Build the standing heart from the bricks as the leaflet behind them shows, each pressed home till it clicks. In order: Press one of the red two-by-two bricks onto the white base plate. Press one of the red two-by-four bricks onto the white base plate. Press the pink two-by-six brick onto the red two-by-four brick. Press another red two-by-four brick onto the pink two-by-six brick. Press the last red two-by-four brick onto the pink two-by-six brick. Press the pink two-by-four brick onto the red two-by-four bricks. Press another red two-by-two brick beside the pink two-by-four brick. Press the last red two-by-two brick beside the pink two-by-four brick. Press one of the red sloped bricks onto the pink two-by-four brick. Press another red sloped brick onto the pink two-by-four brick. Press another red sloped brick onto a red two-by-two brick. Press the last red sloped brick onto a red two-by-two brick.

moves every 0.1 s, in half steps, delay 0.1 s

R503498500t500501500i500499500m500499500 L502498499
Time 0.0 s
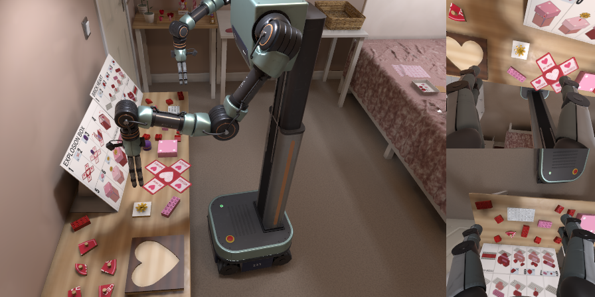C541 R455705629500600500519500402126t500425646i512574647m488574647e513617676 L430705459500600500480500598126t500575645i512426647m488426647e506664474

R500502503500504500500t500509500i500491500m500491500
R497508505500510500500t500512500i500488500m500488500
R494514511500514500500t500511499i500489499m500489499
R492520512500518500500t500508499i500490499m500490499
R487526516501522502500t500506500i500489500m500489500
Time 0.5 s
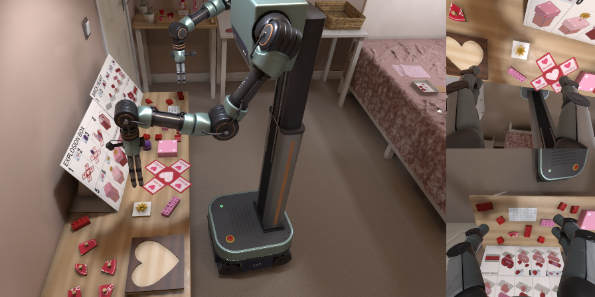C541 R453708631501600499510499401102t500439645i512559647m488559647e516625673 L430705459500600500480500598126t500575645i512426647m488426647e506664474

R483530517501526502500t500506500i500488500m500488500
R480536520501530502500t500506500i500488500m500488500
R480538523500534500500t500507500i500488500m500488500
R478542524500536500500t500508500i500488500m500488500
R478544524501536502500t500509500i500488500m500488500
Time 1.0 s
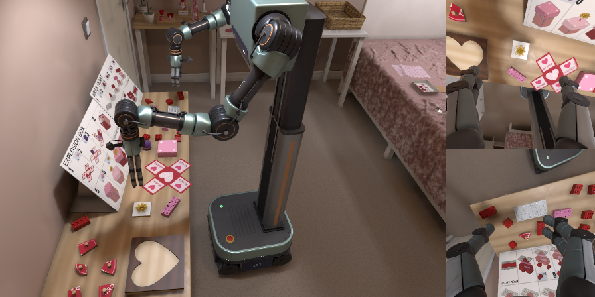C541 R448718637501600499482500402075t500449646i512541647m488541647e520641665 L430705459500600500480500598126t500575645i512426647m488426647e506664474

R478546524501536502500t500509500i500494500m500494500
R477544525501534502500t500509500i500495500m500495500
R477546525501536502500t500509500i500496500m500496500
R477544525501536502500t500503500i500499500m500499500
R478546524501536502500t500509499i500492499m500492499
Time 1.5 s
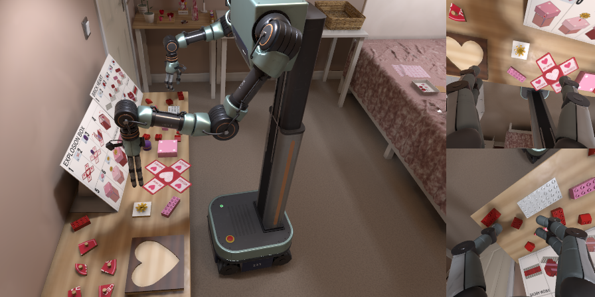C541 R441731644500600500451500413054t500461646i512533647m488533647e517652656 L430705459500600500480500598126t500575645i512426647m488426647e506664474

R477546522500534500500t500504500i500498500m500498500
R479544521500532500500t500505500
R480542520501530502500t500509498i500495499m500495499
R484540519501526502500t500502500i500501500m500501500
R486538517501524502500
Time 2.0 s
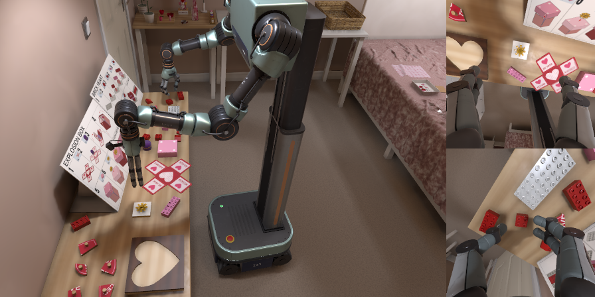C541 R435744650500600499429500430039t500471644i512527646m488527646e510658647 L430705459500600500480500598126t500575645i512426647m488426647e506664474

R489532512501518502500
R492526509501514502500
R495518507501510502500
R498516504500506500500
R500510500
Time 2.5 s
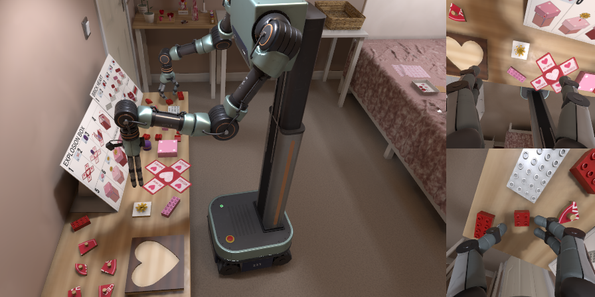C541 R433751652500600500421500439044t500468645i512530646m488530646e505660643 L430705459500600500480500598126t500575645i512426647m488426647e506664474

hold
R502498499
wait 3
R503496500
R504494499
hold
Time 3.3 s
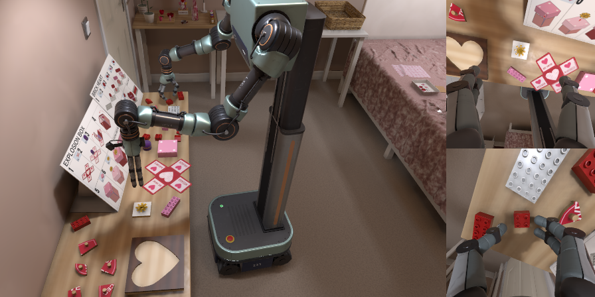C541 R433751652500600500421500439044t500468645i512530646m488530646e505660642 L430705459500600500480500598126t500575645i512426647m488426647e506664474

hold
hold
hold
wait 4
R499516498501504502500
R497536497501508502500t500506499i500496499m500496499
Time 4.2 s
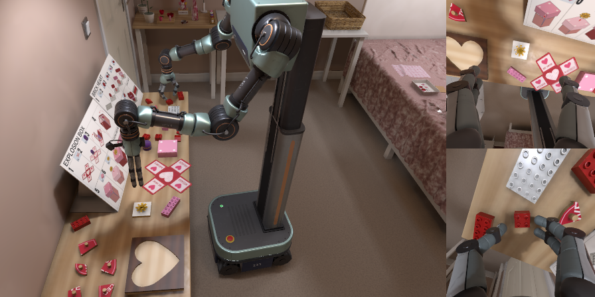C541 R433752652500600500420500440044t500468645i512530646m488530646e505661642 L430705459500600500480500598126t500575645i512426647m488426647e506664474

R499538496t500503500i500497500m500497500
R500526497t500509498i500493499m500493499
R502512499t500519494i500485497m500485497
Rt500504500i500497500m500497500 L504498499
Rt500494502i500503501m500503501
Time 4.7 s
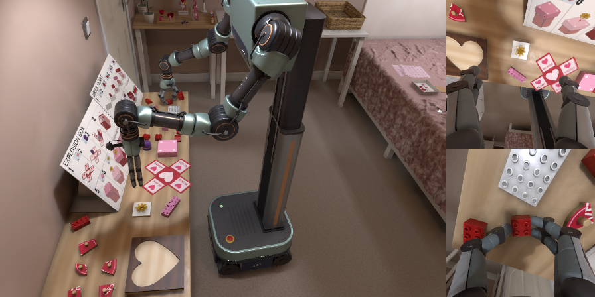C541 R432759652500600500419500442028t500478644i512523646m488523646e501662638 L430705459500600500480500598126t500575645i512426647m488426647e506664474

Rt500501501i500499500m500499500
Rt500515495i500488497m500488497
Rt500528488i500478493m500478493
R502498499t500529486i500477491m500477491
R502496499t500529486i500476491m500476491
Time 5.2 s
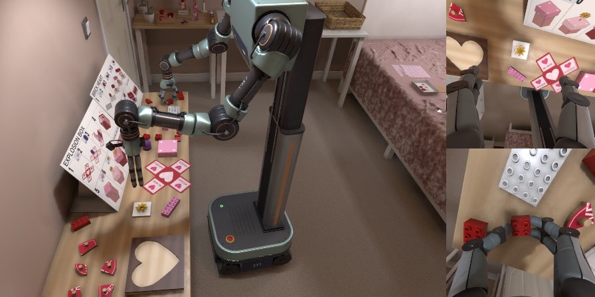C541 R432759652500600500419500442025t500479644i512522646m488522646e501662638 L430705459500600500480500598126t500575645i512426647m488426647e506664474

R503482495500504500500
R505468488500508500500
R512462471500516500500
R517462456500526500500
R520468446500534503500
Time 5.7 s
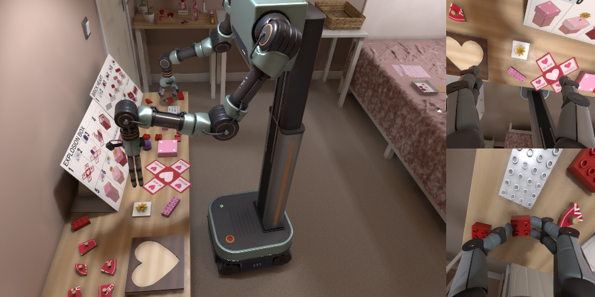C541 R434752647500600500413500451025t500479644i512522646m488522646e507662640 L430705459500600500480500598126t500575645i512426647m488426647e506664474

R520478443500536503500
R521490442498534501500
R521498442498534501500
R523508444498534501500
R519516449500532500500
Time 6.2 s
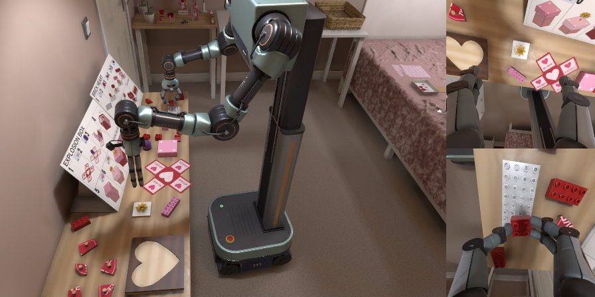C541 R439750632498600500402498481025t500479644i512522646m488522646e516666637 L430705459500600500480500598126t500575645i512426647m488426647e506664474

R514520464500522500500
R507520478500512500500
R503512492
R502502499498502501500
R503498500
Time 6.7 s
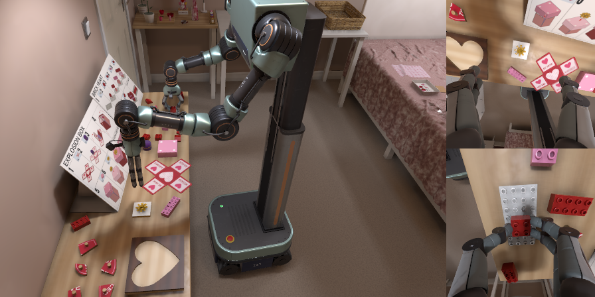C541 R441755627498600500400498492025t500479644i512522646m488522646e516668632 L430705459500600500480500598126t500575645i512426647m488426647e506664474

hold
R502498499
hold
hold
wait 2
R504502499
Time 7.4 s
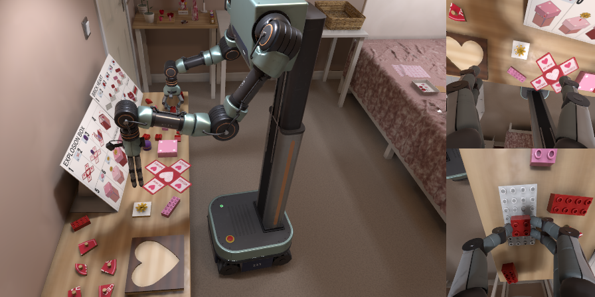C541 R441755627498600500400498492025t500479644i512522646m488522646e517668632 L430705459500600500480500598126t500575645i512426647m488426647e506664474

R504506499502498499500
R504508499
R502508499
R503506500
R503504500
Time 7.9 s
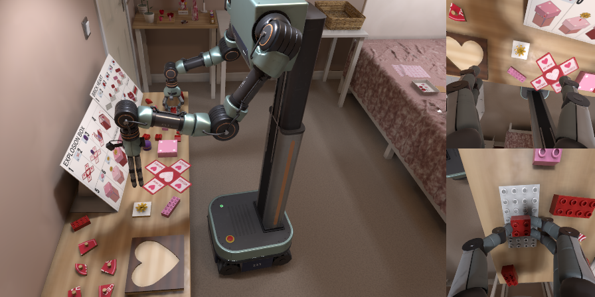C541 R441757627498600501400499491025t500479644i512522646m488522646e516669631 L430705459500600500480500598126t500575645i512426647m488426647e506664474

R503506500
R504510502
hold
hold
R504506502500500500500
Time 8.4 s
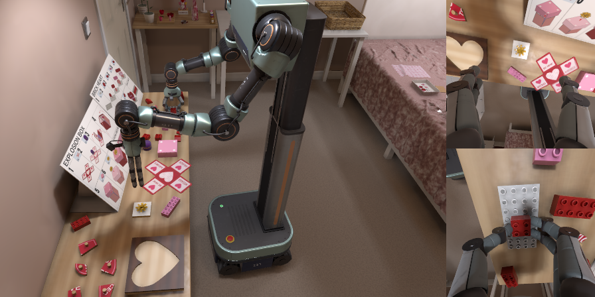C541 R441757627498600501400498491025t500479644i512522646m488522646e516669630 L430705459500600500480500598126t500575645i512426647m488426647e506664474

hold
hold
R504508502
R505512503
R505512503
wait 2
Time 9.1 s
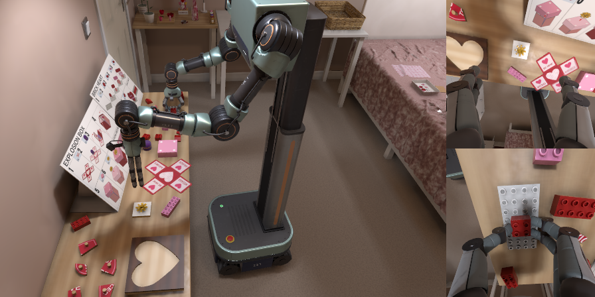C541 R441758627498600501400498491025t500480644i512522646m488522646e516669630 L430705459500600500480500598126t500575645i512426647m488426647e506664474

R504504502t500521491i500481494m500481494
R503498500t500508498i500493499m500493499
R503498500t500499500i500501500m500501500
R503498500t500498500i500502500m500502500
Rt500498500i500503500m500503500
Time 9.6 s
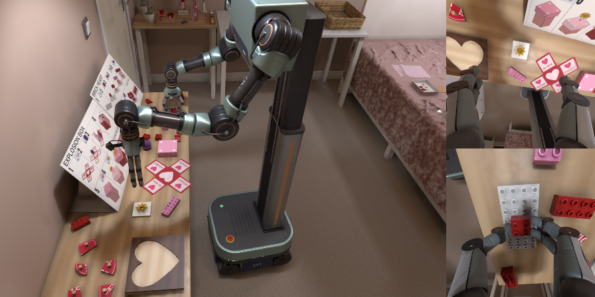C541 R441757627498600500400498491029t500477645i512523646m488523646e516669631 L430705459500600500480500598126t500575645i512426647m488426647e506664474

R503496500t500497500i500504500m500504500
R503486503t500493500i500506500m500506500
R504472510
R506458532500496500500t500495500
R510450555500494500500t500497501
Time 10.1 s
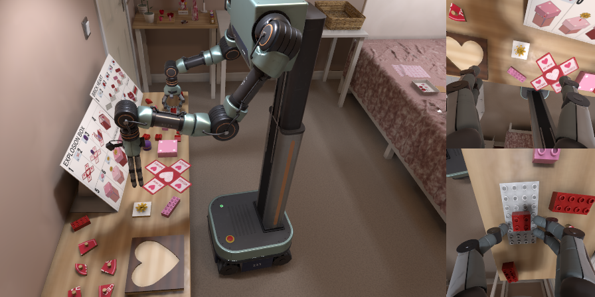C541 R441752630498600501400498491043t500470645i512530646m488530646e517667635 L430705459500600500480500598126t500575645i512426647m488426647e506664474

R514456580500492500500
R516470598499490498500
R518482609499488498500i500501500m500501500
R518494606500488497500
R517506599502490499500
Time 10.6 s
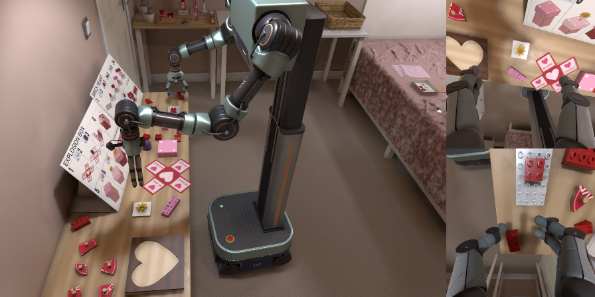C541 R445746654499600500402499481045t500468646i512531646m488531646e518654653 L430705459500600500480500598126t500575645i512426647m488426647e506664474

R514514586500492500500
R511520556500494500500
R508520530
R505514512502498499500
hold
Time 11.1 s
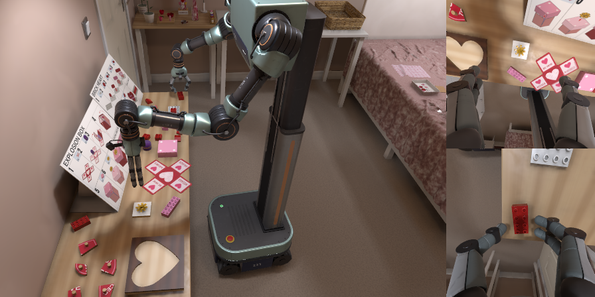C541 R447751668500600500403500477045t500468646i512531646m488531646e515653655 L430705459500600500480500598126t500575645i512426647m488426647e506664474

hold
hold
R503518500t500503499i500499500m500499500
R501536502501498502500t500509498i500494499m500494499
R500538500t500502500i500499500m500499500
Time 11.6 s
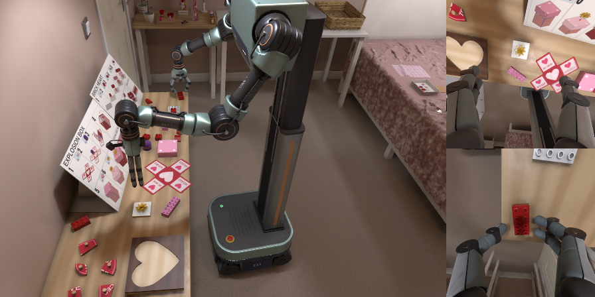C541 R447755669500600500403500476041t500471645i512529646m488529646e513655652 L430705459500600500480500598126t500575645i512426647m488426647e506664474

R502528499t500512497i500490498m500490498
R502514499500500500500t500499501i500499501m500499501
R503502500t500507499i500495500m500495500
Rt500495502i500502501m500502501
Rt500501502i500498501m500497501
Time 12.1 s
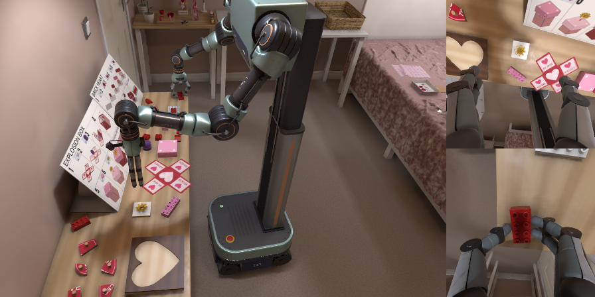C541 R447759669500600500403500476030t500477644i512524646m488524646e511657649 L430705459500600500480500598126t500575645i512426647m488426647e506664474

Rt500503500i500497500m500497500
Rt500518493i500486496m500487496
Rt500529486i500477491m500477491
R502494496t500530485i500475490m500475490
R501482492
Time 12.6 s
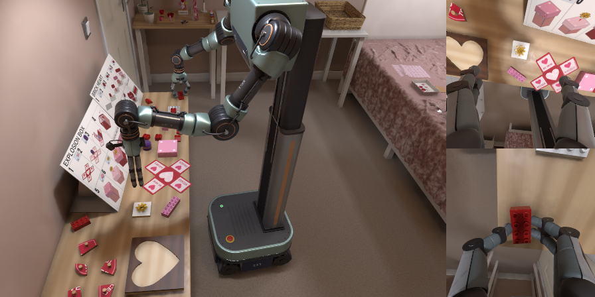C541 R447759669500600500403500476025t500480644i512522646m488522646e511657649 L430705459500600500480500598126t500575645i512426647m488426647e506664474

R500468482500502500500
R496458459498506501500
R494454431498508501500
R488458410500510503500
R486466398501510502500
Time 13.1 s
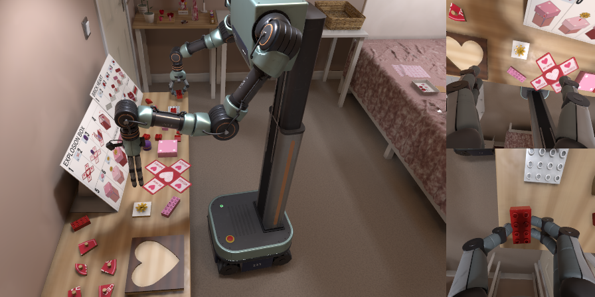C541 R445749656499600500402499481025t500480644i512522646m488522646e517656651 L430705459500600500480500598126t500575645i512426647m488426647e506664474

R487478393500510500500
R486486395498512501500
R487496405498510501500
R489504417498510501500
R493512443
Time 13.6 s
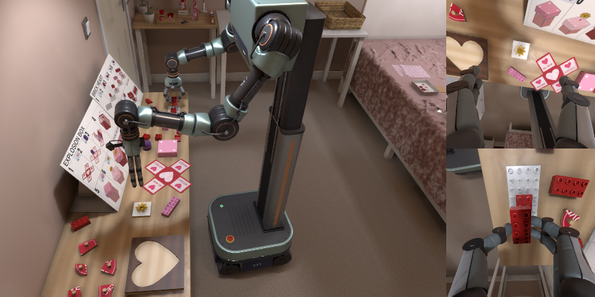C541 R441747631498600500401498490025t500480644i512522646m488522646e518665639 L430705459500600500480500598126t500575645i512426647m488426647e506664474

R498516464
R501512486
hold
hold
R503498500500502500500
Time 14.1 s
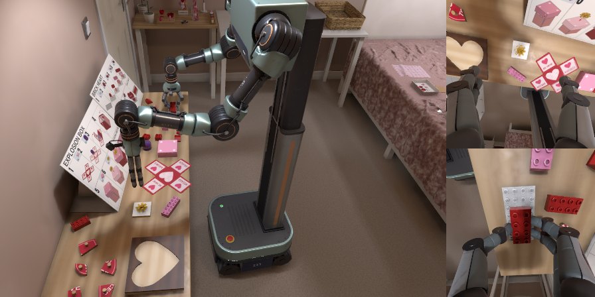C541 R441750626498600500400498491025t500480644i512522646m488522646e518667634 L430705459500600500480500598126t500575645i512426647m488426647e506664474

hold
hold
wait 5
R503502500501498502500
R504508502501496502500
R504510502
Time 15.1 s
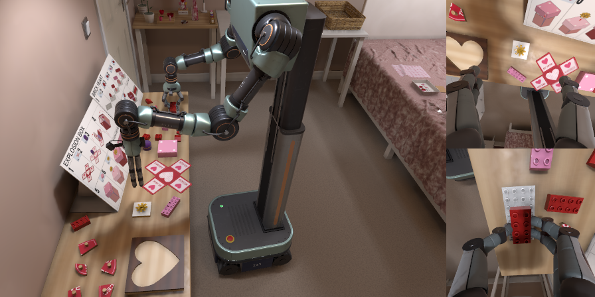C541 R441750626498600500400498491025t500480644i512522646m488522646e518667634 L430705459500600500480500598126t500575645i512426647m488426647e506664474

R501508502
R501504502
R503504500
R506510500
R507516502
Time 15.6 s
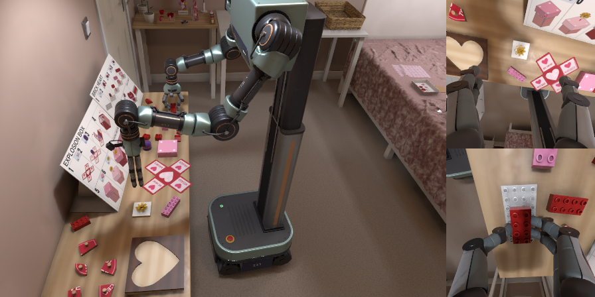C541 R441752627498600500401498490025t500480644i512522646m488522646e518668633 L430705459500600500480500598126t500575645i512426647m488426647e506664474

hold
hold
hold
R503504500t500521491i500481493m500481493 L514508501
R503498500t500508497i500493498m500493498 L530520501
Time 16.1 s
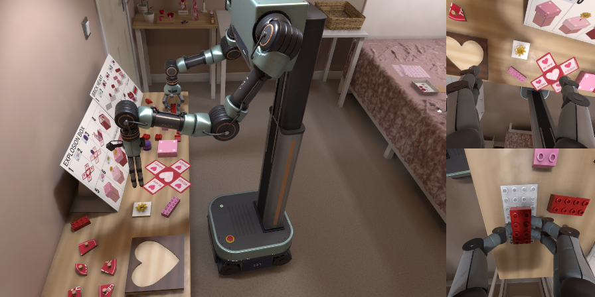C541 R441753627497600500401497490025t500480644i512522646m488522646e518668633 L431706459500600500480500598126t500575645i512426647m488426647e507665474

R503496500t500499500i500501500m500501500 L551534498
R503498500t500498500i500502500m500502500 L570544498
Rt500498500i500503500m500503500 L584550499498500501500
R502496499t500497500i500504500m500504500 L592550500497500500500
R502486496t500493500i500507500m500507500 L599546502
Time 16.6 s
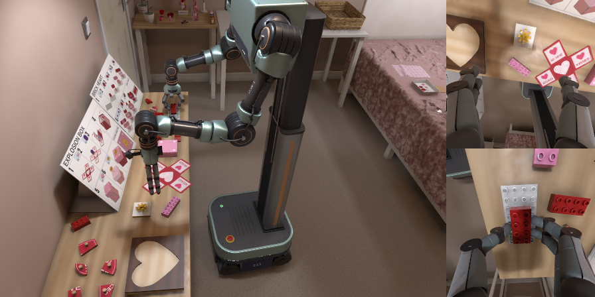C541 R441753627498600500401498490032t500476644i512526646m488525646e518668633 L449717459500600499481501598126t500575645i512426647m488426647e526673475

R501474489500506500500t500493501i500505501m500505501 L599538504499502498500
R502464466500522500500 L600532506500504500500
R502460441500536500500t500497501 L603526509500504500500
R502468416500550500500 L604518510499504498500
R500480402500560500500 L608514512499506498500
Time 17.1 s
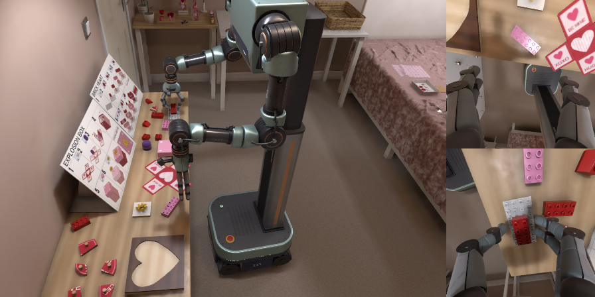C541 R441745615498600501401498514045t500469645i512531647m488531647e520670628 L475725461500600498483502599126t500575645i512426647m488426647e553675476

R502490398499562498500 L602506515500506500500
R502496398499562498500 L604498519500506500500
R502500398498562501500 L603488522502506499500
R503506402498562501500 L600482524503508500500
R501506406499560498500 L593478525503508500500
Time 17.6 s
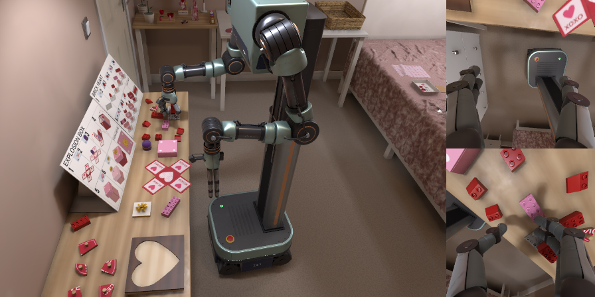C541 R442745589499600501424499565045t500468645i512531647m488531647e520675604 L502724466500600498489502599126t500575645i512426647m488426647e581668477

R502506416499552498500 L578476523503506500500
R502506438500540500500 L555480518502504499500
R501506462498526501500 L535486512502504499500
R500502482498512501500 L518492508
hold
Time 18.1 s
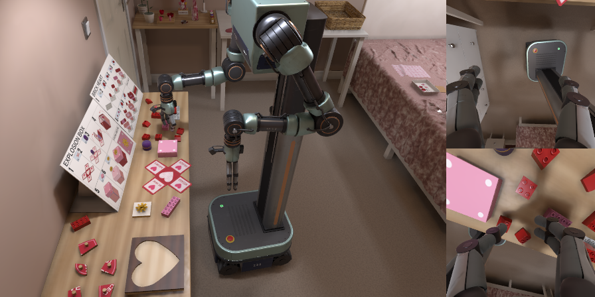C541 R442746575499600500448499585045t500468645i512531647m488531647e519675591 L515720470500600500494500600126t500575645i512426647m488426647e594660477

hold
R501500502
B500500501
B501504507
B502511519
B504520533
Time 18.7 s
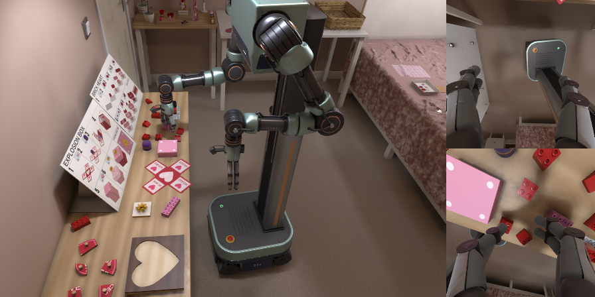C541 R441746573499600500446500584045t500468645i512531647m488531647e518675588 L516720470500600500492500600126t500575645i512426647m488426647e595660477

B506528546
B507534557
B507539567
B507543573
B507545577
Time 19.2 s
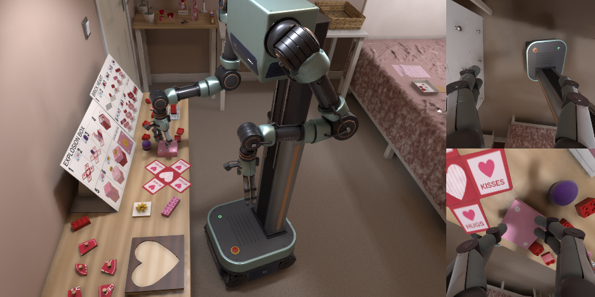C541 R439746533500600500431500572045t500468645i512531647m488531647e510675561 L532720446500600500473500596126t500575645i512426647m488426647e610660469

B507545576
B507543574
B507541570
B506537564
B505530553
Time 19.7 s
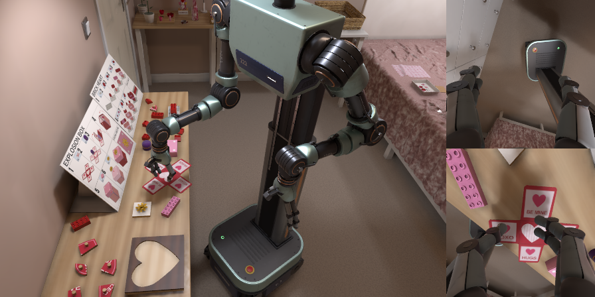C541 R448746480499600500414499551045t500468645i512531647m488531647e509675528 L561720421500600500448500585126t500575645i512426647m488426647e630660464

B505523541
B504516528
B502508514
hold
hold
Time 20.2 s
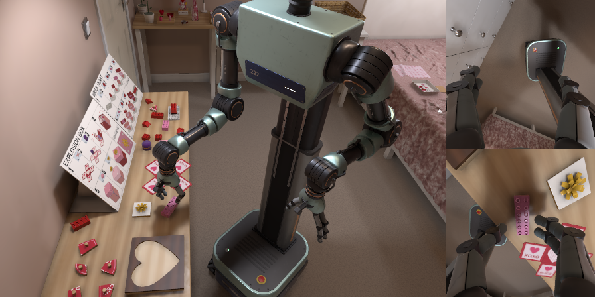C541 R456746459499600500409499541045t500468645i512531647m488531647e511675516 L575720414500600500439500579126t500575645i512426647m488426647e636660464

hold
hold
hold
R501506502500502500500
R498514504502502499500
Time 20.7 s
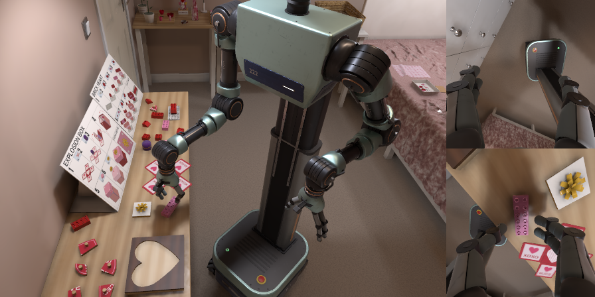C541 R456746460499600500409499541045t500468645i512531647m488531647e511675517 L575720414500600500439500579126t500575645i512426647m488426647e636660464

R497520505
R497520503
hold
R501504502
hold
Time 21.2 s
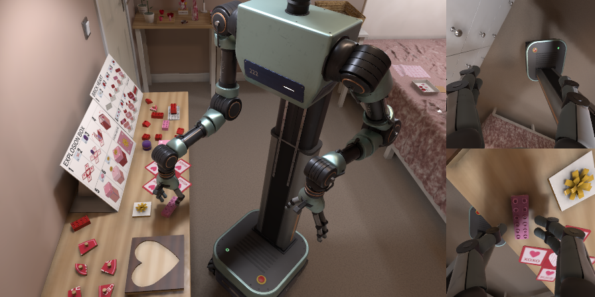C541 R456751460500600501409500542045t500468645i512531647m488531647e509675516 L575720414500600500439500579126t500575645i512426647m488426647e636660464

hold
hold
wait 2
R498500501
hold
hold
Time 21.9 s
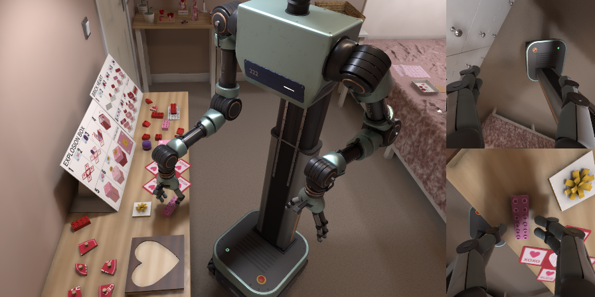C541 R455751461500600501409500542045t500468645i512531647m488531647e509675516 L575720414500600500439500579126t500575645i512426647m488426647e636660464

hold
R501518502497502500500t500502499i500498499m500498499
R500536503t500508499i500494499m500494499
R501538504t500503500i500497500m500497500
R501528502t500511497i500491498m500491498
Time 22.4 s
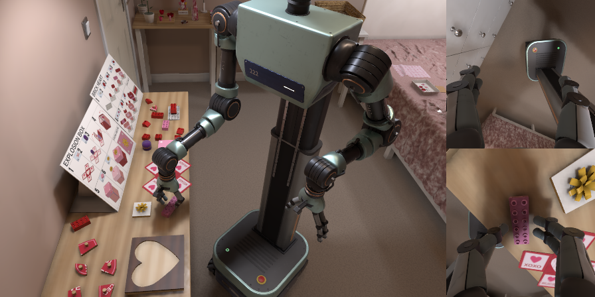C541 R455757461500600500410500543036t500473645i512527646m488527646e508675516 L575720414500600500439500579126t500575645i512426647m488426647e636660464

R503514500t500502500i500498500m500498500
R500504500t500503501i500496501m500496501
Rt500502500i500497500m500497500
Rt500515494i500487496m500487496
Rt500526488i500479492m500479492
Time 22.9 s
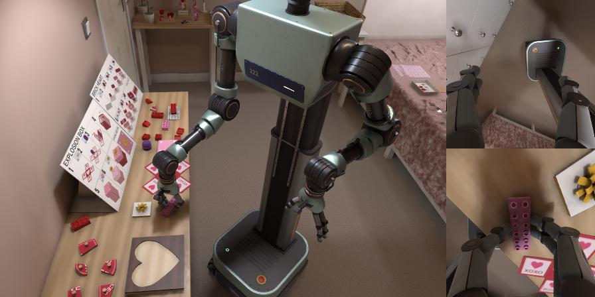C541 R455759461500600499410500543027t500478644i512522646m488522646e507675516 L575720414500600500439500579126t500575645i512426647m488426647e636660464

R501496502t500528486i500478491m500478491
R498482504t500528486i500477491m500476491
R496464511500498500500t500528487
R488446529500492500500i500476491
R478440551500488500500
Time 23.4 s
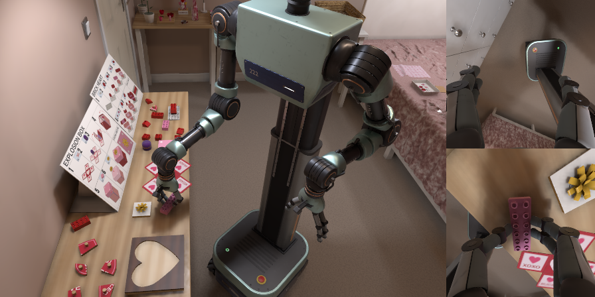C541 R454752463500600499409500541025t500480643i512522646m488522646e508675519 L575720414500600500439500579126t500575645i512426647m488426647e636660464

R460440577500482500500
R450444598501476502500
R445456608501474502500
R442464616500472500500
R440472618500472500500
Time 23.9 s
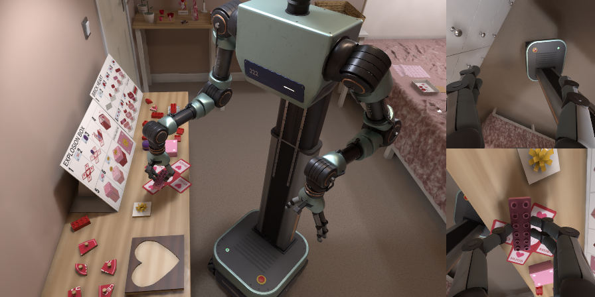C541 R441739488499600500402499521025t500479644i512522646m488522646e497672544 L575720414500600500439500579126t500575645i512426647m488426647e636660464

R442480616500470500500
R440486618501470502500
R440490618501470502500
R442496613500472500500
R445502608500474500500
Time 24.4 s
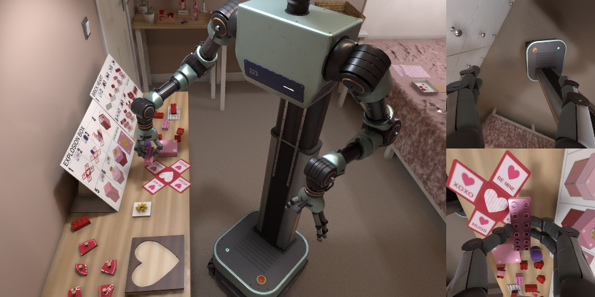C541 R426736517499600499400499495025t500480644i512522646m488522646e480654572 L575720414500600500439500579126t500575645i512426647m488426647e637660464

R452506597501476502500
R462510578500482503500
R475514551500488500500
R486516530500492500500
R496510511
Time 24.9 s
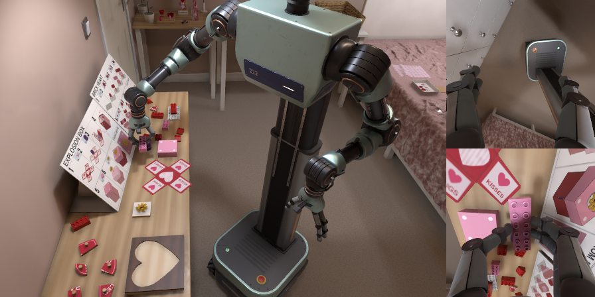C541 R416740535499600499402499480025t500480644i512522646m488522646e474644578 L575720415500600500439500579126t500575645i512426647m488426647e636660464

hold
hold
R502498499
B500500499
B500500491
B500500477
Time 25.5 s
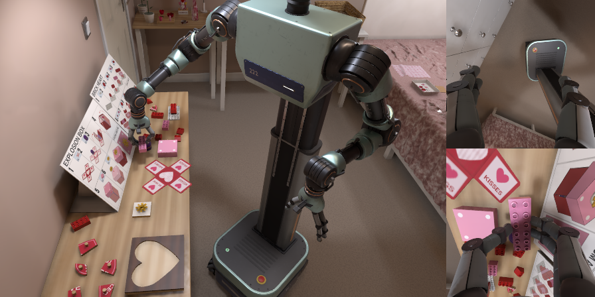C541 R417740537498600499402498480025t500480644i512522646m488522646e475645578 L574720414500600500440500580126t500575645i512426647m488426647e636660463

B500500460
B500500446
B500501435
B500501430
B500501427
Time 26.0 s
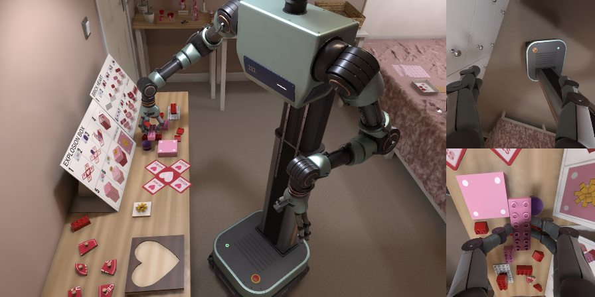C541 R428741565498600499400498500025t500480644i512522646m488522646e493645594 L558720414500600500456500590126t500575645i512426647m488426647e629660450

B500500432
B500500443
B500500454
B500501471
B500501487
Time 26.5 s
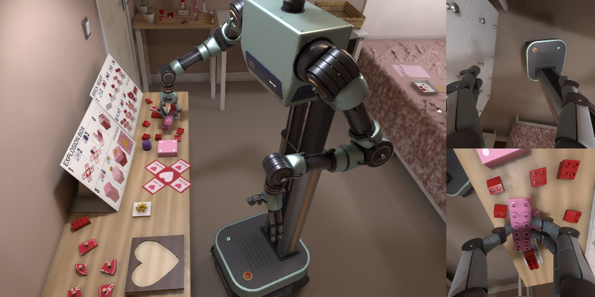C541 R444741590498600500402498519025t500480644i512522646m488522646e513645606 L542720417500600500474500597126t500575645i512426647m488426647e619660438

hold
hold
hold
hold
hold
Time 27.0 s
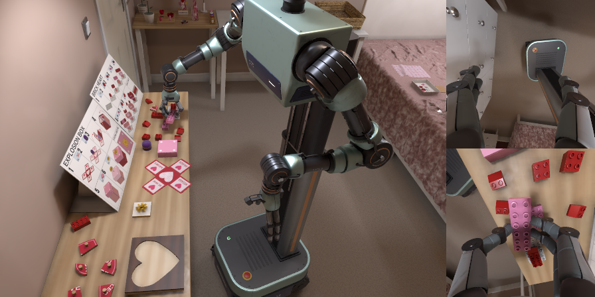C541 R444740590498600500402498519025t500480644i512522646m488522646e514645606 L542720417500600500475500597126t500575645i512426647m488426647e619660438

R500496516500496500500
R499496538500492500500
R497494564500486500500
R494496585500482500500
R493498599501478502500
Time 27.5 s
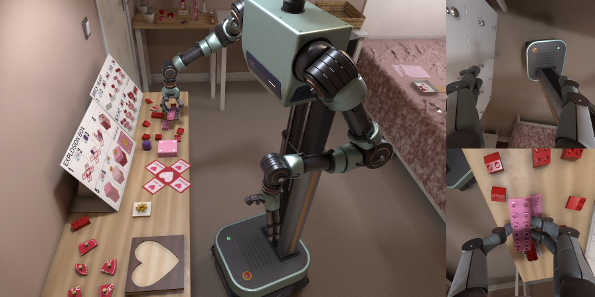C541 R443740602499600499401499510025t500480644i512522646m488522646e511640609 L542720417500600500475500597126t500575645i512426647m488426647e619660438

R494502606501476502500
R494508595502478499500
R494514582502482499500
R496520554501488502500
R499518530501492502500
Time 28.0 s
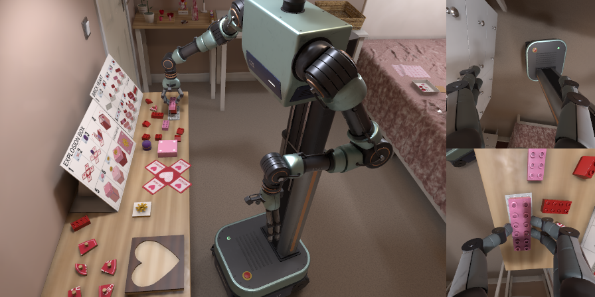C541 R441743625498600499400498493025t500480644i512522646m488522646e506641607 L542720417500600500475500597126t500575645i512426647m488426647e619660438

R502512511
hold
hold
hold
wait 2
R503498495
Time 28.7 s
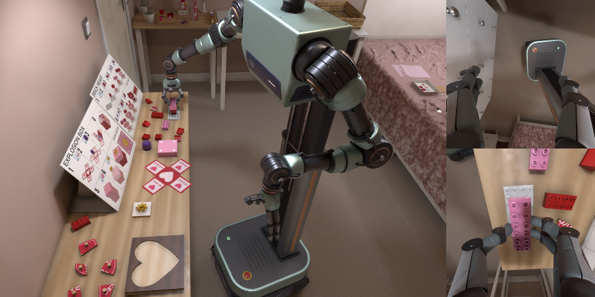C541 R441745627498600500400498492025t500480644i512522646m488522646e505642605 L542720417500600500475500597126t500575645i512426647m488426647e619660438

R502496493
R502496496t500527488m500476490
hold
hold
hold
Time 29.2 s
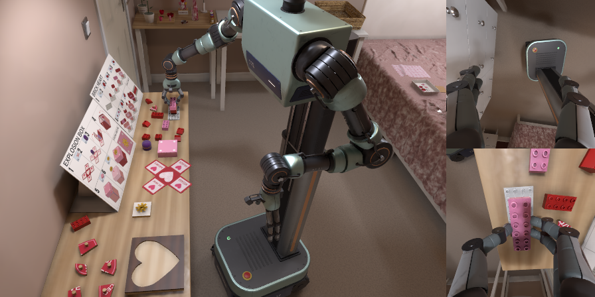C541 R441745626498600500400498492025t500479644i512522646m488522646e505642606 L542720417500600500475500597126t500575645i512426647m488426647e619660438

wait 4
R502502499
R503506500500498500500
R503510500
R502508499
R502506499
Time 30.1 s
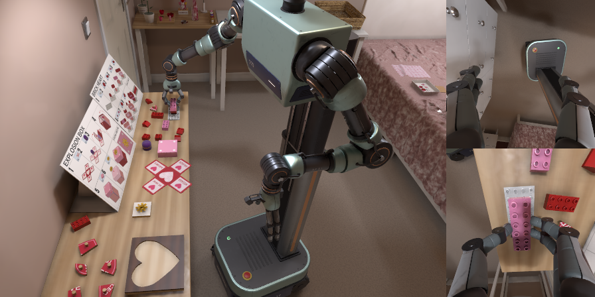C541 R441747626498600499400498491025t500479644i512521646m488521646e504644604 L542720417500600500475500597126t500575645i512426647m488426647e619660438

R501506502
R503518503
R504528505
R505530506t500528486i500477491m500477491
hold
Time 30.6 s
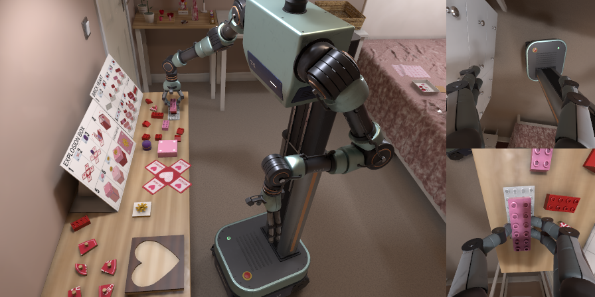C541 R441747626498600500400498491024t500479644i512521645m488521645e503646602 L543720416500600500475500597126t500575645i512426647m488426647e619660438

hold
hold
hold
hold
hold
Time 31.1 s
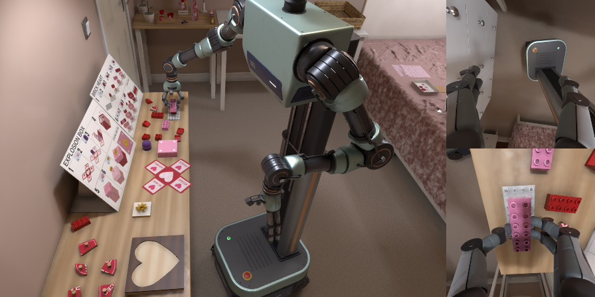C541 R441749626497600500400497490025t500479643i512521645m488521645e503646602 L543720416500600500475500597126t500575645i512426647m488426647e619660438

hold
hold
R504508502t500516494i500487496m500487496
R502498499t500502500i500499500m500499500
R502496499t500499500i500501500m500501500
Rt500498500i500502500m500502500
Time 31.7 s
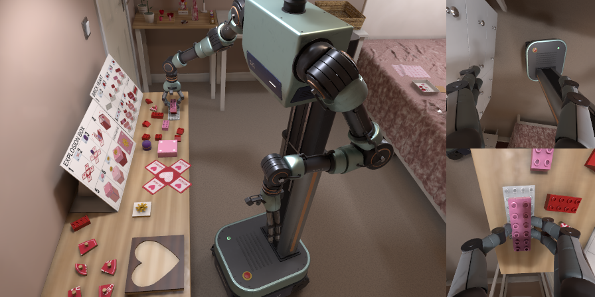C541 R441748626498600500400498491027t500478644i512522645m488522645e504645603 L542720417500600500475500597126t500575645i512426647m488426647e619660438

R503498497t500497500i500503500m500503500
R505496496t500500499i500499500m500499500
R505486496t500492500i500508500m500508500
R506476495503500500500t500482501i500517501m500517501
R517466483506500500500t500480502i500520501m500520501
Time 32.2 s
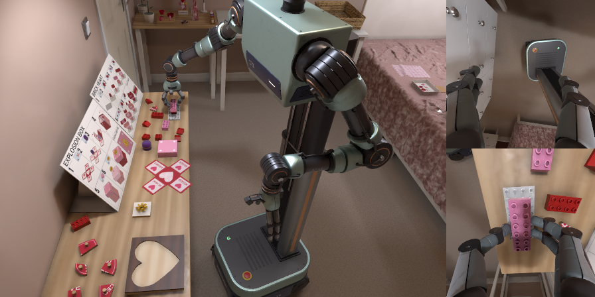C541 R442747626498600500400498491038t500472644i512528645m488528645e505643605 L542720417500600500475500597126t500575645i512426647m488426647e619660438

R534460468510500502500
R552464447514500501500t500493500
R566474433518500500500t500497500i500503500m500503500
R572484424518500500500
R574492423518500500500
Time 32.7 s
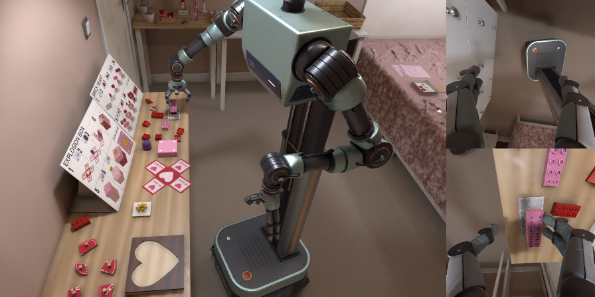C541 R453739615498599513400499490073t500454645i512545646m488545646e514628616 L542720417500600500475500597126t500575645i512426647m488426647e619660438

R574498423518500500500
R571502426520500501500
R561504436517502501500
R554504446514502501500
R538504462511500501500
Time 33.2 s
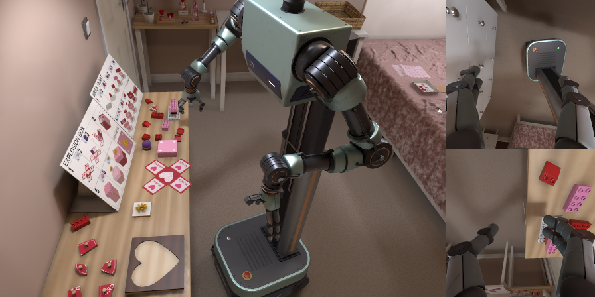C541 R471739598497596529400499491074t500454645i512545646m488545646e529637613 L542720417500600500475500597126t500575645i512426647m488426647e619660438

R525504473507500499500
R511502485504500499500
hold
hold
hold
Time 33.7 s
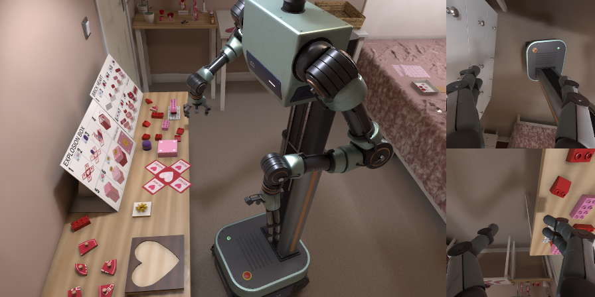C541 R475740593497594533400500490074t500454645i512545646m488545646e534642609 L542720417500600500475500597126t500575645i512426647m488426647e619660438

hold
hold
R500498500
hold
R501500502
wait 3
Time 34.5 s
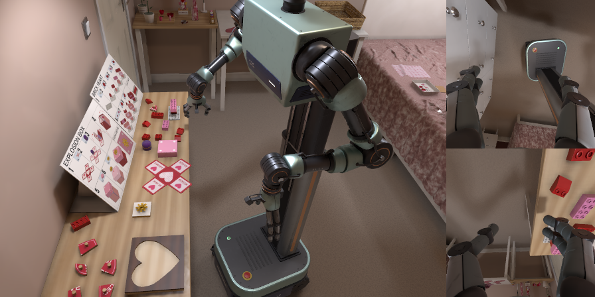C541 R476740594497594533400500490074t500454645i512545646m488545646e534641609 L542720417500600500475500597126t500575645i512426647m488426647e619660438

B501500502
B503501509
B506503520
B509505531
B512506542
B514507552
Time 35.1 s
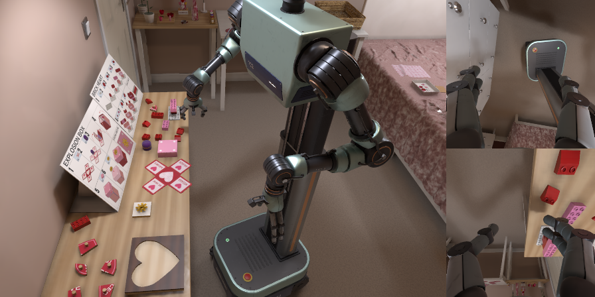C541 R468740586495594533401500484074t500454645i512545646m488545646e522641603 L546720413500600500469500595126t500575645i512426647m488426647e621660440

B517509560
B519510567
B521511573
B521511577
B523512581
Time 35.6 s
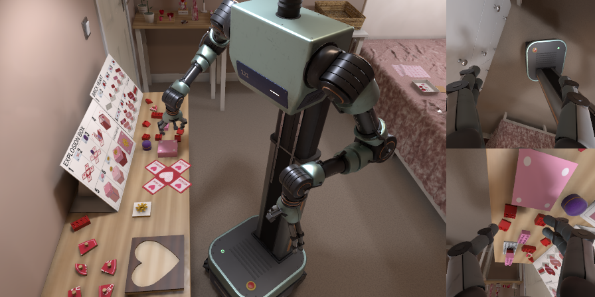C541 R443740552487594531408500461074t500454645i512545646m488545646e490642581 L559720402500600500447500585126t500575645i512426647m488426647e626660446

B523513582
B523513583
B523513583
B522511578
B521511575
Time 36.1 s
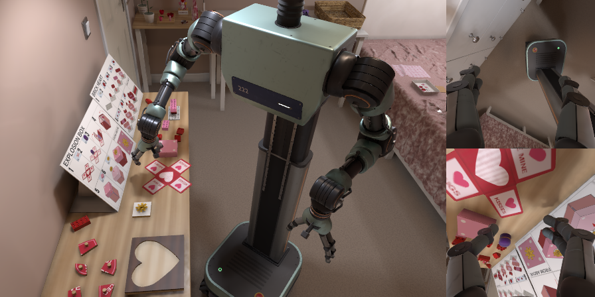C541 R424740502479594526423500436074t500454645i512545646m488545646e460642543 L579720393500600500425500566126t500575645i512426647m488426647e630660455

B519510568
R501498502 B518510563
B515508555
B513506546
B510505536
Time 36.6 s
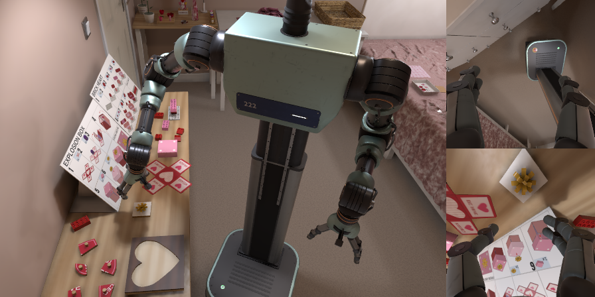C541 R420740460473594520440500420074t500454645i512545646m488545646e446642512 L595720391500600500411500547126t500575645i512426647m488426647e631660462

B507504526
B504502515
hold
hold
hold
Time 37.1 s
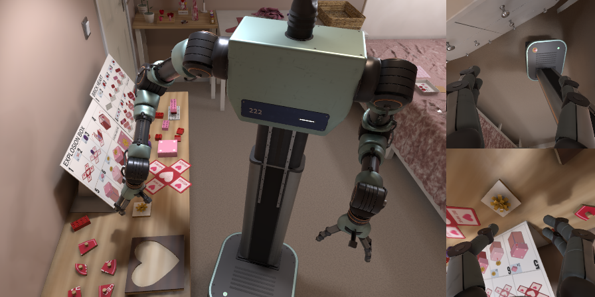C541 R420740449472594518445500416074t500454645i512545646m488545646e444642504 L600720391500600500409500541126t500575645i512426647m488426647e631660464

hold
hold
hold
R491500487500502500500
R479500473500506500500
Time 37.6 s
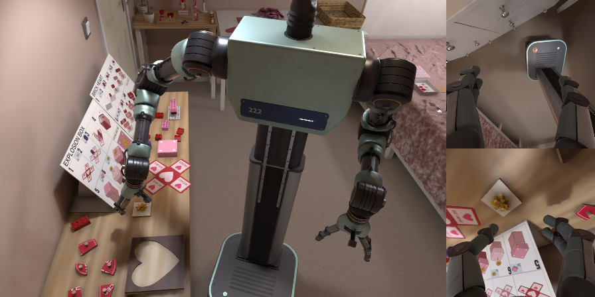C541 R420740449472594518445500416074t500454645i512545646m488545646e444642504 L600720391500600500409500541126t500575645i512426647m488426647e631660464

R462502459500510500500
R447504451500512500500
R432506445500514500500
R421508452500516500500
R409512462500518500500
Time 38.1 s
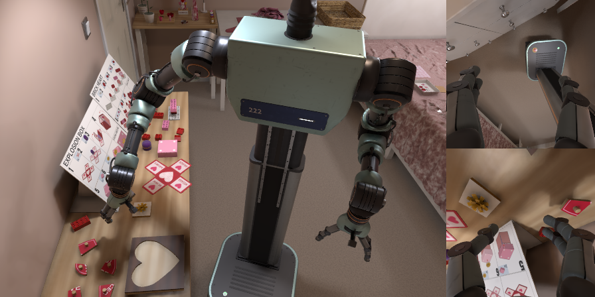C541 R407742437474594521437500422074t500454645i512545646m488545646e442650490 L600720391500600500409500541126t500575645i512426647m488426647e631660464

R405514479500518500500
R404514499500518503500
R407516512500516503500
R418520521498514501500
R433522523498512501500
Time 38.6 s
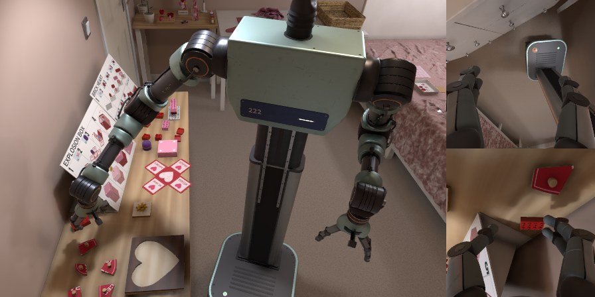C541 R382746435478594525425501433074t500454645i512545646m488545646e438653474 L600720391500600500409500541126t500575645i512426647m488426647e631660464

R459520520
R479516513501504502500
R492510507
hold
hold
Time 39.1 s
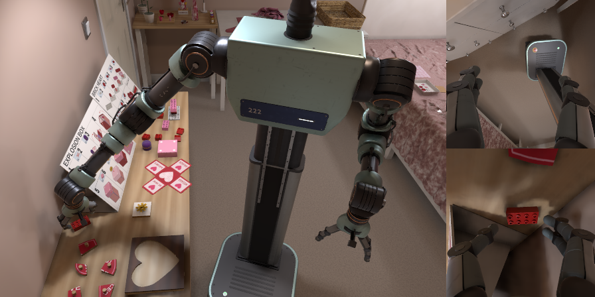C541 R374751438479594526422500437074t500454645i512545646m488545646e437654468 L600720391500600500409500541126t500575645i512426647m488426647e631660464

hold
hold
hold
R503496503
hold
hold
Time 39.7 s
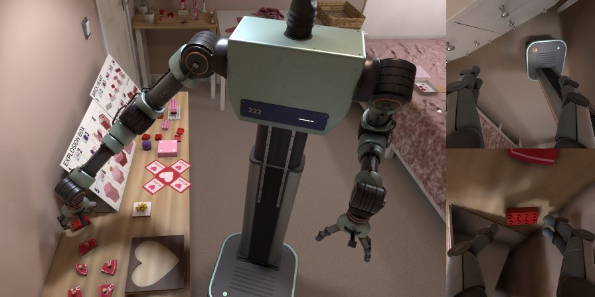C541 R374751438479594526422500437074t500454645i512545646m488545646e437654468 L600720391500600500409500541126t500575645i512426647m488426647e631660464

hold
hold
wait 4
R494506502t500501500i500499500m500499500
R487514503500502500500
R491524502
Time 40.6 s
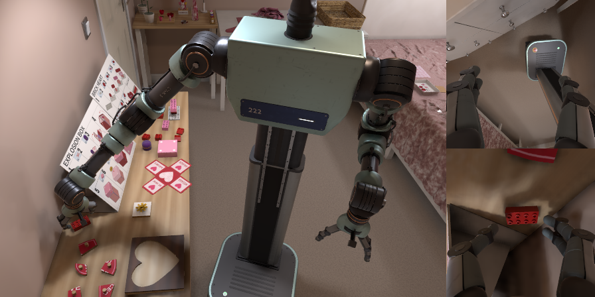C541 R373752439480594526422500438073t500454645i512545646m488545646e437655465 L600720391500600500409500541126t500575645i512426647m488426647e631660464

R497530500
R501530502t500506500i500495500m500495500
R501524502t500504500i500496500m500496500
R503512500t500505500i500495500m500495500
Rt500505500i500495500m500495500
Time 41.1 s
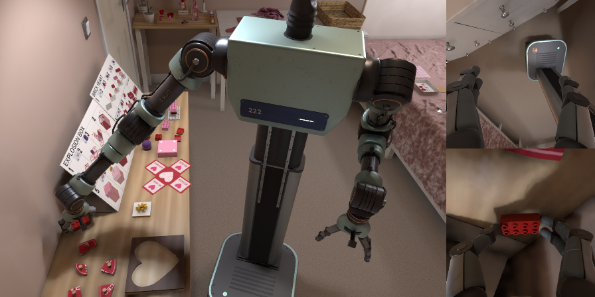C541 R372759439480594526422500438065t500459645i512541646m488541646e438656457 L600720391500600500409500541126t500575645i512426647m488426647e631660464

R501498502t500505500i500495500m500495500
Rt500500501i500495500m500495500
Rt500508499i500494499m500494499
Rt500522495i500485497m500485497
Rt500535489i500476495m500476495
R503494500t500535488i500475494m500475494
R506480500498504501500t500535489i500473494m500473494
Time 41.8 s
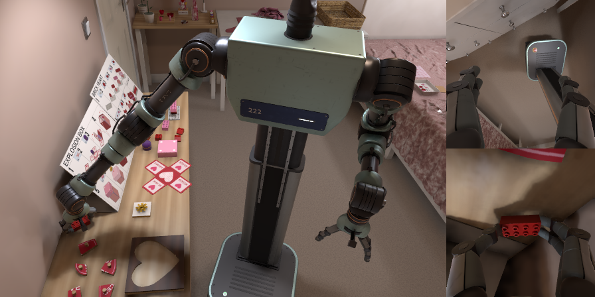C541 R372759439480594526422500438057t500463645i512537646m488537646e438656457 L600720391500600500409500541126t500575645i512426647m488426647e631660464

R510462499498514501500t500535489
R529452496500536500500
R549450492500560500500
R559464489500572500500
R560480487499576498500
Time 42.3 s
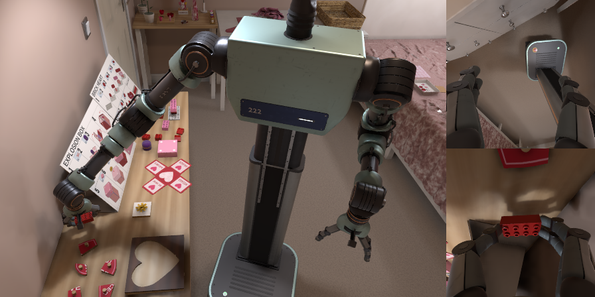C541 R381749438490594532404499471057t500463645i512537646m488537646e437655466 L600720391500600500409500541126t500575645i512426647m488426647e631660464

R563494488499580498500
R560504490500580500500
R560518490500578500500
R554530493500570500500
R539534496500546500500
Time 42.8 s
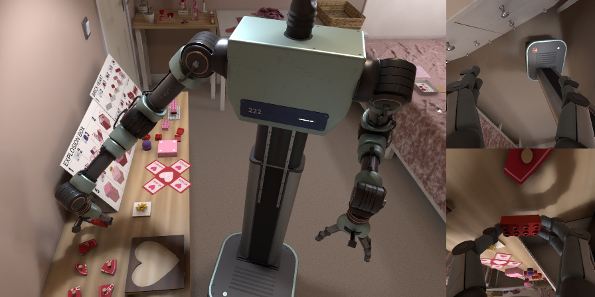C541 R396752435512594531408500538057t500463645i512537646m488537646e439657464 L600720391500600500409500541126t500575645i512426647m488426647e631660464

R521532497500526500500
R509518498
hold
hold
hold
R500508503
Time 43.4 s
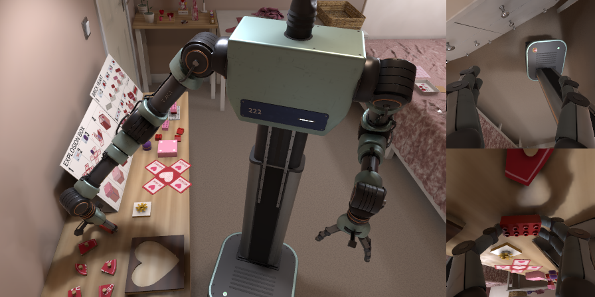C541 R399757434516594529413500549057t500463645i512537646m488537646e440658460 L600720391500600500409500541126t500575645i512426647m488426647e631660464

R500514503
R501514502
Rt500526493i500479496m500479496
R503500500t500509498i500493499m500493499
Rt500499500i500501500m500501500
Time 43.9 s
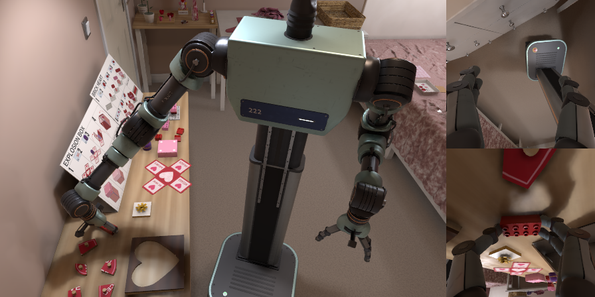C541 R399759434516594529413500548057t500463645i512537646m488537646e441658458 L600720391500600500409500541126t500575645i512426647m488426647e631660464

Rt500498500i500502500m500502500
Rt500497500i500503500m500503500
Rt500497500i500504500m500504500
Rt500494500i500506500m500505500
Rt500496500
Rm500502500
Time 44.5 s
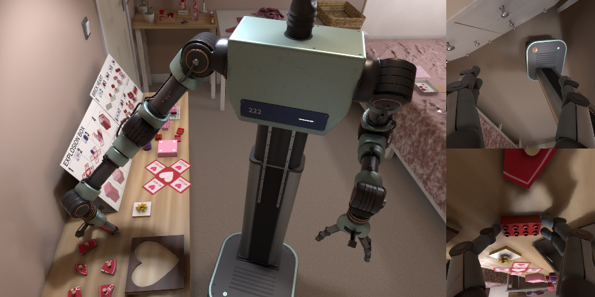C541 R399759434516594529412500548070t500456645i512543646m488543646e441658458 L600720391500600500409500541126t500575645i512426647m488426647e631660464

Ri500501500
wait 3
R500492500
R500482500
R501468502i500499500
R501460502t500505500i500495500m500496500
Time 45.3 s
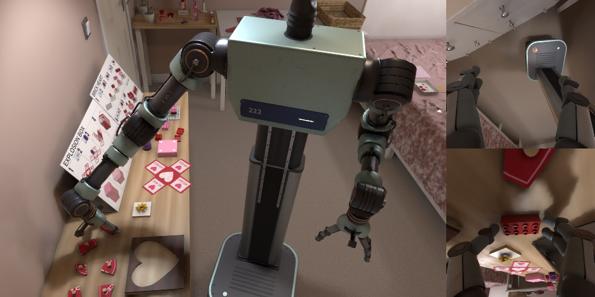C541 R399757434516594529412500548072t500455645i512545646m488544646e440658461 L600720391500600500409500541126t500575645i512426647m488426647e631660464

R503464497497492500500t500513500i500488500m500488500
R504472489494480502500i500488500m500488500
R504474478490462504500t500504500i500497500m500497500
R502470469485446505500t500514497i500489498m500489498
R501470465481436503500t500502500i500498500m500498500
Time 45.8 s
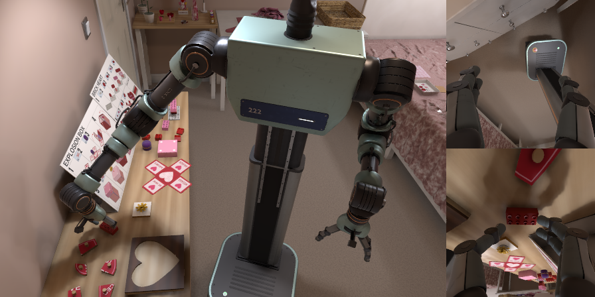C541 R399749431509596526405500531051t500466645i512535646m488534646e439656471 L600720391500600500409500541126t500575645i512426647m488426647e631660464

R503474463480434501500t500512498i500489499m500489499
R503476463482434500500t500495502i500501501m500501501
R503476463480434499500
R501478465480436496500m500504501
R500478466481436493500
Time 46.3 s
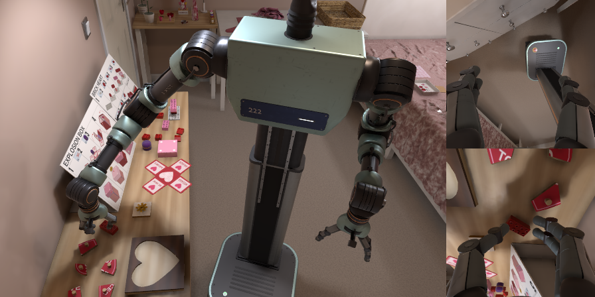C541 R399743421497599510404500472043t500469645i512530646m488529646e437652478 L600720391500600500409500541126t500575645i512426647m488426647e631660464

R499482469485444492500
R500486476489458494500
R501492486495476497500
hold
R503498500500498500500
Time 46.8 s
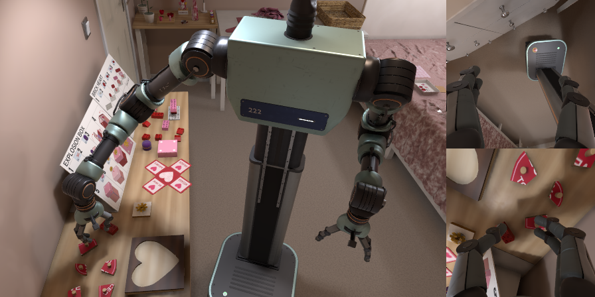C541 R399740415500600500421500439045t500468646i512531646m488530647e436650478 L600720391500600500409500541126t500575645i512426647m488426647e631660464

hold
hold
B499500499
B490502490
B477504476
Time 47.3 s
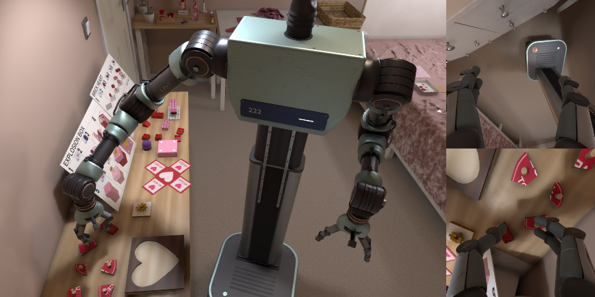C541 R399740417500600500421500439045t500468646i512531646m488530647e436650480 L600720391500600500409500541126t500575645i512426647m488426647e632660464

B466507464
B465507464
B477505477
hold
hold
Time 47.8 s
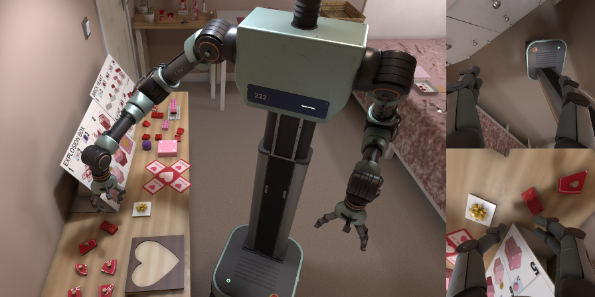C541 R404739446499600499415499447045t500468646i512531646m488530647e445650503 L602719402500600499413500550126t500575645i512426647m488426647e638660469

hold
hold
hold
hold
hold
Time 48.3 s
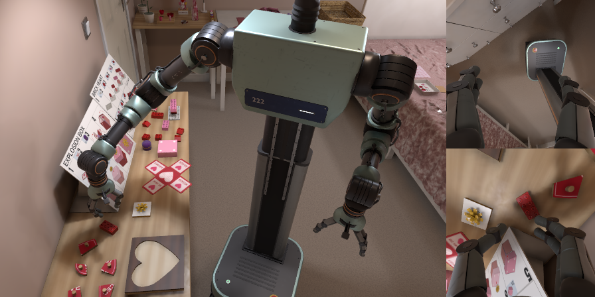C541 R402740442500600500415500447045t500468646i512531646m488530647e445650502 L600720398500600500413500550126t500575645i512426647m488426647e638660468

hold
hold
hold
R499504490500488500500
R500506484500474500500
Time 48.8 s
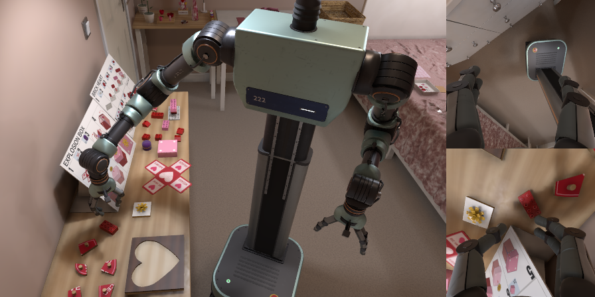C541 R402740442500600500417500444045t500468646i512531646m488530647e445651501 L600720398500600500413500550126t500575645i512426647m488426647e638660468

R500508482500466500500
R499510480500466500500
R500514479500468500500
R497518479500468500500
R496524480500468500500
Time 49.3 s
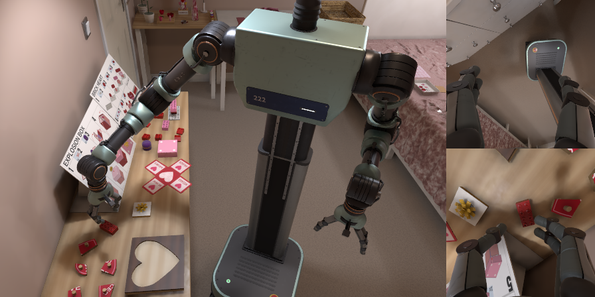C541 R401744436501600500437500422045t500468646i512531646m488530647e448656493 L600720398500600500413500550126t500575645i512426647m488426647e638660468

R497530481500468500500
R500528487501478502500
R502524493501488502500
hold
R503504500
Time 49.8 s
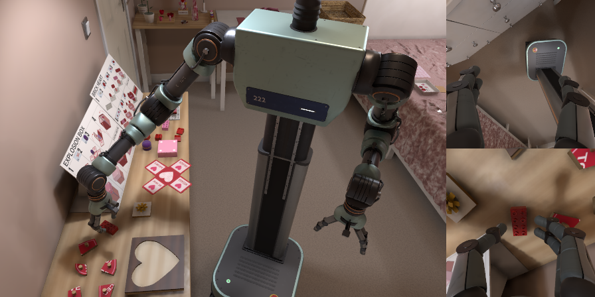C541 R401751433500600501451501413045t500468646i512531646m488530647e450659486 L600720398500600500413500550126t500575645i512426647m488426647e638660468

R501498502
hold
R501500502t500501500m500499500
R504518505498500501500t500505499i500497500m500497499
R505534506t500504500m500496500
R504536505t500506499i500495499m500495499
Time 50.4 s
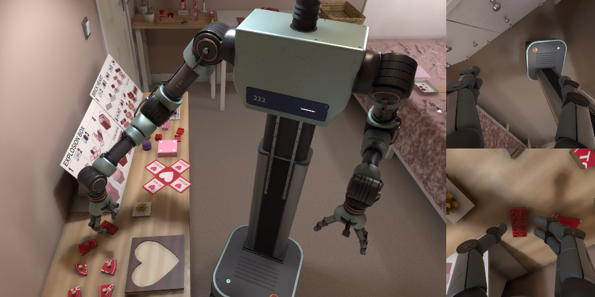C541 R401754434500600500451500413041t500470645i512530646m488529646e451660484 L600720399500600500413500550126t500575645i512426647m488426647e638660468

R501526502t500515495i500488497m500488497
R500514500t500504500i500497500m500497500
R501504502t500496501i500502501m500503501
Rt500493503i500504502
Rt500497501i500498501m500502501
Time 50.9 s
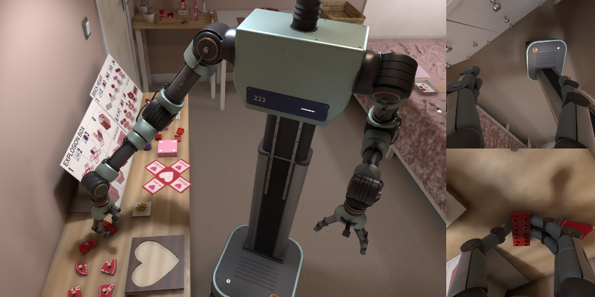C541 R401759434500600500451500413033t500475645i512525646m488525646e452661481 L600720398500600500413500550126t500575645i512426647m488426647e638660468

Ri500496500
Ri500494500
Ri500494500
Ri500495500
Ri500494500
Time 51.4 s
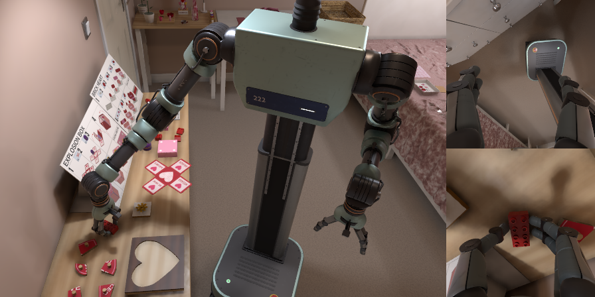C541 R401759434500600500451500413033t500473646i512520647m488526647e452661481 L600720398500600500413500550126t500575645i512426647m488426647e638660468

Rt500501500i500499500m500499500
Rt500513496i500491497m500490497
Rt500526490i500483492m500481493
Rt500532485i500475488m500476491
R503496500i500474488
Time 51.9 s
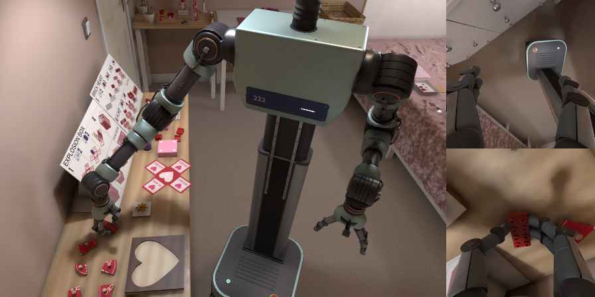C541 R401759434500600500451500413026t500477645i512518647m488521645e452661481 L600720398500600500413500550126t500575645i512426647m488426647e638660468

R508480503t500530486i500473488
R517462507
R537446518498500501500
R555436527
R569436531497500500500
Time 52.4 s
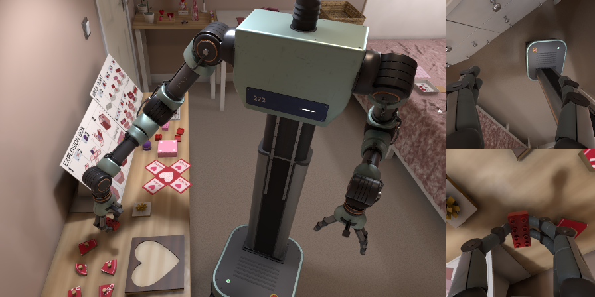C541 R406751436499600500451499413025t500477644i512518647m488521645e452658496 L600720398500600500413500550126t500575645i512426647m488426647e638660468

R569444528
R555462521
R536476514
R518488506
hold
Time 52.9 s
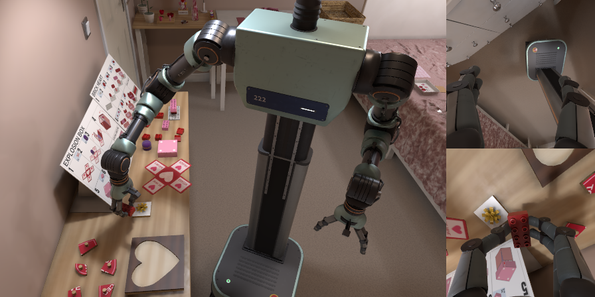C541 R419740442499600499451498413025t500477644i512518647m488521645e450651510 L600720399500600500413500550126t500575645i512426647m488426647e638660468

hold
hold
hold
B499500499
B493496493
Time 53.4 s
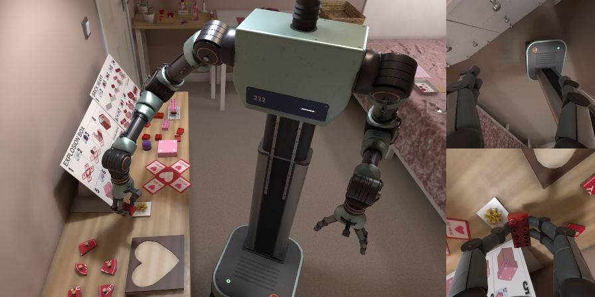C541 R420740442499600499451498413025t500477644i512518647m488521645e450651510 L600720399500600500413500550126t500575645i512426647m488426647e638660468

B482491482
B469484468
R500498513497500500500 B458479456
Ri500472487 B450474448
B444472443
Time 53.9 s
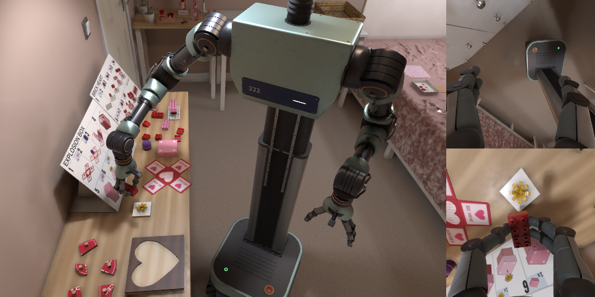C541 R416740478499600499441498420025t500477644i512518647m488521645e455650543 L590720413500600500420500560126t500575645i512426647m488426647e637660478

B444472442
B445474442
B451477448
B460480457
B471485468
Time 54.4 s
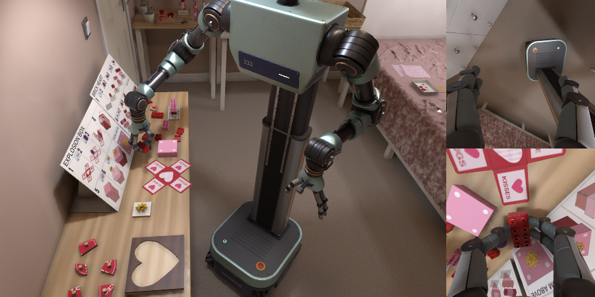C541 R420740537499600498426498433025t500477644i512518647m488521645e470650591 L578720439500600499433501574126t500575645i512426647m488426647e636660492

B483491481
B493495491
B495490490
B491479479
B484466465
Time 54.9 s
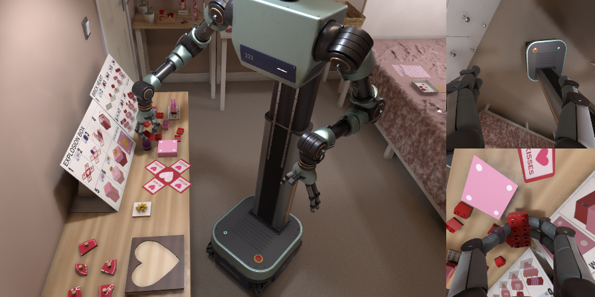C541 R421739552498600499422498437025t500477644i512518647m488521645e474650605 L572721444500600501438499578126t500575645i512426647m488426647e633660496

B478455455
B472447447
B470443443
B471444442
B472446443
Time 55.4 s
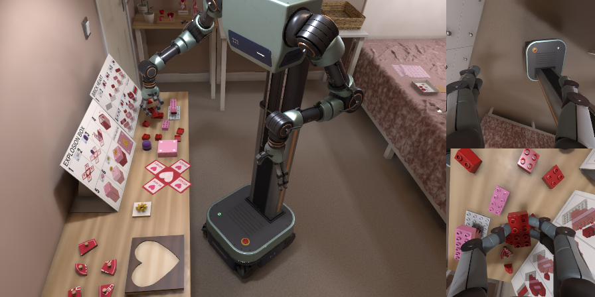C541 R420740610499600499412498453025t500477644i512518647m488521645e482650650 L547720475500600500454501589126t500575645i512426647m488426647e617660512

B475453450
B479460458
B486472470
B492484482
hold
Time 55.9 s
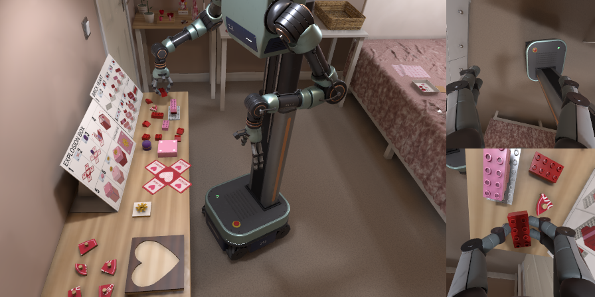C541 R426740648498600498406498466025t500477644i512518647m488520645e493650679 L535720498500600499466501594126t500575645i512426647m488426647e609660524

R499496490503500500500
hold
hold
hold
hold
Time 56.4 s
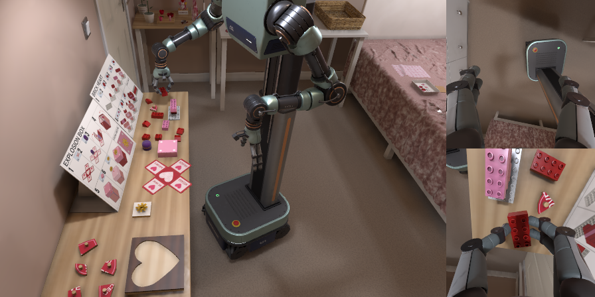C541 R426740646498600500406498466025t500477644i512518647m488521645e493651678 L535720496500600500466500594126t500575645i512426647m488426647e609660524

hold
hold
hold
R512492487500506500500
R524488476500512500500
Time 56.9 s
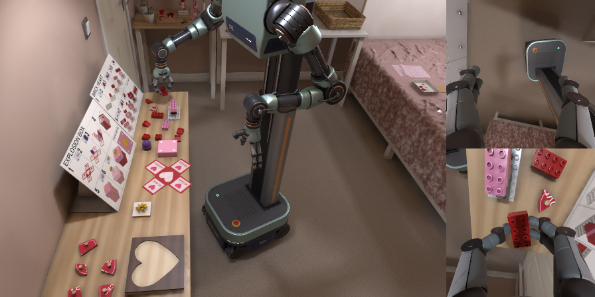C541 R427740646498600499406498467025t500477644i512518647m488521645e494650679 L534720496500600500466500594126t500575645i512426647m488426647e609660525

R540484460500518500500
R551484448500524500500
R554490446500528500500t500529487i500471486
R549498447500526500500
R534510463500518500500
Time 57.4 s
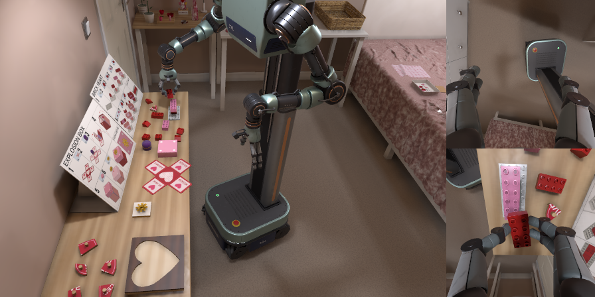C541 R438737634498600500401498487025t500477644i512518646m488520645e502654676 L535720496500600500466500594126t500575645i512426647m488426647e609660525

R518516481
R508514493
hold
hold
R500498500500502500500
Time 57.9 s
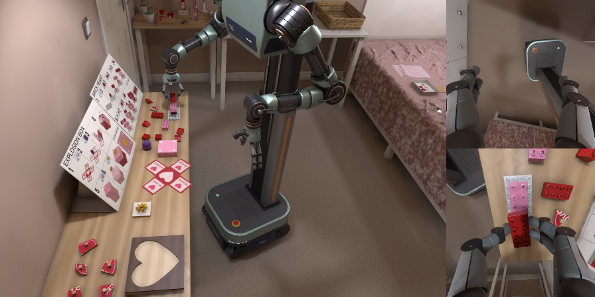C541 R441740632498600500400498491025t500477644i512518646m488520645e505657673 L534720496500600500466500594126t500575645i512426647m488426647e609660525

hold
R502498499500500500500
hold
hold
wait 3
R498504501500508500500
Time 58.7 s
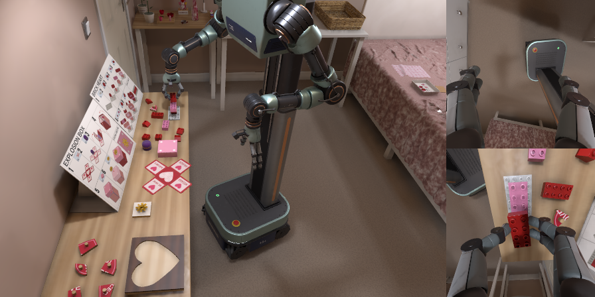C541 R441740632498600500400498491025t500477644i512518646m488520645e505657673 L535720496500600500466500594126t500575645i512426647m488426647e609660525

R498508504500516500500
R498510504500514500500
R501510502
R502508499
R502504499
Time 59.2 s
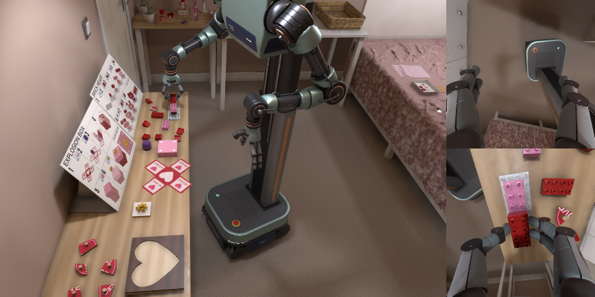C541 R440742633498600500400498499025t500477644i512518646m488520645e505658672 L535720496500600500466500594126t500575645i512426647m488426647e609660525

R502510496
R505518493
R505518493
hold
Rt500530486i500474489m500479492
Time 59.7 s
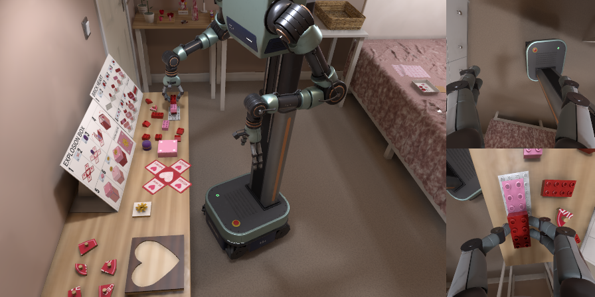C541 R441743632498600500400498499025t500477644i512518646m488520645e506659670 L535720496500600500466500594126t500575645i512426647m488426647e609660525

hold
Rt500523491i500480493m500484495
R502504499t500508498i500493498m500494499
R502498499t500499500i500501500m500501500
R500498500t500498500i500501500m500502500
Rt500497500i500502500m500503500
R502498499t500497500i500504500m500504500
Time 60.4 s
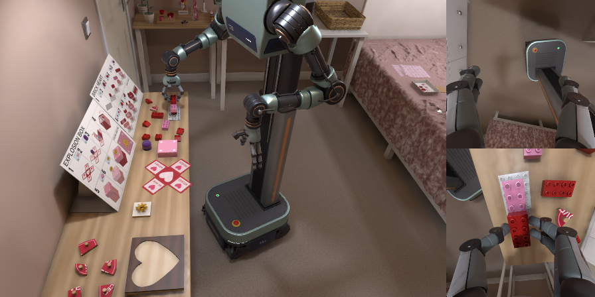C541 R441743632498600500400498499030t500474645i512520647m488522645e506659671 L534720496500600500466500594126t500575645i512426647m488426647e609660525

R502496499t500493501i500511500m500506501
R500486500500498500500m500506501
R499472498500494500500t500497501
R491456492500480500500
R480446489500462500500m500502500
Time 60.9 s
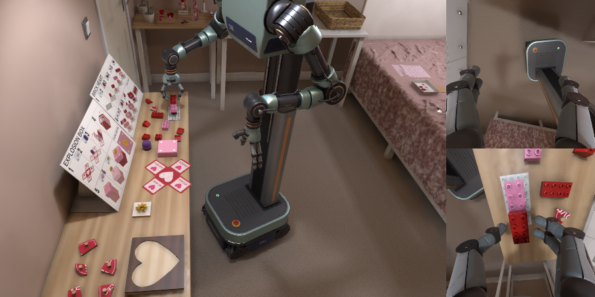C541 R440738631498600500400498493045t500468646i512531647m488529646e504657673 L535720496500600500466500594126t500575645i512426647m488426647e609660524

R466460479500438500500
R457482474502418499500
R451506468500408497500
R450522469502406499500
R451536468502406499500
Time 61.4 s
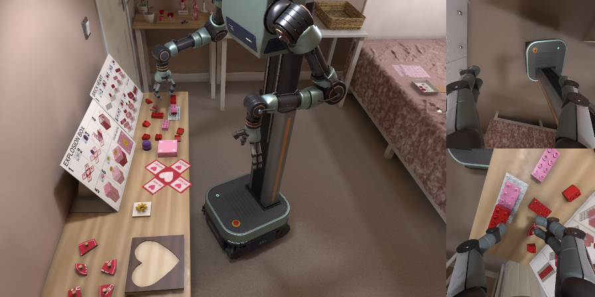C541 R429735625500600499429499430046t500468646i512531647m488531646e497663664 L535720496500600500466500594126t500575645i512426647m488426647e609660525

R454546471503408500500
R457554471501412502500
R465554478501428502500
R476546484500448500500
R488532492500472500500
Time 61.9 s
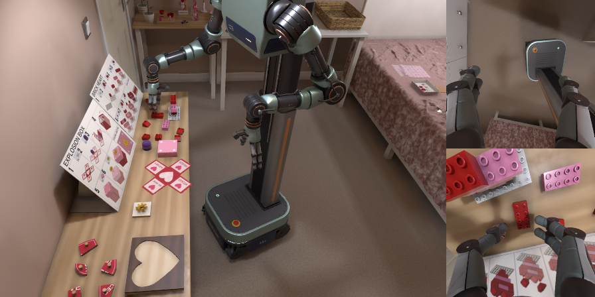C541 R419748618501600500489500401046t500468646i512531647m488531646e489669647 L534720496500600500466500594126t500575645i512426647m488426647e609660525

R496516498
R500506500501498502500
hold
hold
R501518502t500501500
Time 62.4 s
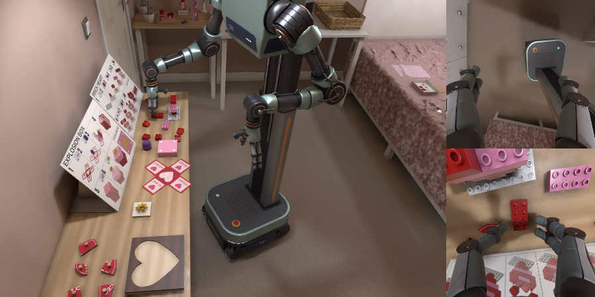C541 R418751618500600500493500400046t500468646i512531647m488531646e489670645 L535720496500600500466500594126t500575645i512426647m488426647e609660525

R500538503t500506498i500496499m500496499
R501540502498498501500t500504500i500496500m500497501
R500528500t500506499i500495500m500496500
R503514500500500500500t500515496i500488498m500489498
Rt500504500i500495500m500495500
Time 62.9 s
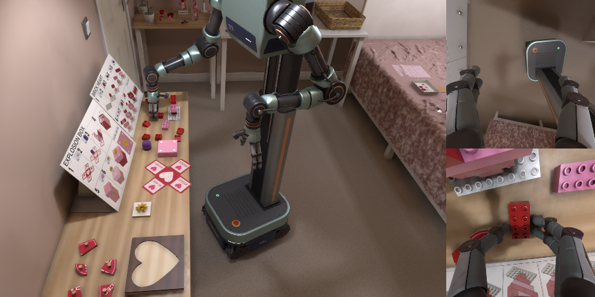C541 R418759618500600500494500400030t500477644i512525646m488525646e487670642 L534720496500600500466500594126t500575645i512426647m488426647e609660525

Rt500499501i500496500m500496500
Rt500508498i500493498m500493498
Rt500522491i500484495m500485495
R501496502t500531484i500478491m500478491
R501484502t500529485
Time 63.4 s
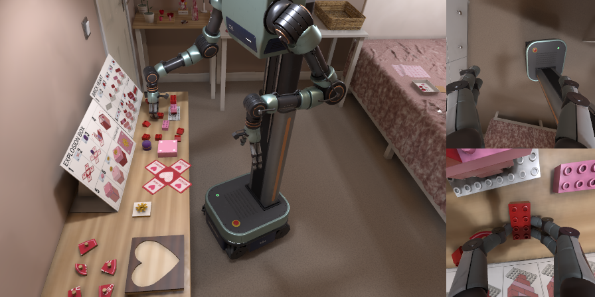C541 R418759618500600500494500400025t500480644i512522646m488522646e488670642 L534720496500600500466500594126t500575645i512426647m488426647e609660525

R503466500500504500500t500529486i500476491m500476492
R510446499500516500500m500476491
R520430501500530500500
R532424504498552501500
R544426505498570501500
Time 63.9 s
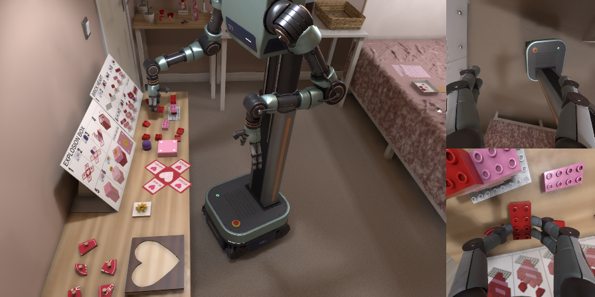C541 R421744618500600500472500404025t500480644i512522646m488523646e492669650 L534720496500600500466500594126t500575645i512426647m488426647e609660525

R551438504498580501500
R551454504499582498500
R551468504499584498500
R551478504498586501500
R551490504498584501500
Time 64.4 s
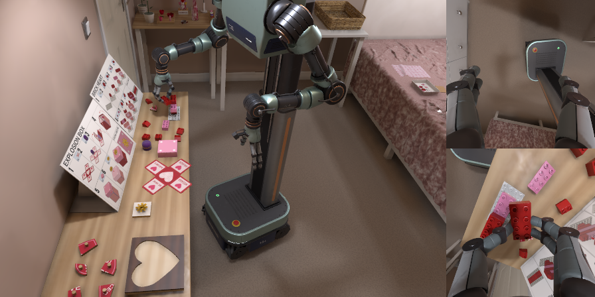C541 R434733620498600500415499447025t500480644i512522646m488523646e502665662 L535720496500600500466500594126t500575645i512426647m488426647e609660525

R551500504498580501500
R537510503500560500500
R521518500500536500500
R510514499499516498500
hold
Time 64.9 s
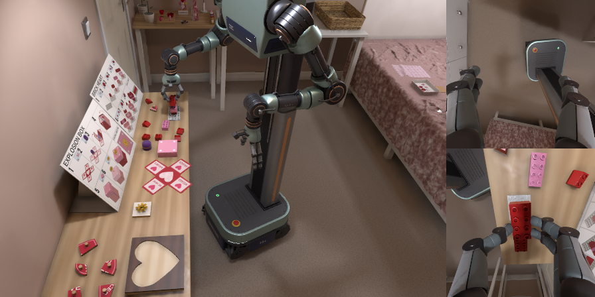C541 R442735620498600500401498490025t500480644i512522646m488523646e508664664 L535720496500600500466500594126t500575645i512426647m488426647e609660525

R498500501500500500500
hold
hold
R502498499
hold
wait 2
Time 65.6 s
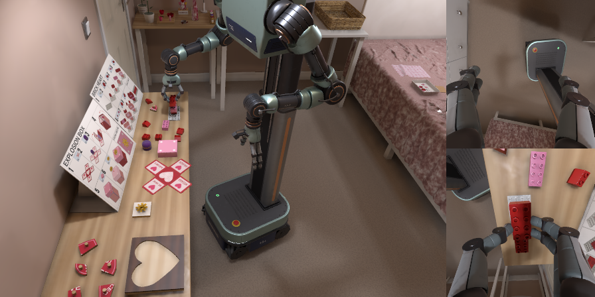C541 R442736620498600500400498490025t500480644i512522646m488523646e508664664 L535720496500600500466500594126t500575645i512426647m488426647e609660525

R503510497500502500500
R505520496
R504524499
R503522500
R501518502
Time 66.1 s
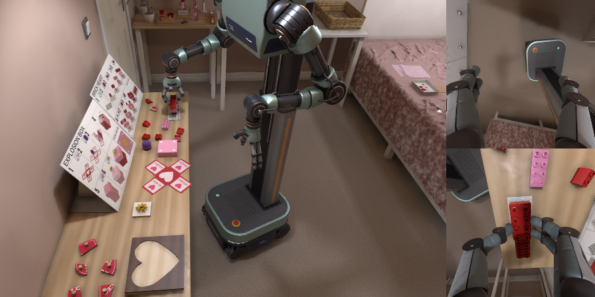C541 R443740620498600500400498491025t500480644i512522646m488523646e510665661 L535720496500600500466500594126t500575645i512426647m488426647e609660525

R501512502
R501508502
R501506502
R502514506
R502522511500502500500
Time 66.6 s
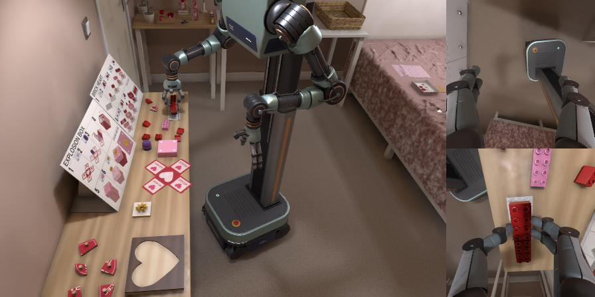C541 R443742620498600499400498491025t500480644i512522646m488523646e510666660 L535720496500600500466500594126t500575645i512426647m488426647e609660525

R503520513
hold
R504516510502500499500
hold
hold
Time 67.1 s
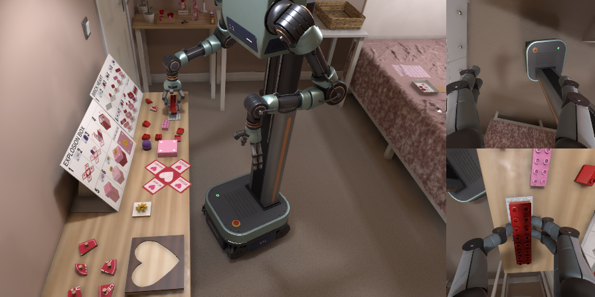C541 R443743620497600499400497491025t500480643i512522646m488523646e510666661 L535720496500600500466500594126t500575645i512426647m488426647e609660525

R502506506t500522491i500481494m500482494
R501498502t500508498i500493499m500493499
R500498500t500499500i500501500m500501500
Rt500498500i500502500m500502500
Rt500498500i500503500m500503500
R502496499t500497500i500504500m500504500
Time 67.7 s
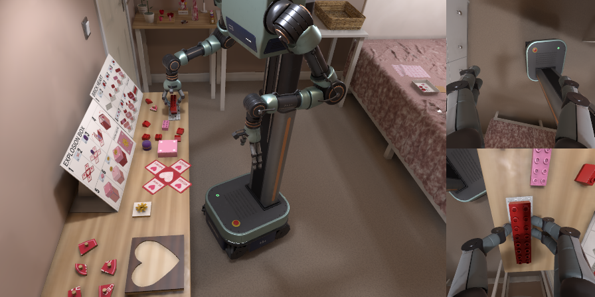C541 R443743621498600500400498492030t500478644i512525646m488525646e510666660 L534720496500600500466500594126t500575645i512426647m488426647e609660525

R500486497t500492501i500506500m500506500
R498476494m500504500
R493462482500502500500t500494501
R487456464500504500500m500501500
R479466439500506497500
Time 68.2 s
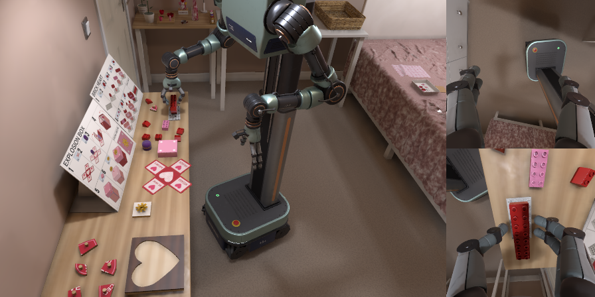C541 R442737618498600500400498493043t500469645i512531647m488530646e509666659 L535720496500600500466500594126t500575645i512426647m488426647e609660525

R472488421500508497500t500499500
R469520418500508497500
R472546424502508499500
R480560446500506500500
R490562467
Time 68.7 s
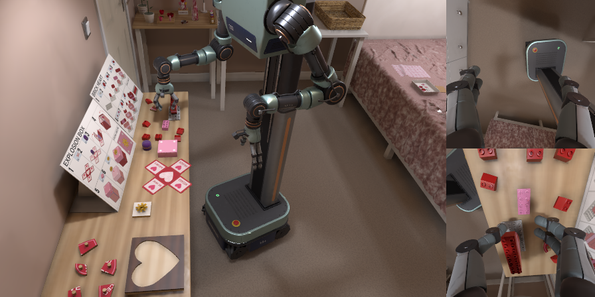C541 R435741599500600500400500499045t500468645i512531647m488531646e504675634 L535720496500600500466500594126t500575645i512426647m488426647e609660525

R497550487
R500534497500500500500
R500516500
hold
hold
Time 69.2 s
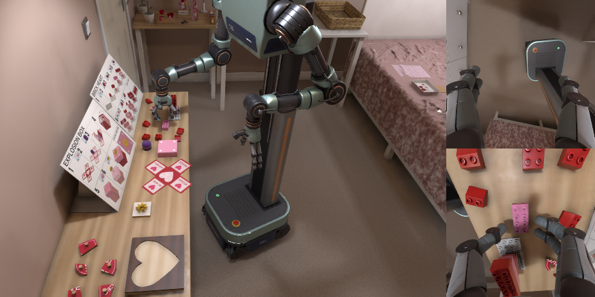C541 R434751596500600500400500500045t500468645i512531647m488531646e503675630 L535720496500600500466500594126t500575645i512426647m488426647e609660525

hold
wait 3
R500500503
hold
hold
hold
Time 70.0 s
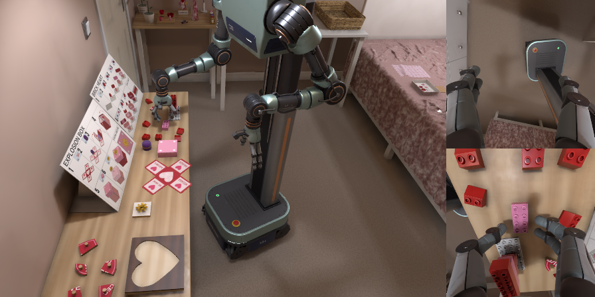C541 R434751596500600500400500500045t500468645i512531647m488531646e503675631 L535720496500600500466500594126t500575645i512426647m488426647e609660525

R502520499t500502500i500498500m500499500
R502538499t500508498i500494499m500494499
R503540500t500502500i500499500m500499500
R501528502t500512497i500490498m500490498
R501514502t500500501i500499501m500499501
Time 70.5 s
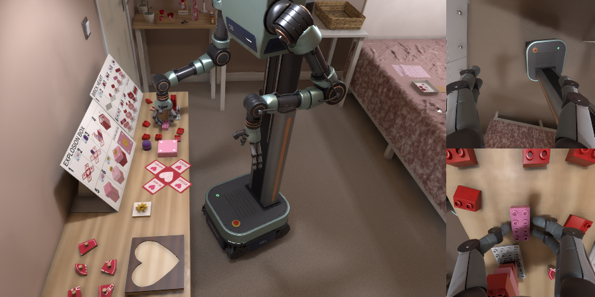C541 R434758596500600500400500500035t500474644i512527646m488526646e502675629 L534720496500600500466500594126t500575645i512426647m488426647e609660525

Rt500507499i500494499m500494499
Rt500495502i500503501m500503501
Rt500501501i500497500m500498500
Rt500504500i500497500m500497500
Rt500518494i500486496m500487496
Rt500528487i500478492m500478492
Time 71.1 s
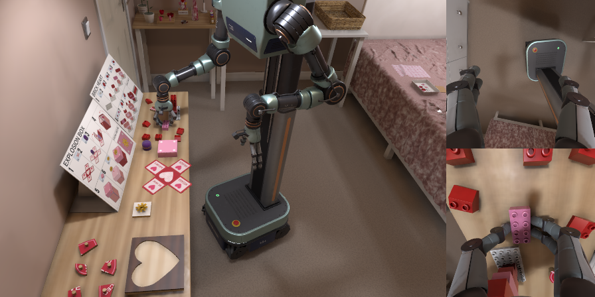C541 R434759596500600500400500500029t500477645i512523646m488524646e502675629 L535720496500600500466500594126t500575645i512426647m488426647e609660525

R500496500t500529485i500476490m500476491
R500480500t500529485i500475490m500475491
R500460500
R501436502
R501416502
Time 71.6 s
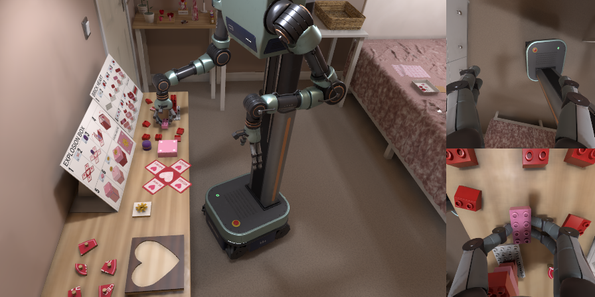C541 R434753596500600500400500500025t500480644i512522646m488522646e503675631 L534720496500600500466500594126t500575645i512426647m488426647e609660525

R502402506
R505404515
R512430535500498500500
R517460557500494500500
R524484583500492500500
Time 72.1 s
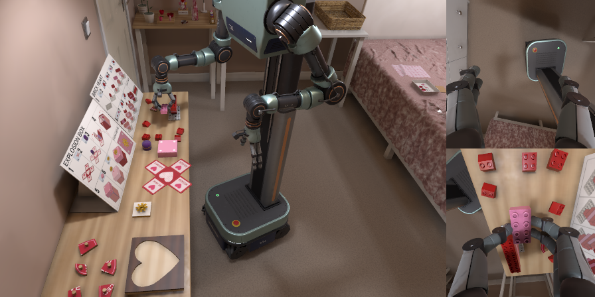C541 R435732601499600500400499499025t500480644i512522646m488522646e505673642 L535720496500600500466500594126t500575645i512426647m488426647e609660524

R528496600498490501500
R528504597498490501500
R525508581500492500500
R517516554501494502500
R509522526
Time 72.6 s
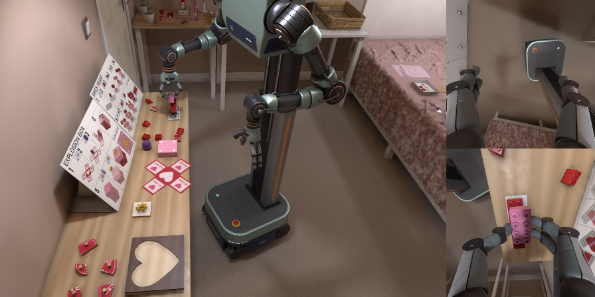C541 R441732624499600500400499491025t500480644i512522646m488522646e506660670 L535720497500600500466500594126t500575645i512426647m488426647e609660524

R505516509
R501504502
hold
hold
hold
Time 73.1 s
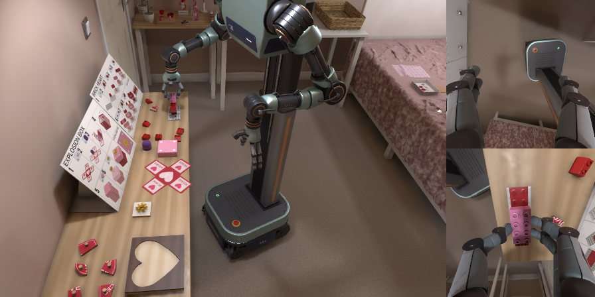C541 R442735626498600500400498490025t500480644i512522646m488522646e507659670 L535720496500600500466500594126t500575645i512426647m488426647e609660525

hold
hold
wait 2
R501504502
R503510503500502500500
R503512503t500528487m500475490
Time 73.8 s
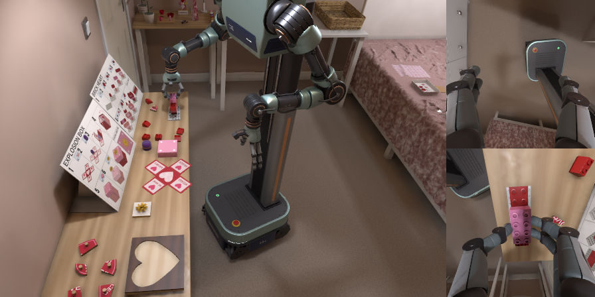C541 R442736626498600500400498491025t500480644i512522646m488522646e507660670 L535720496500600500466500594126t500575645i512426647m488426647e609660525

R501510502
R500506500
R501508502
R503516503
R504526505
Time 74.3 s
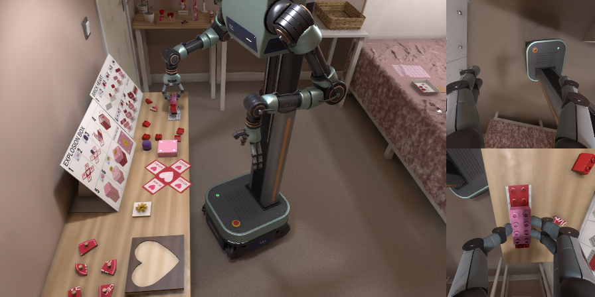C541 R442738626498600500400498491025t500480644i512522646m488522646e507660669 L535720496500600500466500594126t500575645i512426647m488426647e609660525

R504526505500500500500t500529485i500476491m500476491
hold
hold
hold
R501508502t500515495i500487497m500487497
R500498500t500500501i500499500m500499500
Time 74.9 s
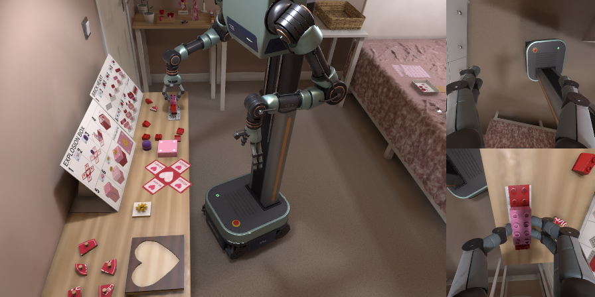C541 R442739626496600500400496491025t500480643i512522646m488522645e508660669 L535720496500600500466500594126t500575645i512426647m488426647e609660525

R500498500t500499500i500501500m500501500
Rt500498500i500502500m500502500
Rt500497499i500503500m500503500
R502496499t500494500i500506500m500506500
R500484497t500493501i500506500m500506500
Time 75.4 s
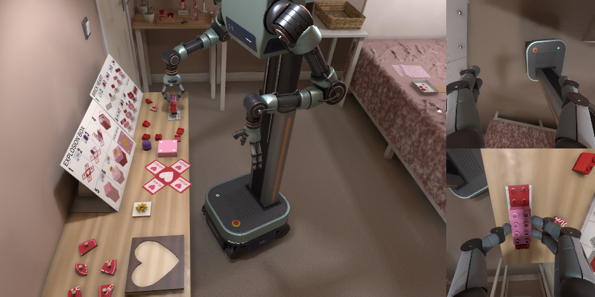C541 R442738626498600500400498491032t500476644i512525646m488525646e508660669 L535720496500600500466500594126t500575645i512426647m488426647e609660525

R496470493500502500500t500494501
R485456473500506500500t500496501
R472452450500510500500
R459468425500516500500
R449490407500520497500
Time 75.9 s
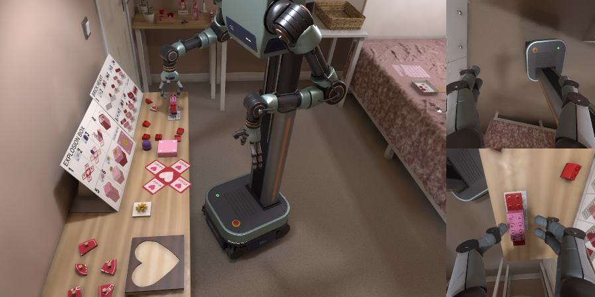C541 R438730619497600500400497496045t500469645i512531646m488531646e504665661 L535720497500600500466500594126t500575645i512426647m488426647e609660525

R446510401500520497500
R445522400502520499500
R449532404500518500500
R452538407500518500500
R451544410500518500500
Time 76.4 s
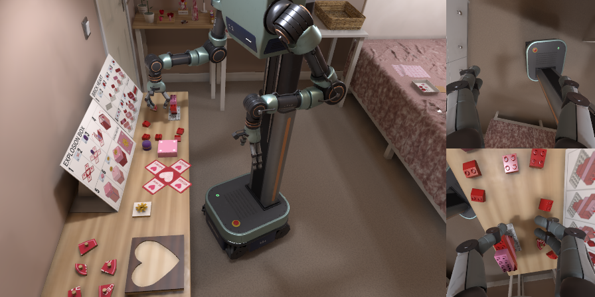C541 R424735594500600500401500514045t500469645i512531646m488531646e494674627 L534720496500600500466500594126t500575645i512426647m488426647e609660525

R453548411500518500500
R456550419498518501500
R464550434498516501500
R478542456498510501500
R488530476
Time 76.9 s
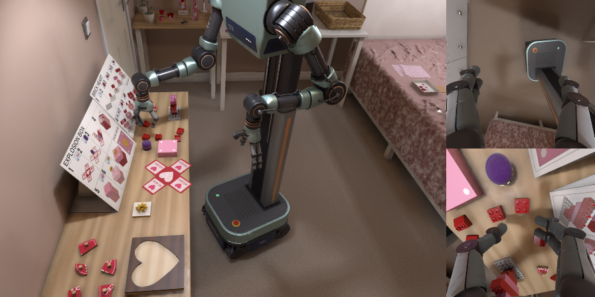C541 R413748573500600500404500529045t500469645i512531646m488531646e481670608 L534720496500600500466500594126t500575645i512426647m488426647e609660525

R498516491498502501500
hold
hold
hold
R503522500
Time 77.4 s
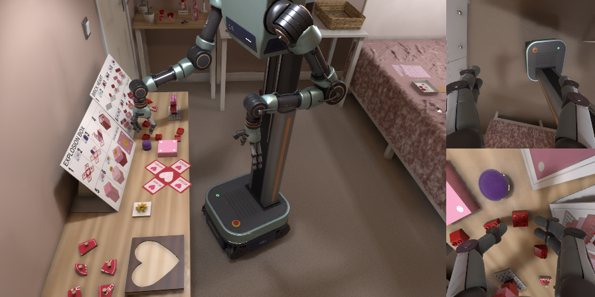C541 R412751571500600500405500530045t500469645i512531646m488531646e480669606 L535720496500600500466500594126t500575645i512426647m488426647e609660525

R504544499502498499500t500506499i500496500m500497500
R504544499t500503500i500497500
R500528500t500508498i500494499m500494499
R501514502498500501500t500519494i500485496m500485496
Rt500503500i500498500m500498500
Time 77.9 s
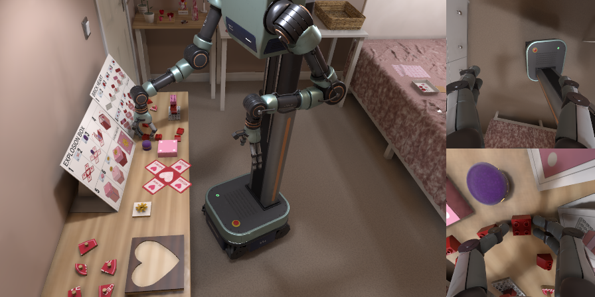C541 R412759570501600500404500529033t500475644i512526646m488526646e476667604 L534720496500600500466500594126t500575645i512426647m488426647e609660525

Rt500494503i500503502m500503502
Rt500500501i500499501m500500501
Rt500516495i500488497m500488497
Rt500529487i500478492m500478492
R501498502t500529485i500476490m500476491
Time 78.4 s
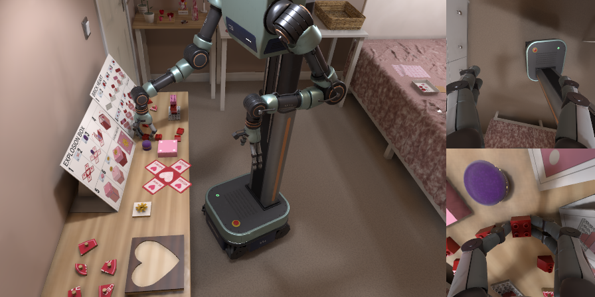C541 R412760571500600500404500529026t500479644i512523646m488523646e476667604 L534720496500600500466500594126t500575645i512426647m488426647e609660525

R503496503t500528486i500475491m500475491
R505482509
R509466519500498500500
R518454540500494500500
R527446559500490500500
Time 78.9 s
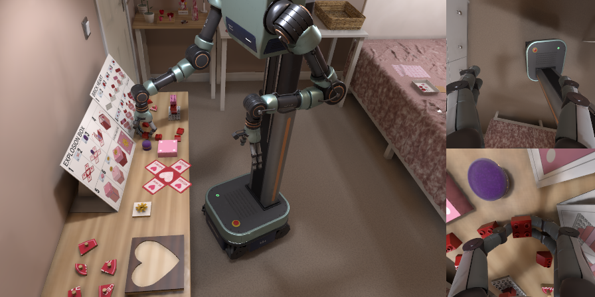C541 R413755573500600500404500529025t500480644i512522646m488523646e481670609 L534720496500600500466500594126t500575645i512426647m488426647e609660525

R534442576500486500500
R538442586500486500500
R539446591500484500500
R540450595500484500500
R540454595500484500500
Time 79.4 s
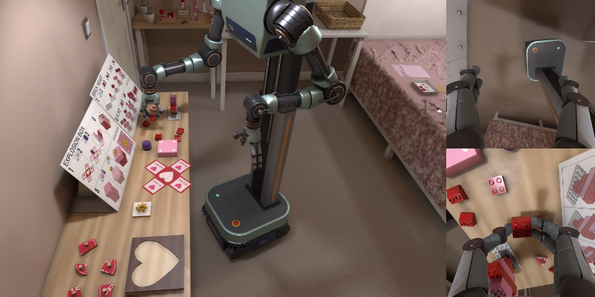C541 R422741594499600500401499516025t500480644i512522646m488523646e494674632 L535720496500600500466500594126t500575645i512426647m488426647e609660524

R541456597500484500500
R541460597500484500500
R542464598502484499500
R541470597500484500500
R541476597500484500500
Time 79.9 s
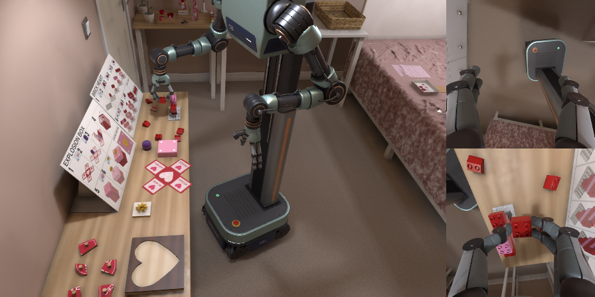C541 R432730619499600500400499502025t500480644i512522646m488523646e500662665 L535720496500600500466500594126t500575645i512426647m488426647e609660524

R540486592500484500500
R534500576500488500500
R523514551500492500500
R512520526
R504514507500498500500
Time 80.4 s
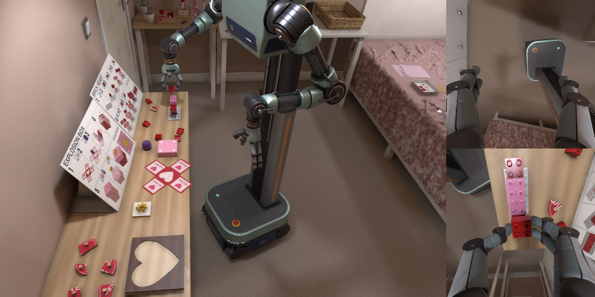C541 R441730638498600499400498491025t500480644i512522646m488523646e499643686 L535720497500600500466500594126t500575645i512426647m488426647e609660524

hold
hold
hold
hold
hold
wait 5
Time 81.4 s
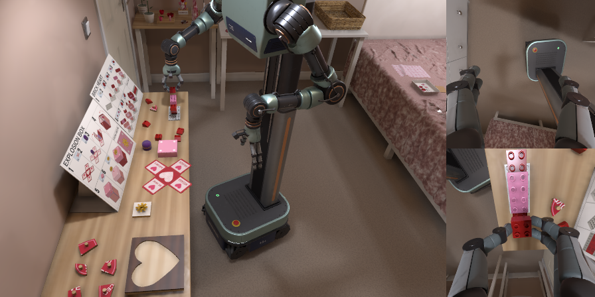C541 R441732639498600499400498490025t500480644i512522646m488523646e499644685 L535720496500600500466500594126t500575645i512426647m488426647e609660525

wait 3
R503510497501502502500
R505520496501504502500
R505526496
R502524496t500527487i500475489
R502518496
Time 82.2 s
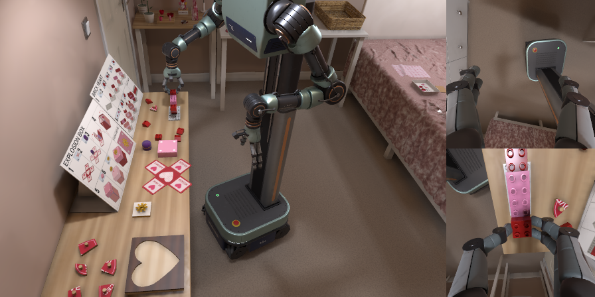C541 R441737638498600500400498492025t500480644i512522646m488523646e502649681 L535720496500600500466500594126t500575645i512426647m488426647e609660525

R502512499
R502506496
R502504496
R502506493
R503508495
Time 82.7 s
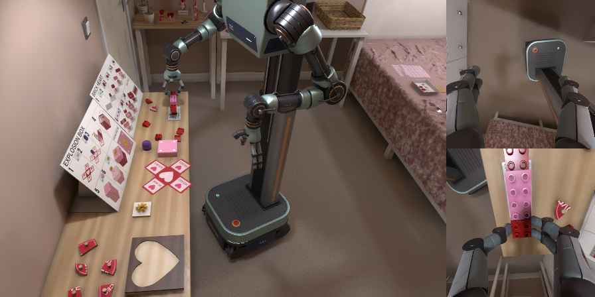C541 R441738637497600500400497492025t500480644i512522646m488522646e504651679 L535720496500600500466500594126t500575645i512426647m488426647e609660525

R503512495
R502514496
R503514497
hold
hold
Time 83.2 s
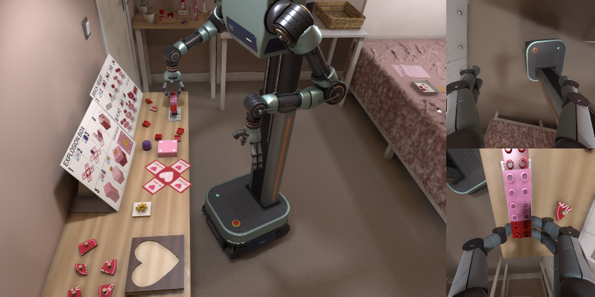C541 R442739637497600500400497492025t500480644i512522645m488522646e504653678 L535720496500600500466500594126t500575645i512426647m488426647e609660525

R502502499
R502498499t500521491i500481493m500481493
Rt500507497i500493498m500493498
Rt500499500i500501500m500501500
Rt500498500i500502500m500502500
Rt500498500i500503500m500503500
Rt500497500i500504500m500504500
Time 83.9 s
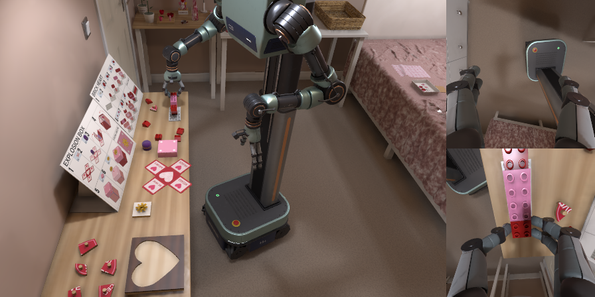C541 R442739637498600500400498492030t500477644i512524646m488525646e504652678 L535720496500600500466500594126t500575645i512426647m488426647e609660525

Rt500492500i500507500m500506500
Rt500493501i500505501
Rt500494501
hold
hold
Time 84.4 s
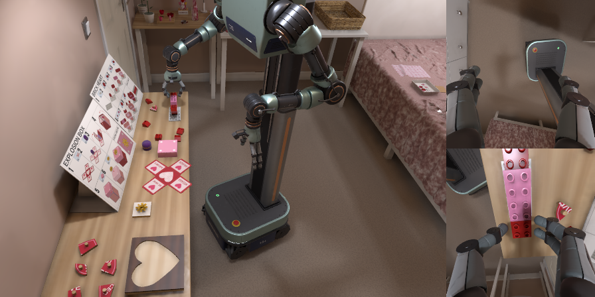C541 R442739637498600500400498492045t500468645i512531647m488531646e504652678 L535720496500600500466500594126t500575645i512426647m488426647e609660524

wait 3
R502496499
R500486497
R499472493
R495460476
R492454454
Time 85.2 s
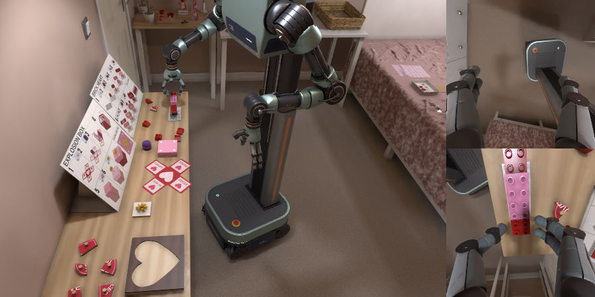C541 R441734635498600500400498492045t500468645i512531647m488531646e503651680 L535720496500600500466500594126t500575645i512426647m488426647e609660525

R486464425500502500500
R481480405502504499500
R479498394500504497500
R479512396502504499500
R479522396500504500500
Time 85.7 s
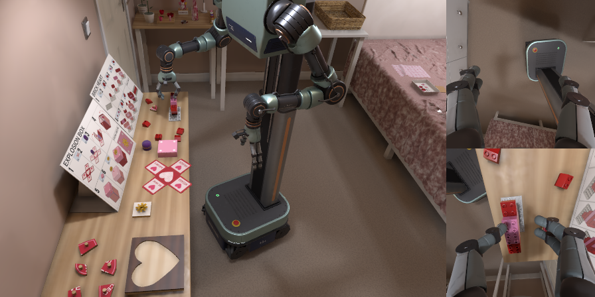C541 R436731612499600500400499495045t500468645i512531647m488531646e504669654 L535720496500600500466500594126t500575645i512426647m488426647e609660525

R481526398500504500500
R483532404500504500500
R481536405500504500500
R481540408500504500500
R481544408499504498500
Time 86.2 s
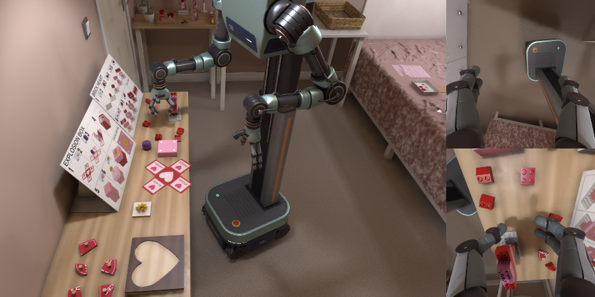C541 R431740586500600501400500499045t500468645i512531647m488531646e502675622 L535720496500600500466500594126t500575645i512426647m488426647e609660525

R485544421
R488542437500502500500
R493536456
R498526476
R499514493
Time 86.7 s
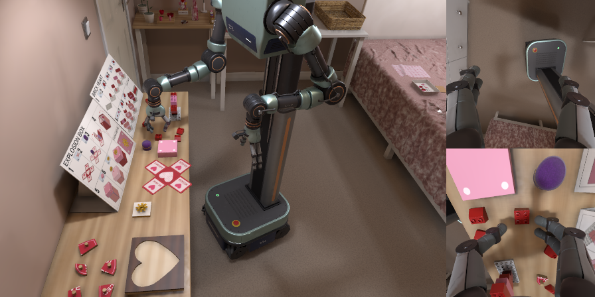C541 R428750571501600501400501500045t500468645i512531647m488531646e496673608 L534720496500600500466500594126t500575645i512426647m488426647e609660525

hold
hold
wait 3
R503498503
R501498504
hold
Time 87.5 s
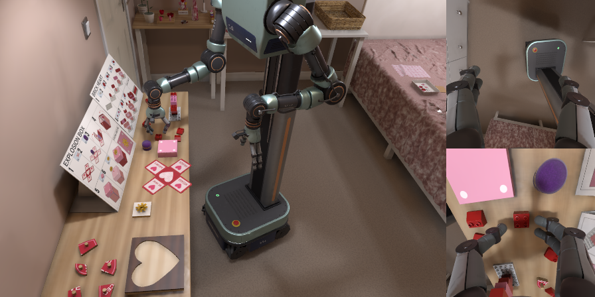C541 R428751570500600500400500500045t500468645i512531647m488531646e496673608 L534720496500600500466500594126t500575645i512426647m488426647e609660525

hold
hold
R501520502500504500500t500502500i500498500m500499500
R500542503t500508499i500493499m500494500
R500542503498504501500t500504500i500496500m500496500
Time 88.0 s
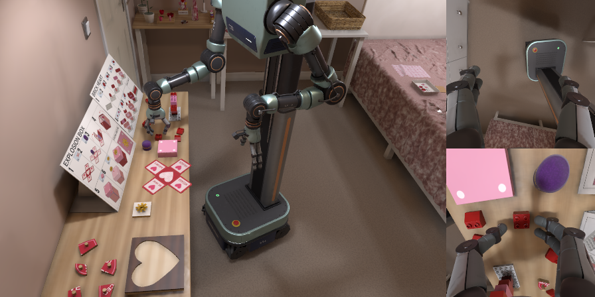C541 R428754571500600501400500502043t500469645i512530647m488531646e495673608 L535720496500600500466500594126t500575645i512426647m488426647e609660525

R498528501498502501500t500505499i500496499m500497500
R500514503t500514496i500488497m500489498
R501504502t500499501i500501501m500500501
Ri500503501m500502501
Rt500502500i500498500m500498500
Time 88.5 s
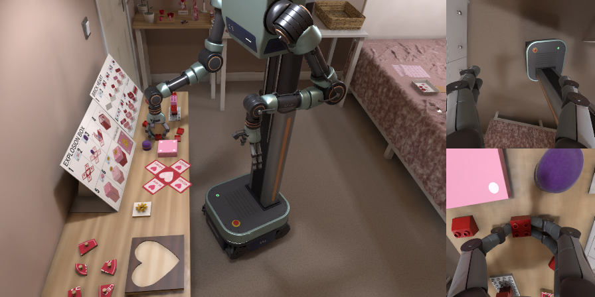C541 R428759571500600500400500503033t500475645i512525646m488525647e493673608 L535720496500600500466500594126t500575645i512426647m488426647e609660525

Rt500517494i500487496m500487496
Rt500528487i500478492m500478492
Rt500503500i500497500m500497500
Rt500514496i500488497m500488497
Rt500525489i500479493m500479493
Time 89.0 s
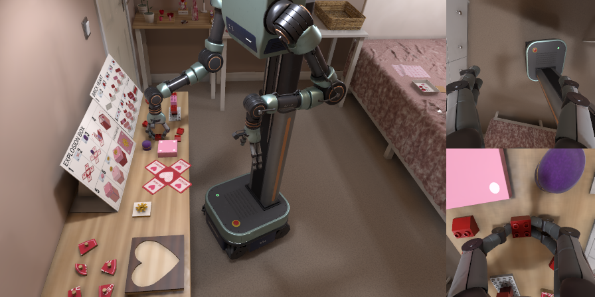C541 R428760571500600500400500503027t500479645i512522646m488523646e493673608 L534720496500600500466500594126t500575645i512426647m488426647e609660525

R501496502t500529486i500476491m500476491
R504484507t500530485i500475490m500475490
R507470518500498500500
R512456535500496500500
R519446552500496500500
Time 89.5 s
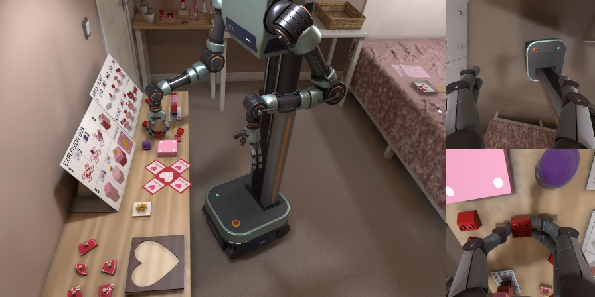C541 R429754574500600500400500501025t500480644i512521646m488522646e496674611 L534720496500600500466500594126t500575645i512426647m488426647e609660525

R526440567500496500500
R530440577501494502500
R531440582501492502500
R531444582500494500500
R532448583500494500500
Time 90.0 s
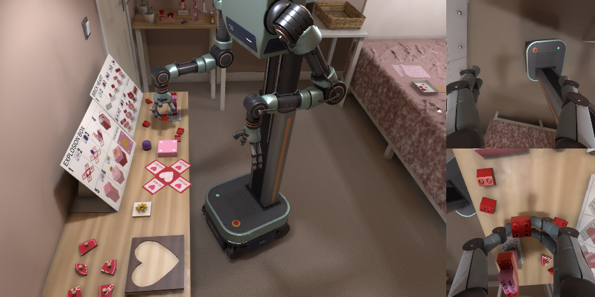C541 R436739594499600500400499496025t500480644i512521646m488522646e507675630 L535720496500600500466500594126t500575645i512426647m488426647e609660524

R531452584500494500500
R528462579500494500500
R525474568500494500500
R519490547500496500500
R512502529
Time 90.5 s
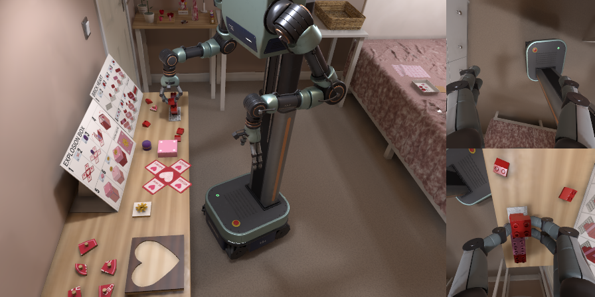C541 R443731612498600500400498491025t500480644i512521646m488522646e510668656 L535720496500600500466500594126t500575645i512426647m488426647e609660524

R505506512
hold
R500498500
hold
hold
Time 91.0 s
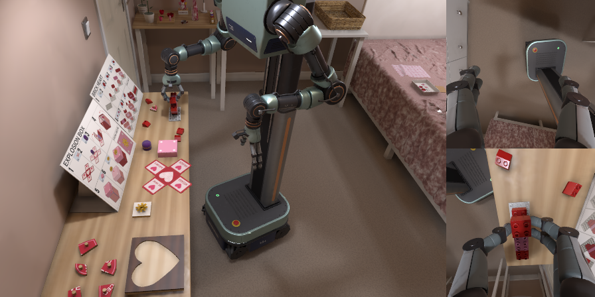C541 R443731614498600500400498491025t500480644i512521646m488522646e510667658 L535720496500600500466500594126t500575645i512426647m488426647e609660525

hold
hold
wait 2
R502510496497500500500
R505522493497502500500
R505526496
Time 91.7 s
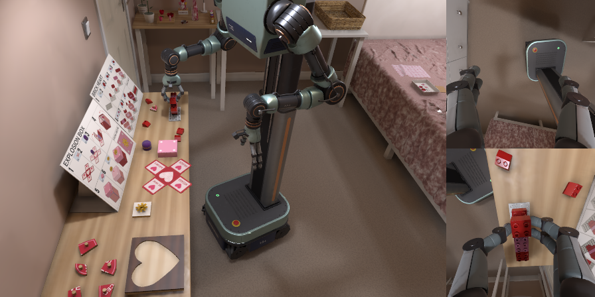C541 R444734613499600499400498492025t500480644i512521646m488522646e511668657 L535720496500600500466500594126t500575645i512426647m488426647e609660525

R502524499
R501518502
R501512502
R503508503
R501506504501500502500
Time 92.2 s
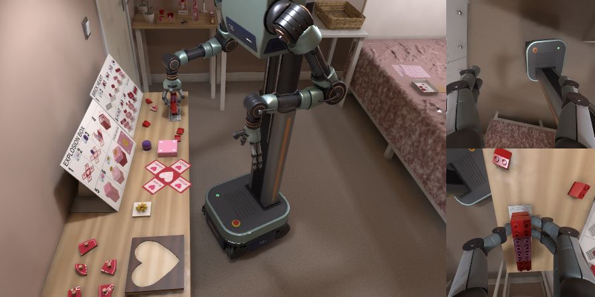C541 R444738613498600499400498492025t500480644i512522646m488522646e512668655 L535720496500600500466500594126t500575645i512426647m488426647e609660525

R502508506503500500500
R502510506
R502514509
R502516509
R502512509
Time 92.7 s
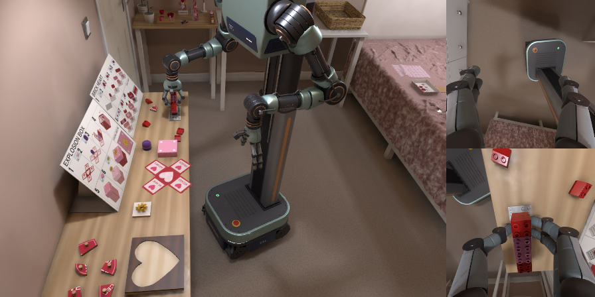C541 R444739614498600499400498492025t500480644i512522646m488522646e512668655 L535720496500600500466500594126t500575645i512426647m488426647e609660525

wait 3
R501504504
R501500502t500522490i500481493m500481493
R500498500t500508497i500493498m500493498
Rt500499500i500501500m500501500
Rt500498500i500502500m500502500
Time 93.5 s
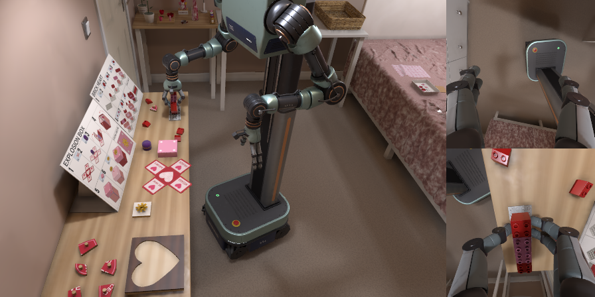C541 R444739614498600500400498492026t500479644i512522646m488523646e512668655 L535720496500600500466500594126t500575645i512426647m488426647e609660525

R502500499500498500500t500498500i500503500m500503500
Rt500497500i500504500m500504500
Rt500492500i500507500m500506500
Rt500493501
Rt500495501
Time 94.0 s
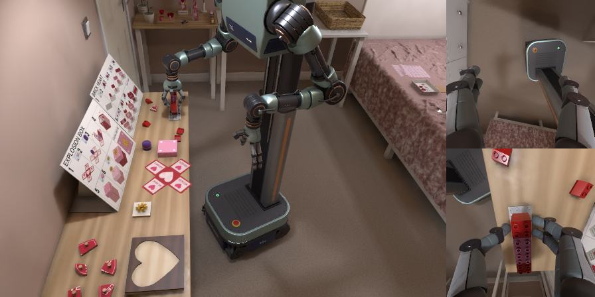C541 R444739614498600500400498491039t500472644i512529646m488529646e512669655 L535720496500600500466500594126t500575645i512426647m488426647e609660525

hold
hold
Rt500499500
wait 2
R501496502
R501488502
R502474499500502500500
R504458489500506500500
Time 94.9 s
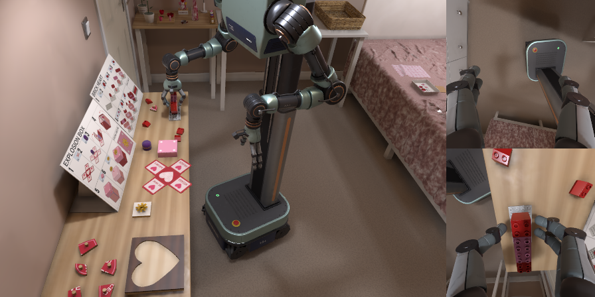C541 R444738614498600500400498491045t500468645i512531646m488531646e512668656 L535720496500600500466500594126t500575645i512426647m488426647e609660525

R507450478500508500500
R516460457500516500500
R521482439500522500500
R525512425500528497500
R527536421500530497500
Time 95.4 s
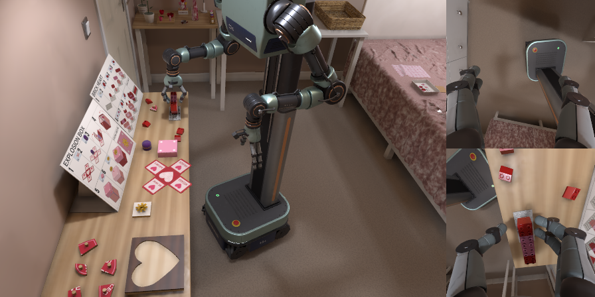C541 R447730604498600500400498505045t500468645i512531646m488531646e517672642 L535720496500600500466500594126t500575645i512426647m488426647e609660525

R526556422500528497500
R523566432500526500500
R518564447500520500500
R515560463500514500500
R507546481498508501500
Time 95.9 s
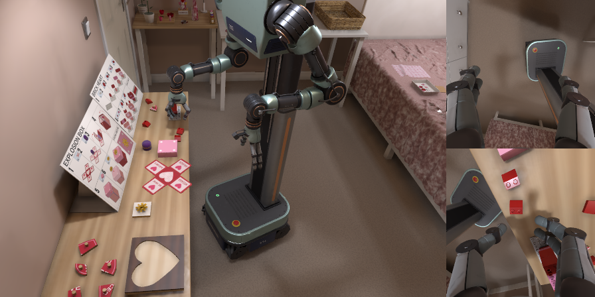C541 R453745586500600500404500527045t500468645i512531646m488531646e523674621 L535720496500600500466500594126t500575645i512426647m488426647e609660525

R503532492498504501500
R502516499
hold
hold
hold
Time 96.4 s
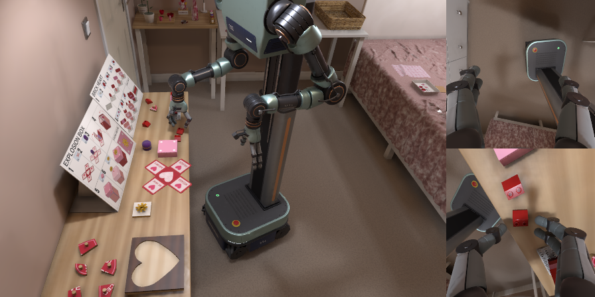C541 R454751584500600500404500529045t500468645i512531646m488531646e523674620 L535720496500600500466500594126t500575645i512426647m488426647e609660525

hold
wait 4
R501524502t500502500i500499500m500499500
R501546502500502500500t500508498i500494499m500494499
R501548502t500504500i500496500m500496500
R500530500t500506499i500496500m500496500
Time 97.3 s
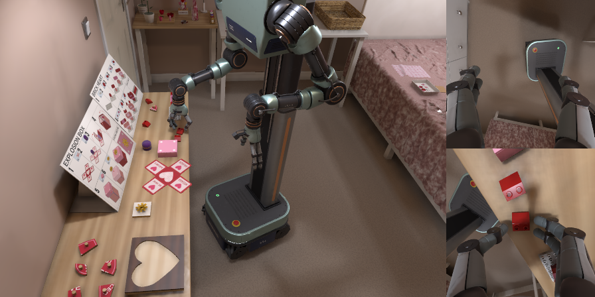C541 R454758585500600500405500530037t500473644i512528646m488527646e521674620 L535720496500600500466500594126t500575645i512426647m488426647e609660525

R500514500t500515496i500488498m500488498
Rt500503500i500498500m500498500
Rt500494502i500502501m500503501
Rt500501500i500498500m500498500
Rt500516495i500487497m500487497
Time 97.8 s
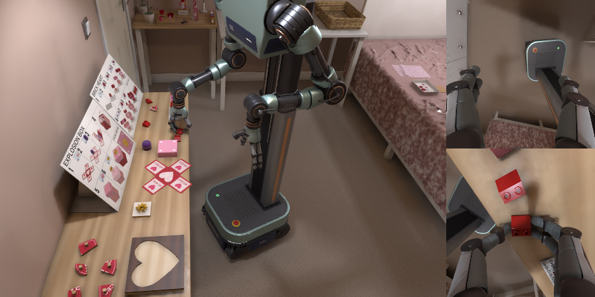C541 R454760585500600500405500530032t500475645i512525646m488525646e520675620 L535720496500600500466500594126t500575645i512426647m488426647e609660525

Rt500528488i500478493m500478493
Rt500529486i500477491m500477491
R501496502t500529486i500476491m500476491
R501484502
R500466503
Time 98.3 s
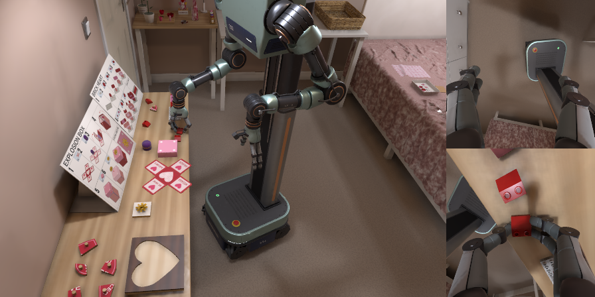C541 R454759585500600500405500530025t500480644i512522646m488522646e521674620 L535720496500600500466500594126t500575645i512426647m488426647e609660525

R497444508500498500500
R496426517502496499500
R494416529502492499500
R490412543500488500500
R484420558500484500500
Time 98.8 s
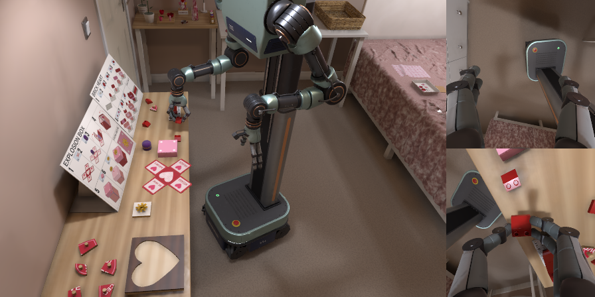C541 R453740590500600500403500525025t500480644i512522646m488522646e523674626 L535720496500600500466500594126t500575645i512426647m488426647e609660525

R482436568500482500500
R480456581500480500500
R476474592500478500500
R475490596500476500500
R475500596500474500500
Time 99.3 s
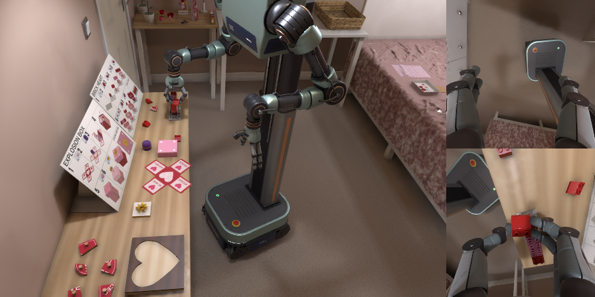C541 R448730609499600500400499509025t500480644i512522646m488522646e516671649 L535720496500600500466500594126t500575645i512426647m488426647e609660524

R478504591500476500500
R480504575498480501500
R486506551500486503500
R492508533501492502500
R497504515
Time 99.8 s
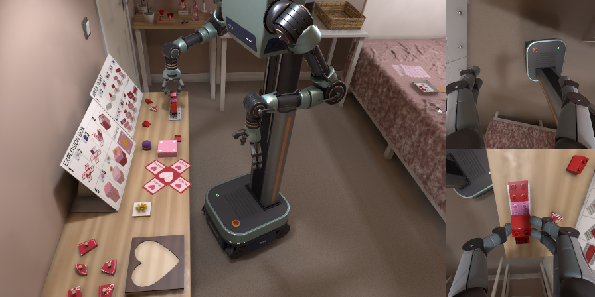C541 R442731629498600500400498491025t500480644i512522646m488522646e504654676 L535720497500600500466500594126t500575645i512426647m488426647e609660524

R500500506
hold
hold
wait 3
R502498496
R502498496500498500500
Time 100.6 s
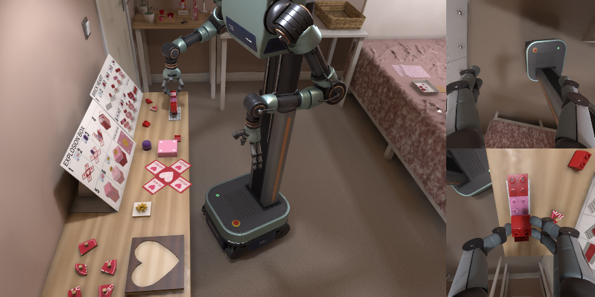C541 R442732629498600500400498490025t500480644i512522646m488522646e504654677 L535720496500600500466500594126t500575645i512426647m488426647e609660525

hold
R500500500500500500500
hold
hold
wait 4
R501502504
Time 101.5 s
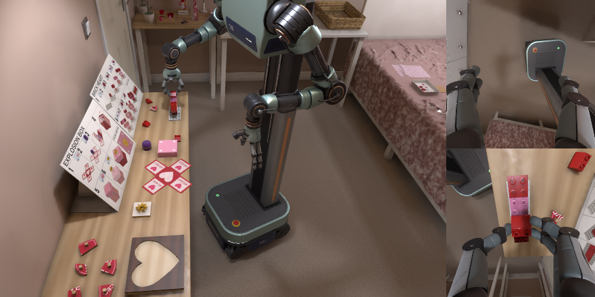C541 R442732629498600500401498490025t500480644i512522646m488522646e504654676 L535720496500600500466500594126t500575645i512426647m488426647e609660525

R502506509501500502500
R504508507
R503508503
R501506502
R500506500
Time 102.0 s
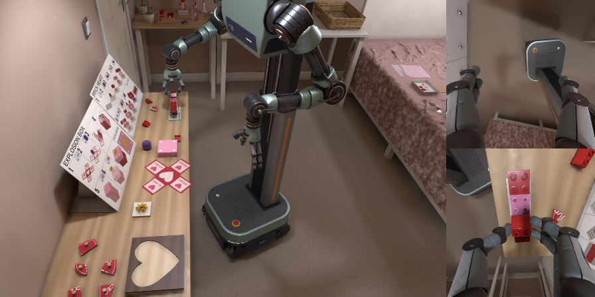C541 R442734631498600500401498490025t500480644i512522646m488522646e505654676 L535720496500600500466500594126t500575645i512426647m488426647e609660525

R503514500
R504520499
R504520499
hold
hold
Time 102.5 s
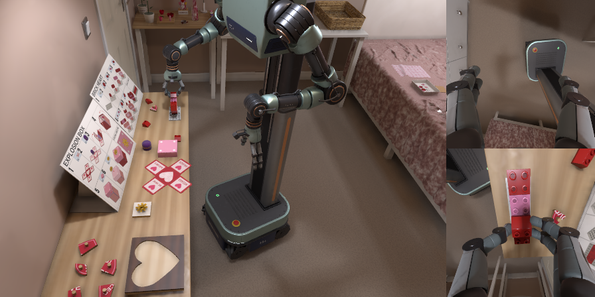C541 R442735631497600500401497490025t500480644i512522646m488522646e506655675 L535720496500600500466500594126t500575645i512426647m488426647e609660525

hold
R503506500t500515494i500487496m500487496
R502498499t500501500i500499500m500499500
R502498499499500498500t500499500i500501500m500501500
R502498499t500498500i500502500m500502500
Rt500497500i500503500m500503500
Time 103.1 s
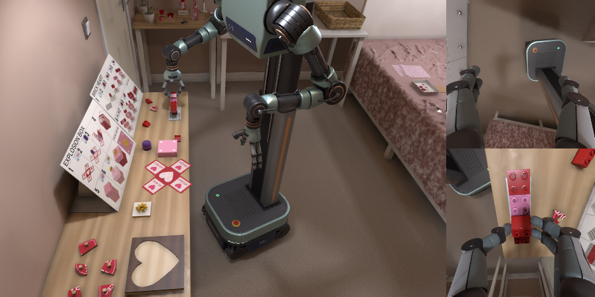C541 R442735631498600500401498490029t500478644i512524646m488524646e505654676 L534720496500600500466500594126t500575645i512426647m488426647e609660525

R502496499t500493500i500506500m500506500
R499486498t500492501i500506500m500506500
R497470497500498500500
R489452491500490500500
R480442480500480500500
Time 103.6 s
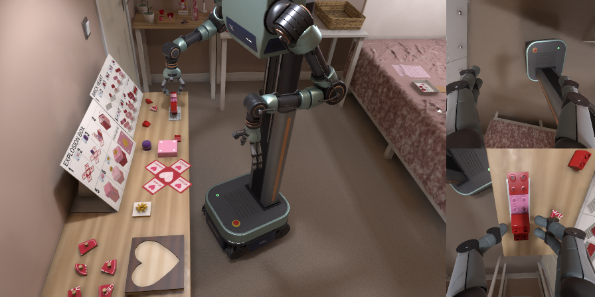C541 R442730630498600500401498488044t500470645i512531646m488531646e504653678 L535720496500600500466500594126t500575645i512426647m488426647e609660524

R460454463502462499500t500499500
R446478449502448499500
R432508437502438499500
R431532435502436499500
R431548433502434499500
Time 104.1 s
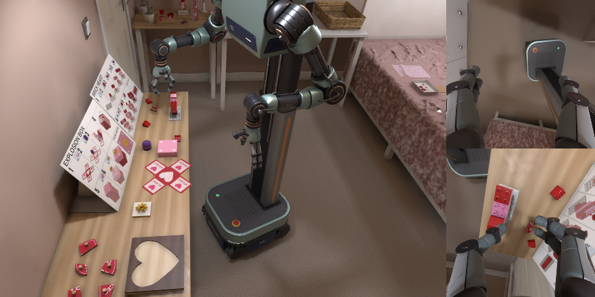C541 R427726617499600499417499445045t500469645i512531646m488531646e495665660 L535720496500600500466500594126t500575645i512426647m488426647e609660525

R435556437502436499500
R438564440500438500500
R443568446501442502500
R452566454501450502500
R462560462501460502500
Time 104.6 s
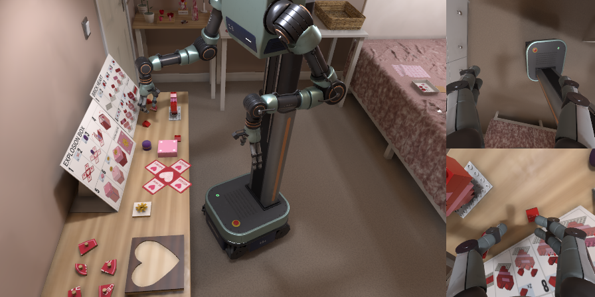C541 R411743602501600500456500410045t500468645i512531646m488531646e483671632 L534720496500600500466500594126t500575645i512426647m488426647e609660525

R475546477501474502500
R487534488500486503500
R497516497498494501500
R501504502
hold
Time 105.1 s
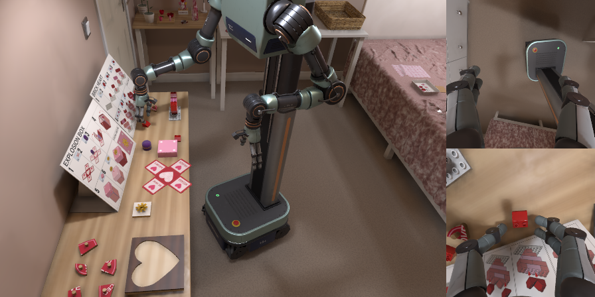C541 R408751598500600500468500405045t500468645i512531646m488531646e479670626 L534720496500600500466500594126t500575645i512426647m488426647e609660525

hold
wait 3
R503498503
hold
hold
hold
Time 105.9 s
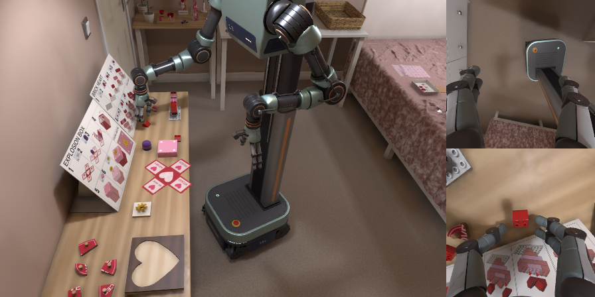C541 R408751598500600500468500405045t500468645i512531646m488531646e479670626 L534720496500600500466500594126t500575645i512426647m488426647e609660525

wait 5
R500522500500498500500t500501500i500499500m500499500
R498546501t500508498i500494499m500494499
R498546501500498500500t500504500i500496500m500496500
R498530501t500503501i500496501m500496501
R501514502t500502502i500497501m500497501
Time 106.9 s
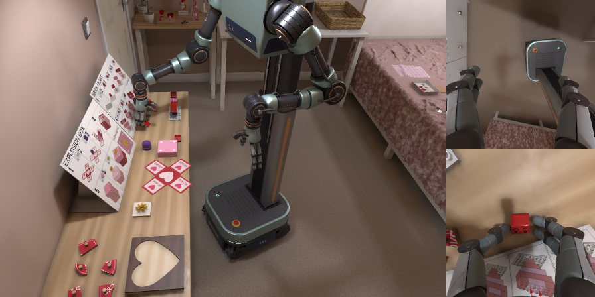C541 R407759598500600500469500405037t500473645i512527646m488527646e476669623 L534720496500600500466500594126t500575645i512426647m488426647e609660525

Rt500503500i500496500m500496500
Rt500505500i500495500m500495500
R503498500t500505500i500495500m500495500
Rt500502500i500495500m500495500
Rt500508497i500494498m500494498
Rt500520492i500485495m500485495
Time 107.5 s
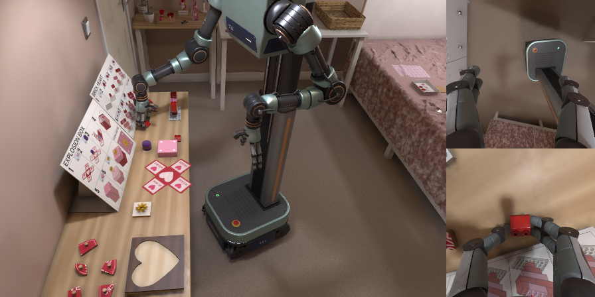C541 R407760598500600500469500405028t500476646i512522647m488522647e476669623 L534720496500600500466500594126t500575645i512426647m488426647e609660525

Rt500531484i500477490m500477490
Rt500531484i500476490m500476490
R503494500500498500500t500531485i500475490m500475490
R505480503500492500500
R512464508501482502500
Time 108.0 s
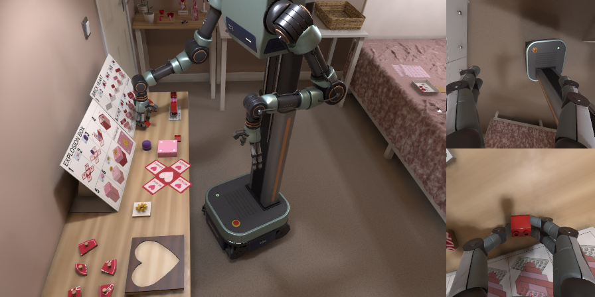C541 R407759598500600500470500404025t500479644i512521646m488521646e476669623 L534720496500600500466500594126t500575645i512426647m488426647e609660525

R528446518500458500500
R546432529500432500500
R558426537500410500500
R565430539499400498500
R568436539499396498500
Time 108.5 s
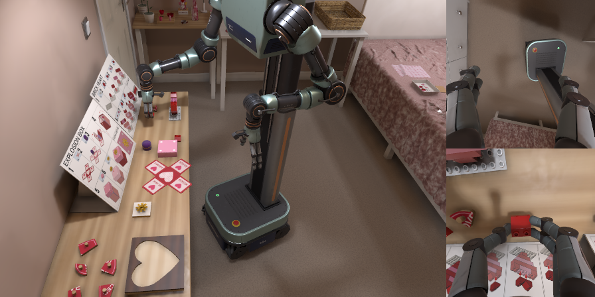C541 R417744605500600500524500403025t500479644i512521646m488521646e490672639 L535720496500600500466500594126t500575645i512426647m488426647e609660525

R568440539499394498500
R567444540499394498500
R567450540500396497500
R565458539500400497500
R563466536502402499500
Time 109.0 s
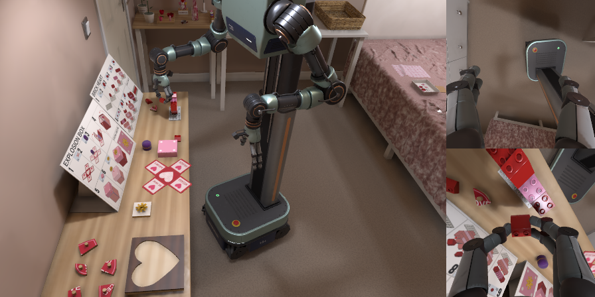C541 R435729615501600500593499463025t500479644i512521646m488521646e502665660 L535720496500600500466500594126t500575645i512426647m488426647e609660524

R546486526500426500500
R531500518499450498500
R512504508500478497500
R503502503
R500500500500500500500
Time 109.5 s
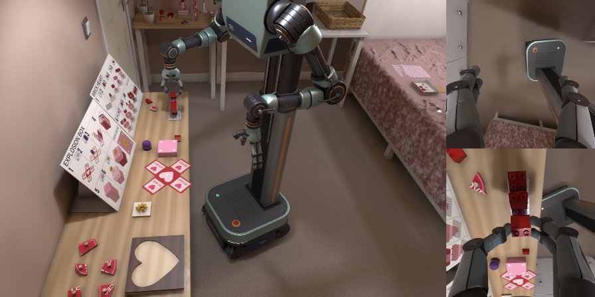C541 R443727621502600500599498511025t500479644i512521646m488521646e505661668 L535720496500600500466500594126t500575645i512426647m488426647e609660525

hold
hold
R502498499
hold
hold
hold
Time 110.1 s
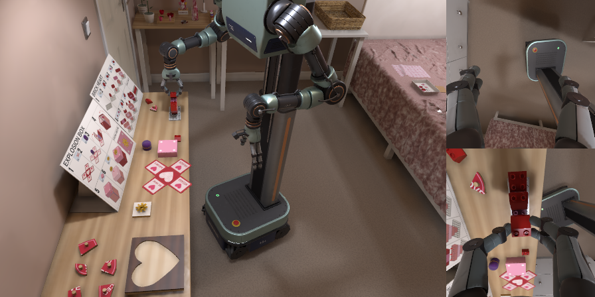C541 R443727620502600500599498510025t500479644i512521646m488521646e505661668 L535720496500600500466500594126t500575645i512426647m488426647e609660525

hold
R498510501
R500522503
R500526503502500499500
R500524503
R500518503
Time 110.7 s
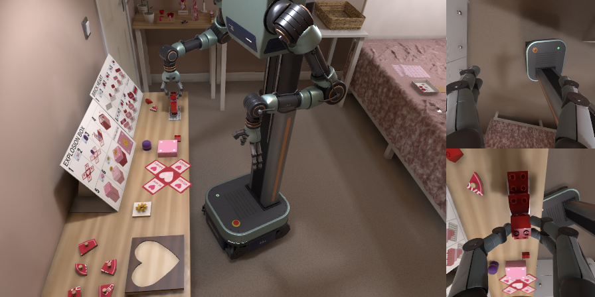C541 R443732621502600500599498510025t500479644i512521646m488521646e506663666 L535720496500600500466500594126t500575645i512426647m488426647e609660525

R501514502
hold
R501506502
R504514505498500501500
R505522509
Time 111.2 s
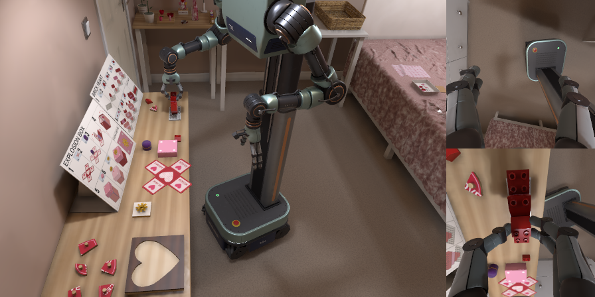C541 R443734621502600500599498511025t500479644i512521646m488521646e507663665 L535720496500600500466500594126t500575645i512426647m488426647e609660525

R505520509
R504518507502500499500
hold
hold
R503506503t500524490i500481494m500481494
R501498502t500508497i500493498m500493498
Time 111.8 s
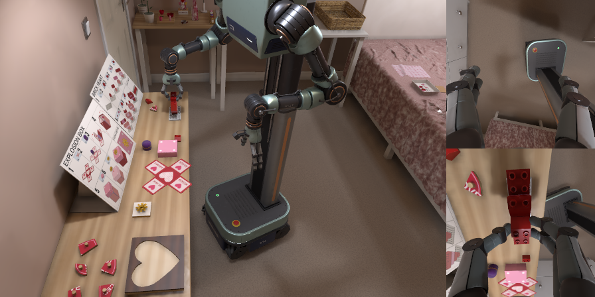C541 R443735621501600500599499511025t500479644i512521646m488521646e507663665 L535720496500600500466500594126t500575645i512426647m488426647e609660525

R500498500t500499500i500501500m500501500
Rt500498500i500502500m500502500
Rt500497500i500503500m500503500
R502496499t500500499i500500499m500499500
R502486499t500498500i500502500m500502500
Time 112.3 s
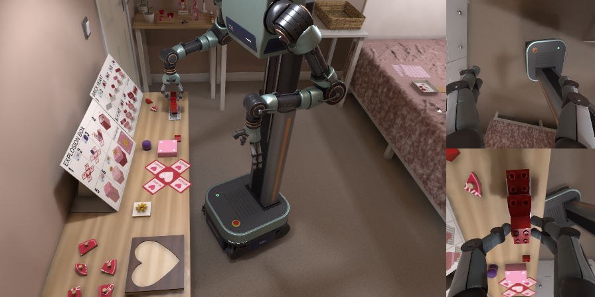C541 R443735621502600500599498511031t500475645i512524646m488524646e507663665 L535720496500600500466500594126t500575645i512426647m488426647e609660525

R498472501
R491452508500506500500
R480440517500516500500t500498500i500502500m500502500
R461442531500530500500
R444456543500544500500t500498501
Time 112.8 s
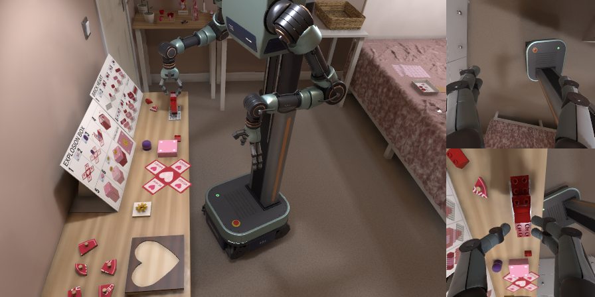C541 R440724624502600500600498503035t500474645i512526646m488526646e498655675 L535720496500600500466500594126t500575645i512426647m488426647e609660524

R431480552500554500500m500501500
R426504556498556501500
R423522558500558503500
R428536557501558502500i500501500
R431548554501556502500
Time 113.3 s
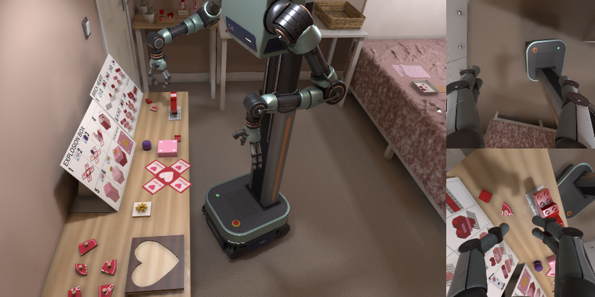C541 R421724638501600500590499456038t500472646i512527646m488527647e486649678 L534720496500600500466500594126t500575645i512426647m488426647e609660524

R434556552501552502500
R438566548501548502500
R446570541503542503500
R459572532503534503500
R473568524501524502500
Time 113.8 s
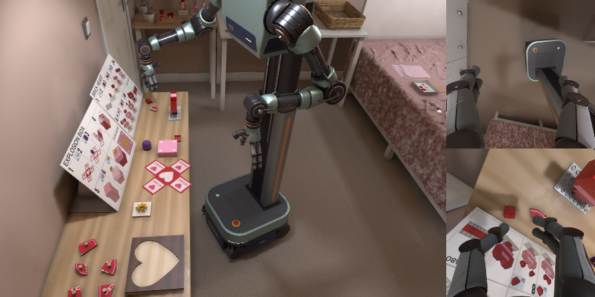C541 R405740650501600500562499422038t500472646i512528646m488527647e478657664 L534720496500600500466500594126t500575645i512426647m488426647e609660524

R485554513501512502500
R494536505
R501516502501500502500
R503504500
hold
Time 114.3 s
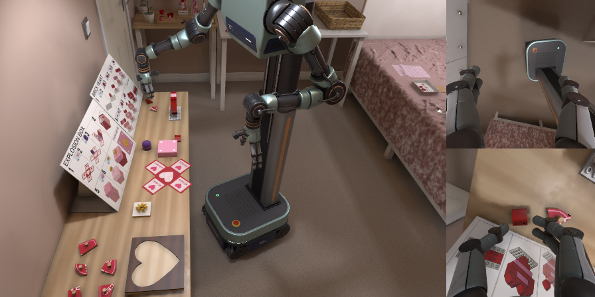C541 R402751653500600500556500417038t500472646i512528646m488527647e474659658 L534720496500600500466500594126t500575645i512426647m488426647e609660525

hold
hold
hold
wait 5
R497524503
R495546504t500502500i500498500m500498500
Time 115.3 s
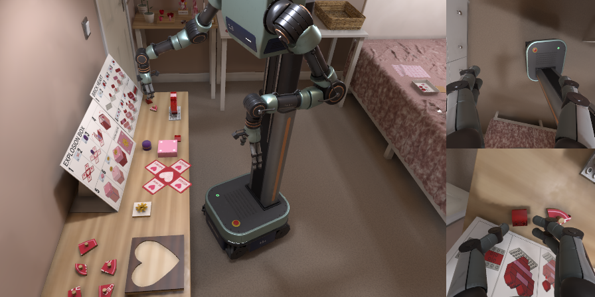C541 R402752653500600500556500417038t500472646i512528646m488527647e473659656 L535720496500600500466500594126t500575645i512426647m488426647e609660525

R497546503t500505499m500497500
R500530500t500503500i500498500
R502514499t500505500i500496500m500495500
R503504500t500504500m500495500
Rt500505500i500496500m500495500
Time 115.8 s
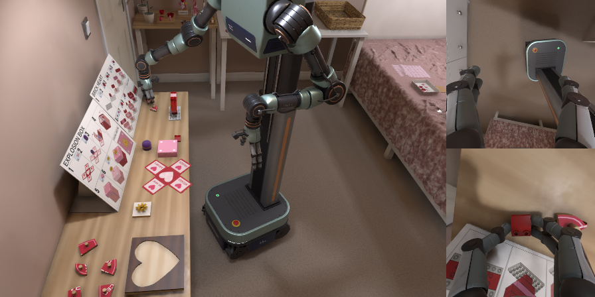C541 R401760653500600500556500417029t500477646i512524646m488523647e469660650 L534720496500600500466500594126t500575645i512426647m488426647e609660525

Rt500502499i500499500m500498499
Rt500514494i500490497m500489496
Rt500526488i500481493m500480492
Rt500531484i500476491m500475490
R502494499i500476491
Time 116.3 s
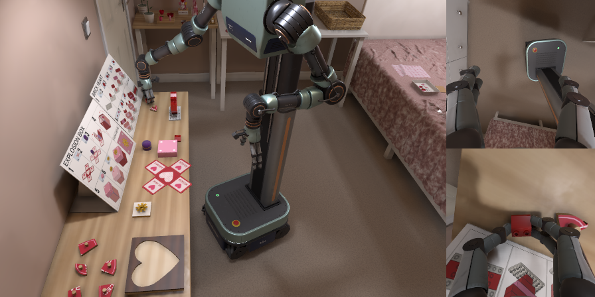C541 R401760653500600500556500417025t500480644i512523646m488522646e469660650 L534720496500600500466500594126t500575645i512426647m488426647e609660525

R504480499500498500500m500475490
R509462498500494500500
R520442493500484500500t500529486
R534428487500474500500
R551424480500462500500
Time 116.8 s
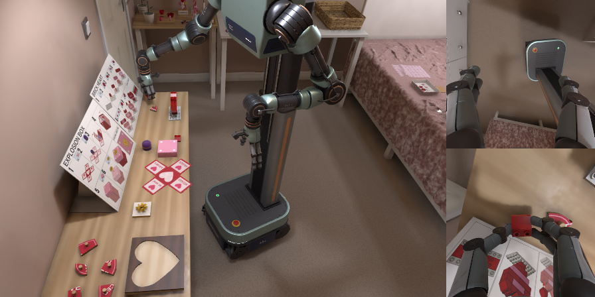C541 R405749652500600500564500424025t500480644i512523646m488522646e477659660 L534720496500600500466500594126t500575645i512426647m488426647e609660525

R566424475499452498500
R576428469499444498500
R581434465499438498500
R586442462499434498500
R586448462497432497500
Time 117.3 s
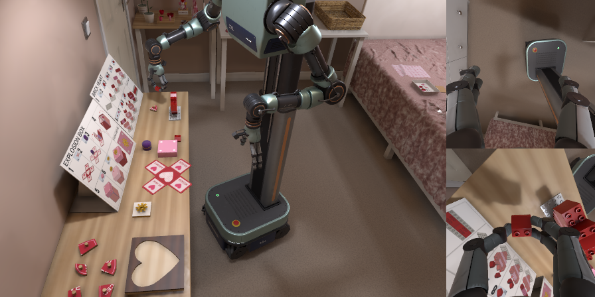C541 R424732644500600501593500464025t500480644i512523646m488522646e490648680 L535720496500600500466500594126t500575645i512426647m488426647e609660525

R583460465497434497500
R575472467500442497500
R553490476499458498500
R534504484499474498500
R516508494500488500500
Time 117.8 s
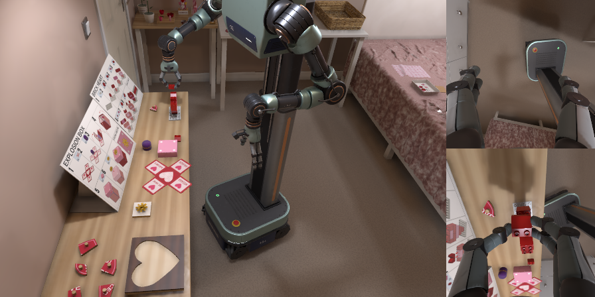C541 R440727637501600500600499508025t500480644i512523646m488522646e496641687 L535720496500600500466500594126t500575645i512426647m488426647e609660525

hold
hold
hold
hold
R502498499
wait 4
R500512500500496497500
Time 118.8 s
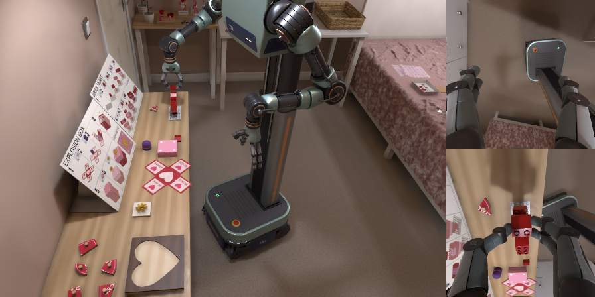C541 R441727637501600500599499510025t500480644i512523646m488522646e497642686 L535720496500600500466500594126t500575645i512426647m488426647e609660525

R500524500500494497500
R499528498
R500524497
R500518497
R502512499
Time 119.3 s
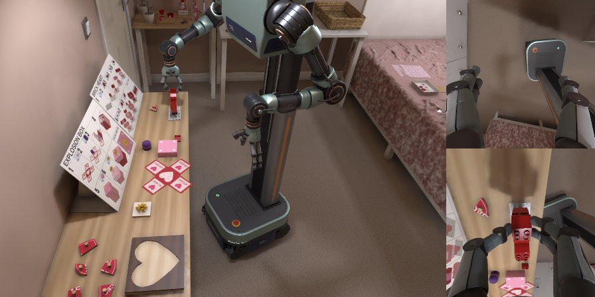C541 R441733637503600500599497513025t500480644i512523646m488522646e500649681 L535720496500600500466500594126t500575645i512426647m488426647e609660525

R502506496503500500500t500528486i500475490m500474489
R503506495506500500500
R502508493507500502500
R503512495507500502500
R505518493
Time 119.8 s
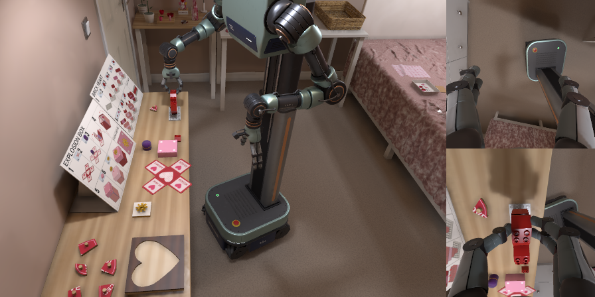C541 R441734637502600504599498513025t500480644i512522646m488522646e502653678 L535720496500600500466500594126t500575645i512426647m488426647e609660525

R505522493502502499500t500529485i500477491m500476491
R505524493
hold
hold
R503522497
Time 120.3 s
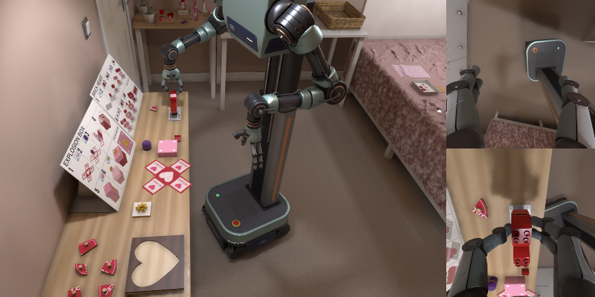C541 R441734636501600506599498513024t500480643i512522645m488522645e502654676 L535720496500600500466500594126t500575645i512426647m488426647e609660525

hold
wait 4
R502510499
R502498499499500498500
R500492500
R500488500
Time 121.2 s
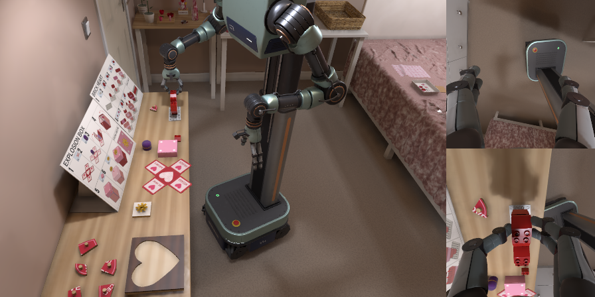C541 R441734636502600506599497513025t500480643i512523645m488522646e502653677 L535720496500600500466500594126t500575645i512426647m488426647e609660524

hold
hold
hold
hold
hold
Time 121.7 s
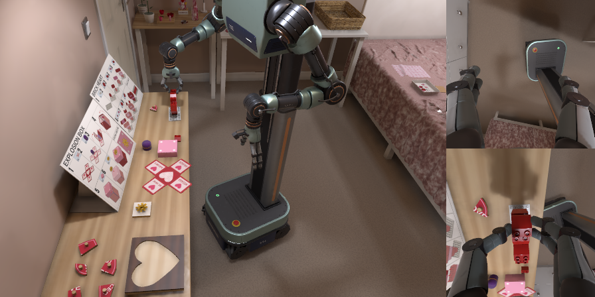C541 R441733636502600506599497513025t500480643i512523645m488522646e501653678 L535720496500600500466500594126t500575645i512426647m488426647e609660524

hold
hold
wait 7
R499502498
R497506497
R497508497500502500500
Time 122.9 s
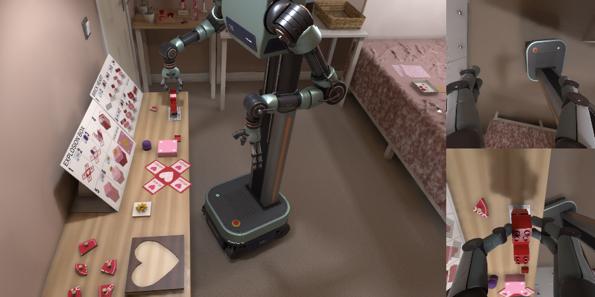C541 R441733636502600506599497513025t500480643i512523645m488522646e501653677 L535720496500600500466500594126t500575645i512426647m488426647e609660525

R499508498
R500506497503500500500
R503506495506500500500
R503508495506500500500
R503512495506500500500
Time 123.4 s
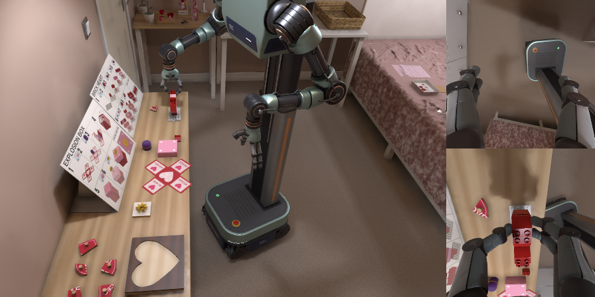C541 R441734635502600508599497512025t500480643i512523646m488522646e503656674 L535720496500600500466500594126t500575645i512426647m488426647e609660525

R505518493
R505522493
hold
R505518496
hold
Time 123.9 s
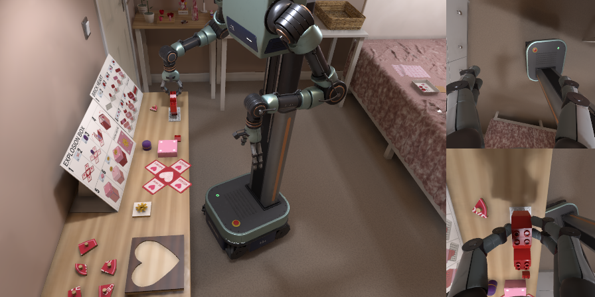C541 R441735634501599510599497513024t500480643i512523645m488522645e504658671 L535720496500600500466500594126t500575645i512426647m488426647e609660525

hold
hold
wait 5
R503518497503502500500
R505520496506502500500
hold
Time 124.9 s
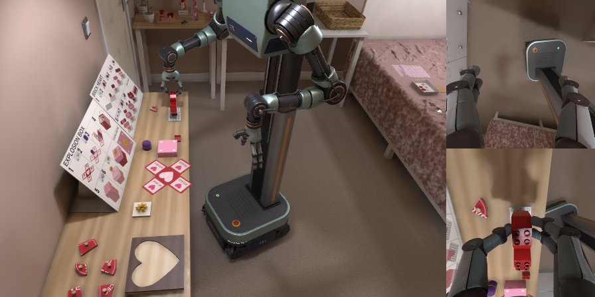C541 R441735634501599512599498513024t500480643i512523645m488522645e504660670 L535720496500600500466500594126t500575645i512426647m488426647e609660525

hold
hold
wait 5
R505522496
hold
hold
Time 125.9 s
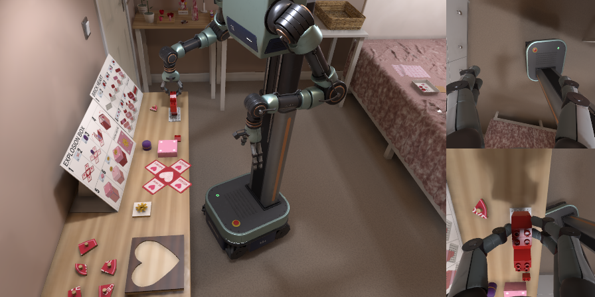C541 R441736634501599513599498513024t500480643i512523645m488522645e504660669 L535720496500600500466500594126t500575645i512426647m488426647e609660525

hold
R503510497499500498500
R502500499t500522491i500482494m500481494
R500498500t500508498i500494499m500493499
Rt500499500i500501500m500501500
Rt500498500i500502500m500502500
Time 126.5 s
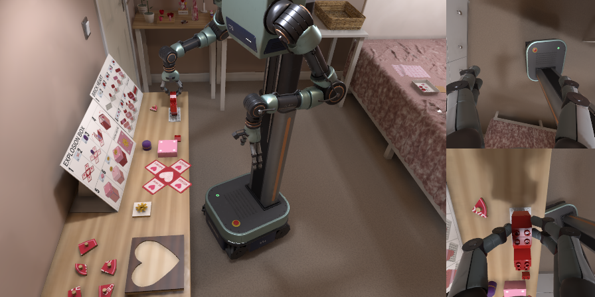C541 R441735634502599512599497513027t500479644i512524646m488523646e504659670 L534720496500600500466500594126t500575645i512426647m488426647e609660524

Rt500497499i500502499m500502499
Rt500497500i500503500m500503500
Rt500493501i500505500m500505500
Rt500493502i500504501m500505501
Ri500503501
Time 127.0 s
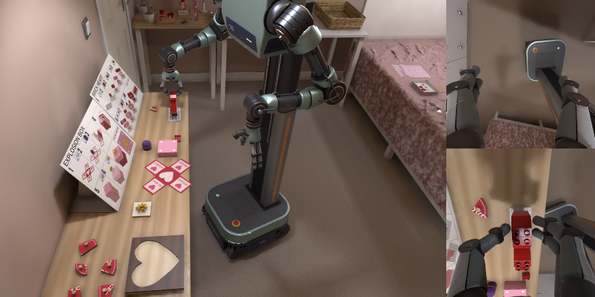C541 R441735634501599512599497513040t500472645i512529646m488528646e504660670 L535720496500600500466500594126t500575645i512426647m488426647e609660524

Rt500497501
Rt500498500i500501500m500501500
Ri500501500m500501500
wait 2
R500498500
R500488497
R502476493
R506462476496502501500
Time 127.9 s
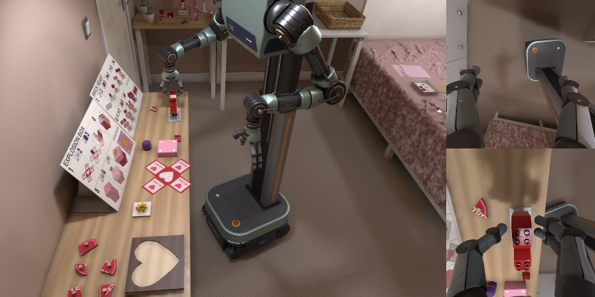C541 R441734634501599512599497513045t500468645i512531647m488531647e504659671 L535720496500600500466500594126t500575645i512426647m488426647e609660525

R512456458490504501500
R516466442487506500500
R518482435486506502500
R513494444489506502500
R510498462493504501500
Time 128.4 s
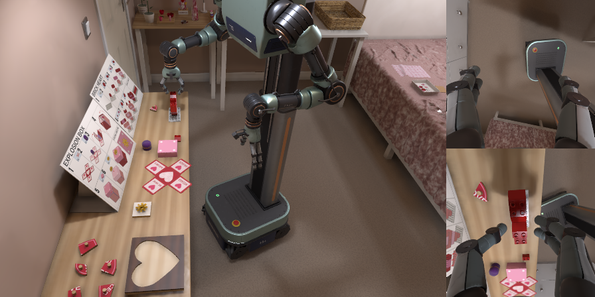C541 R444726621500600503600499509045t500468645i512531647m488531647e507662667 L535720496500600500466500594126t500575645i512426647m488426647e609660525

R506500482496502501500
hold
hold
hold
B500501501
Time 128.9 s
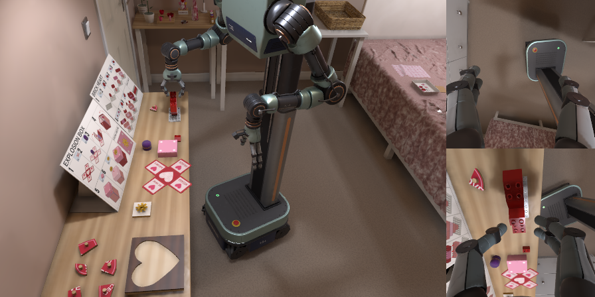C541 R445726617500600500600500507045t500468645i512531647m488531647e508663665 L535720496500600500466500594126t500575645i512426647m488426647e609660525

B502505511
B505512526
B508518537
B508518536
B505511523
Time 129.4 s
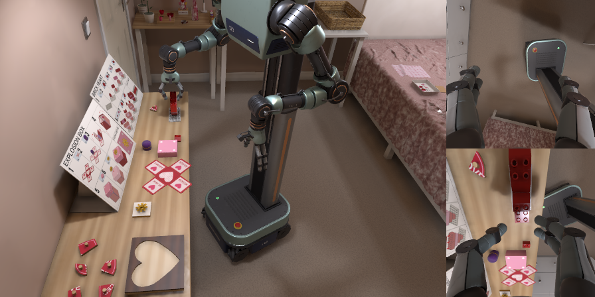C541 R442727604500600500599500515045t500468645i512531647m488531647e501663654 L541720490500600500459501591126t500575645i512426647m488426647e614660523

hold
hold
hold
hold
hold
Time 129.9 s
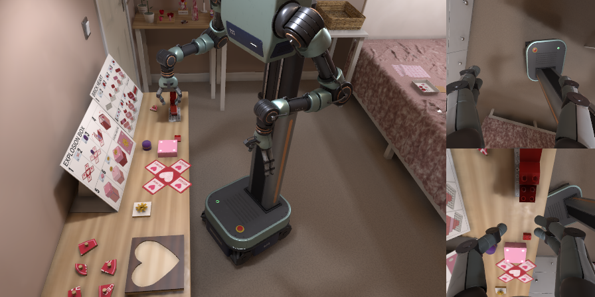C541 R442727600500600500598500518045t500468645i512531647m488531647e500663653 L544720489500600500457500590126t500575645i512426647m488426647e614660524

hold
hold
hold
hold
R505508488500502500500
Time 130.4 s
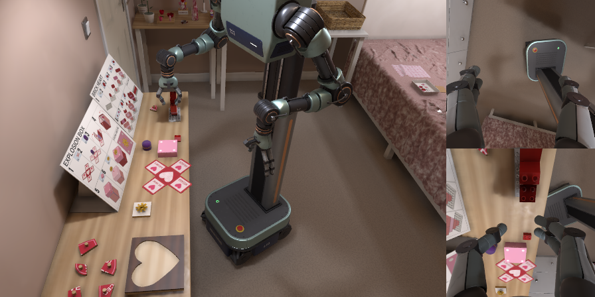C541 R442726599500600500598500518045t500468645i512531647m488531647e500663653 L544720487500600500457500590126t500575645i512426647m488426647e614660523

R512520465500504500500
R521532442500506500500
R527544427500506500500
R529554417500508500500
R530560416500508500500
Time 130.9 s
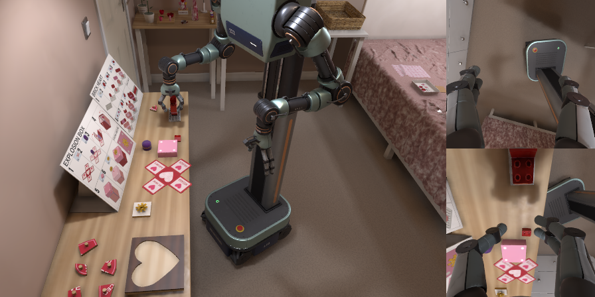C541 R446735586500600500599500513045t500468645i512531647m488531647e511673630 L544720488500600500457500590126t500575645i512426647m488426647e614660523

R527560424500508500500
R522560436500506500500
R514550459
R507536478500502503500
R503518495
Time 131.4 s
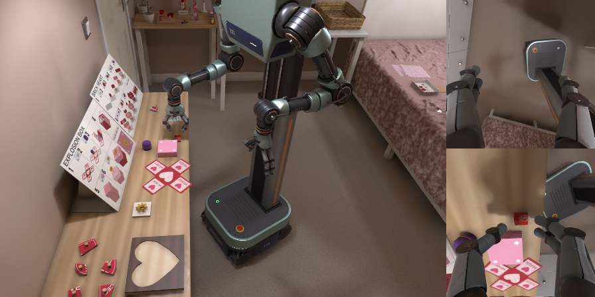C541 R452749570500600500600500508045t500468645i512531647m488531647e517675612 L544720487500600500457500590126t500575645i512426647m488426647e614660523

hold
hold
hold
hold
hold
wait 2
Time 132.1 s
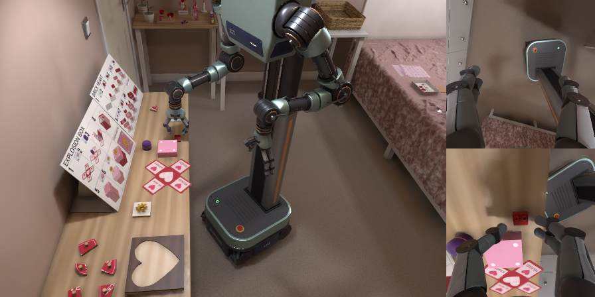C541 R452751570499600500600501507045t500468645i512531647m488531647e517674612 L544720488500600500457500590126t500575645i512426647m488426647e614660523

hold
R500524500499502498500t500502500i500498500m500498500
R497548500t500505499i500496499m500496499
R497546500t500503500i500497500m500497500
R499532498500500500500t500507499i500494499m500494499
Rt500518495i500486497m500486497
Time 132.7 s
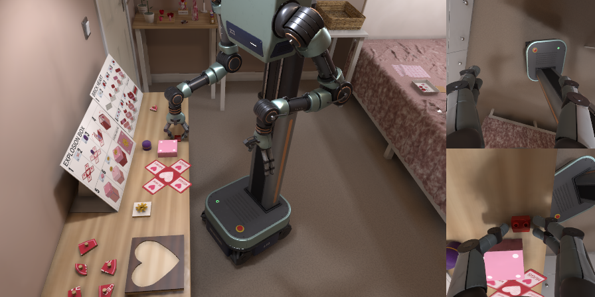C541 R452759569500600500600500507037t500473645i512527646m488527646e514675611 L544720488500600500457500590126t500575645i512426647m488426647e614660523

R501504502t500504500i500497500m500497500
Rt500495502i500503501m500503501
Rt500508498i500494499m500494499
Rt500522492i500483495m500483495
R500498500t500531485i500476491m500476491
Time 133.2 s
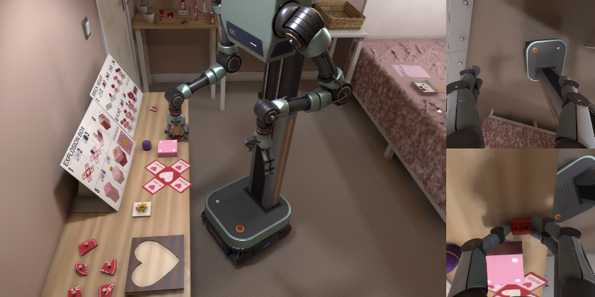C541 R452760570500600500600500507026t500479644i512522646m488522646e514675611 L544720488500600500457500590126t500575645i512426647m488426647e614660523

Rt500528486i500477491m500477491
R500490503t500529486i500475491m500475491
R498478510
R495462525t500528486
R493448543
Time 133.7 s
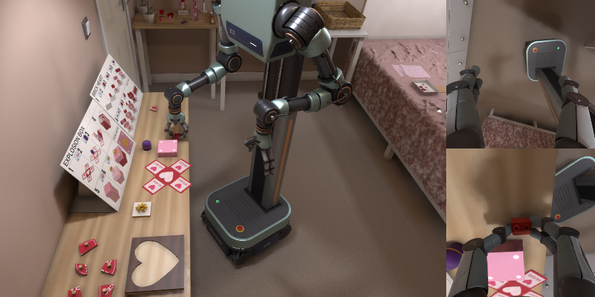C541 R451756572500600500600500506025t500480644i512522646m488522646e515675613 L544720488500600500457500590126t500575645i512426647m488426647e614660523

R490436559
R486432570500498497500
R486434576
R484434580
R486438581502498499500
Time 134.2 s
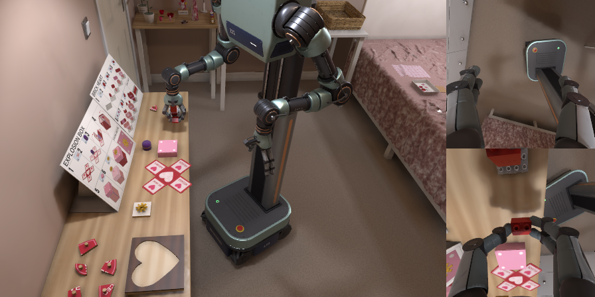C541 R448739589501600500600499507025t500480644i512522646m488522646e511671636 L544720488500600500457500590126t500575645i512426647m488426647e614660523

R483438584
R484446582499498498500
R486458573499498498500
R489474557
R491492539502498499500
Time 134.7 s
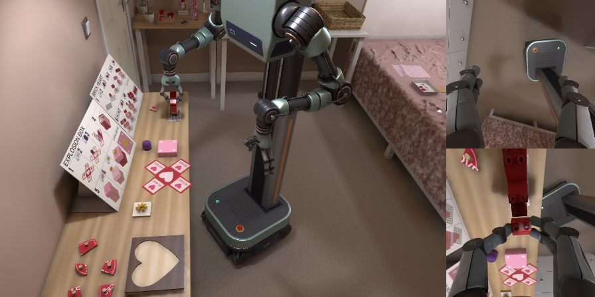C541 R444727609502600500600498509025t500480644i512522646m488522646e496653666 L544720488500600500457500590126t500575645i512426647m488426647e614660523

R497502521
hold
hold
R500498500
hold
hold
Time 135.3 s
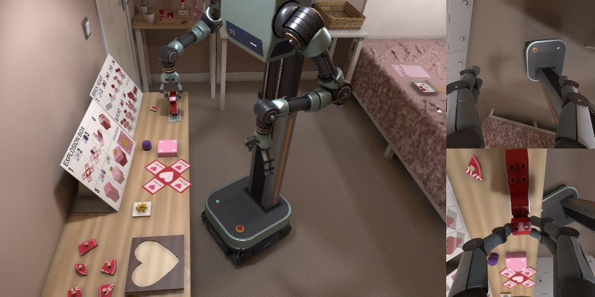C541 R443727612502600500599498510025t500480644i512522646m488522646e494649668 L544720488500600500457500590126t500575645i512426647m488426647e614660523

hold
hold
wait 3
R502512499
R503524497499498498500
R503528500
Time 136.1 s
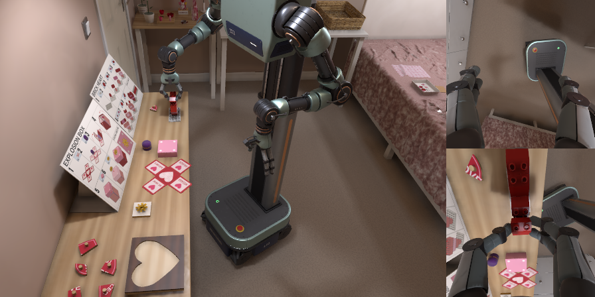C541 R443730611503600500599497510025t500480644i512522646m488522646e495652666 L544720488500600500457500590126t500575645i512426647m488426647e614660523

R501524502
R501518502
R500512500
R500506503498500501500
R500506506496500501500
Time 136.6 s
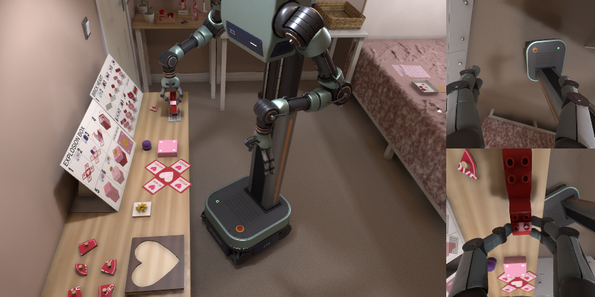C541 R443734611503600500599497511025t500480644i512522646m488522646e497654664 L544720488500600500457500590126t500575645i512426647m488426647e614660523

R499510508494500500500
R499514511493500498500
R500518516t500527487i500475489m500475489
R502522517
R502522517t500529486i500476491m500476491
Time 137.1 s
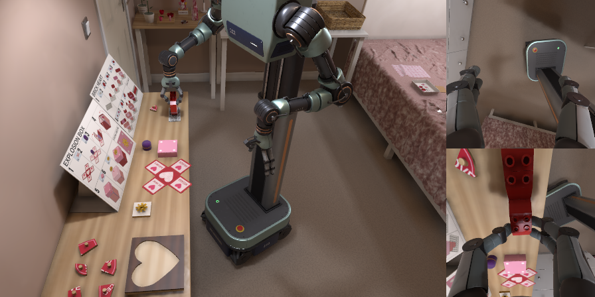C541 R443735612503600494599498511024t500479644i512521645m488521645e496651667 L544720487500600500457500590126t500575645i512426647m488426647e614660523

R502520514
hold
hold
R501508507
R500498503t500522490i500482494m500482494
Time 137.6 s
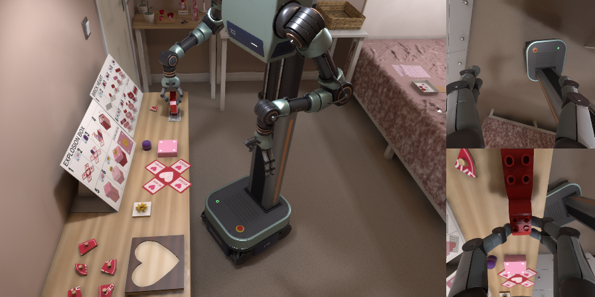C541 R443735613503600495599498511025t500479644i512521645m488521646e496651667 L544720487500600500457500590126t500575645i512426647m488426647e614660523

R500498500500500500500t500508497i500494498m500494498
Rt500499500i500500499m500500499
Rt500498500i500501500m500501500
Rt500497500i500502500m500502500
Rt500497500i500503500m500504500
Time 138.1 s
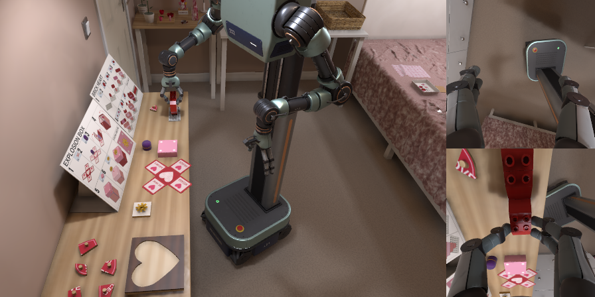C541 R443735613503600495599498511030t500476644i512524645m488524646e496651668 L544720488500600500457500590126t500575645i512426647m488426647e614660523

Rt500493501i500507501m500507501
Rt500493501
hold
hold
hold
hold
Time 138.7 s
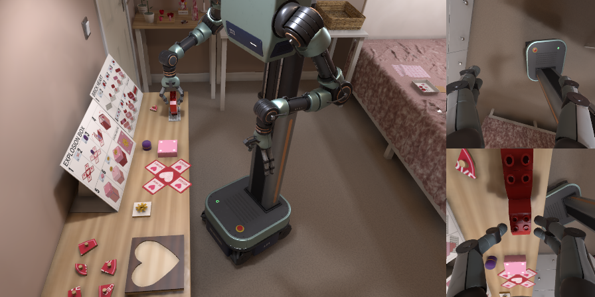C541 R443735613503600495599498511044t500469645i512530646m488530647e496651668 L544720488500600500457500590126t500575645i512426647m488426647e614660523

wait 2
R502496499
R502484499
R506470498t500495501i500505501m500505500
R516446494501500502500t500487501i500513501m500513500
R529428491504500502500t500480500i500520500m500521500
R542422485505500503500t500475500i500525500m500525500
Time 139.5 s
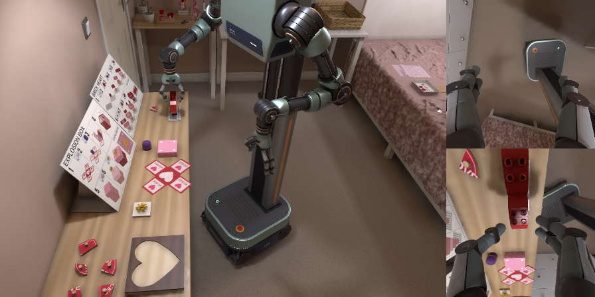C541 R445727612502600496599498511061t500460646i512538647m488538647e491642674 L544720488500600500457500590126t500575645i512426647m488426647e614660523

R548426482505500503500t500473499i500527499m500525499
R542444485504500502500t500478500i500521500m500523499
R531464489503500500500i500514499m500516499
R516484494t500494500i500508500
Rt500496499i500504500
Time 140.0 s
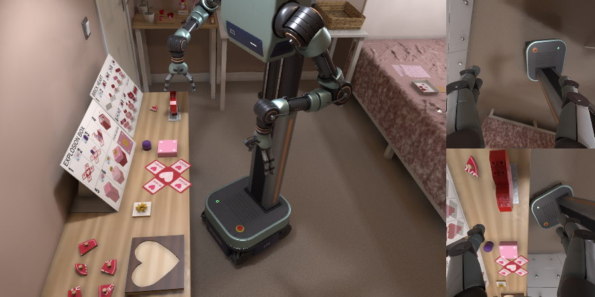C541 R455713609500600499599500511126t500427646i512572647m488573646e487633679 L544720488500600500457500590126t500575645i512426647m488426647e614660523

Rt500498499i500501500
hold
hold
hold
hold
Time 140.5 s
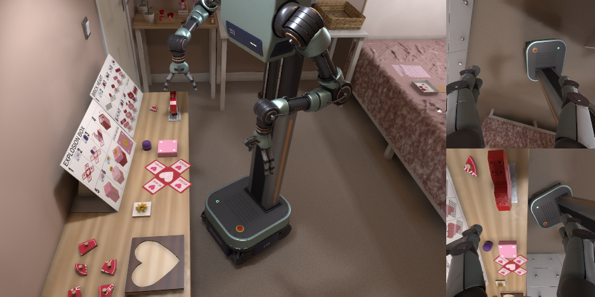C541 R455713609500600499599500511126t500425645i512574647m488574646e487633679 L544720488500600500457500590126t500575645i512426647m488426647e614660523

hold
hold
hold
R502498499
hold
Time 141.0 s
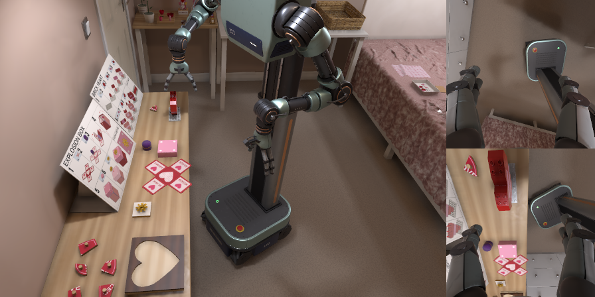C541 R455713609500600499599500511126t500425645i512574647m488574646e487633679 L544720488500600500457500590126t500575645i512426647m488426647e614660523

done
